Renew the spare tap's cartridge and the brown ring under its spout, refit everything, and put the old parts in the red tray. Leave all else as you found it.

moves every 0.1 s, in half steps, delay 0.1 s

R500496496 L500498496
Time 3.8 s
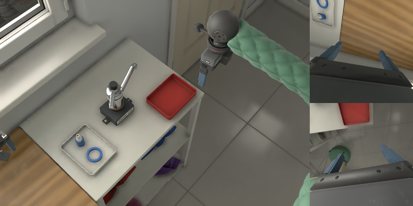C560 R548739420500600500559500580110e651738372 L389743342500600500441500419110e382706216

B501498500
B503492500
B506483500
L502498504 B509474500
B511467500
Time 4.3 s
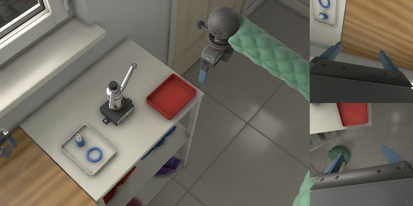C560 R549738424500600500559500580110e652738375 L390743346500600500441500419110e383706220

B513462500
R500494496 B515457500
B516453500
B516453500
B516454499
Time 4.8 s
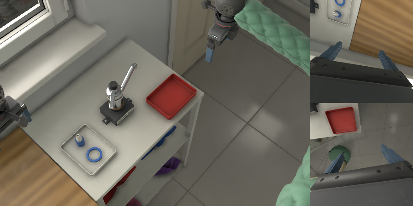C560 R555738444500600500559500580110e658738396 L397743366500600500441500419110e389706241

B515456499
B514461500
B512466500
B510473499
B506482500
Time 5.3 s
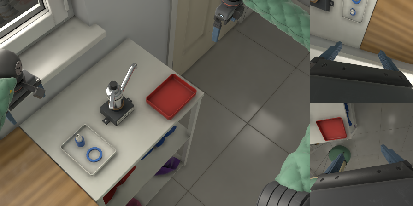C560 R562739466500600500560500580110e665738418 L403743388500600500441500419110e396706262

B503490500
hold
hold
hold
hold
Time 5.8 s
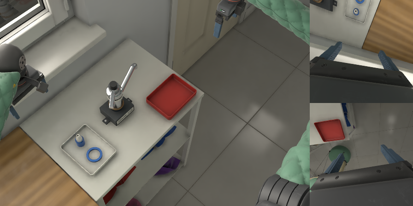C560 R564738470500600500560500580110e667738422 L405743393500600500441500419110e397706267

hold
hold
hold
hold
R500496496 L526500507500508500460
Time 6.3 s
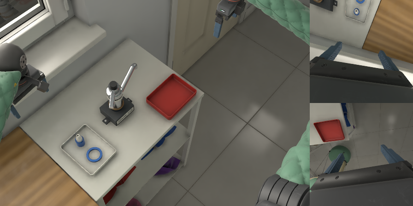C560 R564739471500600500560500580110e667738422 L405743393500600500441500419110e397706267

L554504522500520500460
L581508537500532500460
L590510540500538500460
L597510542500542500470
L593508540500544500500
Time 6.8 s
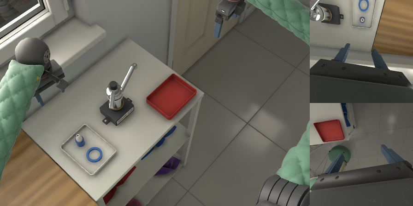C560 R564739471500600500560500580110e667738422 L422746401500600499424499436055e401707276

L595508541500548500500
L593510540501548498500
L597512542501548498500
L597510542500548500500
L595508541500544500500
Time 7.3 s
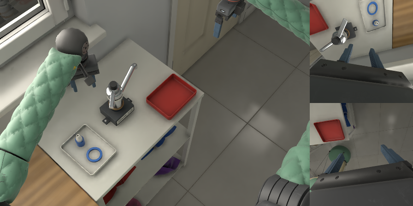C560 R564739471500600500560500580110e667738422 L446749413500600499404500473050e410709290

L595508541501540498500
L577508535503532499500e550508560
L559506526502524501500
L533500511
hold
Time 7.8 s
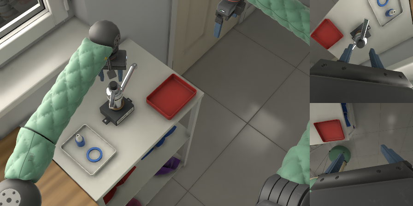C560 R564739471500600500560500580110e667738422 L465752422499600500400500501050e420710304

L499496497501500498500
hold
hold
hold
hold
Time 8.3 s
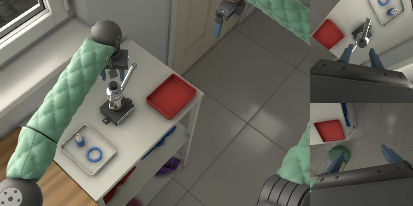C560 R564739471500600500560500580110e667738422 L467752423500600500400500503050e421710305

L502494494
hold
L502494494
hold
hold
hold
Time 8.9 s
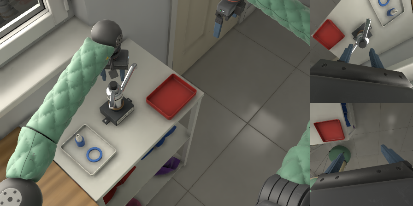C560 R564739471500600500560500580110e667738422 L467751422500600500400500503050e421710304

L496518502500512500500
L492538505500522500500
L493550503500524500500
L496546500500522500500
L499534497500514500500
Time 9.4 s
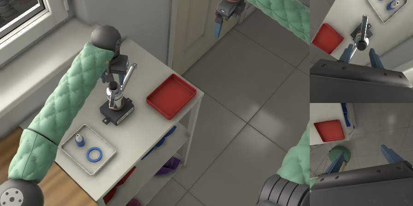C560 R564739471500600500560500580110e667738422 L466758424500600500401500514050e421714305

L500518496502506501460
L502508497502502501460
L500502496500500500460
L499498497500500500460
L501498498500500500474
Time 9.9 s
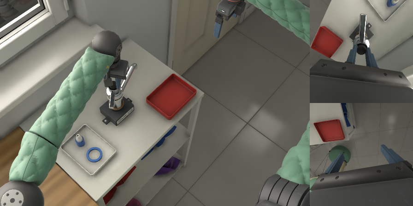C560 R564739471500600500560500580110e667738422 L465764424500600500402500521025e420717305

hold
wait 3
L499496497500454500500
L499496497500406500500
L501494498500382500500
L502492497500382500500
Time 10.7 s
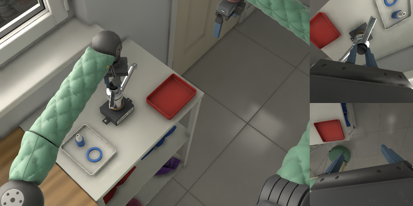C560 R564739471500600500560500580110e667738422 L465764424500600499402500480025e420717305

L502492497500382500500
L502490497502382501500
L501490498502384501500
L501490498502384501500e514486511
L501490498502382501500e514484511
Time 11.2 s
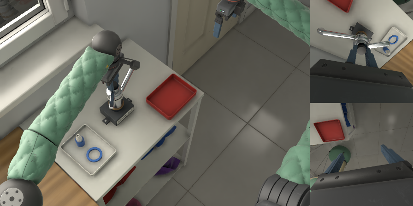C560 R564739471500600500560500580110e667738422 L465764424500600499467499405025e420714305

L501490498500382500500e516484512
L501490498500384500500
L501490498499386502500
L501490498499384502500
L501490498500382500500
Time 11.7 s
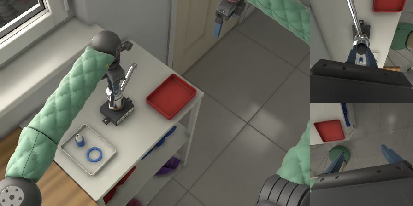C560 R564739471500600500560500580110e667738422 L465764424500600500566500425025e421708304

L501490498500384500500
L501490498500384500500
L501490498502386501500
L501490498500384500500
L501490498500382500500
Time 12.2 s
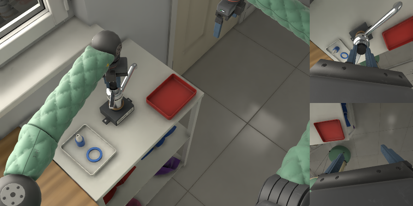C560 R564739471500600500560500580110e667738422 L465764424500600500598500519025e422703304

L501490498501384503500e522476514
L501490498499382502500e525472513
L501490498499384502500
L501490498499382502500
L501490498499384502500
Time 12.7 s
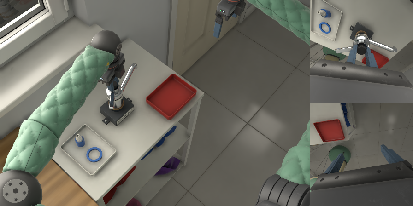C560 R564739471500600500560500580110e667738422 L466764424501600500533500594025e425696303

L501490498499384502500
L501488498499384502500
L501488498499384502500
L501488498499390502500
L501488498499430502500
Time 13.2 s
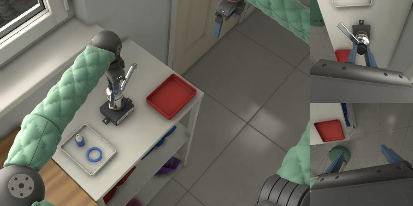C560 R564739471500600500560500580110e667738422 L466764424500600500435500576025e429687303

L501488498500474500500
hold
hold
L501488498500500500512
hold
hold
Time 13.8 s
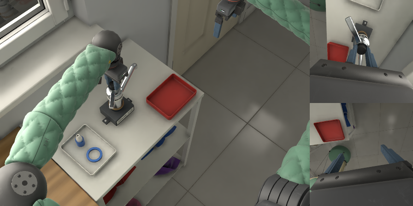C560 R564739471500600500560500580110e667738422 L466764424500600499421500561025e431684303

hold
L500498496500508500500
L499500497500546500500
L499500497500588500500
L500498496501610498500
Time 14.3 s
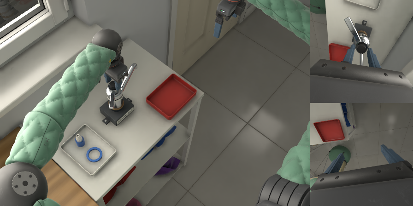C560 R564739471500600500560500580110e667738422 L466762424500600500429500571037e430685303

L499498494500614500500
L500498496500614500500
L502496497500614500500
L501498498500614500500
L499498497500616500500
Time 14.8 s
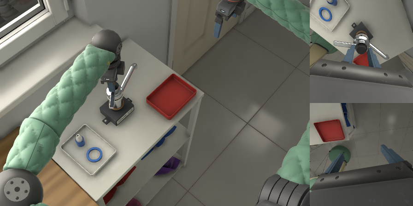C560 R564739471500600500560500580110e667738422 L466763424500600500522500598037e426694303

L502498497501616498500
L500496496500614500500
L502498497500616500500e505532518
L499498497500616500500
L501496498501616498500
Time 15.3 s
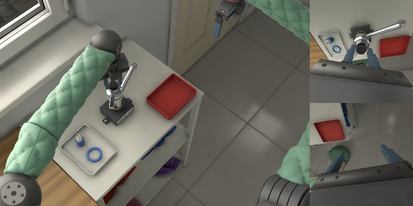C560 R564739471500600500560500580110e667738422 L466763424500600500591501541037e423702304

L499498497500614500500
L500498496500614500500
L500498496500614500500
L500498496501614498500
L499496497500616500500
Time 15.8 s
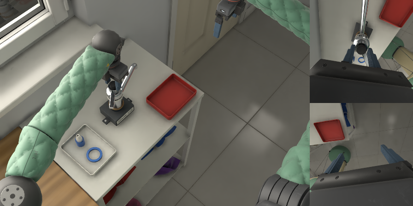C560 R564739471500600500560500580110e667738422 L466763424500600500575500434037e422708304

L499496497500616500500
L502498497500614500500
L502498497500614500500
L500498496500616500500
L499496497500614500500e511516516
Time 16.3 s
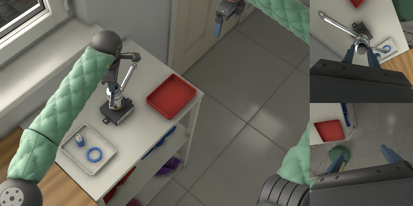C560 R564739471500600500560500580110e667738422 L466764424500600500482500402037e421713305

L499498497500614500500
L501496498500616500500
L502498497500616500500
L500498496500614500500
L500498496500608500500
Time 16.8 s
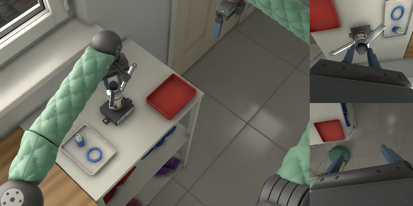C560 R564739471500600500560500580110e667738422 L466764424500600500406500465037e420716305

L499496497500572500500
hold
hold
L502498497500500500463
hold
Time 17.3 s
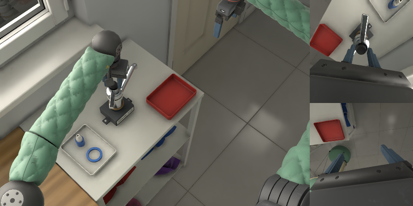C560 R564739471500600500560500580110e667738422 L465764424500600500401500516037e420718305

hold
hold
L500496496500492500500
L500496496500454500500
L500494496500410500500
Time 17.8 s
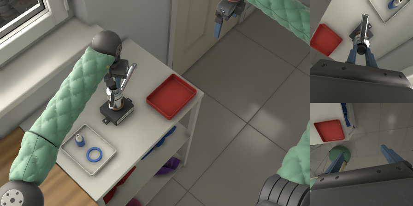C560 R564739471500600500560500580110e667738422 L466764424500600500401500515025e420718305

L502492497500388500500
L502492497500384500500
L502490497500384500500
L502488497500384500500e514486511
L502488497500384500500
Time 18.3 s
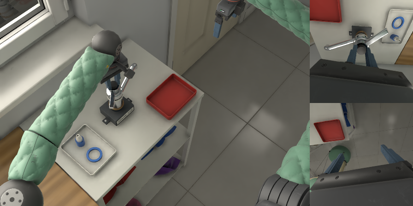C560 R564739471500600500560500580110e667738422 L465764424500600500429500430025e420715305

L502488497500382500500
L502488497500384500500
L502488497500382500500
L502488497500384500500
L501488498499382502500
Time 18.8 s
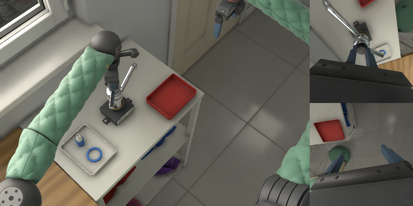C560 R564739471500600500560500580110e667738422 L465764424500600500515500401025e421711304

L501488498499384502500
L501488498500382500500e519480514
L501488498500384500500
L501488498502382501500
L501488498502382501500
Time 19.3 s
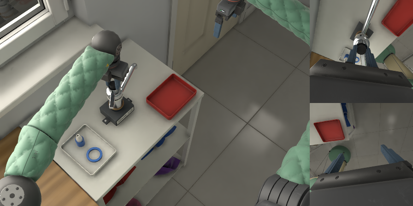C560 R564739471500600500560500580110e667738422 L465764423500600499596500473025e422705304

L501488498502384501500
L501488498499384502500
L501488498499384502500
L501488498501382503500
L501488498501382503500
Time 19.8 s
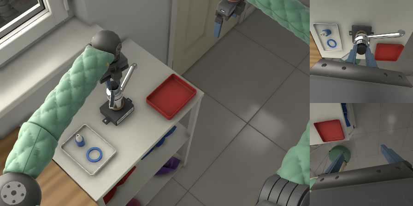C560 R564739471500600500560500580110e667738422 L466764423501600499572500569025e424699303

L501488498499382502500
L499488497499386502500e528472515
L499488497499382502500
L499488497499382502500
L499490497499382502500
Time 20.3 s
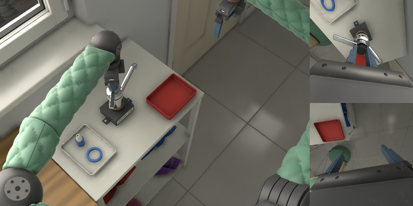C560 R564739471500600500560500580110e667738422 L466763424500600500477500597025e427691303

L499490497499392502500
L499490497500428500500
hold
hold
L500490496500500500500
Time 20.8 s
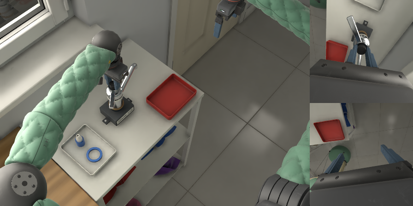C560 R564739471500600500560500580110e667738422 L466763424500600500417500556025e430684303

hold
hold
L500490496500500500512
hold
hold
hold
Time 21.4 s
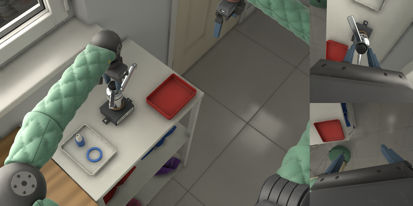C560 R564739471500600500560500580110e667738422 L466763424500600500417500556037e430684303

L501498498500508500500
L500500500500544500500
L499500497500584500500
L500498496500604500500
L500496496500610500500
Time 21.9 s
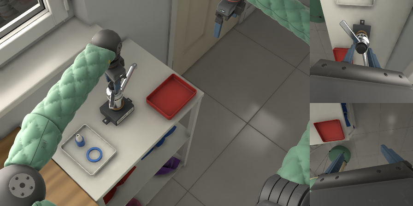C560 R564739471500600500560500580110e667738423 L466763424500600500437500578037e429687303

L502498497500608500500
L502498497500608500500
L501498498500608500500
L499496497500608500500
L500498496500608500500
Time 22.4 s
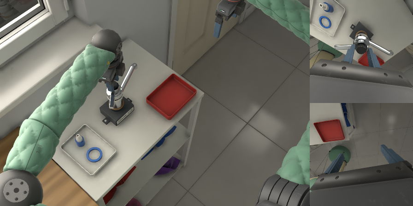C560 R564739471500600500560500580110e667738422 L465763424500600499539501592037e425695303

L500498496500608500500
L502498497501608498500
L501498498501610498500
L499496497500608500500e507526516
L499498497500608500500
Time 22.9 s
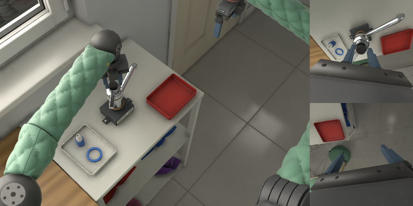C560 R564739471500600500560500580110e667738422 L466763424500600500598500521037e423703304

L502496497500610500500
L502498497500606500500
L500496496500608500500
L500498496501608498500
L499496497501608498500
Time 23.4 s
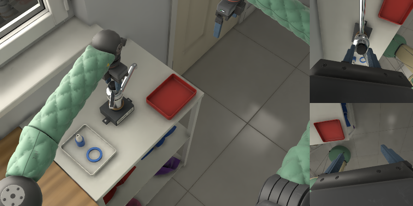C560 R564739471500600500560500580110e667738422 L466763424500600499572500430037e422708304

L499498497500608500500
L499498497500610500500
L502498497500608500500
L500496496500610500500
L500496496500608500500
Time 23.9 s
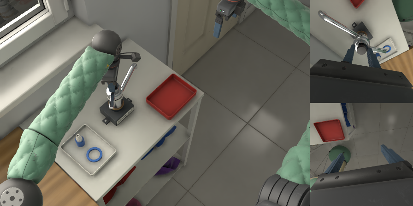C560 R564739471500600500560500580110e667738422 L466763424500600500483500402037e421713305

L499498497500606500500
L501498498500606500500
L501498498500608500500
L500496496500610500500
L500496496500610500500
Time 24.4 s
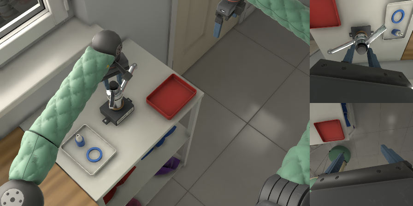C560 R564739471500600500560500580110e667738422 L466763424500600500414500449037e420716305

L500496496500602500500
L501498498500564500500
hold
L501498498500504500500
L500496496500500500463
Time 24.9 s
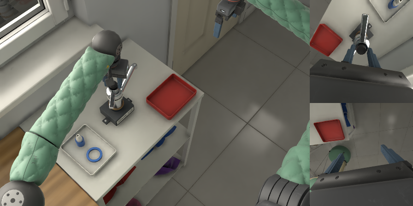C560 R564739471500600500560500580110e667738422 L466764424500600500401500516037e420718305

L500496496
hold
hold
L502496497500492500500
L502496497500454500500e513496513
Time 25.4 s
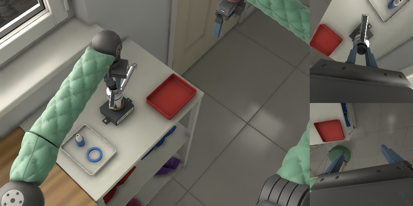C560 R564739471500600500560500580110e667738422 L465763424500600500401500515025e420718305

L502494497500412500500
L500492496500390500500
L500492496500384500500
L502490497500382500500
L502490497500384500500
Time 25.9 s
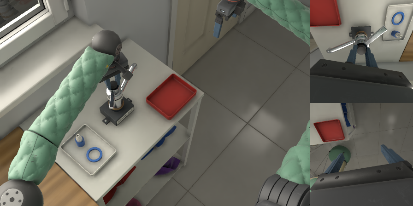C560 R564739471500600500560500580110e667738422 L465763424500600500422500437025e420715305

L502488497499384502500
L502488497499382502500
L502490497499384502500
L502490497500386500500
L501490498500384500500e518482513
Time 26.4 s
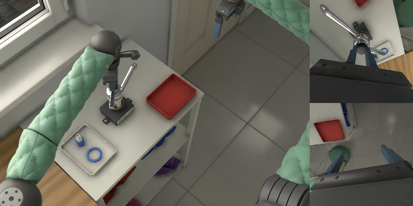C560 R564739471500600500560500580110e667738422 L465763424500600500515500401025e421712304

L501490498500384500500e518482513
L501490498500384500500
L501490498500384500500
L501490498500382500500
L501490498500382500500
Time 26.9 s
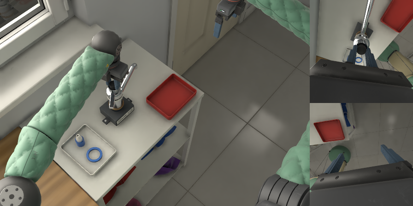C560 R564739471500600500560500580110e667738422 L465763423500600500593500463025e421707304

L501490498500384500500
L501490498500386500500
L501490498500384500500
L501490498500382500500
L501490498500384500500e524476515
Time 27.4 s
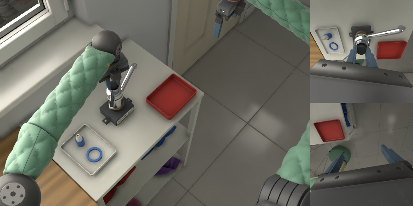C560 R564739471500600500560500580110e667738422 L466763423500600500579500561025e423701303

L501490498500382500500
L501490498499382502500
L501490498499382502500
L501490498500384500500
L499490497500386500500
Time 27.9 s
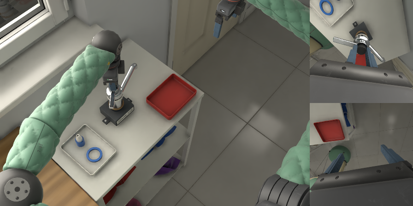C560 R564739471500600500560500580110e667738422 L466763424500600500486500599025e426693303

L499490497500386500500
L499490497500392500500
L499490497500430500500
L499490497498472499500
hold
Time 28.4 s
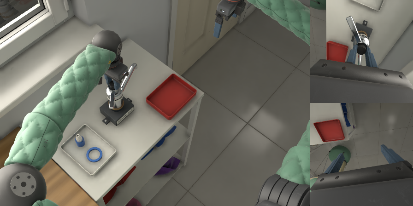C560 R564739471500600500560500580110e667738422 L466763424500600500418500557025e430685303

L501490498500500500500
hold
hold
L499490497500500500512
hold
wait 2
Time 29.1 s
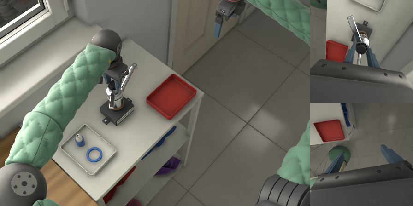C560 R564739471500600500560500580110e667738422 L465762424500600500417500556037e430685303

L502500497500508500500
L502500497500544500500
L500498496500584500500
L500498496500604500500
L499496497501610498500
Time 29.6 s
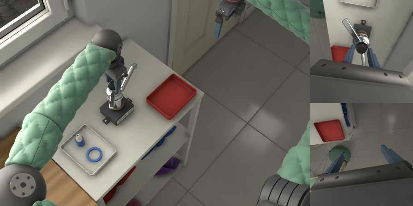C560 R564739471500600500560500580110e667738423 L466762424500600499437500578037e429688303

L499498497500608500500
L500496496500608500500
L502498497500608500500
L500498496500610500500
L502498497500610500500e503534518
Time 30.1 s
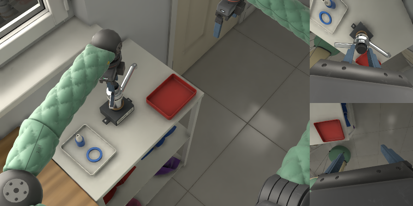C560 R564739471500600500560500580110e667738422 L465762424500600500529501596037e425696303

L499496497500608500500
L501496498501610498500
L499500497501610498500
L500498496500610500500
L500498496500606500500
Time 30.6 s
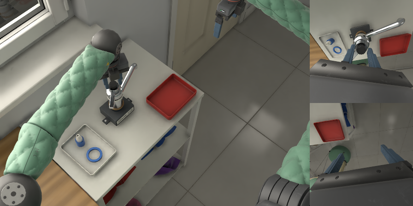C560 R564739471500600500560500580110e667738422 L466763424500600500596500529037e423703304

L502496497500606500500
L501496498500608500500
L499498497500608500500
L500498496501608498500
L500496496501608498500
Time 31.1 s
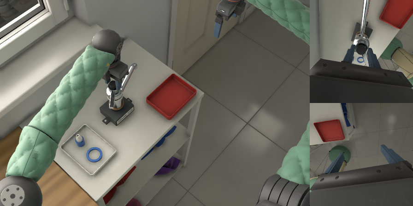C560 R564739471500600500560500580110e667738422 L466763424500600499584500445037e422708304

L499498497500610500500
L501498498500608500500e511520516
L502498497500608500500
L500496496500608500500
L499496497500608500500
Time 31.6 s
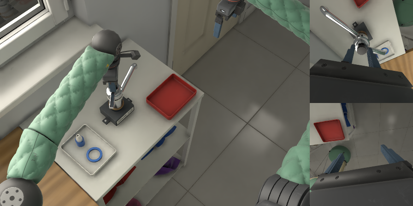C560 R564739471500600500560500580110e667738422 L466763424500600500492500400037e421712305

L499496497500610500500
L502498497500608500500
L500498496500606500500
L500498496500610500500
L499496497500612500500
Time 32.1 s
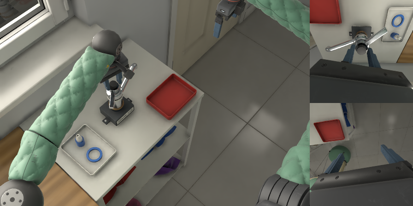C560 R564739471500600500560500580110e667738422 L466763424500600500414500449037e420716305

L501498498500602500500
L501498498500564500500
L502498497500528500500
hold
L500496496500500500463
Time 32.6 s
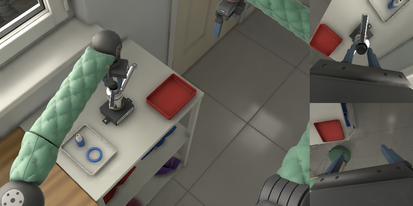C560 R564739471500600500560500580110e667738422 L466763424500600500401500516037e420718305

hold
hold
hold
L501496498500492500500
L501496498500452500500
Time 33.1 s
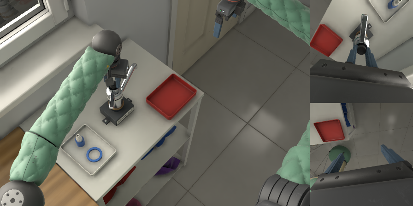C560 R564739471500600500560500580110e667738422 L465763424500600500401500516025e420718305

L501494498500410500500
L501492498500390500500
L501492498500386500500e512488507
L501490498502384501500
L501488498502382501500
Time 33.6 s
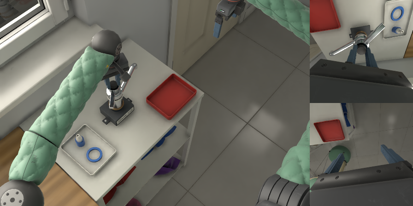C560 R564739471500600500560500580110e667738422 L465763424500600499416500446025e420716305

L501488498500384500500
L501488498500384500500
L501488498502384501500
L501488498499384502500
L501488498499386502500
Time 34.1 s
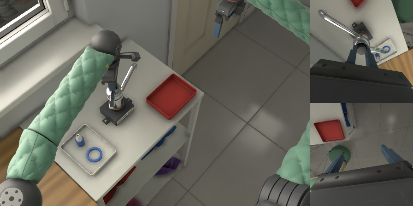C560 R564739471500600500560500580110e667738422 L465763424500600500505500400025e421712304

L501488498502382501500
L501488498502382501500
L501488498500384500500
L501488498502384501500e518482513
L501488498502382501500e519476512
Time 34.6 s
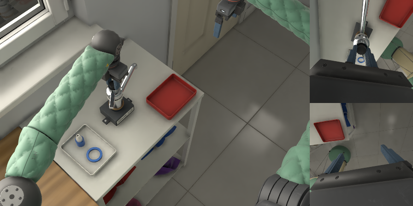C560 R564739471500600500560500580110e667738422 L465763424500600499588499453025e421708304

L501488498502382501500
L501488498499386502500
L501488498499384502500
L501490498501382503500
L501490498501382503500
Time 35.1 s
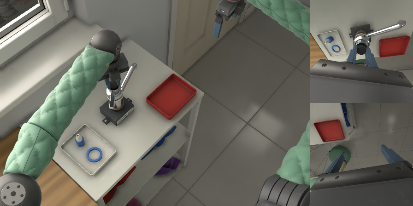C560 R564739471500600500560500580110e667738422 L466763424501600499590500543025e423701304

L501490498501384503500
L501490498499382502500
L501490498499382502500
L501490498499384502500
L501490498499384502500e529470514
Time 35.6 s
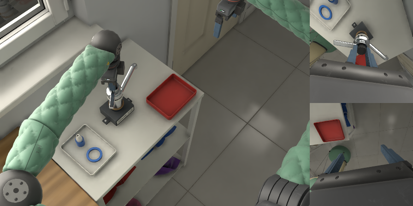C560 R564739471500600500560500580110e667738422 L466763424500600500498500600025e426694303

L501490498500382500500
L501490498500392500500
L499490497500430500500
L499490497500472500500
hold
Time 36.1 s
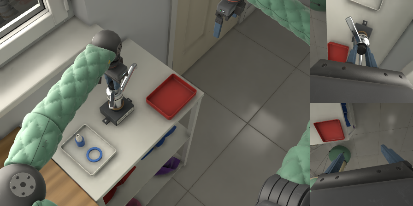C560 R564739471500600500560500580110e667738422 L466763424500600500419500559025e430685303

hold
L501490498500500500513
hold
hold
L499492497500502500500
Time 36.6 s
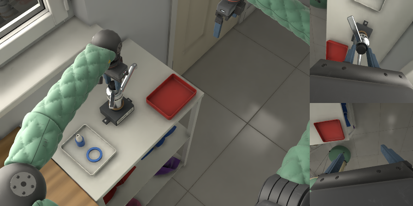C560 R564739471500600500560500580110e667738422 L466762424500600500417500556038e430685303

L500498496500508500500
L500498496500546500500
L500498496500586500500
L499498497500606500500
L499498497500612500500
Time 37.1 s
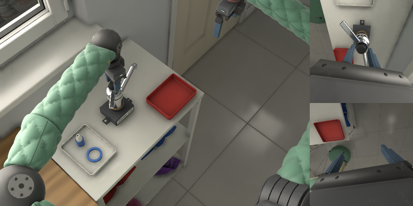C560 R564739471500600500560500580110e667738422 L466762424500600500447500585038e429688303

L500498496500612500500
L502498497500612500500
L502498497500610500500
L501498498500612500500
L499498497500612500500
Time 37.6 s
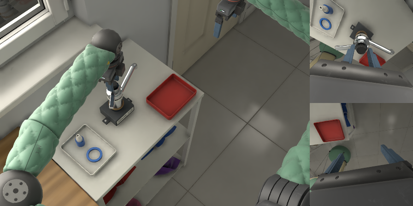C560 R564739471500600500560500580110e667738422 L466762424500600499533501594038e425696303

L500498496501612498500
L500498496501612498500
L500496496500612500500
L501496498500610500500
L501498498500610500500
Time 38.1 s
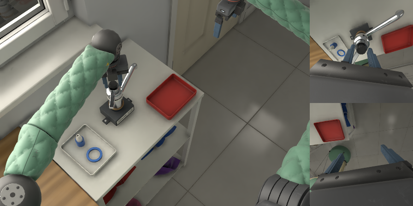C560 R564739471500600500560500580110e667738422 L465763424500600499599500514038e422704304

L501498498500614500500
L500498496500614500500e508522514
L500498496501612498500
L500496496501610498500
L499498497500610500500
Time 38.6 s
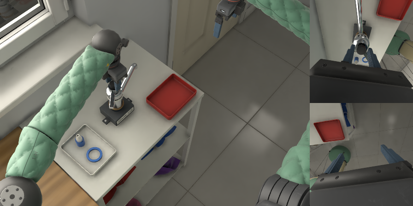C560 R564739471500600500560500580110e667738422 L466763424500600500571500430038e421708304

L499498497500612500500
L501498498500612500500
L500498496500610500500
L500496496500612500500
L500496496500606500500
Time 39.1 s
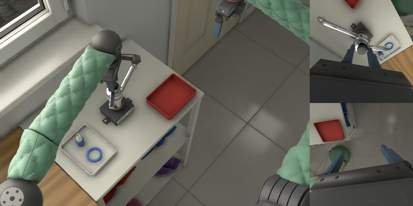C560 R564739471500600500560500580110e667738422 L465763424500600500471499404038e421713305

L501498498500570500500
hold
hold
L500496496500500500462
hold
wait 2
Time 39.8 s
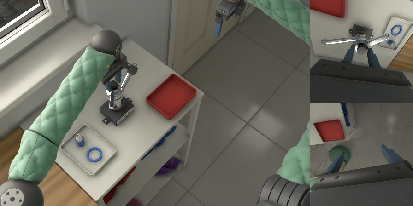C560 R564739471500600500560500580110e667738422 L466763424500600499435499424038e420715305

hold
hold
hold
hold
L501496498500492500500
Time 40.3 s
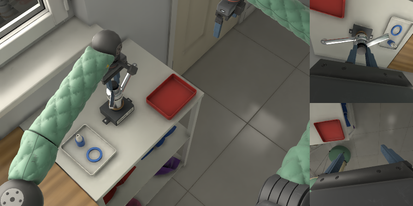C560 R564739471500600500560500580110e667738422 L465763424500600499435499424025e420715305

L501494498500458500500
L501492498502422501500
L501492498502402501500
L501490498500398500500
L501490498502398501500e514486511
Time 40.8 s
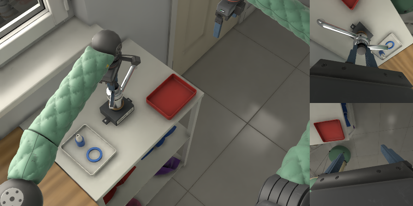C560 R564739471500600500560500580110e667738422 L465763424500600499485499401025e421714305

L501488498502398501500e516480512
L501488498500394500500e516484512
L501488498502396501500e515490514
L501488498501396503500e516490512
L501488498500398500500e516488512
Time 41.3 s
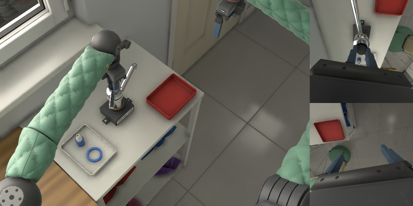C560 R564739471500600500560500580110e667738422 L465763424500600500570500429025e421709304

L501488498500398500500e516486512
L501488498501404503500e516488512
L500496496499438502500e515498514
L499498497500474500500
L499498497
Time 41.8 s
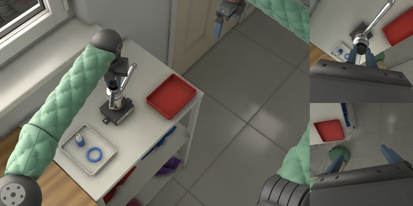C560 R564739471500600500560500580110e667738422 L466762424500600499600500494025e422704304

hold
L500496496
hold
hold
L500496496
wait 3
L499500497
L499502497500500500528
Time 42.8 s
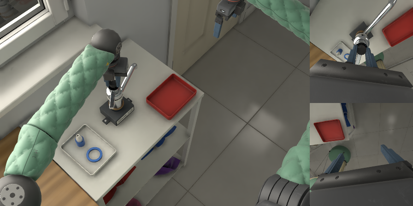C560 R564739471500600500560500580110e667738422 L465762424500600500600500494025e422704304

L502502497
hold
hold
L499496497
hold
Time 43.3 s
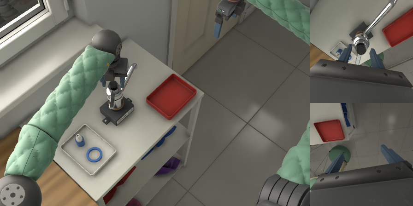C560 R564739471500600500560500580110e667738422 L465763424500600499600500494053e422705304

L499500497
L500512496
L500526496
L500526496
L501518498500500500460
L501508498500500500460
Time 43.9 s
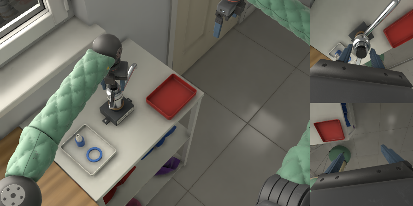C560 R564739471500600500560500580110e667738422 L465768423500600499600500494053e422707304

L499502497502500501460
L499498497502500501460
hold
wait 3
L500492496
L500488496
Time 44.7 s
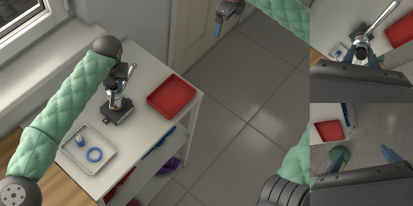C560 R564739471500600500560500580110e667738422 L465769424500600500600500494037e422708304

L500484496
L500480496
L500466496
L502450497
L507452488
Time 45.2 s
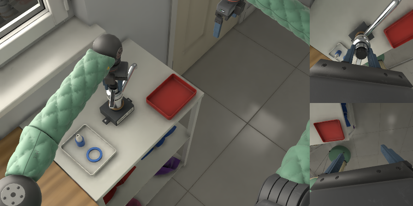C560 R564739471500600500560500580110e667738422 L465767424500600499600500494037e422706304

L517470480500502500500
L529492466498504499500
L542514453498506499500
L549536445500506500500
L549548445500508500500
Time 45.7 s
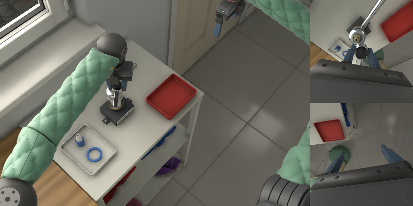C560 R564739471500600500560500580110e667738422 L471761417500600500600500492037e420703301

L544558450500508500500
L540566452500508500500
L536570459498508499500
L531574465498508499500
L526580469501508498500
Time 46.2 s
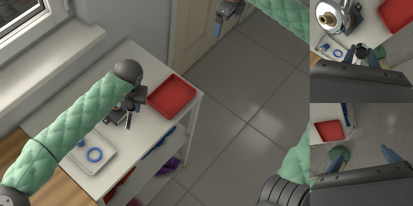C560 R564739471500600500560500580110e667738422 L482777405499600500599501485037e416709298

L520582475501508498500
L514582481500506500500
L511580486500506500500
L506566490
L502552494500504500500
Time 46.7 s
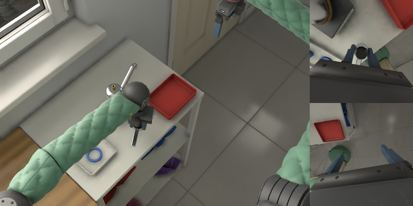C560 R564739471500600500560500580110e667738422 L487797400500600499598500479037e414721299

L499534497
L501524498500500500514
L501508498
hold
hold
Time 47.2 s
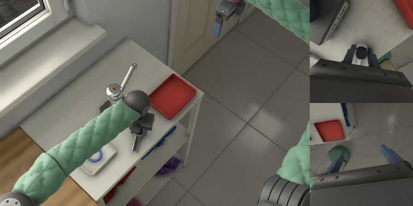C560 R564739471500600500560500580110e667738422 L487809400500600499597500477037e414726300

hold
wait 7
L501498498
hold
hold
hold
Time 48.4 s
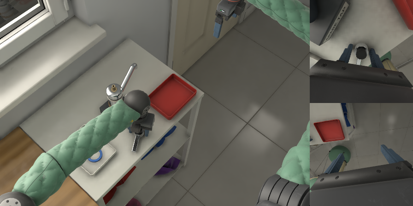C560 R564739471500600500560500580110e667738422 L487809400500600499597500477051e414726300

L500464496502500501529e507484507
L499430497502502501500e504464500
L500398500500508500500e506452499
L497390501500514500500
L491378506500524500500
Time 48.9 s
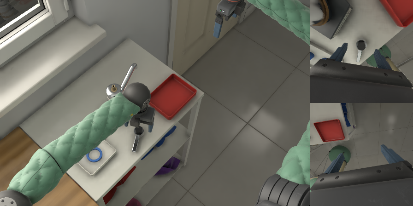C560 R564739471500600500560500580110e667738422 L487795400500600500596500474080e414719299

L484382514500534500500
L477388526500540500500
L469392535500542500500
L458404544498542499500
L448416552500544500500
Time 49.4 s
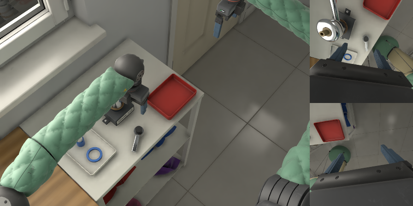C560 R564739471500600500560500580110e667738422 L481766407500600500583500444080e416707297

L443446561500540500500
L441478564502538501500
L451528552502534501500
L463566536500530500500
L479582518500522500500
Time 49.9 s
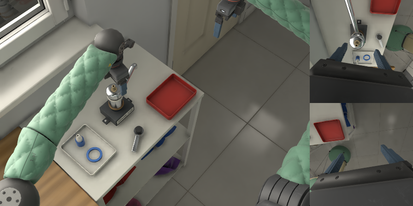C560 R564739471500600500560500580110e667738422 L468759421500600500562500421080e421707303

L491572506502514501500
L499548497
L500526496502500501460
L502510497500500500460
L501504498500500500460
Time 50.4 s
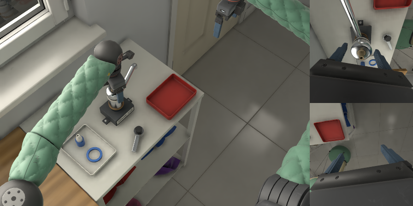C560 R564739471500600500560500580110e667738422 L465775424500600500553500415071e420716305

L499500497500500500460
L499500497500500500490
L499500497500500500490
L499500497500500500490
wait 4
L499492497
L499482497
L499468497
L499446497
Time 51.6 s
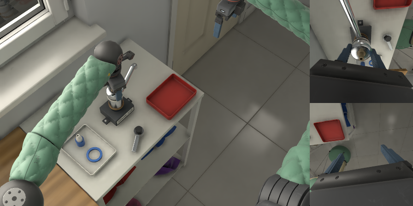C560 R564739471500600500560500580110e667738422 L466776424500600499552499415056e420717305

L502424497
L499410497
L486420496502508501500
L468448494500520500500
L438490489500532500500
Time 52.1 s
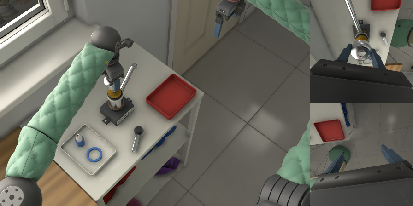C560 R564739471500600500560500580110e667738422 L465758424500600500550500414056e421708304

L416524487500544500500
L410554486500554500500
L414572486500560500500
L426582486500562500500
L435588487500562500500
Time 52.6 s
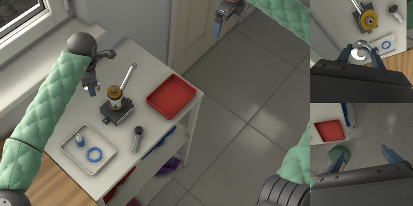C560 R564739471500600500560500580110e667738422 L445766421500600499512499401056e414715298

L444592491500564500500e493560500
L453598492502562501500e494562501
L463606491502558501500e498566506
L474604493500554500500
L484592495500542500500
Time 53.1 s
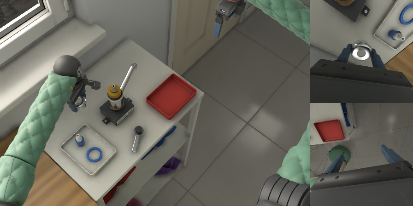C560 R564739471500600500560500580110e667737422 L432789420500600500462500407056e409729294

L492572497500530500500
L499546497502516501500
L502528497500506500515
L499508497
hold
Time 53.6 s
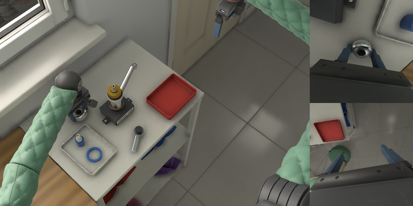C560 R564739471500600500560500580110e667738422 L429809419500600499438499422056e409739294

hold
hold
hold
L502468497
L502436497502502501500
L504406498502510501500
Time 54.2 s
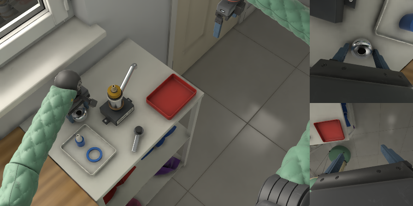C560 R564739471500600500560500580110e667738422 L429806419500600499438499422071e409738294

L508398498500518500500
L519394500500530500500
L531392503500540500500
L543398503498546499500
L554404504498548499500
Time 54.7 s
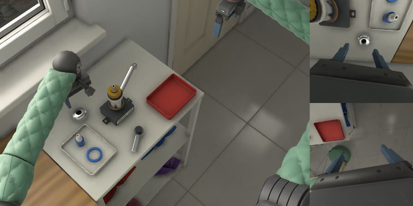C560 R564739471500600500560500580110e667738422 L432783420499600500423500436071e410725294

L562412503500548500500
L570416506500550500500
L577426506500550500500
L584440506500548500500
L583466507501542498500
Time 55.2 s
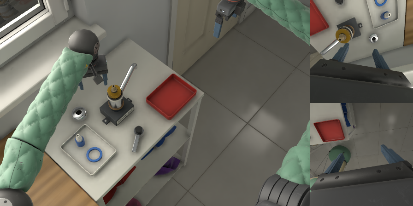C560 R564739471500600500560500580110e667738422 L449761422499600500403499475071e416715299

L574500506501536498500
L553542503500532500500
L533570500500528500500
L513574499500516500500
L504560498500506500500
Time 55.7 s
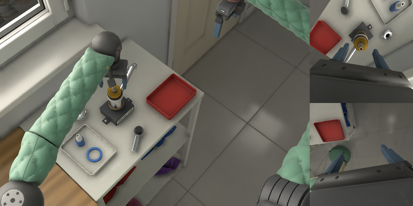C560 R564739471500600500560500580110e667738423 L466767424500600500400500510071e420717305

L500538496
L502522497500500500460
L500508496500500500460
L499504497500500500460
L499498497500500500460
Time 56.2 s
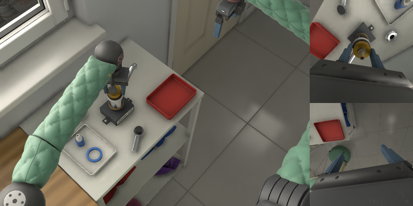C560 R564739471500600500560500580110e667738422 L466775424500600499401500511052e420723305

L502498497501500498490
L502498497501500498490
L502498497500500500490
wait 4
L502496497500454500500
L502496497500408500500e513494513
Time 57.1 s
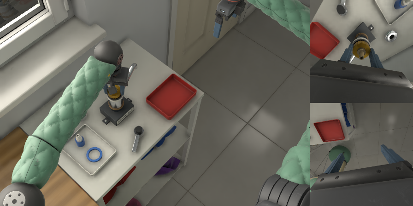C560 R564739471500600500560500580110e667738422 L465775424500600500401500511048e419723305

L502494497500386500500
L502492497500386500500
L502492497500386500500
L502490497500384500500
L502490497500384500500
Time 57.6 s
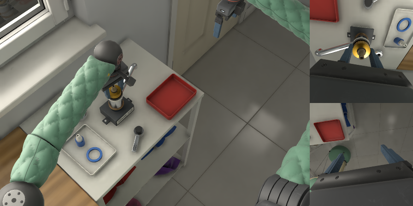C560 R564739471500600500560500580110e667738422 L465775424500600500431500427048e420720305

L502490497500384500500
L502490497500384500500
L503490499500386500500
L503490499499386502500
L503490499499386502500
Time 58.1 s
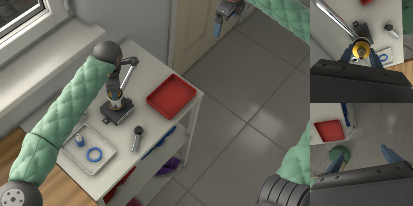C560 R564739471500600500560500580110e667738422 L465775424500600500527500404048e420717305

L503490499500384500500e516486515
L503490499500384500500e516484512
L503490499502386501500
L503490499502384501500
L502490501502384501500
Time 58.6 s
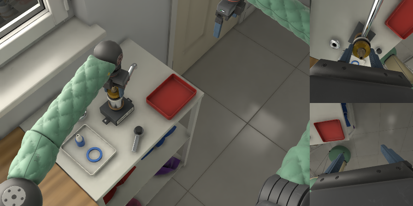C560 R564739471500600500560500580110e667738422 L465775423500600499596500472048e421712305

L502490501502384501500
L500490500502384501500
L500490500501384503500
L500490500501384503500
L500490500499386502500e524476518
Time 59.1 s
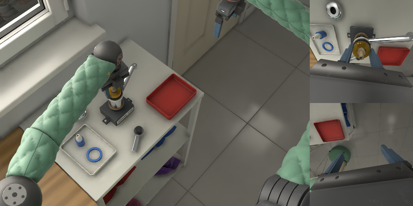C560 R564739471500600500560500580110e667738422 L466775423501600500572500569048e422707304

L500490500499384502500
L500490500499386502500
L498490499499386502500
L499490497499386502500
L499490497499388502500
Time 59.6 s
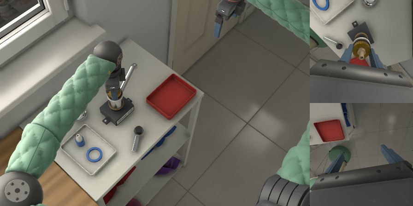C560 R564739471500600500560500580110e667738422 L466775424501600500478500598048e424700304

L499490497497392501500
L499490497497432501500
L499490497497470501500
hold
L499490497500500500500
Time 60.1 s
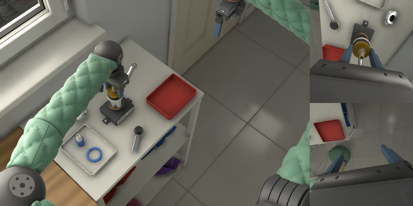C560 R564739471500600500560500580110e667738422 L466775424500600500420500560048e427694305

hold
hold
L499490497500500500511
hold
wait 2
L502500497500508500500
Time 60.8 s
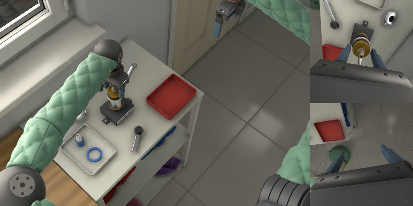C560 R564739471500600500560500580110e667738422 L465774424499600500420500559059e427693304

L501500498500548500500
L501498498500590500500
L499498497501610498500
L500496496501616498500
L499496494500616500500
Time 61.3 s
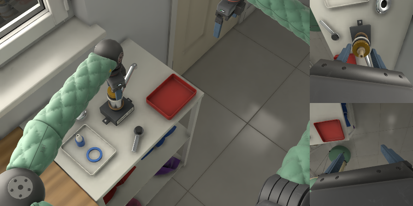C560 R564739471500600500560500580110e667738422 L466774424500600500461500592059e425698304

L502498497500618500500
L502498497500618500500
L501498498500618500500
L499496497500614500500
L499496497500616500500
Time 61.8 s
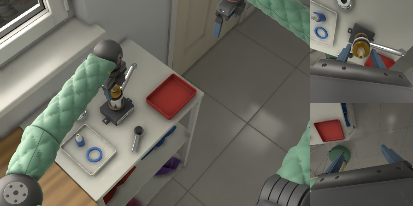C560 R564739471500600500560500580110e667738422 L466774424500600500559500581059e422706304

L500498496500616500500
L502498497500616500500
L502496497501618498500
L500496496501616498500e506524513
L499498497500616500500
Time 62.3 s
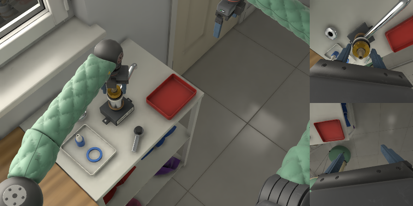C560 R564739471500600500560500580110e667738422 L466774424500600499600500500059e421712305

L499496497500618500500
L502498497500618500500
L499498497501618498500
L499498497500616500500
L499496497500616500500
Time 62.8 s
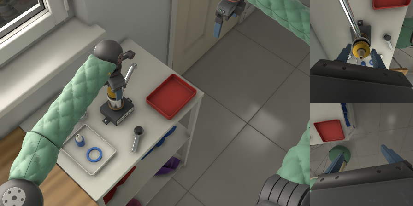C560 R564739471500600500560500580110e667738422 L466774424500600500541500409059e420716305

L502496497500616500500
L500498496500618500500
L500498496500616500500
L499496497500614500500
L501496498500614500500
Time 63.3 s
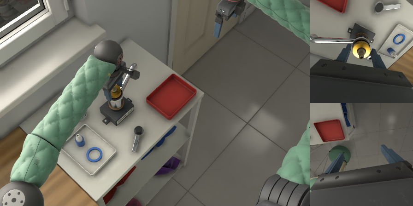C560 R564739471500600500560500580110e667738422 L465775424500600500442499419059e420720305

L501496498500618500500
L502498497500618500500
L500498496500606500500
L500498496500568500500
L499496497500526500500
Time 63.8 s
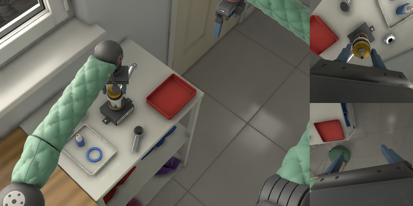C560 R564739471500600500560500580110e667738422 L466775424500600500400500507059e419723305

hold
L501496498500500500460
L500496496500500500460
L500496496500500500460
L499496497500500500460
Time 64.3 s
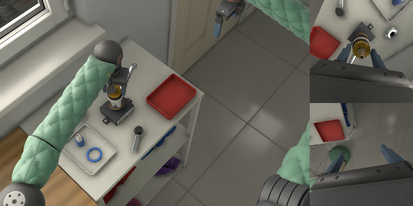C560 R564739471500600500560500580110e667738422 L466775424500600500402500519055e419723305

L499496497500500500490
L499496497500500500490
L499496497500492500490
L499496497500454500500
L499494497500410500500
L501492498500388500500e515488514
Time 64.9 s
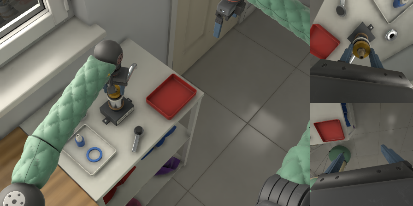C560 R564739471500600500560500580110e667738422 L465775424500600500400500507048e419723305

L501490498500384500500e515488514
L501490498500382500500
L501488498502382501500
L501488498502382501500
L501488498500380500500
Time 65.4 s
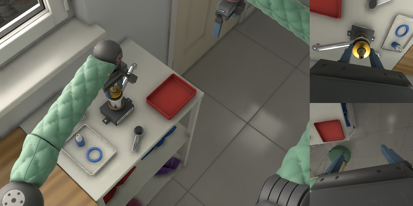C560 R564739471500600500560500580110e667738422 L465774424500600500441500419048e420719305

L501488498500382500500
L501488498499384502500
L501488498499384502500
L501488498500384500500
L501488498500382500500
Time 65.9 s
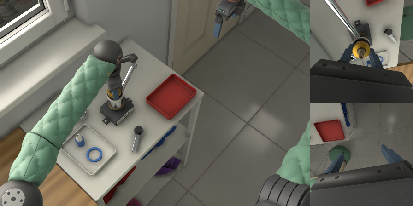C560 R564739471500600500560500580110e667738422 L465774424500600500541500409048e420716305

L501488498500382500500e516482512
L501488498500382500500
L501488498500386500500
L501488498500384500500
L501488498499384502500
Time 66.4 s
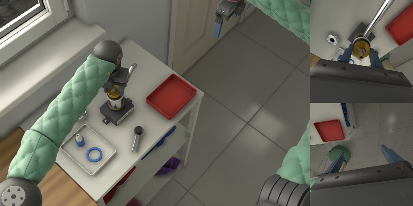C560 R564739471500600500560500580110e667738422 L465774423500600500599500490048e421711304

L501488498501384503500
L501488498501384503500
L501488498501382503500
L501488498499384502500
L501488498499384502500
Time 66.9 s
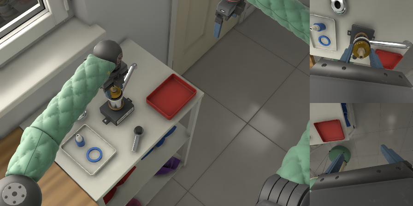C560 R564739471500600500560500580110e667738422 L466774424500600500559500581048e422706304

L499488497499384502500e525474516
L499488497499384502500
L499488497499384502500
L499488497499382502500
L499490497499392502500
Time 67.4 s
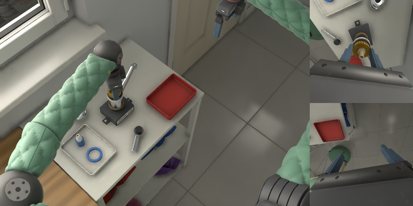C560 R564739471500600500560500580110e667738422 L466774424500600500460500592048e425698304

L499490497500432500500
L499490497500472500500
hold
hold
L499490497500500500511
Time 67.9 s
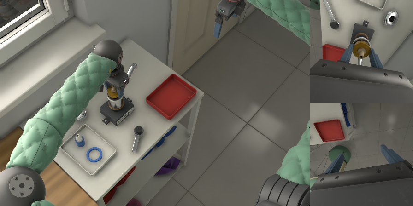C560 R564739471500600500560500580110e667738422 L466774424500600500420500559048e427694304

hold
hold
hold
L502498497500508500500
L502498497500546500500
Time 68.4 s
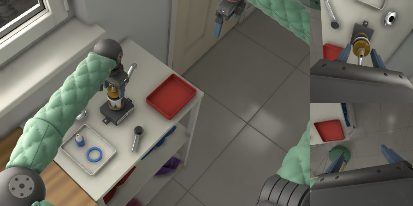C560 R564739471500600500560500580110e667738422 L465773424500600500420500560059e427693304

L499498497500590500500
L499498497500612500500
L500498496500614500500
L502498497500616500500
L502498497500616500500
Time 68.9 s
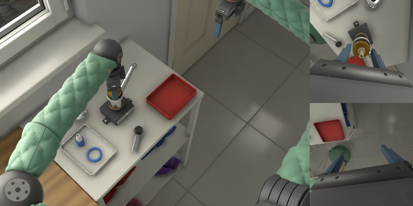C560 R564739471500600500560500580110e667738423 L465773424500600500490500599059e424699304

L502498497500616500500
L499498497500616500500
L499498497500618500500
L499496497500616500500
L502496497500614500500
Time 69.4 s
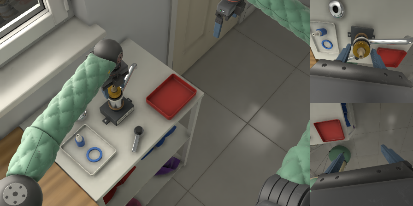C560 R564739471500600500560500580110e667738422 L465774424500600500581501559059e422707304

L502498497501616498500
L501498498501618498500
L499498497500618500500
L499496497500616500500e509520515
L500496496500614500500
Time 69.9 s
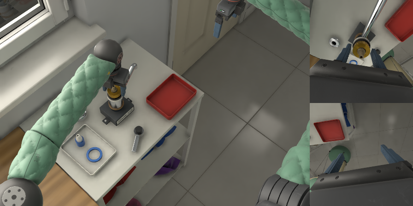C560 R564739471500600500560500580110e667738422 L465774424500600500592500460059e421713305

L500496496500616500500
L500498496500616500500
L499498497500618500500
L501498498500616500500
L501498498500616500500
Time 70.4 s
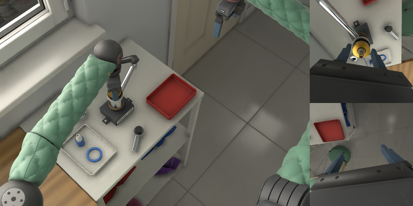C560 R564739471500600500560500580110e667738422 L465774424500600500522500402059e420716305

L502498497500614500500
L500498496500614500500
L499496497500616500500
L499496497498616499500
L502496497498618499500
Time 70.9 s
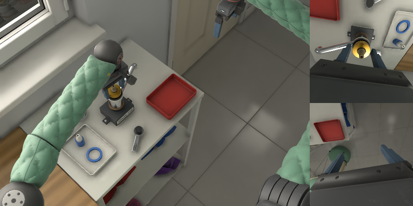C560 R564739471500600500560500580110e667738422 L465774424500600500421500439059e419720305

L502498497500618500500
L499498497500608500500
L499498497500568500500
L499496497500528500500
hold
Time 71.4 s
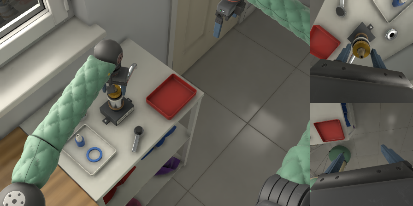C560 R564739471500600500560500580110e667738422 L465774424500600499402500518059e419723305

L500496496500500500460
L502498497500500500460
L501498498500500500460
L501496498500500500490
L501496498500492500490
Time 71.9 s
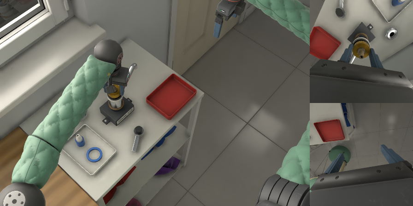C560 R564739471500600500560500580110e667738422 L465774424500600499402500519048e420723305

L501496498502454501490
L501494498502410501500
L499492497502388501500
L501492498502382501500e513490513
L501490498502382501500e512486510
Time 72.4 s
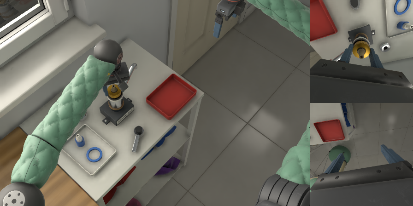C560 R564739471500600500560500580110e667738422 L465774424500600499409500458048e419722305

L501490498502384501500
L501488498500382500500
L501488498500382500500
L501488498499382502500
L501488498499382502500
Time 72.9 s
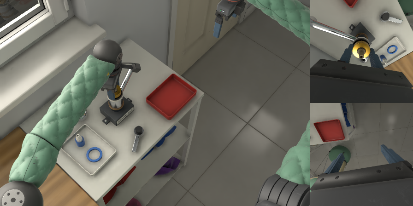C560 R564739471500600500560500580110e667738422 L465774424501600500490500401048e420718305

L501488498499382502500
L501488498500382500500
L501488498500382500500
L501488498500384500500
L501490498500384500500
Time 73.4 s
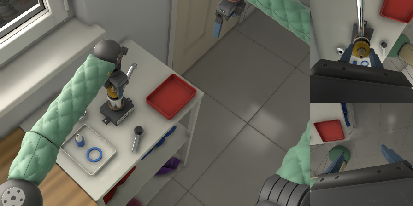C560 R564739471500600500560500580110e667738422 L465774424500600500575500434048e420715305

L501490498500384500500e516484512
L501490498500382500500
L501490498499382502500
L501490498499384502500
L501490498501386503500
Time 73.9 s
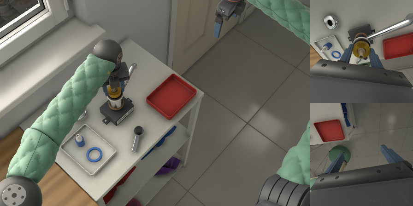C560 R564739471500600500560500580110e667738422 L465774424500600499595500532048e421709304

L501490498501384503500
L501490498499384502500
L501490498499384502500
L501490498499382502500
L501490498499382502500e525474516
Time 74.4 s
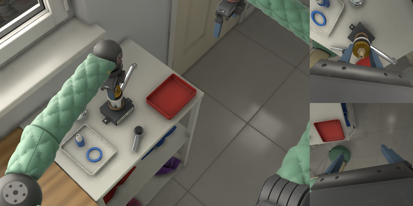C560 R564739471500600500560500580110e667738422 L466774424500600500511500599048e423704304

L501490498499382502500e527474517
L501490498499384502500e529474518
L501490498500392500500
L501490498500430500500
L499490497500470500500
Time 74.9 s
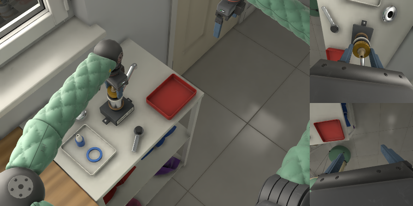C560 R564739471500600500560500580110e667738422 L465774424500600500423500563048e426695304

hold
hold
L501490498500502500511
hold
hold
hold
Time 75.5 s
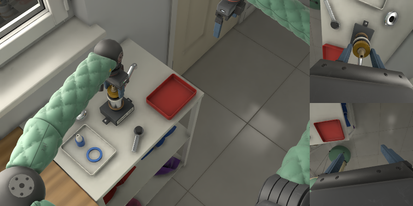C560 R564739471500600500560500580110e667738422 L466773424500600500419500559059e427693304

L500498496500506500500
L499498497500540500500
L499498497500580500500
L499500497500602500500
L500500496500602500500
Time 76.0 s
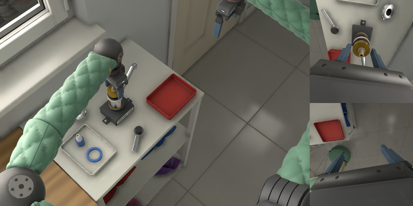C560 R564739471500600500560500580110e667738422 L466773424500600500439500580059e426696304

L500498496500604500500
L502498497501604498500
L502500497500604500500
L499498497500604500500
L499498497500604500500
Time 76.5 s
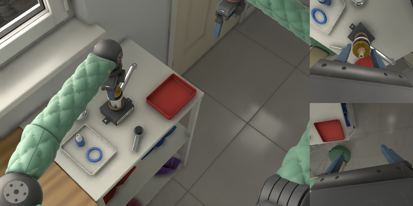C560 R564739471500600500560500580110e667738422 L465774424500600500527500596059e423703304

L499498497500598500500
L502498497500564500500
hold
hold
L499496497500500500460
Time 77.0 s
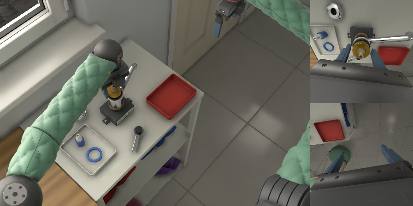C560 R564739471500600500560500580110e667738422 L466774424500600499580500560059e422708304

L499496497500500500460
L499496497500500500460
L502498497500500500490
L502496497500492500490
L502496497500458500490
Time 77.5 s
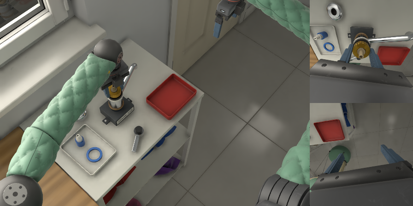C560 R564739471500600500560500580110e667738422 L465774424500600499580501560048e422708305

L502494497502420501500
L502494497502402501500
L502492497500398500500
L502490497500398500500e519484514
L502490497500396500500e522478514
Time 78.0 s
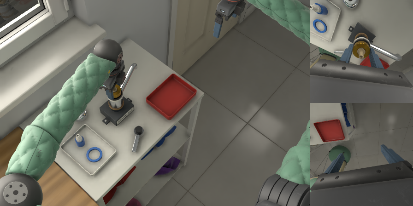C560 R564739471500600500560500580110e667738422 L465774424500600499528501596048e423704304

L501490498500396500500e522480514
L501490498500398500500
L501490498500396500500
L501490498500404500500
L501494498500436500500
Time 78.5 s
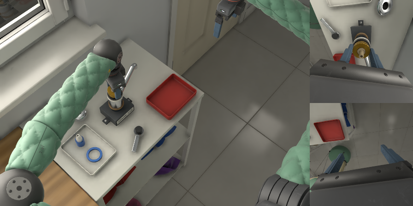C560 R564739471500600500560500580110e667738422 L465773424500600499440501580048e426696304

L499496497
L499496497502496501500
hold
L500496496500500500500
R497496493500500500460 L500494496
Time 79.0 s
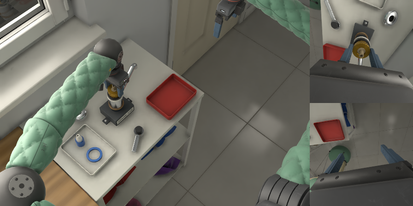C560 R564739471500600500560500580110e667738422 L466773424500600500420500560048e427694304

R475496484500504500460 L499478497
R447498471500508500460 L499456497
R424498459500512500460 L499434497
R411500451500514500471 L497426493
R404502449502518501500 L483440489500506500500
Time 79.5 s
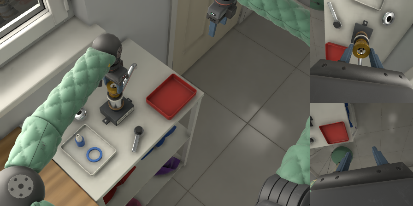C560 R557739468501600499563500578062e663731425 L465767424500600500420500560048e428690303

R403504448502518501500 L466470483500512500500
R402506450499520502500 L443508474500518500500
R402506450499520502500e433432524 L425532465500524500500
R402506450499522502500e426438524 L416550461500530500500
R403506448500520500500 L419556463500532500500
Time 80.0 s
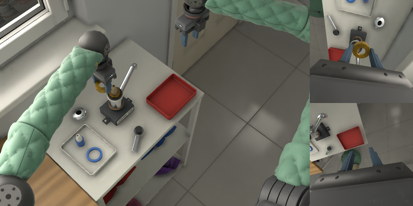C560 R532741455501600500574500567044e650713430 L457760420500600500426500567048e422690297

R404508449500522500500 L422564463500534500500
R408510451499522502500 L426562463502534501500
R406510450501522503500e410446514 L427566466502534501500
R406512450501520503500e402450514 L429568467500534500500
R408514451500520500500e400454513 L433572467500534500500
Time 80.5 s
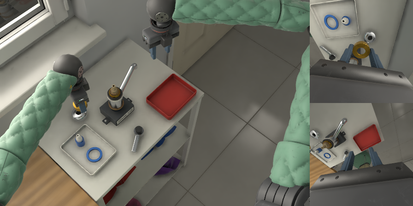C560 R504744442501600500587499549044e630696434 L434778410500600500452500588048e410701287

R405518452500520500500e395456509 L432574469500534500500
R408522451499518502500e397464506 L440578472500530500500
R409526452501518503500e396470503 L444578472501526503500
R411532453501518503500e392476503 L462570481502522501500
R417540455500516500500e395486502 L478558486500514500500
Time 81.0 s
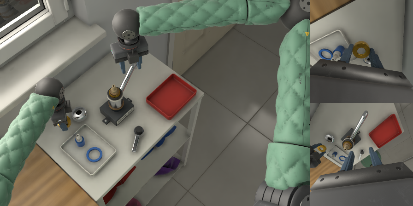C560 R480750430501600500594499533044e606685435 L417799403500600499478501598048e402714280

R440546467500512500500 L493538493500506500500
R463548477500510500500 L499522497502502501513
R486528489 L503506499
hold
L502498497500500500500
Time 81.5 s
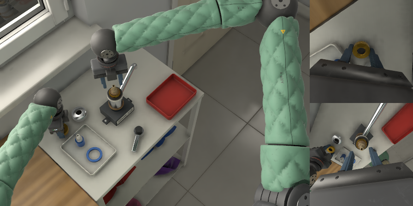C560 R465762423501600500597499523044e589683435 L414809402500600500485500599054e401720279

L499496497
hold
hold
hold
hold
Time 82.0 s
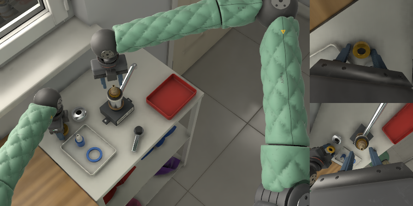C560 R465762423501600500597499523044e589683435 L414809402500600500485500599061e401720279

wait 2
R500494496
R503492495
hold
R502496497
hold
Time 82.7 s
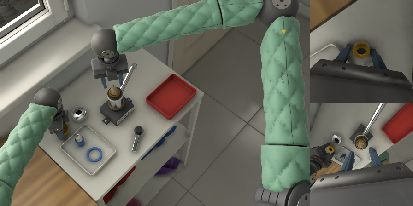C560 R466761423501600500597499523044e590682435 L414809402500600500485500599061e401720280

hold
R498508499
R499526502
R499540502
R500540500e477498499
R501532498e476490497
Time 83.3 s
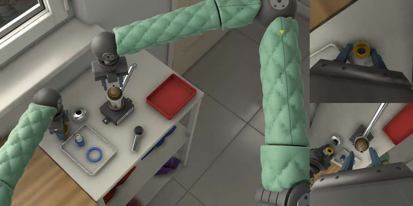C560 R466766424501600500597499523044e589684436 L414809402500600500485500599061e401720280

R500516496502500501460e479496499
R500506496502500501460e483504501
R502502497500500500460
R501500498500500500460
R499498497500500500479
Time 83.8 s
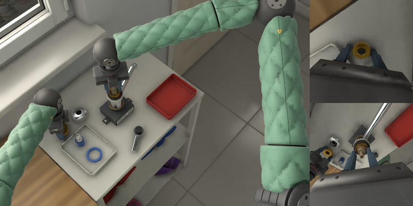C560 R466772423500600500597500523021e587682435 L414809402500600500485500599061e401720280

hold
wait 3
R501480498
R501460498
R501440498
R506436499
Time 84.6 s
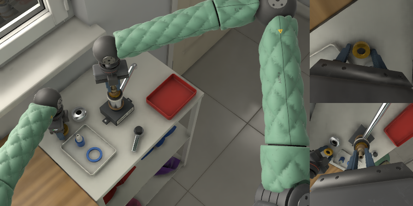C560 R466768424501600500597499523020e588681434 L414809402500600500485500599061e401720280

R526454507500504500500e521502501
R551486516500508500500e541522509
R576516529500510500500
R589532535500514500500
R596542535500516500500
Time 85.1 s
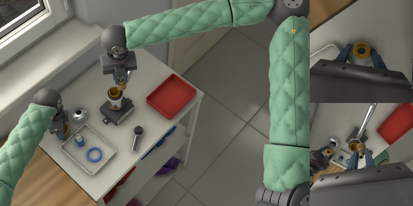C560 R473761426500600500598500520020e600681434 L414809402500600500485500599061e401720280

R597544533500516500500e579556510
R595546534501516498500e580562508
R593548533501518498500
R592550534501518498500
R592550534500518500500
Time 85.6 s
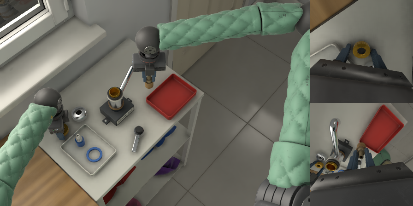C560 R499774437500600500600500504020e624696436 L414809402500600500485500599061e401720279

R592550534500516500500
R590550530501514498500
R577544527501512498500e560568488
R560534521500508500500e544560490
R534518510500504500500
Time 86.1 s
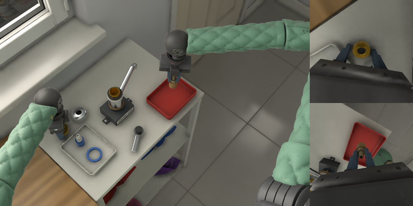C560 R522788446500600500600500490020e647715432 L414809402500600500485500599061e401720279

hold
hold
R499494497
R503498499
R507512500
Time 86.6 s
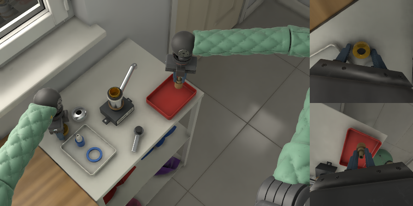C560 R526791448500600500599500489020e651720431 L414809402500600500485500599061e401720279

R510526499
R508534498
R504532498
R501524498
R499516497500500500515
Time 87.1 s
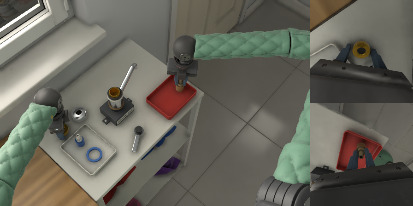C560 R528797448500600499599500489020e652722431 L414809402500600500485500599061e401720280

hold
hold
hold
hold
hold
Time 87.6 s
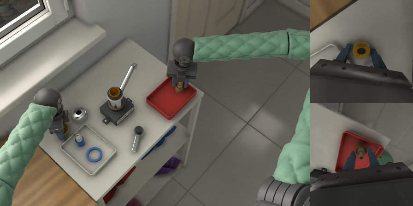C560 R528800448500600499599500489035e651722431 L414809402500600500485500599061e401720280

hold
hold
R502468497500500500507
R498438496500502500500
R481418493500506500500
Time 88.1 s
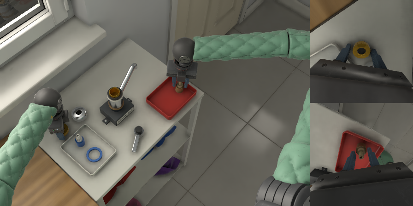C560 R528798448500600499599500489041e652722431 L414809402500600500485500599061e401720279

R461412487501512498500e450444516
R436420481501514498500e425424521
R420434478500516500500e409410521
R411446477500518500500e398408519
R407454475500518500500e391416516
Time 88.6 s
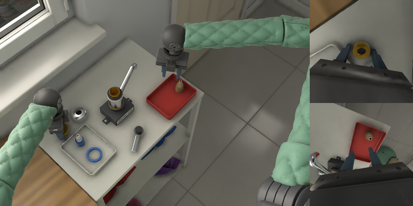C560 R515779445501600500598499479042e640708433 L414809402500600500485500599061e401720279

R401464473500518500500e384424515
R399472472501518503500e380434510
R399480472502518501500e380444507
R399488472500518500500
R401504473499516502500
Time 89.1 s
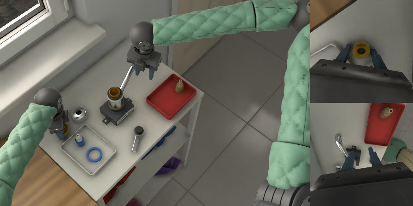C560 R490771439501600500593499463042e614689436 L414809402500600500485500599061e401720280

R413522476499514502500
R446542485502510501500
R475556491e443522511
R496560495
R502554497
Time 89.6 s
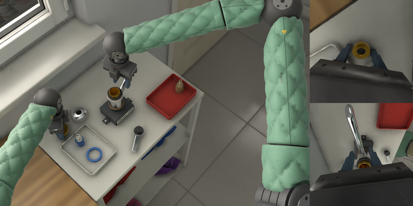C560 R472777435501600500589499454042e593684436 L414809402500600500485500599061e401720280

R502538497
R501522498500500500460
R499508497500500500460
R499502497500500500462
hold
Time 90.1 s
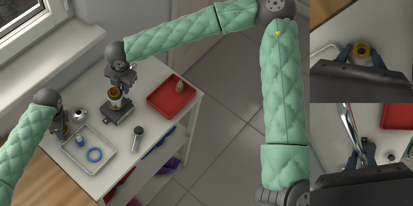C560 R472789435501600500589499454027e590688437 L414809402500600500485500599061e401720279

hold
hold
hold
R502490497
R502478497
R501458498
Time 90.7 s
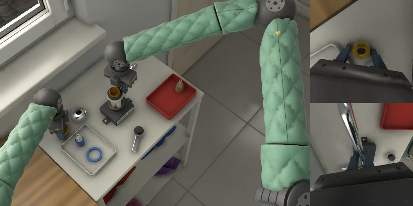C560 R472788435501600500588499453018e590688437 L414809402500600500485500599061e401720280

R501440498
R502428497e500490496
R502420497 L499492497500500500519
R501424498 L501466498
R500428500 L503434499
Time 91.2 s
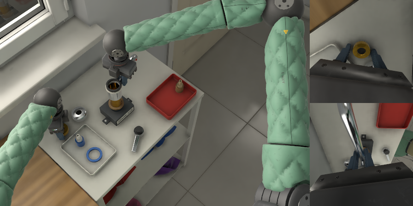C560 R472773435500600500588500453018e594683436 L414808402500600500485500599061e401720279

R504438512 L512412503
R506450528 L525408506
R511468547e497512505 L541402514
R512478564e495518508 L551398520
R513488572e494520510 L559398523
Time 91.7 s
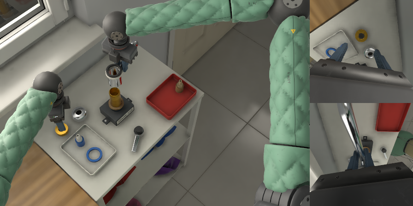C560 R473761442501600499589499454018e597680434 L420786404500600500485500599080e403709280

R512492571 L562400522
R513500570 L566402523
R513502570 L568404524
R515504571 L571410526
R513504570 L572416529
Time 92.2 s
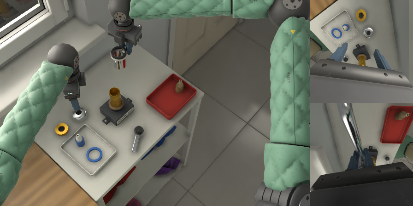C560 R476761460501600499589499454018e599684435 L435764411500600500485500599080e411696286

R512506567 L582424531
R510508559e476526511 L587438534
R509506546 L586470533
R507502530 L577508527
R503498514 L558554520
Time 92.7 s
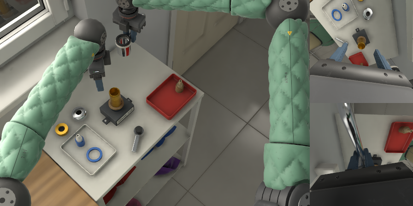C560 R479764478500600499589499454018e598688437 L458748421500600499485500599080e423688297

L539586513
L521606504e509560539
L510610499
L504614498
L504612498
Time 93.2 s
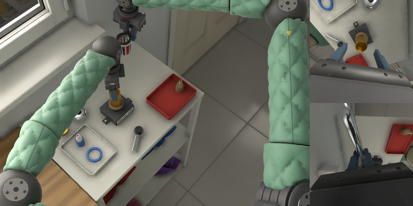C560 R479765479501600500589499454018e598688437 L465773424500600500485500599080e425697304

L502596497
L502572497
L500550496
L500526496500500500460
L499510497500500500460
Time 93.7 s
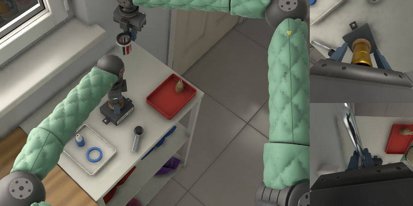C560 R479765479500600500589499454018e598688437 L466793424500600500485500599080e424709307

L499502497500500500460
L499498497502500501460
L499498497500500500490
L499498497500500500490
L499498497500500500490
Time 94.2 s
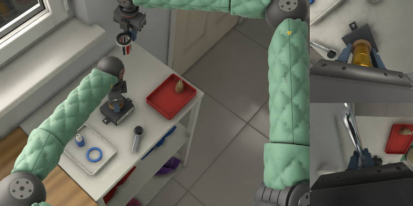C560 R479765479500600500589499454018e598688437 L466795424500600499485501599056e424710307

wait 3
L500480496
L499456497
L501424498
L502402497
L504390498
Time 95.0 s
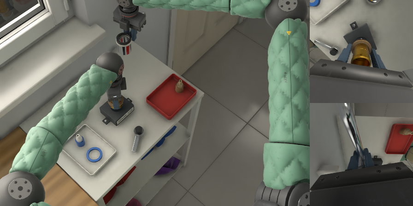C560 R479765479501600500589499454018e598688437 L465787424500600499485501599056e424706306

L508400498
L530430505
L553468510
L579506514
L592532515
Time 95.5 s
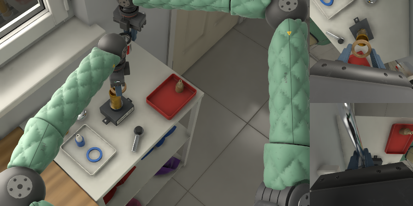C560 R479764479501600500589499454018e598688437 L471767425500600499485501599055e428696306

L596552516
L592556515
L587562515
L587568515
L586574514
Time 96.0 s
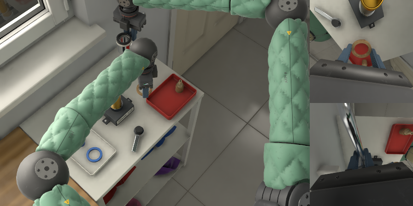C560 R479765479500600500589499454018e598688437 L495780430500600499485501599055e439702318

L579572514
L565566510
L546552505
L523528501
hold
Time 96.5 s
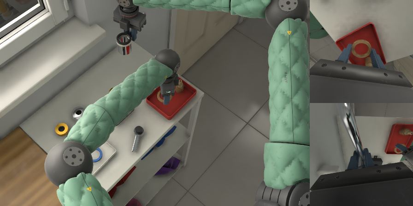C560 R479765479500600500589499454018e598688437 L513799434500600499485501599055e450711328

hold
hold
L500522496
L500548496
L500548496
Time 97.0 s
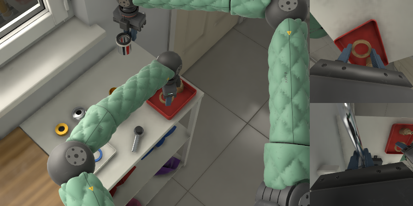C560 R479764479500600500589499454018e598688437 L514802434500600500485500599055e450713328

L499532497500500500516
hold
L502504497
hold
hold
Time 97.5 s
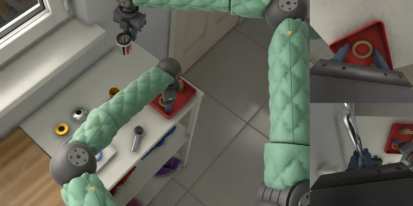C560 R479764479500600500589499454018e598688437 L514809434500600500485500599071e451717329

hold
hold
L501474498500500500509
L499444494
L489424488
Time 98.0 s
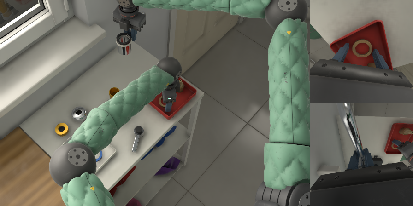C560 R479765479500600500589499454018e598688437 L514808434500600500485500599071e451716329

L477426476500502500500
L454438457
L434454440498502499500
R499496497 L418470432498502499500
L417482429500504500500
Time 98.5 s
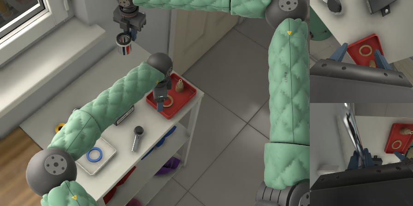C560 R479764479500600500589499454018e598688437 L505792426500600500486500599080e441706320

L418492427500504500500
L418494427
L420498428499504502500
L420502428
L417504429498504499500
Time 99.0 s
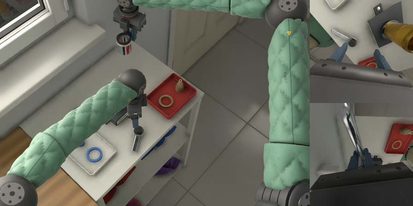C560 R479765479500600500589499454018e598688437 L482790406499600500490500599080e422701302

L415506428
L415510428500502500500e448508432
L422514429500504500500
L420514428
L422520429499502502500
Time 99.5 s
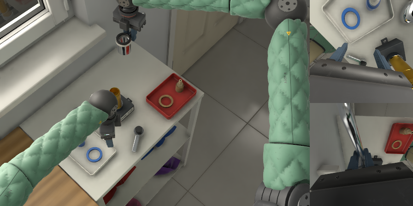C560 R479765479500600500589499454018e598688437 L460793388500600500493500600080e407701282

L435522442499502502500
L455520460
L476512478
L492504490500500500500
hold
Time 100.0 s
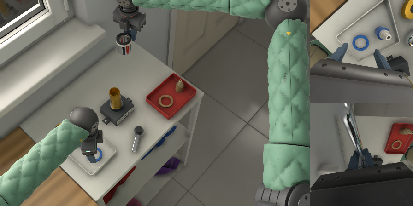C560 R479765479501600500589499454018e598688437 L447799378500600500494500600080e398704268

hold
L500514493
L498534492
L500542493
L501536498
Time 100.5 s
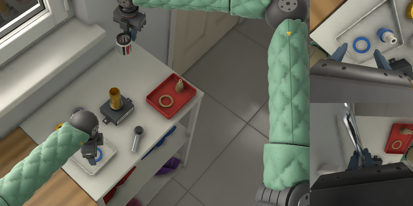C560 R479765479500600500589499454018e598688437 L447803377500600500494500600080e398706268

L501524498
L502514497500500500473
L500506496
hold
L499498497
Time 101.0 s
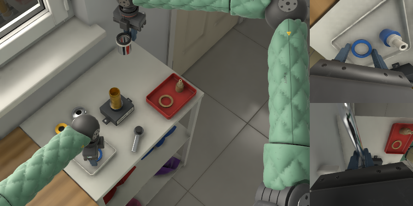C560 R479765479500600500589499454018e598688437 L447809377500600499494501600056e397709269

hold
hold
L501498498500500500496
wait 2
L501480498
L501456498e505484503
L505428508e510468506
L510406518
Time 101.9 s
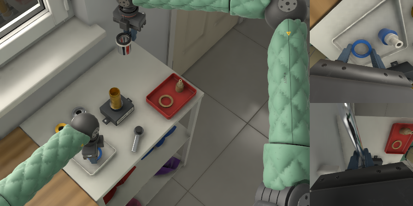C560 R479765479501600500589499454018e598688437 L447805377500600499494501600055e398707268

L517402537
L520408551
L528416565
L528424572
L533430580
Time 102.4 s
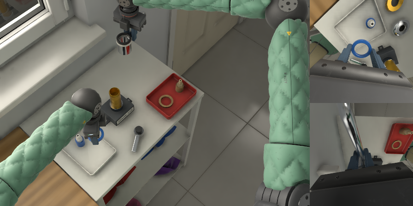C560 R479765479500600500589499454018e598688437 L451783388500600499494501600055e404697274

L535438583
L537448587
L538458590
L536476589
L533492582
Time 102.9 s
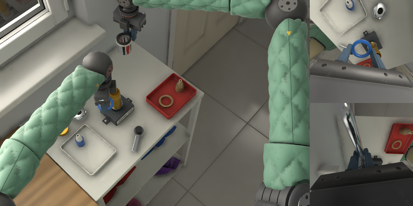C560 R479765479500600500589499454018e598688437 L460769410500600499494501600055e417693293

L524512555
L513522527
L503516507
hold
hold
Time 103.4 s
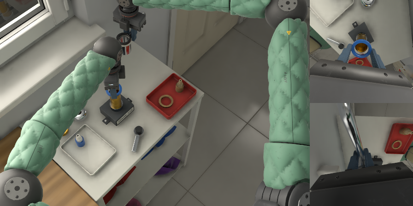C560 R479765479500600500589499454018e598688437 L465771424500600499494501600055e425697304

hold
L501508498
L501518498
L499530497
L500536496
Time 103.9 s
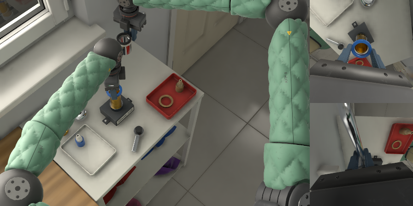C560 R480765479500600500589499453018e598688437 L466773424500600499494501600055e425698305

L500550496
L499558497
L499562497
L500558496
L500546496502500501500
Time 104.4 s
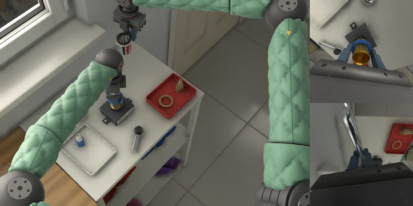C560 R479765479500600500589499454018e598688437 L465787424500600499494501600056e424705306

L500528496502500501515
L502514497
hold
L499496497
hold
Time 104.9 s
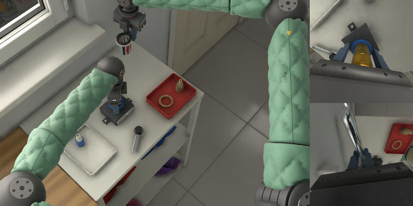C560 R479765479500600500589499454018e598688437 L466795423500600500494500600071e424709307

hold
hold
L501466498
L501436498e513480506
L501408498e515464502
L500398496
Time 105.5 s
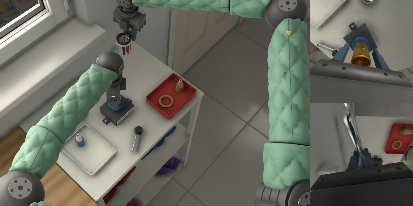C560 R479765479501600500589499454018e598688437 L465789424500600500494500600071e424706306

L500390496500498500500
L497390493500496500473
L491394487500494500500
R500494493 L480406476500492500500
R496494476 L468438461500492500500
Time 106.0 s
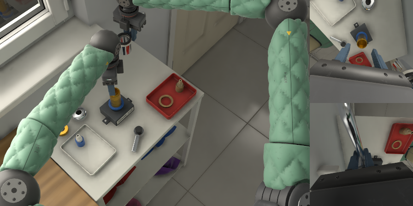C560 R479765479500600500589499454018e598688437 L464762423499600500491500600064e426692302

R493492455 L455470448500490500500
R490492437 L447510438500490500500
R490494430 L442540435500488500500
R489494427 L443560436498488499500
R489496427 L449568439498488499500
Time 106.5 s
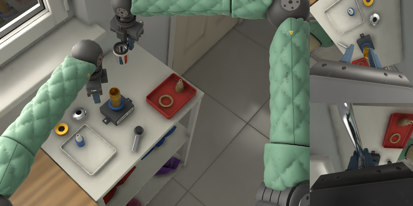C560 R477764466500600500589500454018e599686436 L451760408499600500481500598044e416688288

R489496427e483500501 L451574443500488500500
R491496428 L454576445500490500500
R489498427 L454580445500490500500
R488500426 L457578449500490500500
R488500429 L463566458500492500500
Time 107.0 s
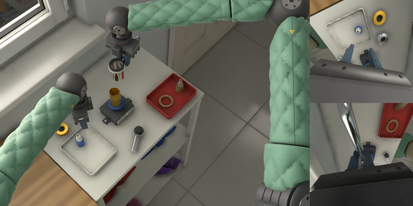C560 R474765448500600500588500453018e598683435 L439780394500600500472500596044e405696276

R491504435 L473550469500494500500
R494508449 L487528480
R496510465e475510506
R499506483
hold
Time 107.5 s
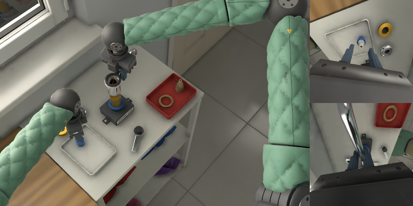C560 R472768435501600500589499453018e595681434 L434790389500600500468500595044e400701271

hold
hold
hold
hold
R502504497 L499516494
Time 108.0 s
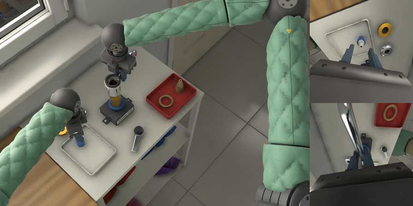C560 R472768435501600500589499454018e595681435 L434790389500600499468500595044e400701271

R502512497 L497534493
R499520497 L499542494e501528517
R499522497 L499534497
R502530497 L502524497
R502536497 L500514496500500500460
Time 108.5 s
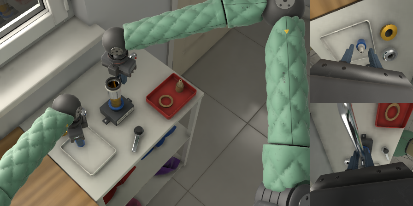C560 R472773435501600500589499454018e594682435 L433798389500600499468501595044e400704272

R500540496 L500506496500500500460
R500540496 L499502497500500500460
R502540497 L501500498502500501474
R502538497e476528511
R500530496
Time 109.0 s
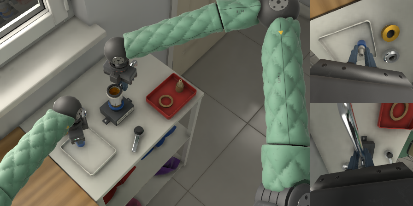C560 R472785435500600500588500453018e591685436 L434800388500600500468500595020e400705272

R502522497500500500515
hold
R500498496
R499498497
hold
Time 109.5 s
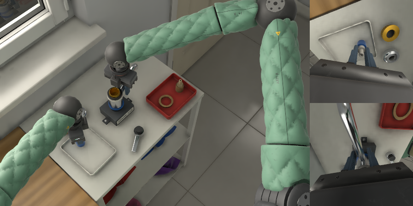C560 R472789434500600500588500453033e590688438 L434800388500600500468500595020e400705272

hold
hold
R501462498 L501478498
R501430498 L503452499
R502408497500498500500 L510418506
R509414494500492500500e509486494 L522398518
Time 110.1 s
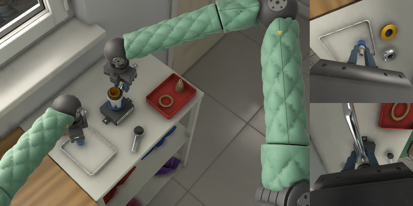C560 R472783435500600500588500453033e592685437 L434796389500600500468500595020e400703272

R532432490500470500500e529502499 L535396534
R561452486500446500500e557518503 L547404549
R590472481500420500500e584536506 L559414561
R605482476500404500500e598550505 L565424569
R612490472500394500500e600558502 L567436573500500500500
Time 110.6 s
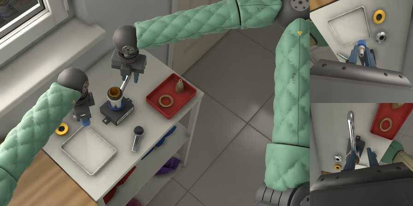C560 R483768432500600500599500487033e607686436 L443772399500600500468500595020e408693279

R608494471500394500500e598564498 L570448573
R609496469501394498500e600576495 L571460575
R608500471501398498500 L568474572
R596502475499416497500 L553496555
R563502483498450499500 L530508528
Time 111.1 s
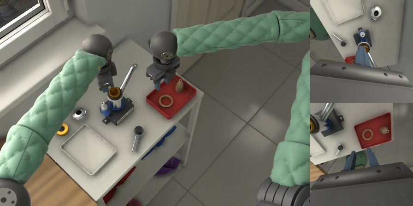C560 R511767426499600500569500572033e637705434 L461760419500600499468501595000e423689298

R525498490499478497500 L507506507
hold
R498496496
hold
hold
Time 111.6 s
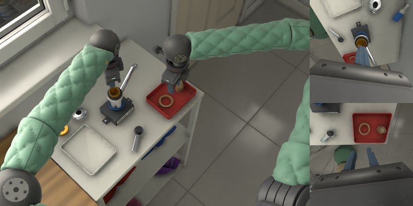C560 R519767424501600500551500586033e645711432 L464762423500600500468500595000e426691302

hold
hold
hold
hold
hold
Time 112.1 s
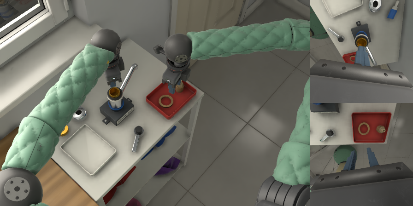C560 R520768424501600500551500586033e645711432 L465762423500600500468500595000e427690302

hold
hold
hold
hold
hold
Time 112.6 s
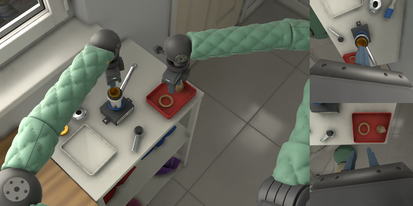C560 R520768424501600500551500586033e645711432 L465762423500600500468500595000e427690302

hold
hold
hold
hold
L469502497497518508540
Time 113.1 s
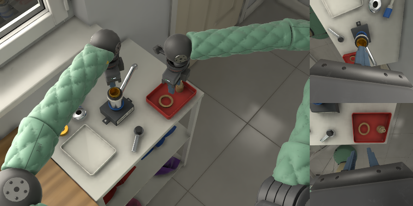C560 R519768424501600500551500586033e645711432 L465762423500600500468500595000e427690302

L437508496495538518540
L414516498497554527540
L407522501500566533540
L411532503503572537540
L419536505507572538524
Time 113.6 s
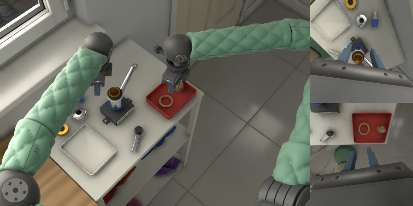C560 R519768424501600500551500586033e645711432 L449766423483598501503500600065e425691301

L427542506514572535500
L435550506516574534500
L448556507521572530500e461528468
L460564510523570527500
L469574511529572525500
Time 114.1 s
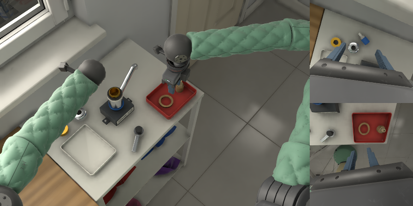C560 R519767424501600500551500586033e645711432 L431778426463588530563500577089e417692292

L480580509530570519500
L491572506528560513500
L498560503521544508500e466572476
L502530501512524503500e486544496
Le497524505
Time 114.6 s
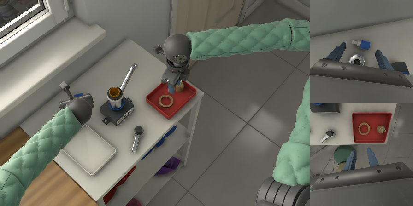C560 R519768424501600500551500586033e645711432 L426797429477571566595501532089e404707281

L504496498
L502498497
hold
hold
L498498496
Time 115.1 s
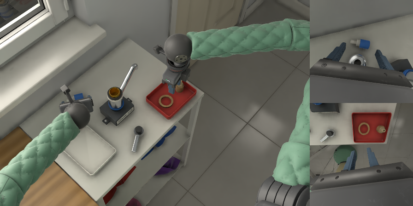C560 R520768424501600500551500586033e645711432 L426799429480570569596500528089e403709279

hold
hold
L499496497
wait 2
L494512510
L487526525500502500500
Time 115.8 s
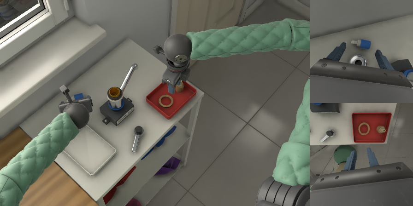C560 R519768424501600500551500586033e645711432 L426799429480570569596500528089e403709279

L486536534e518538542
L490530531e519534541
L495522523e518526535
L497512512
L500502504502500501500
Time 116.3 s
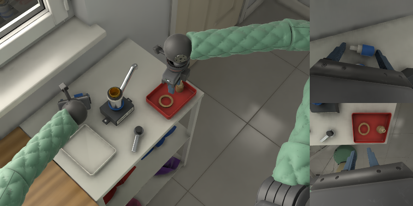C560 R519768424501600500551500586033e645711432 L423807436480570568596500527089e405715286

hold
L499496497
L499496497500500500460
L499496497500500500460
L501496498500500500460
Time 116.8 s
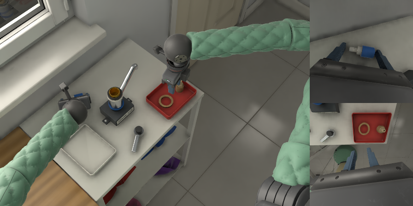C560 R519768424501600500551500586033e645711432 L422808437480570569596500527089e406716287

L502496497500500500460
L502496497500500500460
L500496496500500500490
L499496497500500500490
L499496497500500500490
hold
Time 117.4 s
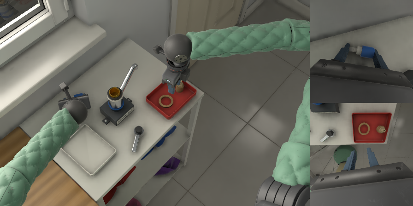C560 R519768424501600500551500586033e645711432 L422807437480570569596500527066e406716287

hold
L502498497
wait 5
L502496497
hold
L502496497
L502496497
hold
L502492497
L503472492498498499500
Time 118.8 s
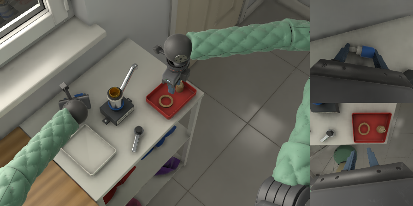C560 R519768424501600500551500586033e645711432 L423807437480570569596501527066e406716287

L505450484492496497500e514460509
L512440463484496495500e514436500
L518444441476494492500
L523456422469492490500
L526466414465490488500
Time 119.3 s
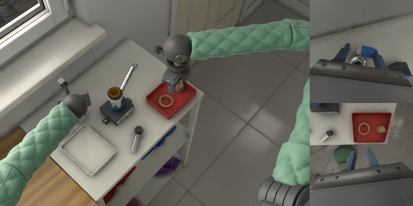C560 R520768424501600500551500586033e645711432 L425796429481579559595500531066e407703284

L529478409465490488500
L528484407464490487500
L531490406462490485500e499486490
L531498406465490485500e498492492
L531508406465490485500
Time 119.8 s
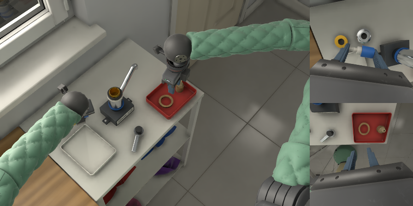C560 R519768424501600500551500586033e645711432 L433792406487594530592500540066e406692277

L528518407466490486500
L527536416467490484500
L522550431474492486500
L516556456480494490500
L508548476487496494500
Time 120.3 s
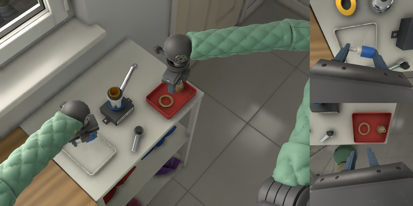C560 R519768424501600500551500586033e645711432 L439800386498600504588500547066e404694273

L503530492
L502518497498500499514
L501508498
hold
hold
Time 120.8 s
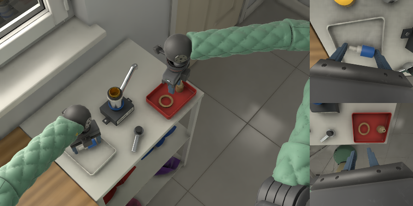C560 R520768424501600500551500586033e645711432 L440807385500600499588500548080e403699275

hold
hold
hold
hold
hold
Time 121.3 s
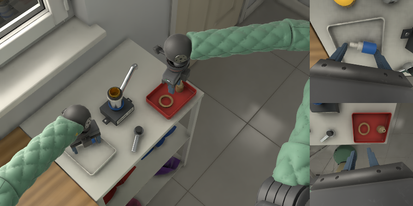C560 R519768424501600500551500586033e645711432 L440807385500600499588500548080e403699275

hold
hold
L499492497
L499466497
L502440497498496499500e507478500
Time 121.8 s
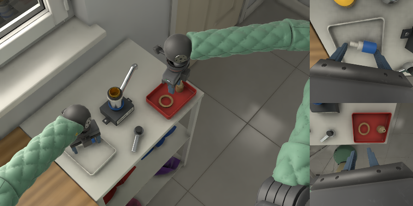C560 R519768424501600500551500586033e645711432 L440806385500600499588500548080e403699275

L503442495492474495500e511482509
L503462492484450488464e510500518
L502476494482442484500
L500484496483448482500
L500486496486454484500
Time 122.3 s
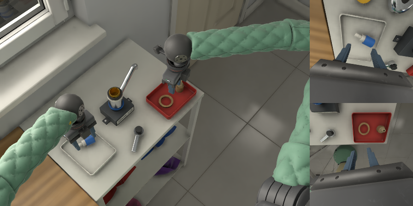C560 R520768424501600500551500586033e645711432 L440796384510599491568500574050e404694274

L499488494488458485500
L500488496491460485500
L499490497493462484500
L498492496493462484500
L497494498493460484500
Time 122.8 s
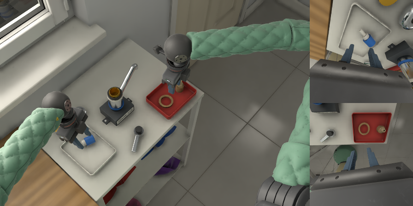C560 R520768424501600500551500586033e645711432 L440794384526596488539500592044e402698272

L496494500496456481500
L494494501498452480500
L493496500501446477500e477530469
L492498502503440473500
L489498503505436473500
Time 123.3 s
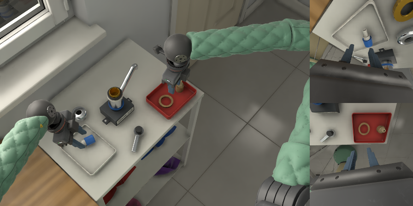C560 R519768424501600500551500586033e645711432 L439793384548588503493500600044e397703265

L490500505507440474500
L490498505507450478500
L491500504507464485500
L494498501504482493500
L498498499502494497500
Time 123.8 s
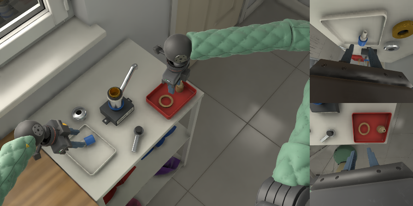C560 R519767424501600500551500586033e645711432 L436794386556578529453500588044e391708251

hold
hold
L502518497
L500540496
L499552497
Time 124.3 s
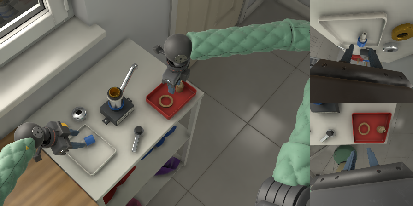C560 R520768424501600500551500586033e645711432 L436796386556577531451500587044e390710250

L499546497
L501532498
L502518497500500500460
L502506497500500500460
L499502497502498501460
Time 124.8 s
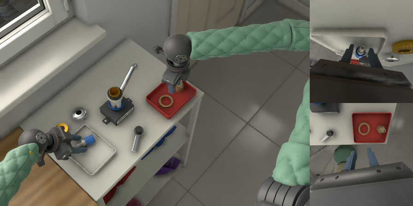C560 R519768424501600500551500586033e645711432 L436806386556577531451501587040e390716252

L499498497502498501471
hold
hold
hold
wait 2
L501480498499502502500
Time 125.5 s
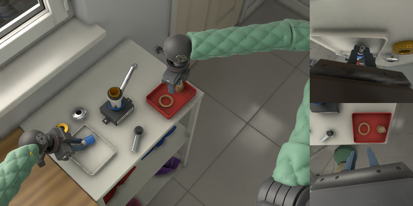C560 R519768424501600500551500586033e645711432 L436806386556577532450500587020e390716251

L501458498497506505500
L506434502493520519500
L513426506486536534500
L519426514484546544500
L522432521485550547500
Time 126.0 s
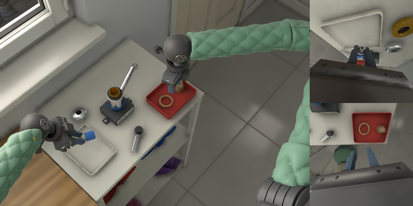C560 R520767424501600500551500586033e646711432 L437794387547586518466499594020e394704257

L524440522489550547500
L522444526493548548500
L521446527500548549500e581424577
L522450528503548547500e581430567
L525450532508548548500
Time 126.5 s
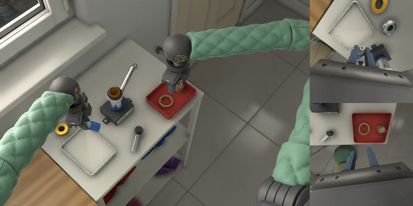C560 R519768424501600500551500586033e645711432 L442780394509600499509500600020e413680277

L526452538512548548500
L527452540516548546500
L528454541518548542500
L532454546524548541500
L537456547528548539500
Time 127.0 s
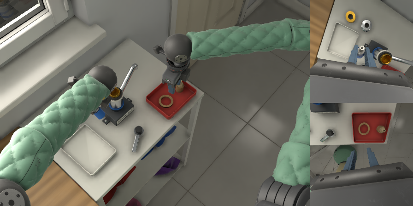C560 R520768424501600500551500586033e645711432 L449768405471595516550501586020e431661286

L541454552531548536500
L546456555534546533500
L548466559534544529500e548480525
L547478553530540524500
L539496539524532518500
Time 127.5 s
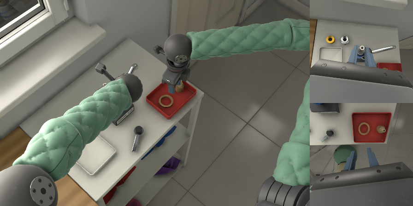C560 R520767424501600500551500586033e645711432 L461759420460574554581500559020e446649289

L522512521520522510500
L507512507
L501504498504504500500
L502496497
hold
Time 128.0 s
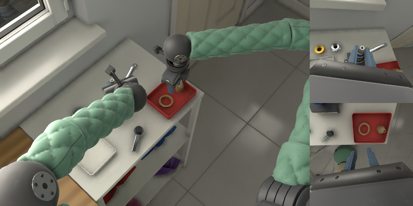C560 R519768424501600500551500586033e644711432 L465761425464565567588500548020e446651291

hold
hold
L497496498
hold
hold
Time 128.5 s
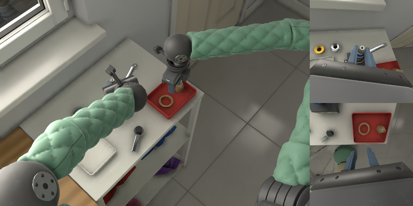C560 R519768424501600500551500586033e645711432 L465760425464564567588500548020e446652291

hold
L503504495e507512519
L504514493e507516523
L504528493e500526526
L500534496e495534527
L502534497500500500500
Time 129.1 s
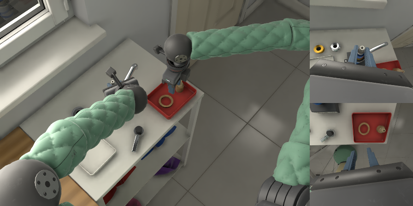C560 R520767424501600500551500586033e645711432 L465763424463564567588500548020e446652292

L502524497500500500515
L502510497
hold
hold
hold
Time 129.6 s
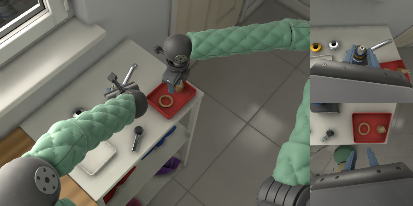C560 R519768424501600500551500586033e645711432 L465769425463564567588501548035e445656295

L499498497
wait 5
L500496496
hold
hold
hold
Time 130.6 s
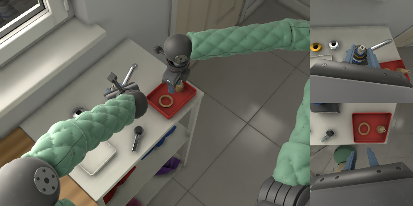C560 R519768424501600500551500586033e645711432 L465769424463564567588501548035e445656295

L499466494497492498535e518486505
L493436493492486495500e532466494
L478422486486478491500
L458442476482470487500
L430478468478460482500
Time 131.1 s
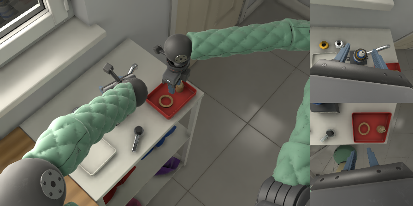C560 R520768424501600500551500586033e645711432 L463760423460569560583501555065e449649291

L411518461476454478500
L406550457475450472500e451558518
L410564455477446469500
L421572457479444466500
L429574460482444465500
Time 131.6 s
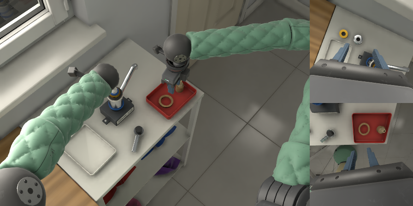C560 R519768424501600500551500586033e644710432 L440767413461589523549500587070e439656290

L429576462486444463500
L431580466490446463500
L430582468495448464500
L435580471497452467500
L445568475500462474500
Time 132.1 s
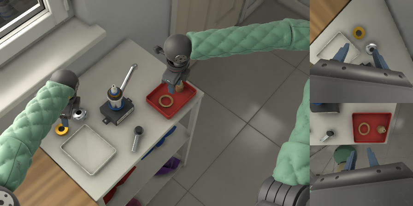C560 R519768424501600500551500586033e645711432 L421789405488599500502500600070e421678289

L460554482502472482500
L477528488502484489500
hold
hold
hold
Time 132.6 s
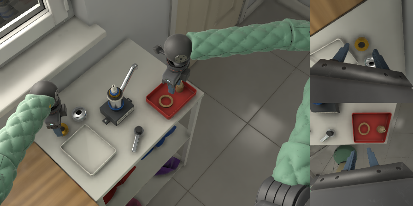C560 R520768424501600500551500586033e645711432 L414799402500600499485501599070e413691285

L500516500
L500536500
L501542498
L500532496
L502524497
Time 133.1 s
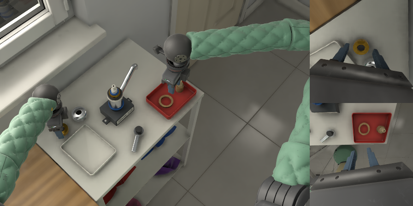C560 R519768424501600500551500586033e645711432 L414805402500600499485501599070e412694287

L502512497502500501460
L499504497502500501460
L499500497500500500460
L499500497500500500460
L501498498500500500460
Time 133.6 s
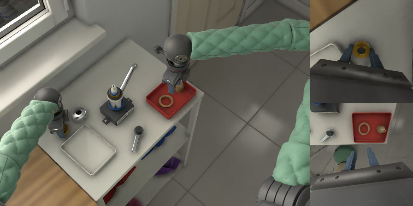C560 R520768424501600500551500586033e645711432 L414809402500600499485500599048e412696288

L502498497500500500490e508512517
L502498497500500500490
L500498496500500500490
L499498497
hold
hold
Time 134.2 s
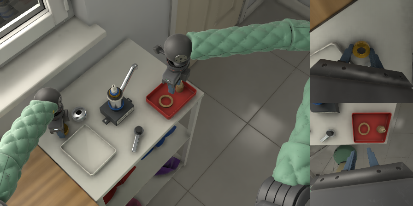C560 R520768424501600500551500586033e645711432 L414809402500600500485500599048e412696288

hold
L501480498
L506458499500496500500
L520430506500490500500
L537414512500482500500
L554406520502476501500
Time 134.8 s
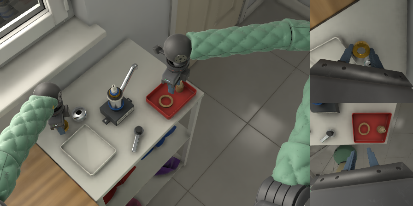C560 R519768424501600500551500586033e645711432 L417800403500600499480501598048e414691287

L562410522500474500500
L565416524500474500500
L567420525500472500500
L570422528500470500500
L575424528500470500500
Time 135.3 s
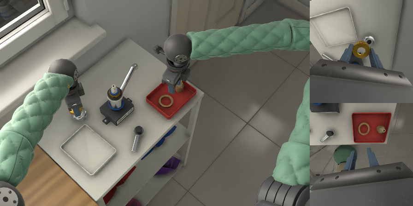C560 R520768424501600500551500586033e645711432 L431780409499600500459500591048e424677291

L576426529500470500500
L578430530500470500500
L581436532501472498500
L584444532500474500500e566482546
L577464527500478500500e562492548
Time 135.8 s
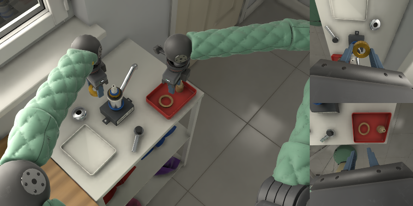C560 R520768424501600500551500586033e645711432 L453761419500600500435500576048e438666297

L565486524500482500500
L545512514501486498500
L520522506502492501500
L504518498502496501500
hold
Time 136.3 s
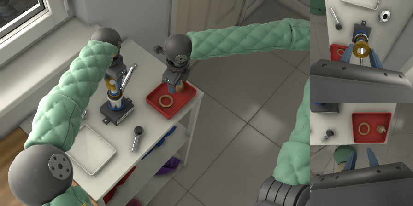C560 R519768424501600500551500586033e644711432 L465761424499600499426500567048e448663304

L502496497
hold
hold
hold
L499506497500494500500
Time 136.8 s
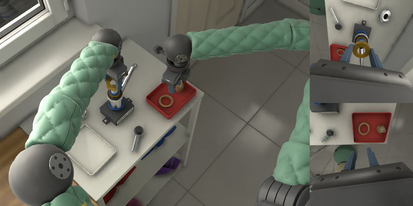C560 R520768424501600500551500586033e645711432 L466762424499600500425500567048e448664304

L500514496500486500500
L500522496500480500500
L500524496500478500500
L499534497500472500500
L499540497500472500500
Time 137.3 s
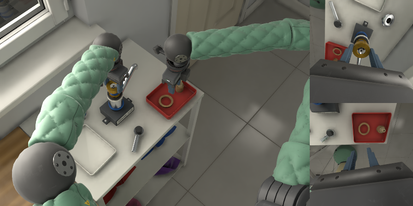C560 R520768424501600500551500586033e645711432 L465767424500600499416500555048e449664306

L500534496500480500500
L500520496
L502508497
L499504497502500501500
hold
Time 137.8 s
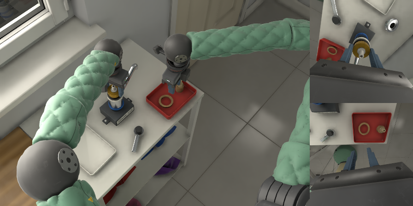C560 R520767424501600500551500586033e645711432 L465773424500600499410500544048e450666308

hold
L499504497500546500500
L499504497500594500500
L499504497500616500500
L499504497500618500500
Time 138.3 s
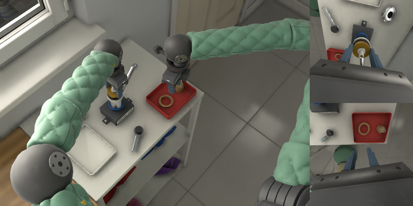C560 R519768424501600500551500586033e644711432 L465773424500600499436500577048e446669307

L499504497501616498500
L499504497501618498500
L499504497500618500500
L499504497500618500500
L502504497500618500500e478556512
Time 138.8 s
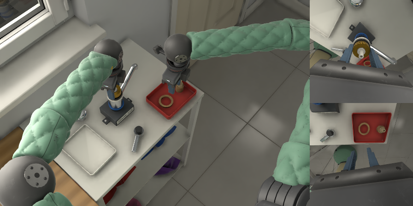C560 R520768424501600500551500586033e645711432 L465773424499600500534501594048e435681305

L500504496500618500500
L500504496498618499500
L500502496498620499500
L500502496500616500500e487552513
L499502497500618500500
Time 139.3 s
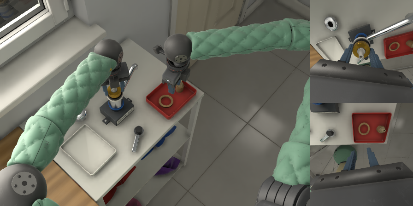C560 R519768424501600500551500586033e645711432 L465774424499600500598501519048e429691305

L499502497498618499500
L499502497498618499500e494548513
L499502497501618498500
L499502497499618497500
L499502497498620499500
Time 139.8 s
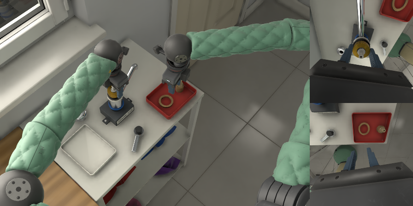C560 R520768424501600500551500586033e645711432 L466774424499600500566500425048e425699304

L499502497498620499500e499544513
L499502497498618499500
L499502497498618499500
L499502497498618499500e503536514
L499502497498618499500
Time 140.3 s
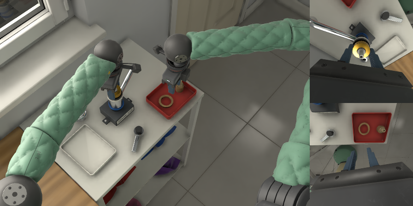C560 R519768424501600500551500586033e645711432 L466774424500600500468500405048e422707304

L499502497500620500500
L499502497500618500500
L499502497500618500500
L499502497500612500500e508526517
L499502497500572500500
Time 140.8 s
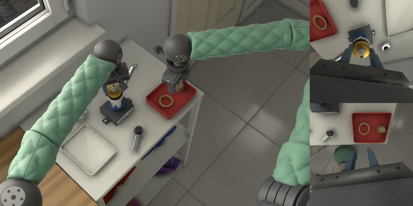C560 R519768424501600500551500586033e645711432 L465774423500600500402500479048e421712305

L501502498500530500500
hold
hold
L499502497500500500511
hold
hold
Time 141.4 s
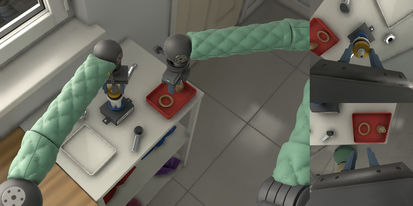C560 R519768424501600500551500586033e645711432 L465774423500600500400500501048e421713305

hold
L499496497502494501500
L500494496502456501500
L500494496500414500500
L501496498500394500500
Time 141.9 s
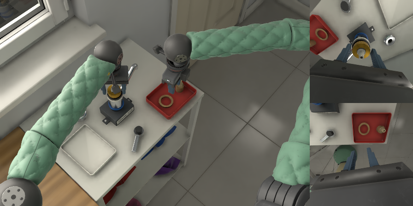C560 R519768424501600500551500586033e645711432 L465775424500600500401500489059e421713305

L501496498500390500500
L499498497500386500500e514488511
L499496497500388500500
L502496497500388500500
L502496497502388501500
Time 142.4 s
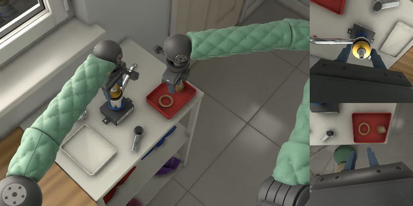C560 R519768424501600500551500586033e645711432 L465775424500600499454500411059e422708305

L500496496502386501500
L499496497500388500500e518484513
L499496497500388500500
L502496497500388500500
L502496497500388500500
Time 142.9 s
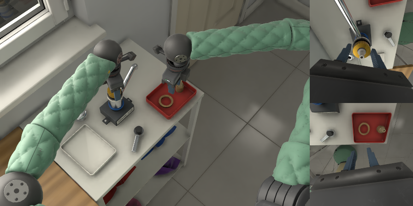C560 R519767424501600500551500586033e645711432 L465774424500600500550500414059e424701305

L501496498500388500500
L499496497502386501500e524478515
L500496496502388501500
L500494496500388500500
L500496496500388500500
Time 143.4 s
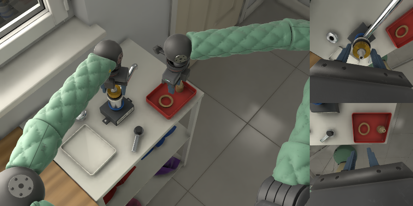C560 R519768424501600500551500586033e645711432 L465774424500600500600500497059e427694304

L499496497500388500500
L499498497499388502500e532476518
L501496498499388502500
L502494497502388501500
L499496497502386501500
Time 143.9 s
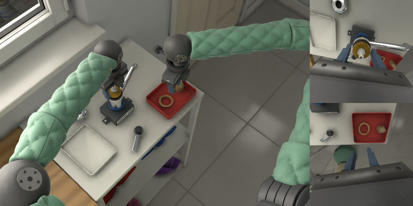C560 R519768424501600500551500586033e645711432 L465774424500600499557501582059e433685305

L499496497500388500500
L502498497500386500500e543476522
L502496497500390500500
L500494496500390500500
L499496497500394500500
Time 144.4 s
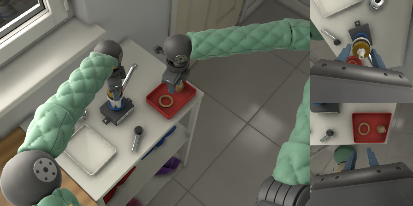C560 R519768424501600500551500586033e645711432 L465774424500600500460500592059e441674306

L499496497500430500500
L499496497500474500500
hold
L500498496500500500460
L502498497500500500460
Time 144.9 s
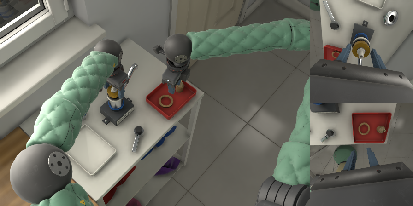C560 R519768424501600500551500586033e645711432 L465774424500600500421500561059e446670307

L502496497500502500460
L501496498502502501490
L501496498502508501490
L501496498500546500490
L501496498502588501500
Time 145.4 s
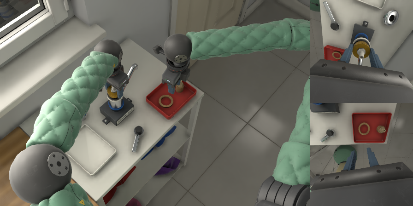C560 R519768424501600500551500586033e645711432 L465774424500600499422501563048e446670307

L501496498502614501500
L501496498500618500500
L501496498501620498500
L501496498501618498500
L501496498501620498500e476556511
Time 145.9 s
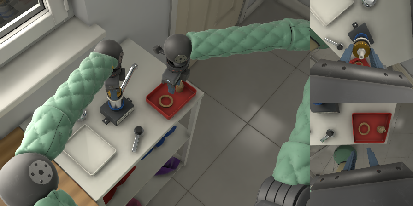C560 R519768424501600500551500586033e645711432 L465774424499600499501501600048e437679306

L501496498501618498500
L501496498501618498500
L501496498499618497500
L501496498498618499500
L501496498501616498500
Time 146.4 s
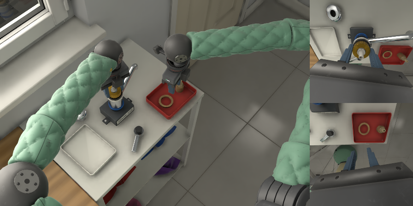C560 R520768424501600500551500586033e645711432 L465774424500600499588501548048e430690305

L501496498501618498500e489548510
L499496497501616498500
L499496497501618498500
L499496497499616497500
L499496497499618497500e497542512
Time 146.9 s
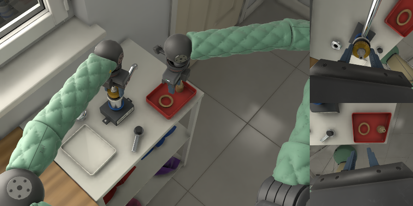C560 R520768424501600500551500586033e645711432 L465774424499600500586501449048e425698305

L499496497498616499500
L499496497498616499500
L499496497498614499500
L499496497498614499500
L499496497498616499500e505532515
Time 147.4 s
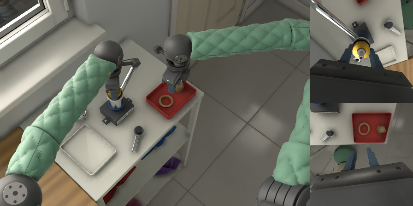C560 R520768424501600500551500586033e645711432 L466774424499600500509500400048e422706304

L499496497498616499500
L499496497499616502500
L499496497499618502500
L499496497499616502500
L499496497499618502500
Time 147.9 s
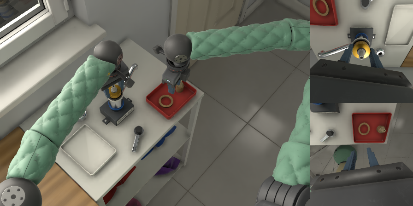C560 R519768424501600500551500586033e645711432 L466775423500600500413500450048e421712304

L499496497499608502500e509520513
L499496497499570502500
L501496498500528500500
hold
hold
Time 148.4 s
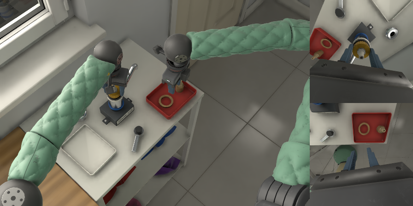C560 R519768424501600500551500586033e645711432 L465775423500600500402500521048e420715305

L501496498500500500511
hold
hold
hold
L499496497500492500500
L499496497500454500500
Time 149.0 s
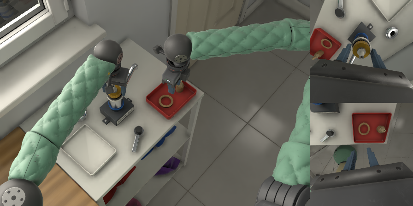C560 R519768424501600500551500586033e645711432 L466775424500600500402500522059e420715305

L500496496502410501500
L500496496502390501500
L500496496500382500500e515488514
L501496498500384500500
L501496498500384500500
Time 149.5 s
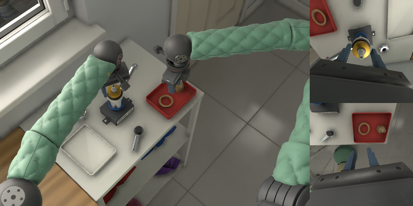C560 R519768424501600500551500586033e645711432 L465775424500600500413500451059e421712305

L502498497500386500500
L500496496500384500500
L500496496502382501500e516484512
L499496497502384501500
L502496497500384500500
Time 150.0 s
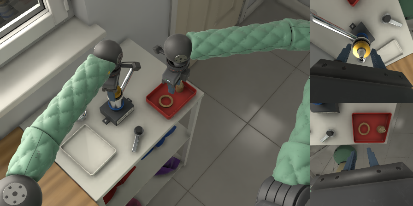C560 R519768424501600500551500586033e645711432 L465775424500600500499500400059e422706304

L501496498500386500500
L501496498500384500500e521482516
L499496497502384501500
L500494496502384501500
L500498496500384500500
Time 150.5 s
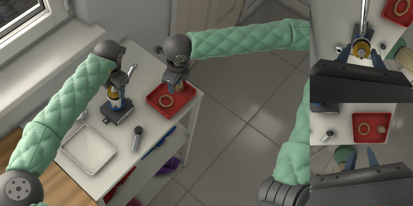C560 R519768424501600500551500586033e645711432 L465774424500600500586500449059e425699305

L500496496500386500500
L501496498500382500500e526476514
L499496497500384500500
L501496498502384501500
L502496497501384503500
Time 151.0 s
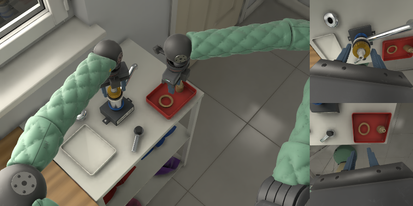C560 R519768424501600500551500586033e645711432 L465774424500600500588500548059e429690305

L502496497500384500500
L499496497500384500500
L498496496500384500500e538474519
L500496496500384500500
L502496497500384500500
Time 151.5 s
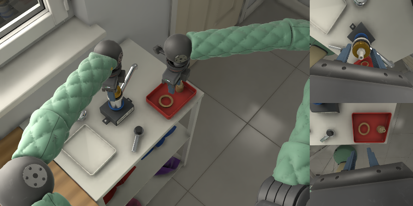C560 R519768424501600500551500586033e645711432 L465775424500600500503500600059e436680306

L501496498500382500500
L499496497499392502500
L500498496499432502500
L499496497502474501500
hold
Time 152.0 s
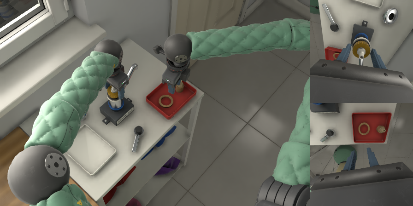C560 R520768424501600500551500586033e645711432 L465774424500600499422500563059e445671307

L499496497500500500460
L500496496500500500460
L502496497500500500460
L502496497500500500460
L499496497500500500490
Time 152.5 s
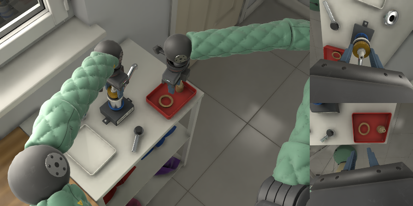C560 R519768424501600500551500586033e645711432 L465774424500600500421500561048e445671307

L499496497500500500490
L499496497500508500490
L501496498500546500500
L501496498500590500500
L501496498501614498500
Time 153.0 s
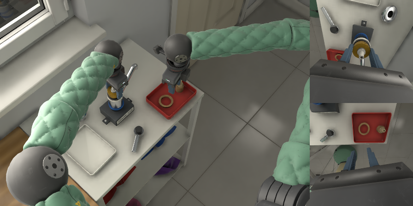C560 R520768424501600500551500586033e645711432 L465774424499600499436500576047e444672307

L499496497501616498500
L499496497499616497500
L501496498498616499500
L501496498500620500500e480556513
L501496498500618500500
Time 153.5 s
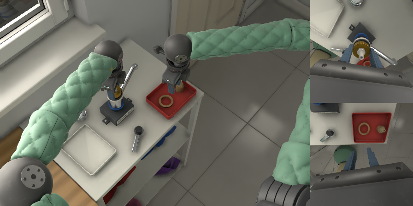C560 R519768424501600500551500586033e645711432 L465775424500600500533500594047e434683305

L501496498498616499500
L499496497498618499500
L499496497500618500500
L499496497501614498500e489546510
L499496497501618498500
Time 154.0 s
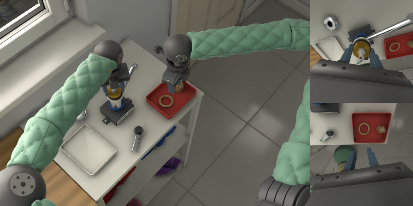C560 R520768424501600500551500586033e645711432 L465775424499600499596501529047e428693305

L501496498501614498500
L501496498501616498500
L499496497499616497500
L499496497498616499500e499540513
L499496497498616499500
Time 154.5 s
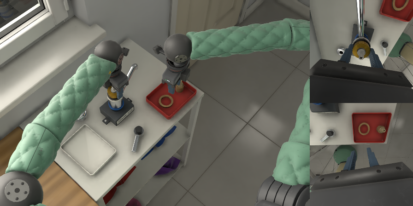C560 R520768424501600500551500586033e645711432 L465775424499600500565501424047e424701304

L499496497498616499500
L499496497498616499500
L499496497498618499500
L499496497498616499500e507530516
L499496497498618499500
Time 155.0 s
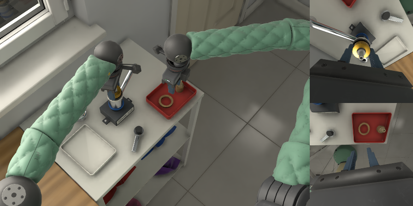C560 R519768424501600500551500586033e645711432 L466775424500600500478500402047e421708304

L499496497497616501500
L499496497499618502500
L499496497500616500500
L499496497500614500500
L499496497500608500500
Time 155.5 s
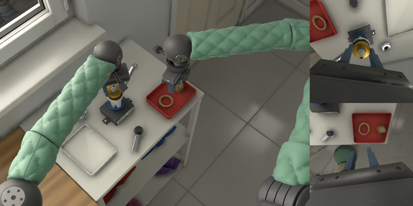C560 R519768424501600500551500586033e645711432 L465775424500600500402500480047e420714305

L499496497500570500500
L501496498500530500500
Le511504512
hold
hold
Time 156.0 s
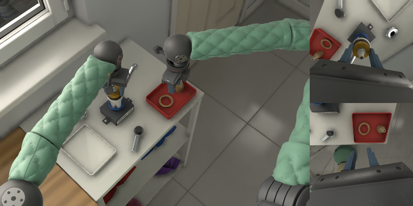C560 R519768424501600500551500586033e645711432 L465775424500600500402500522047e420716305

L499496497500500500512
hold
hold
hold
L502496497500492500500
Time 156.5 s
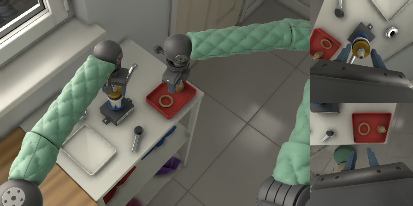C560 R519768424501600500551500586033e645711432 L465775424500600499402500522059e420715305

L502496497500456500500
L502496497502418501500
L499498497502398501500
L499498497500394500500e512492510
L499496497500392500500
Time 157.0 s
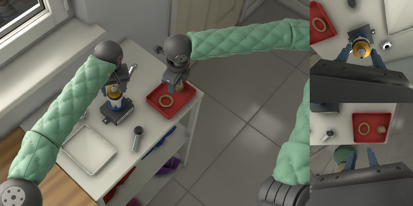C560 R520768424501600500551500586033e645711432 L465775424500600500406500465059e421714305

L502494497500392500500
L502496497500394500500
L501496498500394500500
L499496497502392501500e514488511
L500496496502394501500
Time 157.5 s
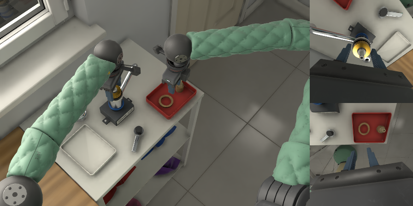C560 R519768424501600500551500586033e645711432 L465775424500600499475499403059e422709305

L500496496500392500500
L502498497500400500500
L501498498500436500500
L501496498500476500500
hold
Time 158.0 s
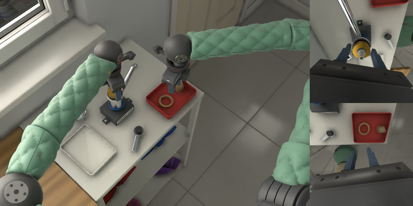C560 R519768424501600500551500586033e645711432 L465775424500600499547500412059e423704305

L500496496502500501460
L500496496502500501460
L500496496500500500460
L499496497500500500490
L499496497500508500490
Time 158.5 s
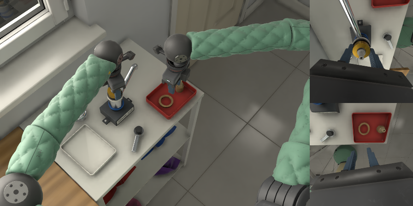C560 R520768424501600500551500586033e645711432 L465775424500600500549500413048e423704305

L499496497500542500490e508518514
L499496497500582500500
L499496497500602500500
L499496497500606500500
L499496497500606500500e504528512
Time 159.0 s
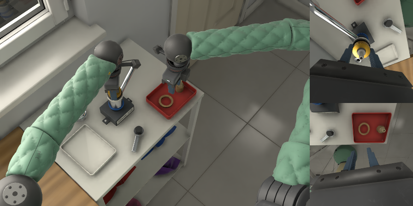C560 R519768424501600500551500586033e645711432 L465775424499600500495500400048e422707304

L499496497498608499500
L499496497498608499500
L499496497500606500500
L499496497500608500500
L499496497500610500500
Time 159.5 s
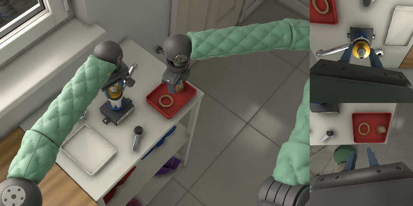C560 R519768424501600500551500586033e645711432 L465775424500600500416500446048e421712305

L500496496500612500500e508522514
L500496496500606500500
L500496496500570500500
L499498497500530500500
hold
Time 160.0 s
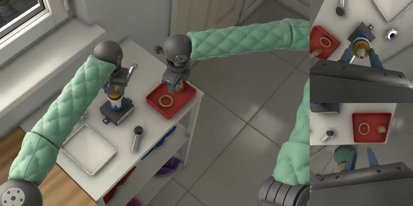C560 R519768424501600500551500586033e645711432 L465775424500600500402500518048e420715305

hold
L499498497500506500513
hold
hold
hold
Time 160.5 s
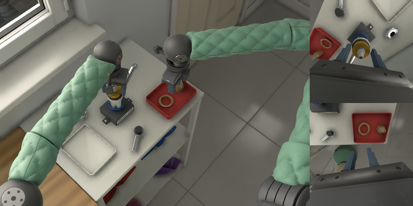C560 R519768424501600500551500586033e645711432 L465775424500600500402500521061e420716305

R497498493500496500516 L502490497500500500519
R481512481500482500500 L502464497
R462528467500464500500 L499436497500496500500
R444544453500442500500 L486416496502486501500
R433552446500424500500e407462524 L471414494502476501500
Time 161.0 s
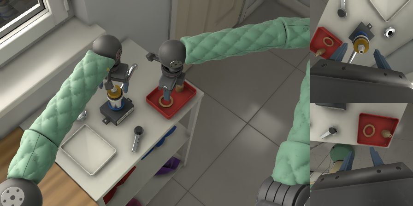C560 R514772420501600500535500594049e640707433 L465767424500600499402500519080e421712305

R429556441499414502500e395468524 L445434489500468500500
R429556441499412502500 L428472487500466500500
R429556441499414502500e381450512 L414510486500460500500
R430556442499418502500e375452507 L411542487500456500500
R441544451499436502500e388452498 L419566487500454500500
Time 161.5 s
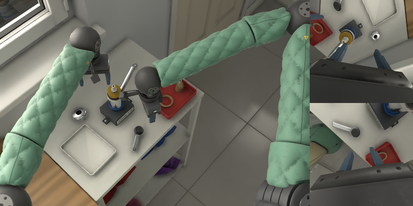C560 R496788406501600500460501592049e614696438 L448759422500600500401500488080e417707299

R458534462499454502500e412466497 L430576487500454500500
R478514479501476503500 L444584488502454501500
L454592490501456503500
R501496498 L465598492499458502500e497556508
L473598495500462500500e501554513
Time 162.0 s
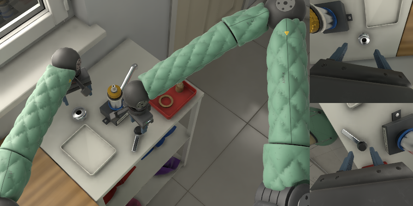C560 R488794400500600500436501577049e597687437 L432782419500600499414499449080e411717294

L482588495502468501500e503554514
L492566495502478501500
L498534496500488500500
L502508497
R502496497
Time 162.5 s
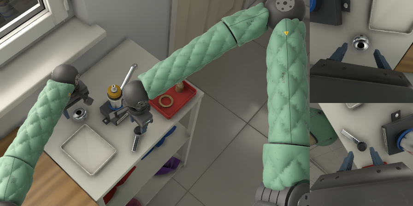C560 R488794399500600500436501577049e597688437 L428799419500600499427499432080e410726294

hold
R499500497 L499500497
R498516499 L499516497
R499532502e467498500 L501534498
R499538502e458486495 L501540498
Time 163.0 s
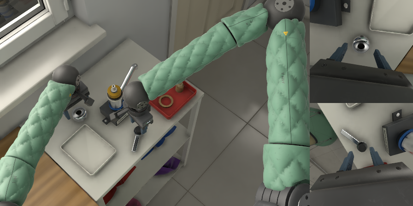C560 R488796400500600500436501577049e596688437 L429802419500600499427499432080e410727294

R500534500e460492496 L502536497
R502524497 L500524496
R502512497500500500460 L502512497502500501460
R502504497500500500460 L501504498502500501460
R500502496500500500460 L501502498500500500460
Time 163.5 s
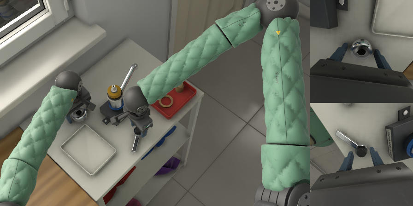C560 R488804400500600499436501577049e591686437 L429809419499600500427499432080e410731295

R499500497500500500460 L499500497500500500460
L500498496501500498460
L500498496501500498490
L501498498500500500490
L501498498500500500490
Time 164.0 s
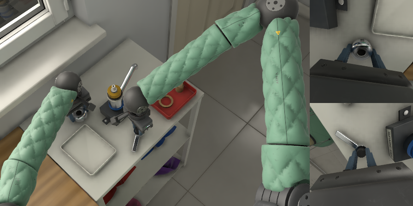C560 R487804400500600499436501577025e591686437 L429810419500600500427500432057e410732295

hold
hold
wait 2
R502468497 L499476497
R504438500501502498500 L501452498
R519414514503512499500 L507416497
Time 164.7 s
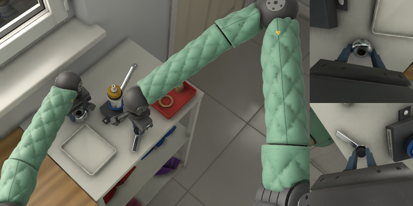C560 R487804400501600499436501577025e592685437 L429809419500600500427500432057e410731295

R539412532500522500500 L514396497
R557418548500528500500e598512495 L523386501
R566428560500532500500e603526494 L538390503
R572440566501534498500e601532493 L549398505
R574444570501536498500e596538490 L555402506
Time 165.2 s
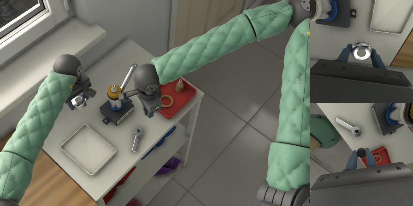C560 R498782410500600499452500588025e615684434 L433784419500600500427500432057e411719295

R575446569501534498500e595546489 L562406506
R575450569501532498500e590556488 L572410505
R569458560501526498500 L584418506
R553470547501518498500 L587434508
R531482526501510498500 L583464507
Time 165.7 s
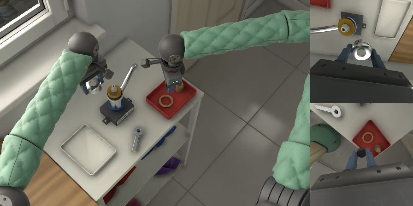C560 R517770427500600499479501598025e642698430 L451761422500600500427500432057e417706299

L565494506
R498496499 L541520502e524510529
L517530499e513518520
L507520497
hold
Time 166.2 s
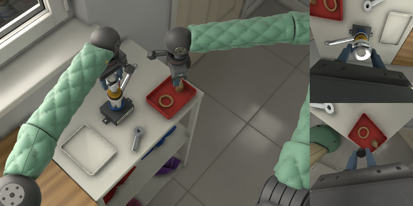C560 R520768431501600499483501599025e645701429 L465760424500600499427500432057e422704304

L502496497
hold
hold
hold
R498496496
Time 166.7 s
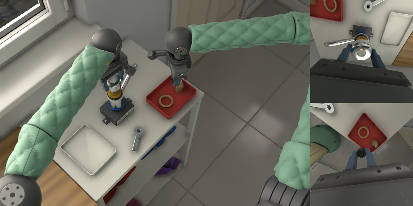C560 R521768431501600499483501599025e646701429 L466762424500600500427500432057e422704304

L499498497
hold
hold
hold
L502506494
L502518494
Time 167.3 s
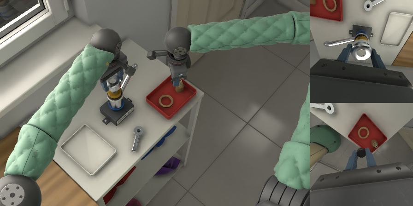C560 R520768431501600499483501599025e646701429 L465762424500600500427500432057e422705304

L500530496
L499540497
L502546497
L502544497
L500532496
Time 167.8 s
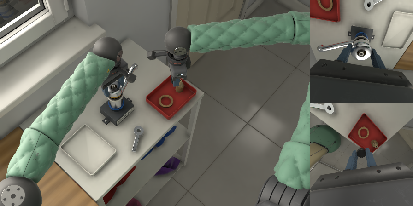C560 R520768431501600499483501599025e645701429 L465771423500600500427500432057e421709304

L500524496
L500522496
L500524496
R499498497 L500524496
hold
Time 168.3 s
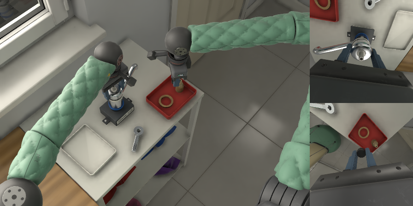C560 R520767431501600500483501599025e645701429 L465776424500600500427500432057e421712305

hold
hold
L500512496
L500506496
L500500496
L500494496
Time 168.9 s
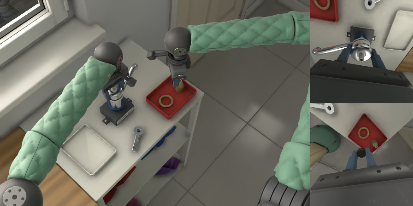C560 R520768431501600499483501599025e645700429 L465777424500600500427500432057e421713305

L500492496
hold
hold
hold
L500490496
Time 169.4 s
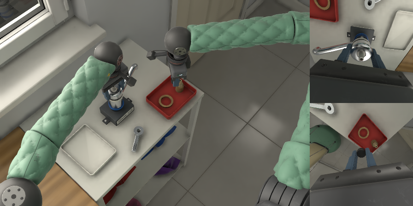C560 R520768431501600499483501599025e645701429 L465776424500600500427500432057e421712305

L500486496
L502484497
L502486497
L500496496
L499506497
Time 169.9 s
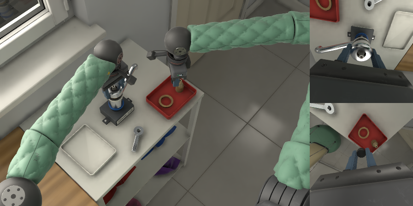C560 R520768431501600499483501599025e645701429 L466774424500600500427500432057e421711304

L499512497
L500510496500500500514
hold
hold
hold
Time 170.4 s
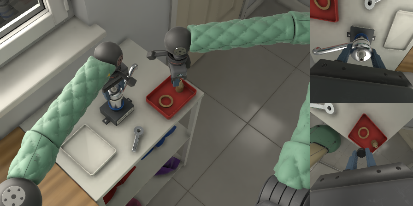C560 R520768431501600499483501599024e645701429 L465776424500600500427500432057e421712305

hold
hold
L501494498
L501484498
L501472498
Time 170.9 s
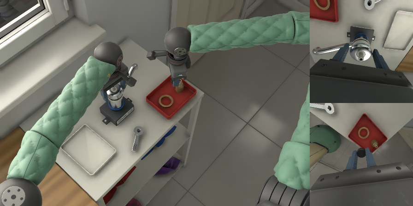C560 R520768431501600499483501599024e645701429 L465776423500600500427500432071e421712304

L499460497
L499458497
L499470497
hold
hold
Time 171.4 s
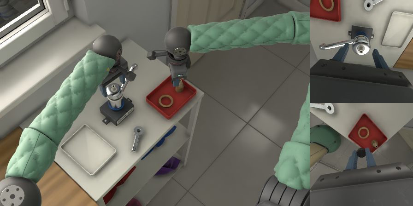C560 R520768431501600499483501599024e645701429 L465768423500600500427500432071e421709304

L501496498500500500460
L502496497500500500460
L500496496500500500460
L500496496500500500476
hold
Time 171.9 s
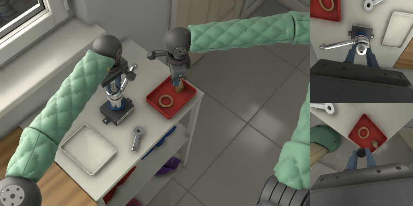C560 R520768431501600499483501599024e645701429 L465768423500600500427500432031e421709304

hold
L499498497
L499504497
L499508497
L502512497
L502514497
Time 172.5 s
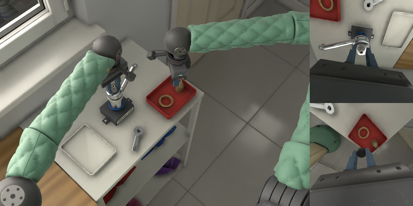C560 R520768431501600499483501599024e645701429 L465769424500600499427500432027e421709304

L502520497
L502526497
L502528497
hold
L501510498
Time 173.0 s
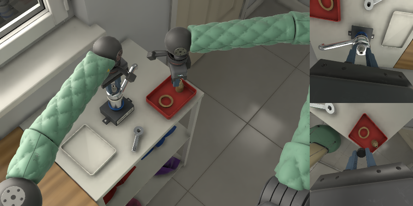C560 R520768431501600500483501599024e645700429 L465770423500600500427500432027e421710304

L501492498498500499540e511498509
L502488497500500500540e511496512
L502488494500500500540
L503492492500500500535
hold
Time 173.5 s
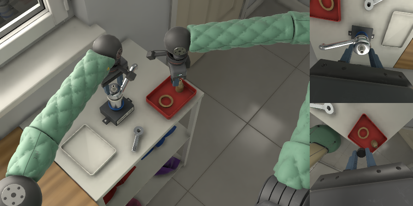C560 R520768432501600499483501599024e645701429 L465769424500600499427499432058e422708304

hold
L499500497
L500514500
L501526498
L500526496
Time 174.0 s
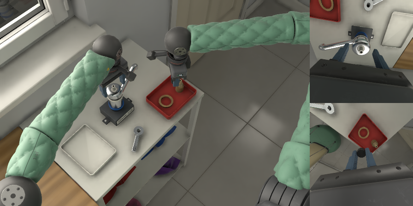C560 R520768431501600499483501599024e645701429 L465769424500600499427500432071e422708304

L500516496
L499510497
L500508496502500501460
L500506496502500501460
L501502498500500500460
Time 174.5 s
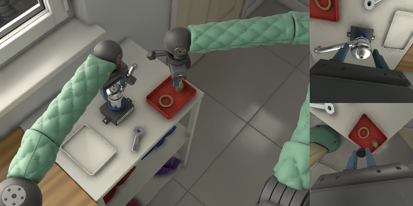C560 R520768431501600499483501599024e645701429 L465775423500600500427500432062e421711305

L499500497500500500490
L499502497500500500490
L499502497500500500490
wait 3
L499500497
hold
L499496497
L499494497
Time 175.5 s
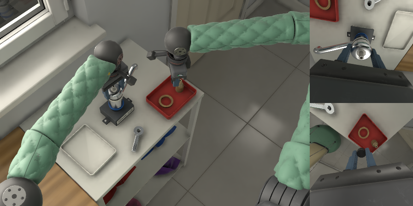C560 R520768431501600499483501599024e645701429 L465775424500600500427499432057e421711305

hold
L500494496
L500494496
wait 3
L501496498
hold
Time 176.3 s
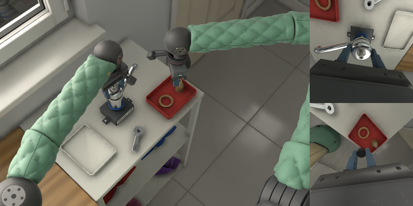C560 R520768431501600499483501599024e645701429 L465774423500600500427500432057e421711304

L502496497
hold
hold
hold
L499492497
L499486497
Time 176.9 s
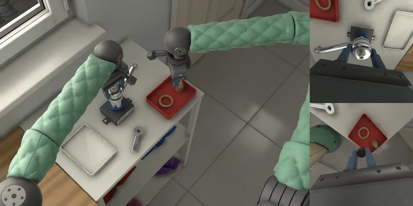C560 R520768431501600499483501599024e645701429 L466774423500600500427499432057e421711305

L502484497
L502486497
L502496497
L499506497
L499510497
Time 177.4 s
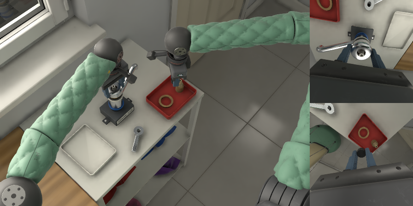C560 R520768431501600499483501599024e645701429 L466773423500600500427499432057e421710305

L499508497500500500514
hold
hold
hold
hold
L502488497
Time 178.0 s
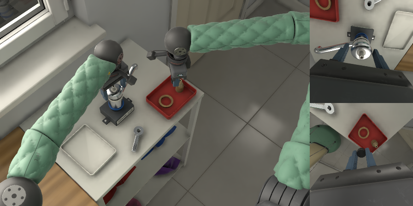C560 R520768431501600499483501599024e645701429 L466774424500600499427499432071e421711305

L501478498
L499466497
L500464496
L500474496
hold
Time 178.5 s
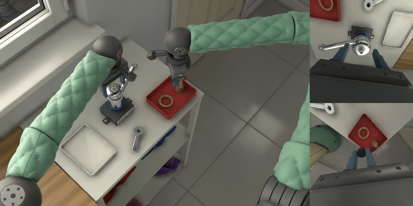C560 R520768431501600499483501599024e645701429 L466769423500600499427499432071e422709304

hold
L501496498500500500460
L501496498500500500460
L502496497500500500460
L500496496500500500471
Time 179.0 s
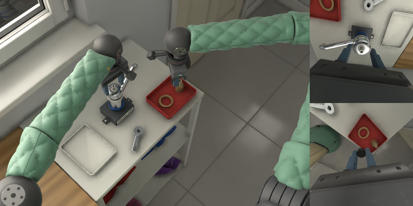C560 R520768431501600499483501599024e645701429 L466768424500600499427499432045e422708304

hold
hold
L501498498
L501502498
L502508497
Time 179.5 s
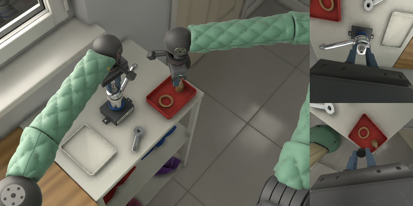C560 R520768431501600499483501599024e645701429 L466768424500600499427499432027e422708304

L500512496
L500514496
L499520497
L499526497
L499532497
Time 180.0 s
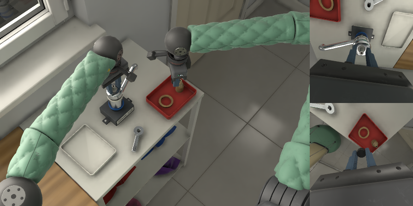C560 R520768431501600500483501599024e645701429 L466769424500600500427500432027e422709305

L499538497
L499540497
L499536497
L499514497
L499490497500500500540
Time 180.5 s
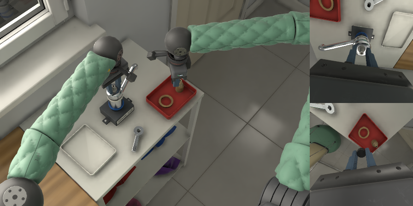C560 R520768431501600500483501599024e645700430 L466770424500600500427500432027e422710305

L499486497500500500540
L502486494500500500538
hold
hold
hold
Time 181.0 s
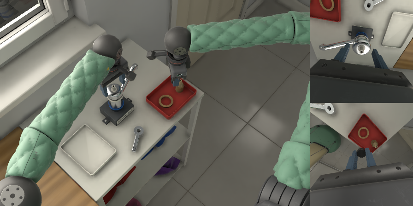C560 R520768431501600499483501599024e645701429 L466768423500600499427500432067e421709304

hold
hold
L501500498
L501512498
L500526496
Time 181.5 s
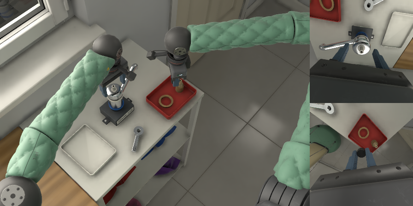C560 R520768431501600499483501599024e645701429 L466769424500600499427500432071e421709304

L500526496e509516515
L499518497e509514513
L499508497
L500508496500500500460
L502504497500500500460
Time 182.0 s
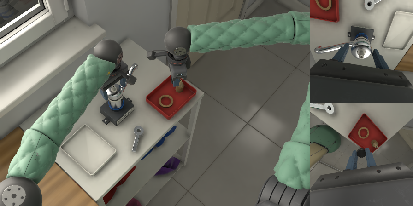C560 R520768431501600499483501599024e645701429 L465774424500600499427500432071e421711305

L501502498502500501460
L501500498502500501460
L499498497500500500490
L499498497500500500490
L499498497500500500490
hold
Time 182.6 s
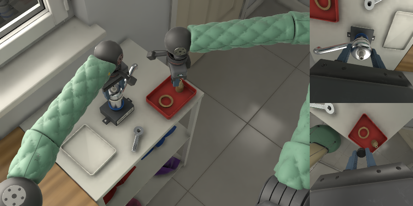C560 R520768431501600499483501599024e645701429 L466775423500600499427500432057e421711305

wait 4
L501496498
L501492498
hold
hold
hold
L499492497500500500514
hold
hold
hold
L502480497500498500500
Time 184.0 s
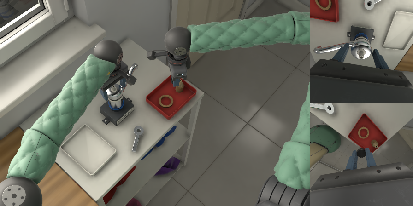C560 R520768431501600499483501599024e645701429 L465774424500600499427499432071e421711305

L502450497502490501500
L505428492502470501500
L512428484500440500500
L520444475500420500489
L527462468500414500500
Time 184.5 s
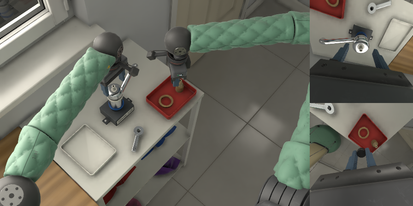C560 R520768431501600499483501599024e645701429 L467763422500600500443500418071e422704303

L533482462500412500500e506470494
L537500457500406500500e504472493
L537512457500402500500e504476493
L536522459500400500500
L534532460500396500500
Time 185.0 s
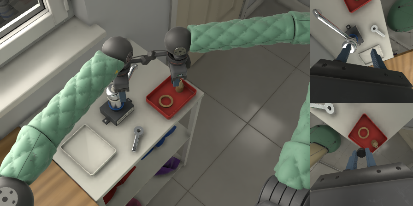C560 R520768431501600499483501599024e645701429 L475760413500600500521500402060e422694299

L531540463500396500500
L531550463500396500500
L530564464500406500500e511496509
L529578466502422501500
L525594471502454501500
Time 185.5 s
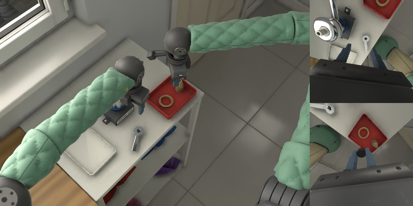C560 R520768431501600499483501599024e645701429 L482771405500600499586500449060e422689297

L519598477
L511592483
L505566492
L502532497
hold
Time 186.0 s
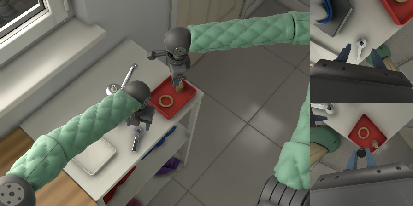C560 R520768431501600499483501599024e645701429 L487795400499600500597501475060e422696300

hold
hold
L499518497500498500500
L498540496500496500500e505528518
L498550496500494500500
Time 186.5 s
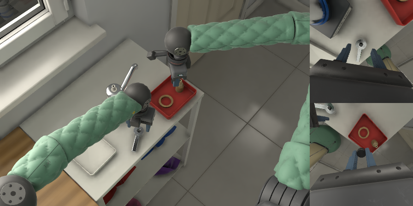C560 R520768431501600499483501599024e645701429 L487799400499600500597501476060e422698301

L499542497
L500528496500498500500
L502516497500498500460
L501506498501500498460
L501502498501500498460
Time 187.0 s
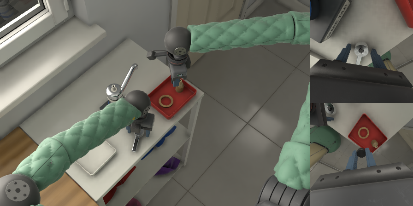C560 R520768431501600499483501599024e645701429 L487809399499600499598500479058e422702303

L499498497500500500463
hold
hold
hold
hold
L501480498
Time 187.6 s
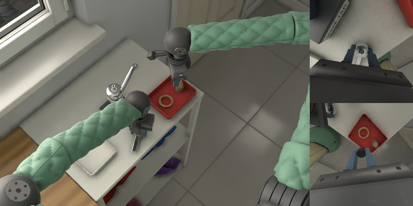C560 R520768431501600499483501599024e645701429 L487809399500600499598500479037e422703303

L501458498
L497426501500498500500
L493408503500494500500
L489398510500494500500
L485396516500494500500e510464495
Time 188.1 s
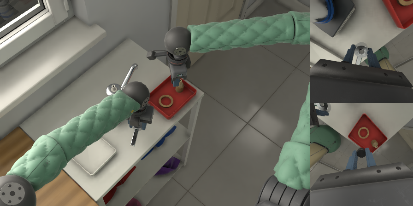C560 R520768431501600499483501599024e645701429 L486797400500600499598500480037e422697300

L478400524500492500500e514466500
L471402531500492500500
L466408535500492500500
L459412543500492500500
L454420551502492501500
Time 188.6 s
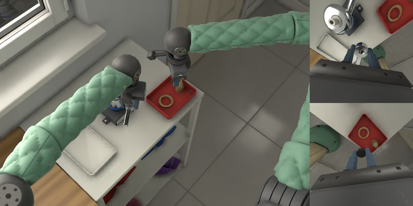C560 R520768431501600499483501599024e645700429 L479769409500600499599500488037e424686297

L451434555502492501500
L450456553
L455482545500496500500
L469508530500496500500
L484520514
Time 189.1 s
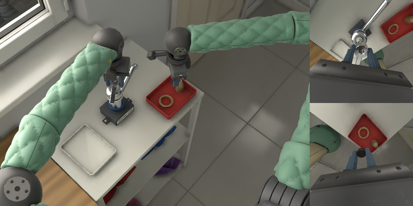C560 R520768431501600499483501599024e645700429 L467758422500600499600500493037e428686301

L496516502
L499504497502500501500
hold
hold
L501506498
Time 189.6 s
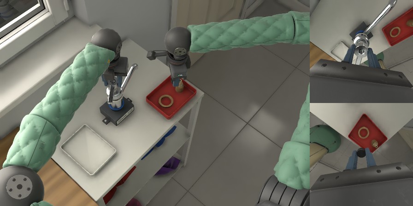C560 R520768431501600499483501599024e645701429 L465762423500600500600500494037e428688303

L501514498
L499522497
L499522497e508520517
L501524498
L501520498502500501514
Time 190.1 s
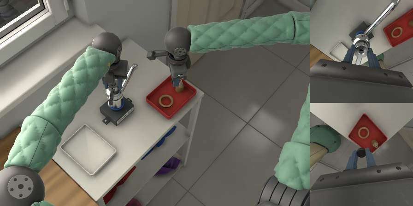C560 R520768431501600500483501599024e645701429 L465767423500600499600500494037e428690303

L500508500
hold
hold
hold
L500496496
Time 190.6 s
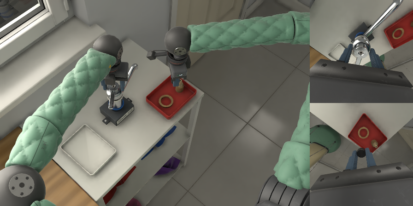C560 R520768431501600499483501599024e645701429 L466769424499600500600500494051e428691304

hold
hold
hold
L500470496500500500539
R498496496500496500500 L497444493
R476490492500472500500 L484430480
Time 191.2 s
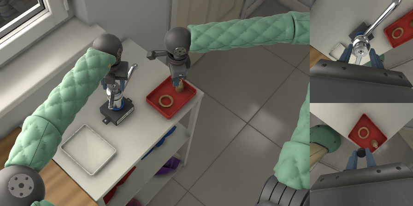C560 R520768431501600499483501599024e645701429 L466767424500600500600500494051e428690304

R450484490500444500500 L469440464
R430480487500418500500e418442514 L446452443
R421480486502402501500e412454516 L432466428
R425480488499396502500e418464514 L426476423
R431480490499394502500e419472513 L429484422
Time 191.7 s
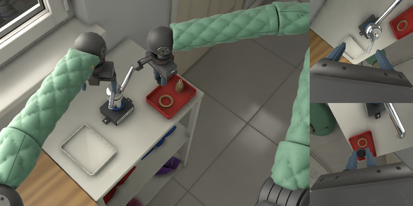C560 R505764429501600500428501569024e631690431 L453754411500600500600500494090e421683291

R438482489499396502500e426482512 L430490423
R438484489501396503500e426486512 L430496423
R434484489499396502500e422488512 L427500421
R432484488500396500500e420492511 L428506424
R432484488500394500500 L439514436
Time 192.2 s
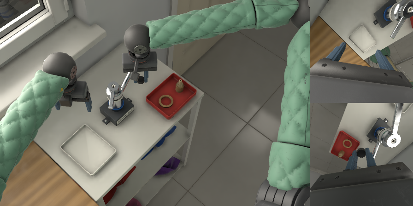C560 R488761427501600499401501483024e614683434 L435753392500600500600500494090e408681271

R429484488499394502500 L457518452
R428488487499396502500 L481512474
R429492488499404502500 L495502490
R443496490501426503500
R460502492501450503500
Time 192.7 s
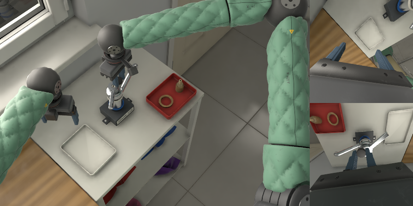C560 R471759425501600499445500416024e595681435 L427756384500600500600500494090e403683260

R481502493500474500500e465514506
hold
hold
hold
hold
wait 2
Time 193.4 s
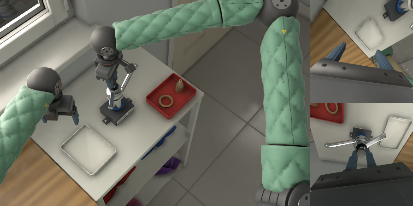C560 R465759424501600499467500406024e590682435 L427756384500600500600500494090e403683260

R501496498
hold
R502496497
hold
R502498497
R500500496500492500500
R500504496500482500500
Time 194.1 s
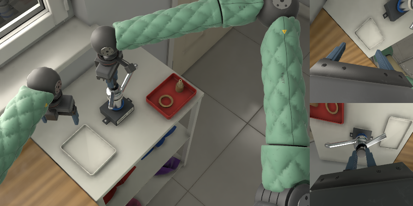C560 R466760424501600500467500406024e590682435 L427756384500600500600500494090e403683260

R500504496500478500500
R502504497502480501500
R502504497502480501500
R499506497500480500500
R499506497500482500500
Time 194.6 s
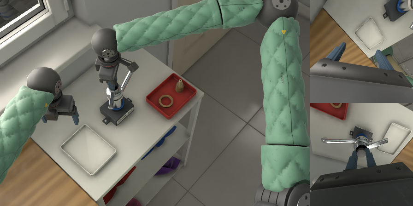C560 R466762424501600500485500401024e590684436 L427756384500600500600500494090e403683260

R500508496500486500500
hold
R499500497
hold
hold
R499500497500546500500
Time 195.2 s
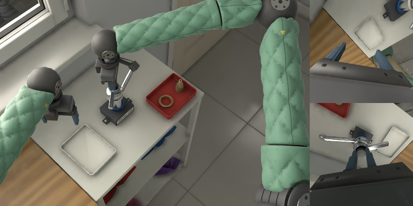C560 R466763424501600500493500400024e590685436 L427756384500600500600500494090e403683260

R499500497500592500500e483490497
R499500497500614500500
R499500497500616500500
R501500498500618500500
R501500498501620498500e480478490
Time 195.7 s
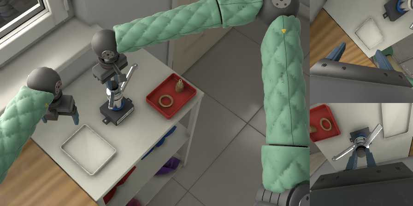C560 R466763424501600499429500429024e589680434 L427756384500600500600500494090e402683261

R499500497501620498500
R499500497503616499500
R499500497503618499500
R499500497501620498500
R499500497501616498500
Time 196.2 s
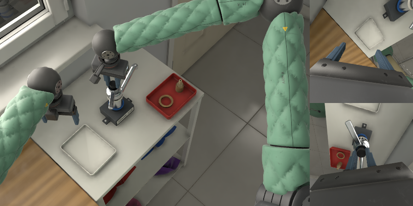C560 R466763424500600500407500536024e587672430 L427756384500600500600500494090e402683261

R499500497501616498500
R499500497501618498500
R499500497501618498500
R501500498500620500500
R501500498500620500500
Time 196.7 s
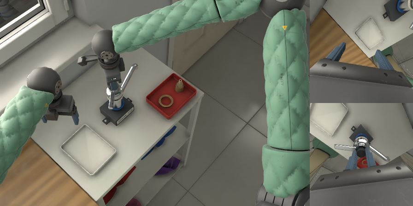C560 R466763424501600500483500598024e584661424 L427756384500600500600500494090e402683261

R501500498500620500500
R501500498500620500500
R499502497500620500500
R502500497501616498500e456468465
R502500497501616498500e467486481
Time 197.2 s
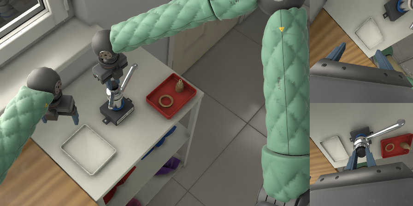C560 R466763424500600500570500571024e578648414 L427756384500600500600500494090e403683261

R502500497500618500500e476502497
R502500497501620498500e480508506 L501496498
R502500497501618498500e479510508
R502500497501618498500e480512509
R501500498501620498500e480512506
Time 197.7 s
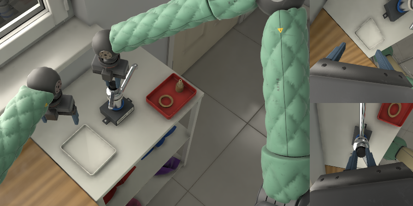C560 R466763424500600500594500466024e576645410 L427756384500600500600500494090e403683261

R501500498501618498500e480512506
R501500498501608498500e479512508
R501500498501570498500
hold
hold
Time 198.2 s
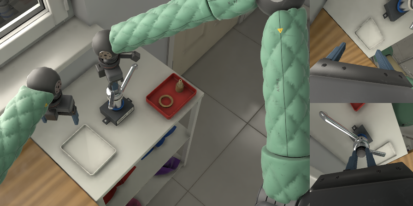C560 R466763424500600500538500408024e576645410 L427756384500600500600500494090e403683261

R502500497500502500500
hold
hold
R501500498501500498513
hold
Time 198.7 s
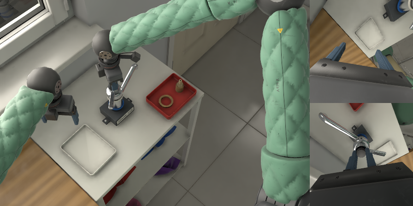C560 R466763424500600500537500407024e576644410 L427756384500600500600500494090e403683261

hold
hold
R500496496500492500500
R502496494500456500500
R500496496499414502500
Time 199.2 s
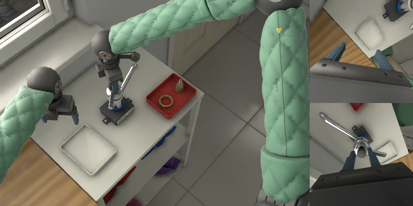C560 R466763424501600500542500409037e576644410 L427756384500600500600500494090e403683261

R501496498497392501500
R503498499498388499500
R500498496500390500500e513580558
R500496496500386500500e517592563
R501496498499390502500
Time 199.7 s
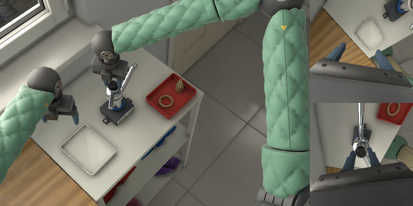C560 R466763424501600500598499481037e583659422 L427756384500600500600500494090e403683261

R501496498499386502500
R500496496500388500500
R500496496500388500500e491546525
R500496496500390500500e490536520
R501498498500398500500
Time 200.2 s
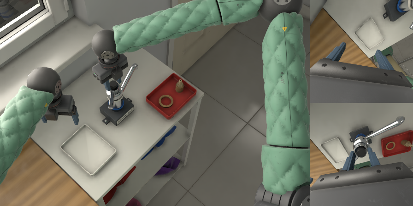C560 R466763424501600500574500567037e588672430 L427756384500600500600500494090e403683260

R499496497500394500500
R500498496500390500500
R500496496499386502500
R502496497500386500500
R501496498500386500500
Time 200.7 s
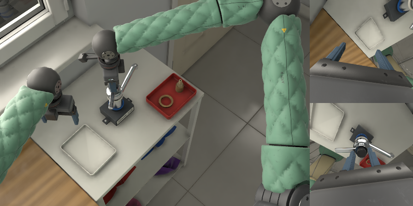C560 R466763424500600500479500598037e589678434 L427756384500600500600500494090e403683260

R499496497500386500500e488536516
R501496498500388500500
R502498497500388500500
R500496496500388500500e488530511
R500496496500386500500
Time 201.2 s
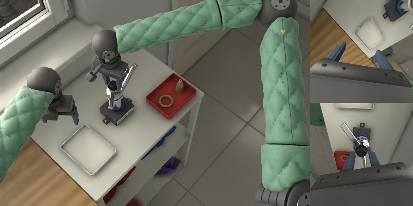C560 R466763424501600500406501533037e590685436 L427756384500600500600500494090e403683260

R499496497499386502500
R501496498500386500500e489528510
R501498498500386500500
R500498496500386500500
R500496496500388500500e487526509
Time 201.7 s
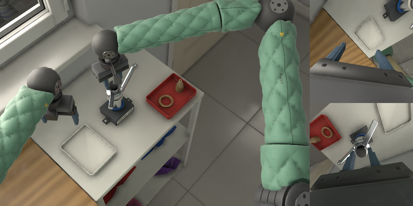C560 R466763424501600500422500438037e591691439 L427756384500600500600500494090e403683260

R500494496500390500500
R501496498500424500500
R499496497500466500500
hold
R500496496500500500462
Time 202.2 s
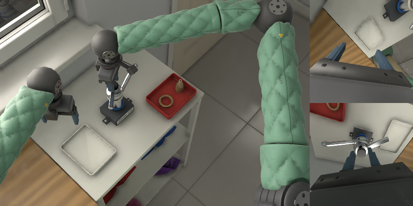C560 R466763424501600500475500403037e591694440 L427756384500600500600500494090e403683260

hold
hold
hold
R502498497500504500500
R502498497500538500500e487504501
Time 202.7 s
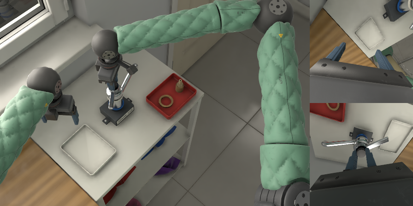C560 R466763424501600500475500403025e591694440 L427756384500600500600500494090e403683260

R502498497500582500500
R502498497500608500500e485490498
R500498496500616500500
R499498497500618500500e482488495
R499498497501618498500
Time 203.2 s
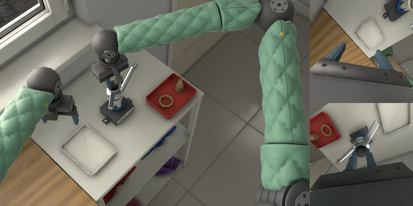C560 R466763424500600500414500449024e591691439 L427756384500600500600500494090e403683260

R501498498501618498500
R501498498501618498500e483484494
R501498498501616498500
R501498498501614498500
R501498498501616498500e479478492
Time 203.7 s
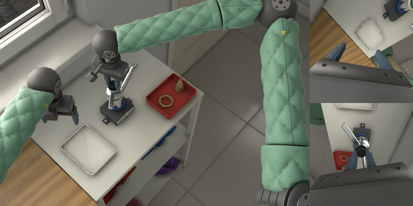C560 R466763424500600499413500549024e590686437 L427756384500600500600500494090e403683260

R501498498501618498500
R501498498501616498500
R501498498499616497500e478480491
R502498497499618497500
R502498497501616498500
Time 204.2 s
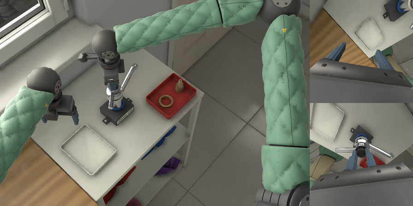C560 R466763424500600500499500600024e589678433 L427756384500600500600500494090e403683261

R502498497500616500500
R502498497500618500500e476474485
R502498497501616498500
R502498497501614498500
R502498497500614500500e471470482
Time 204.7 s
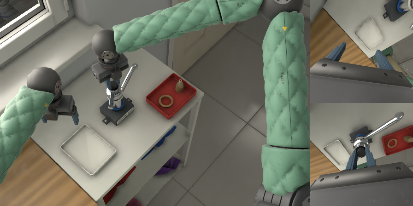C560 R466763424500600500586500552024e587669429 L427756384500600500600500494090e403683261

R502498497501618498500
R502498497501616498500
R502498497501618498500
R502498497501616498500
R502498497501618498500
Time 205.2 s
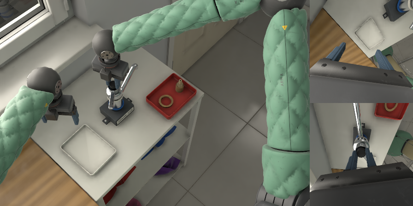C560 R466763424500600500588500452024e583658421 L427756384500600500600500494090e403683261

R502498497501618498500
R502498497499612497500
R501498498499578497500
R501498498499532497500
hold
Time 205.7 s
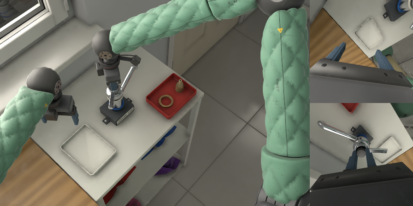C560 R466763424500600500520500402024e576645410 L427756384500600500600500494090e403683261

R501498498500500500500
hold
hold
R501498498500500500513
hold
hold
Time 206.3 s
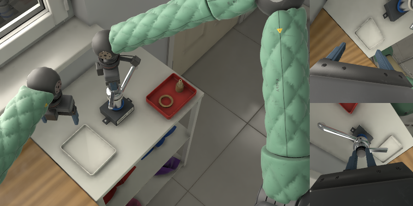C560 R466763424500600500518500402024e576644410 L427756384500600500600500494090e403683261

R500496496500498500500
R499494494500496500500
R499494494500464500500
R500496496500424500500
R503498499500400500500
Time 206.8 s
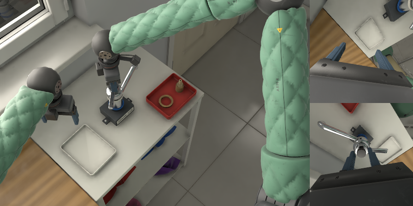C560 R466763424501600500528500404037e577646411 L427756384500600500600500494090e403683261

R503498499500390500500
R499498497500390500500e516586565
R500498496500390500500e518594566
R501498498497392501500
R500496496499392502500
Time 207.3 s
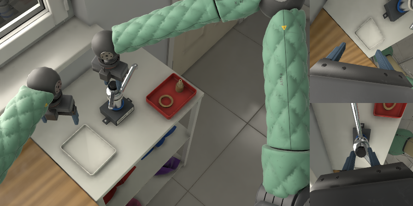C560 R466763424501600500594499466037e585662425 L427756384500600500600500494090e403683261

R500496496500392500500
R500494496500394500500e494544525
R499496497500394500500
R501498498500394500500e489528514
R501498498500392500500
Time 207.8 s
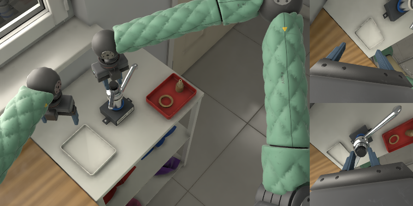C560 R466763424501600500582500558037e588673431 L427756384500600500600500494090e403683260

R500496496500392500500
R500496496500392500500
R500496496500394500500
R501496498500392500500e491538518
R501498498500390500500
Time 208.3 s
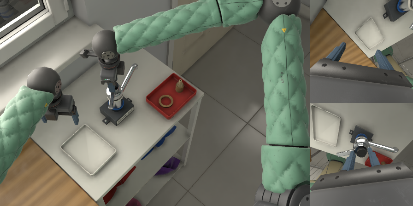C560 R466763424501600500500500600037e589678433 L427756384500600500600500494090e403683260

R501498498498390499500
R500496496500392500500e487534513
R500496496499392502500
R502498497499390502500
R499496497500392500500
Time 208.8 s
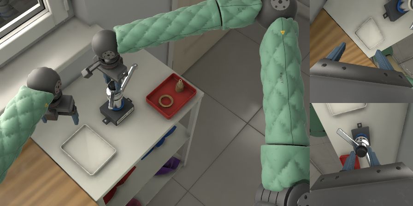C560 R466763424501600500416501555037e590686437 L427756384500600500600500494090e403683260

R500496496500392500500e485524509
R500496496500392500500e487516506
R501498498500394500500
R499496497500394500500e483492497
R501496498499398502500e486490496
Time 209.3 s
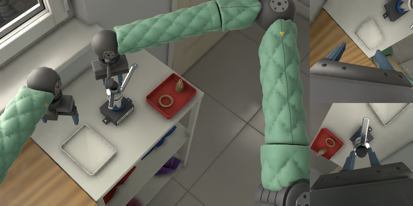C560 R466763424501600500404501472037e590689438 L427756384500600500600500494090e403683260

R502494497499396502500
R502496497500392500500
R499498497500416500500e485524509
R499498497500454500500
hold
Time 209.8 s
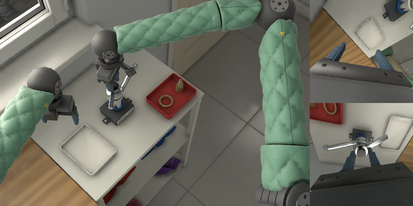C560 R466763424501600500470500404037e590689438 L427756384500600500600500494090e403683260

hold
R500496496500502500462
hold
hold
hold
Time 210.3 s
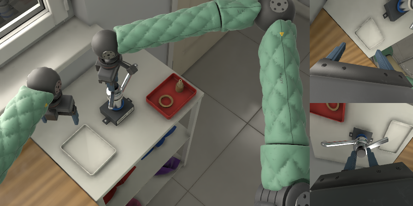C560 R466763424501600500475500403026e590690438 L427756384500600500600500494090e403683260

hold
hold
R501496498500524500500
R501498498500568500500
R501498498502604501500e484486495
R501498498502614501500
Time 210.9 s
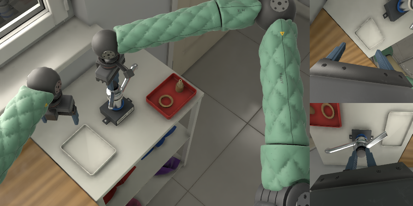C560 R466763424501600499447500415025e590688438 L427756384500600500600500494090e403683260

R501498498501616498500
R501498498501618498500e481482493
R501498498501618498500
R501498498501618498500
R501498498501618498500e477474488
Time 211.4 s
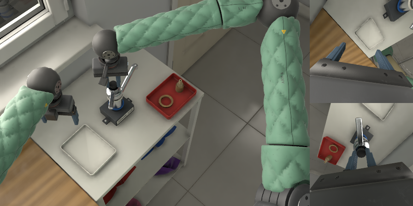C560 R466763424500600499400500503025e590683436 L427756384500600500600500494090e403683261

R501498498501618498500
R501498498501616498500
R502498497499616497500e475474487
R502498497499616497500
R502498497499618497500
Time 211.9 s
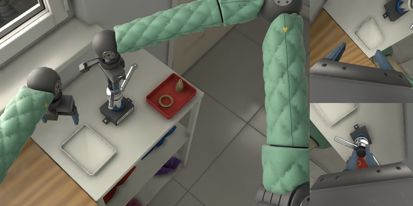C560 R466763424499600500443500582025e589675432 L427756384500600500600500494090e403683261

R502498497499618497500
R502498497499616497500e468470482
R502498497499616497500
R502498497499618497500
R502498497499616497500
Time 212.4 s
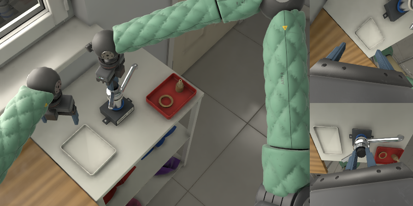C560 R466763424500600500552500586025e586664426 L427756384500600500600500494090e403683261

R502498497501616498500
R502498497501616498500
R502498497501618498500
R502498497501616498500
R502498497501616498500
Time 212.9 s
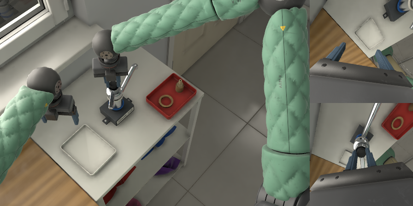C560 R466763424500600500600500508025e580652417 L427756384500600500600500494090e403683261

R502498497501616498500e461480475
R502498497501616498500e474502496
R502498497501616498500e480512506
R502498497499616497500e479510508
R502498497499592497500e479512508
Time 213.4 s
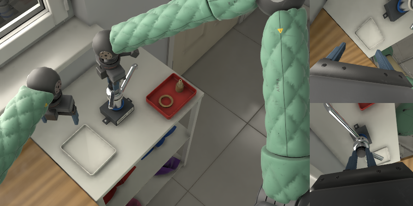C560 R466763424500600500549500413025e577645410 L427756384500600500600500494090e403683261

R500498496499546497500
hold
hold
R502498497500500500500
hold
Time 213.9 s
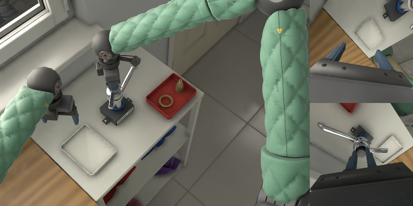C560 R466763424500600500519500402025e576644410 L427756384500600500600500494090e403683261

hold
R500498496500498500512
hold
hold
hold
R499494497500476500500
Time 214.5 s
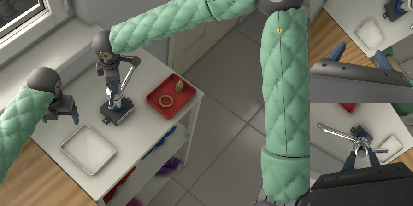C560 R466764424500600500519500402037e576645410 L427756384500600500600500494090e403683261

R499494497500434500500
R501496498500404500500
R503498499500392500500
R502498497500392500500e513574558
R500498496500394500500e516590565
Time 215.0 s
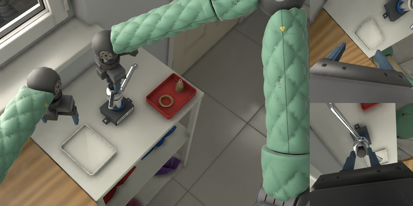C560 R466763424501600500570500429037e581653417 L427756384500600500600500494090e403683261

R499496497500394500500
R501496498498394499500
R500494496498394499500
R500498496499392502500e496550528
R500498496499394502500
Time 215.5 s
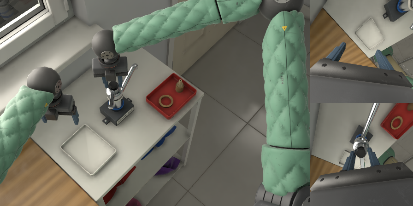C560 R466763424501600500599499517037e586668428 L427756384500600500600500494090e403683260

R501498498500396500500
R499496497500396500500e487524513
R500496496500394500500
R500496496500394500500
R502498497500392500500
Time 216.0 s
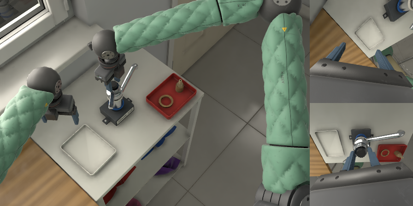C560 R466763424501600500544500590037e588675432 L427756384500600500600500494090e403683260

R501498498500392500500e491538518
R501496498500390500500
R499496497500390500500
R500496496500392500500e487534513
R500498496500392500500
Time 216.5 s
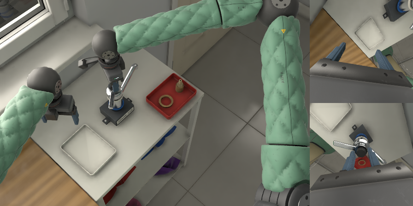C560 R466763424501600500459500591037e590682435 L427756384500600500600500494090e403683261

R502498497500392500500
R501496498500390500500
R499496497499394502500e486528510
R499496497500396500500e484518507
R502498497500396500500
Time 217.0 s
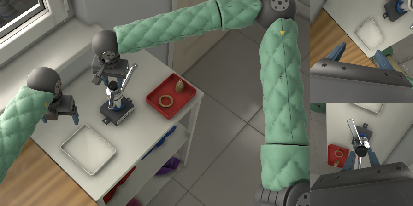C560 R466763424501600500402501518037e590688438 L427756384500600500600500494090e403683260

R500496496500398500500e485494498
R502496497500396500500e483492497
R499494497500396500500
R502496497500394500500
R501498498499400502500
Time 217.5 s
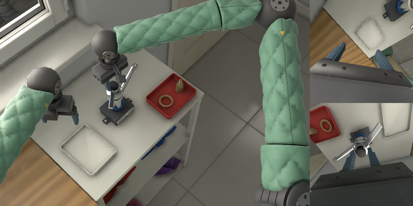C560 R466763424501600500434501425037e590687437 L427756384500600500600500494090e403683260

R501498498500434500500
R499498497500476500500
hold
R500494496500500500463
hold
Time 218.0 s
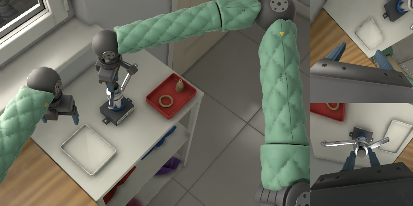C560 R466764424501600500476500403037e590689438 L427756384500600500600500494090e403683260

hold
hold
hold
hold
hold
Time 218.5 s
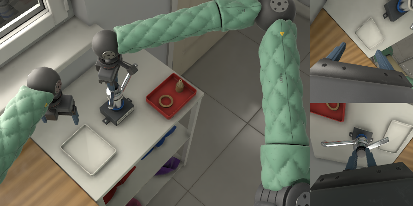C560 R466763424501600500476500403025e590689438 L427756384500600500600500494090e403683260

hold
R501498498500508500500
R501498498500546500500e486502500
R501498498500588500500
R501498498500610500500e484486495
R501498498500616500500
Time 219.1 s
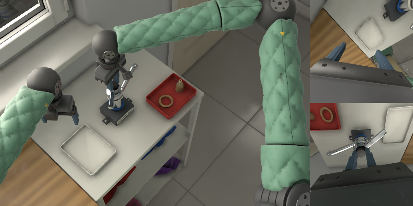C560 R466763424501600500447500415025e590688438 L427756384500600500600500494090e403683260

R501498498501620498500e481482493
R501498498501616498500
R501498498501616498500
R501498498501618498500e478478491
R501498498501616498500
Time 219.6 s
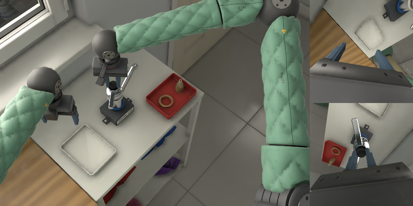C560 R466763424500600499401500514025e590681435 L427756384500600500600500494090e403683261

R501498498501616498500
R502498497501614498500
R502498497499616497500e475474487
R502498497499616497500
R502498497499616497500
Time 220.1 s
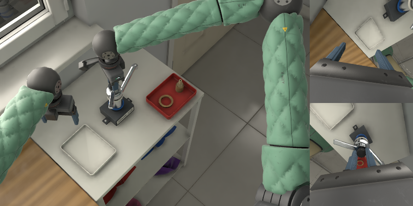C560 R466763424500600500452500588025e588674431 L427756384500600500600500494090e403683261

R502498497499618497500
R502498497499616497500
R502498497499618497500
R502498497501616498500e467468477
R502498497501614498500
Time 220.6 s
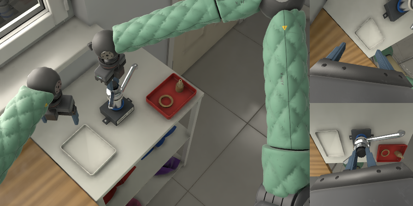C560 R466763424500600500552500585025e585663425 L427756384500600500600500494090e403683261

R502498497501616498500
R502498497501616498500
R502498497501614498500
R502498497501616498500
R502498497501616498500e453466466
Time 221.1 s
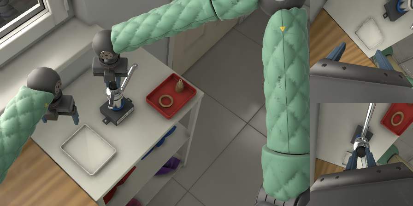C560 R466763424500600500599500487025e580651416 L427756384500600500600500494090e403683261

R502498497501616498500e465488485
R502498497501616498500e474504500
R502498497499616497500e479510508
R502498497499608497500e479512508
R502498497499570497500
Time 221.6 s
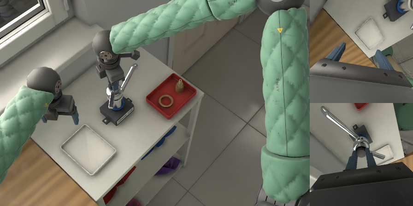C560 R466763424500600500540500408025e576645410 L427756384500600500600500494090e403683261

Re480514509
hold
hold
R500498496500500500512
hold
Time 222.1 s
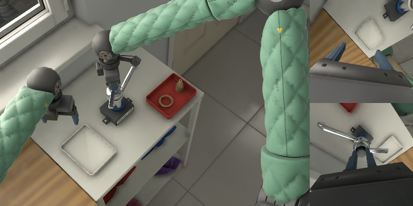C560 R466763424500600500519500402025e576645410 L427756384500600500600500494090e403683261

hold
hold
R499496497500492500500
R501496498500456500500
R501496498500416500500
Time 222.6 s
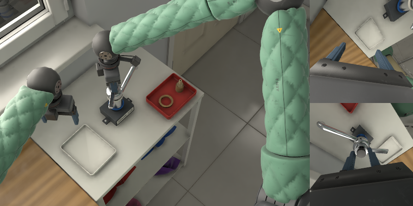C560 R466764424500600500521500402037e576645410 L427756384500600500600500494090e403683261

R501496498500394500500
R501496498500392500500
R500498496500392500500e515586562
R500496496500394500500e515590562
R501498498500396500500
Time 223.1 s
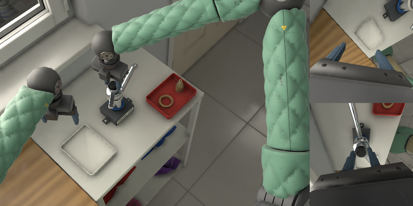C560 R466764424501600500592499460037e583659422 L427756384500600500600500494090e403683261

R499496497500390500500
R500498496498392499500
R500496496498392499500
R502496497499394502500
R502496497499396502500
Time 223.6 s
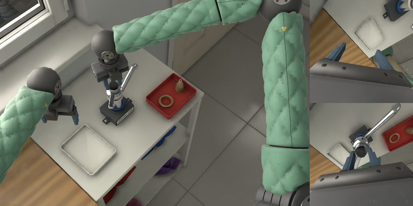C560 R466764424501600500589499546037e587671430 L427756384500600500600500494090e403683260

R502498497500394500500
R499496497500396500500
R499498497500426500500
R499498497500466500500
R500496496
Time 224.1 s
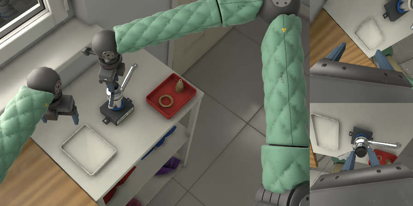C560 R466764424501600500521500598037e589677433 L427756384500600500600500494090e403683260

R502494497500500500463
R502496497
hold
hold
R499498497500504500500
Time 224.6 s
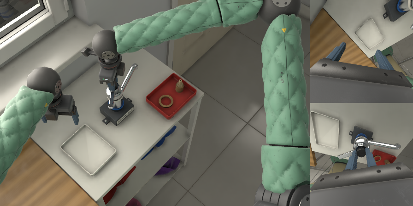C560 R466763424501600499520500598025e589678433 L427756384500600500600500494090e403683260

R499498497500536500500
R499498497502578501500
R499498497503602499500
R501498498501606498500e475476487
R501498498501608498500
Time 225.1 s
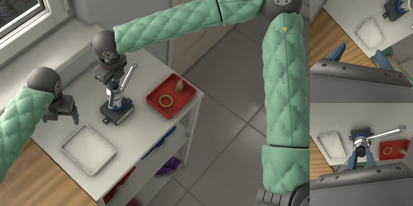C560 R466763424500600499568500573025e588673431 L427756384500600500600500494090e403683260

R501498498501610498500
R501498498501610498500
R501498498501608498500e468468480
R501498498501608498500
R501498498502610497500
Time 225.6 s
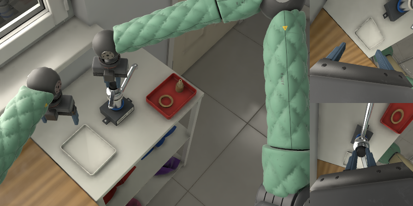C560 R466763424500600499599500484025e585664425 L427756384500600500600500494090e403683261

R501498498502608497500
R501498498501610498500
R502498497501612498500e461464468
R502496497501610498500
R502496497500576500500
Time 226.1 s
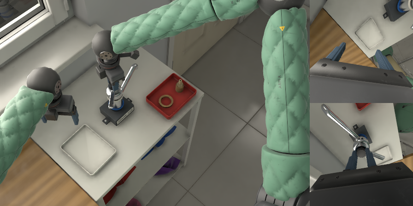C560 R466764424501600500544500410025e580652416 L427756384500600500600500494090e403683261

R502496497500536500500
R502496497500510500500
hold
R501496498500502500512
hold
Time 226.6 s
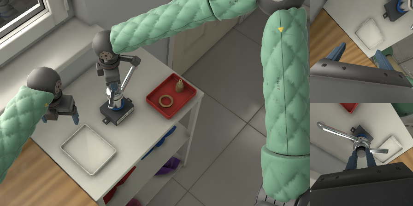C560 R466764424500600500520500402025e578647413 L427756384500600500600500494090e403683261

hold
R500496496
R500496496501496498500
R500496496500462500500
R500498496500420500500
R503498499500394500500
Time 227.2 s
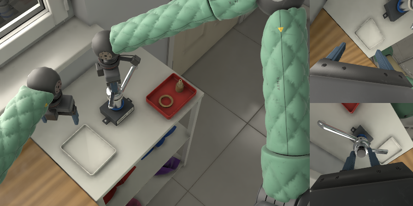C560 R466763424501600500529500404037e578648414 L427756384500600500600500494090e403683261

R501498498500384500500
R499496497498386499500e514588563
R500496496500386500500
R503498499499388502500e507570542
R500496496499388502500
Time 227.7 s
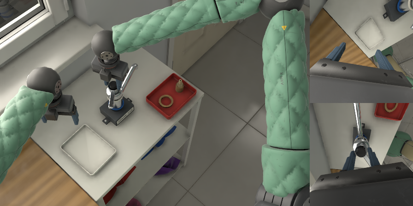C560 R466763424501600500593499463037e585665426 L427756384500600500600500494090e403683261

R500496496500390500500
R500496496500392500500
R499496497500394500500
R501498498500390500500
R501496498500414500500
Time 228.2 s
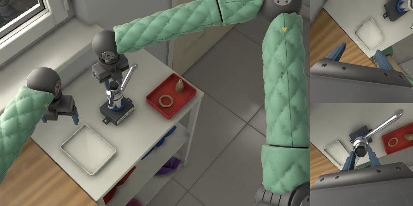C560 R466764424500600500577500564037e588674431 L427756384500600500600500494090e403683260

R500498496500456500500
hold
R500496496500500500463
hold
hold
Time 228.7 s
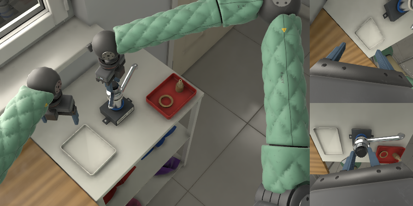C560 R466764424500600500546500589037e589677433 L427756384500600500600500494090e403683260

hold
hold
R501496498500528500500
R501498498500572500500
R499498497501604498500
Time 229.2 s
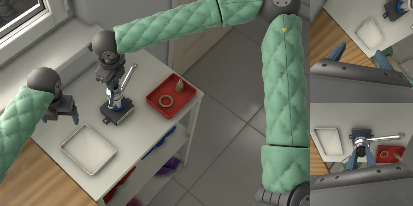C560 R466764424500600500548500588025e589676432 L427756384500600500600500494090e403683260

R501498498501616498500
R501498498503618499500e473470483
R502498497503620499500
R502498497500616500500
R502498497500616500500
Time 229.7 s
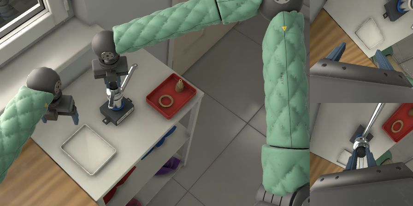C560 R466764424501600500600499506026e586667427 L427756384500600500600500494090e403683261

R501498498501620498500
R501500498501618498500
R502500497501616498500e460464470
R502498497501616498500
R502498497501588498500
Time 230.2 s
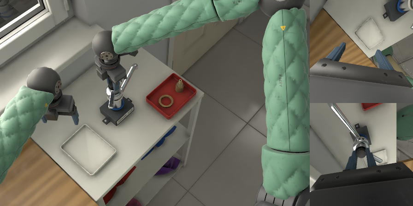C560 R466764424500600500558499418026e581655419 L427756384500600500600500494090e403683261

R502498497500544500500
hold
R502498497500504500500
R502498497500502500514
hold
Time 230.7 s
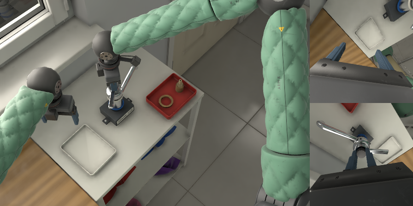C560 R466764424500600500522500402025e579650415 L427756384500600500600500494090e403683261

hold
hold
R499496497500500500540
R499482497500500500540e491516514
R500462496501498498529e505526522
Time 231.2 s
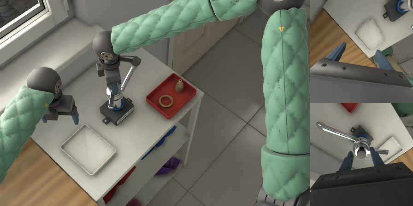C560 R466764424500600500521499402060e579650415 L427756384500600500600500494090e403683261

R513448501501494498500e523526524
R531448510500488500500
R554452520500480500500
R573462527500472500500
R584472532500468500500
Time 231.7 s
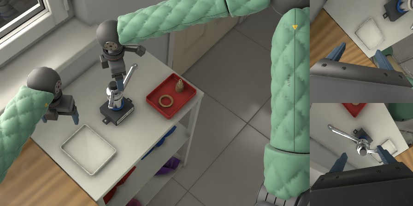C560 R472754426501600500529500404089e591653418 L427756384500600500600500494090e403683261

R586478536500468500500
R576486529500474500500e562528511
R559490523500482500500e543516503
R539492513501490498500
R515494502501496498500
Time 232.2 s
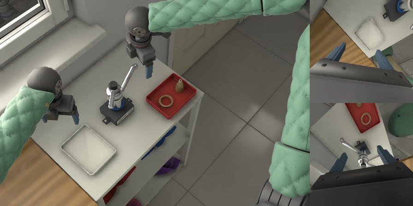C560 R492750435500600499552500414089e613659420 L427756384500600500600500494090e402683260

hold
hold
hold
hold
R502496497
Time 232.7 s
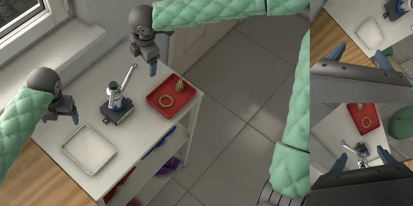C560 R493749436501600500553500415089e615660420 L427756384500600500600500494090e402683260

hold
hold
hold
hold
hold
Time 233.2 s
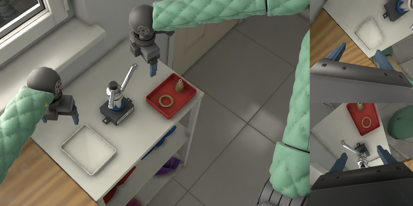C560 R494749436501600500553500415089e615660420 L427756384500600500600500494090e402683260

hold
hold
hold
hold
hold
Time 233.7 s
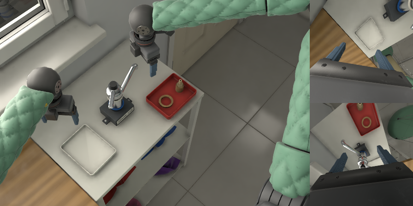C560 R494749436501600500553500415089e615660420 L427756384500600500600500494090e402683260

done
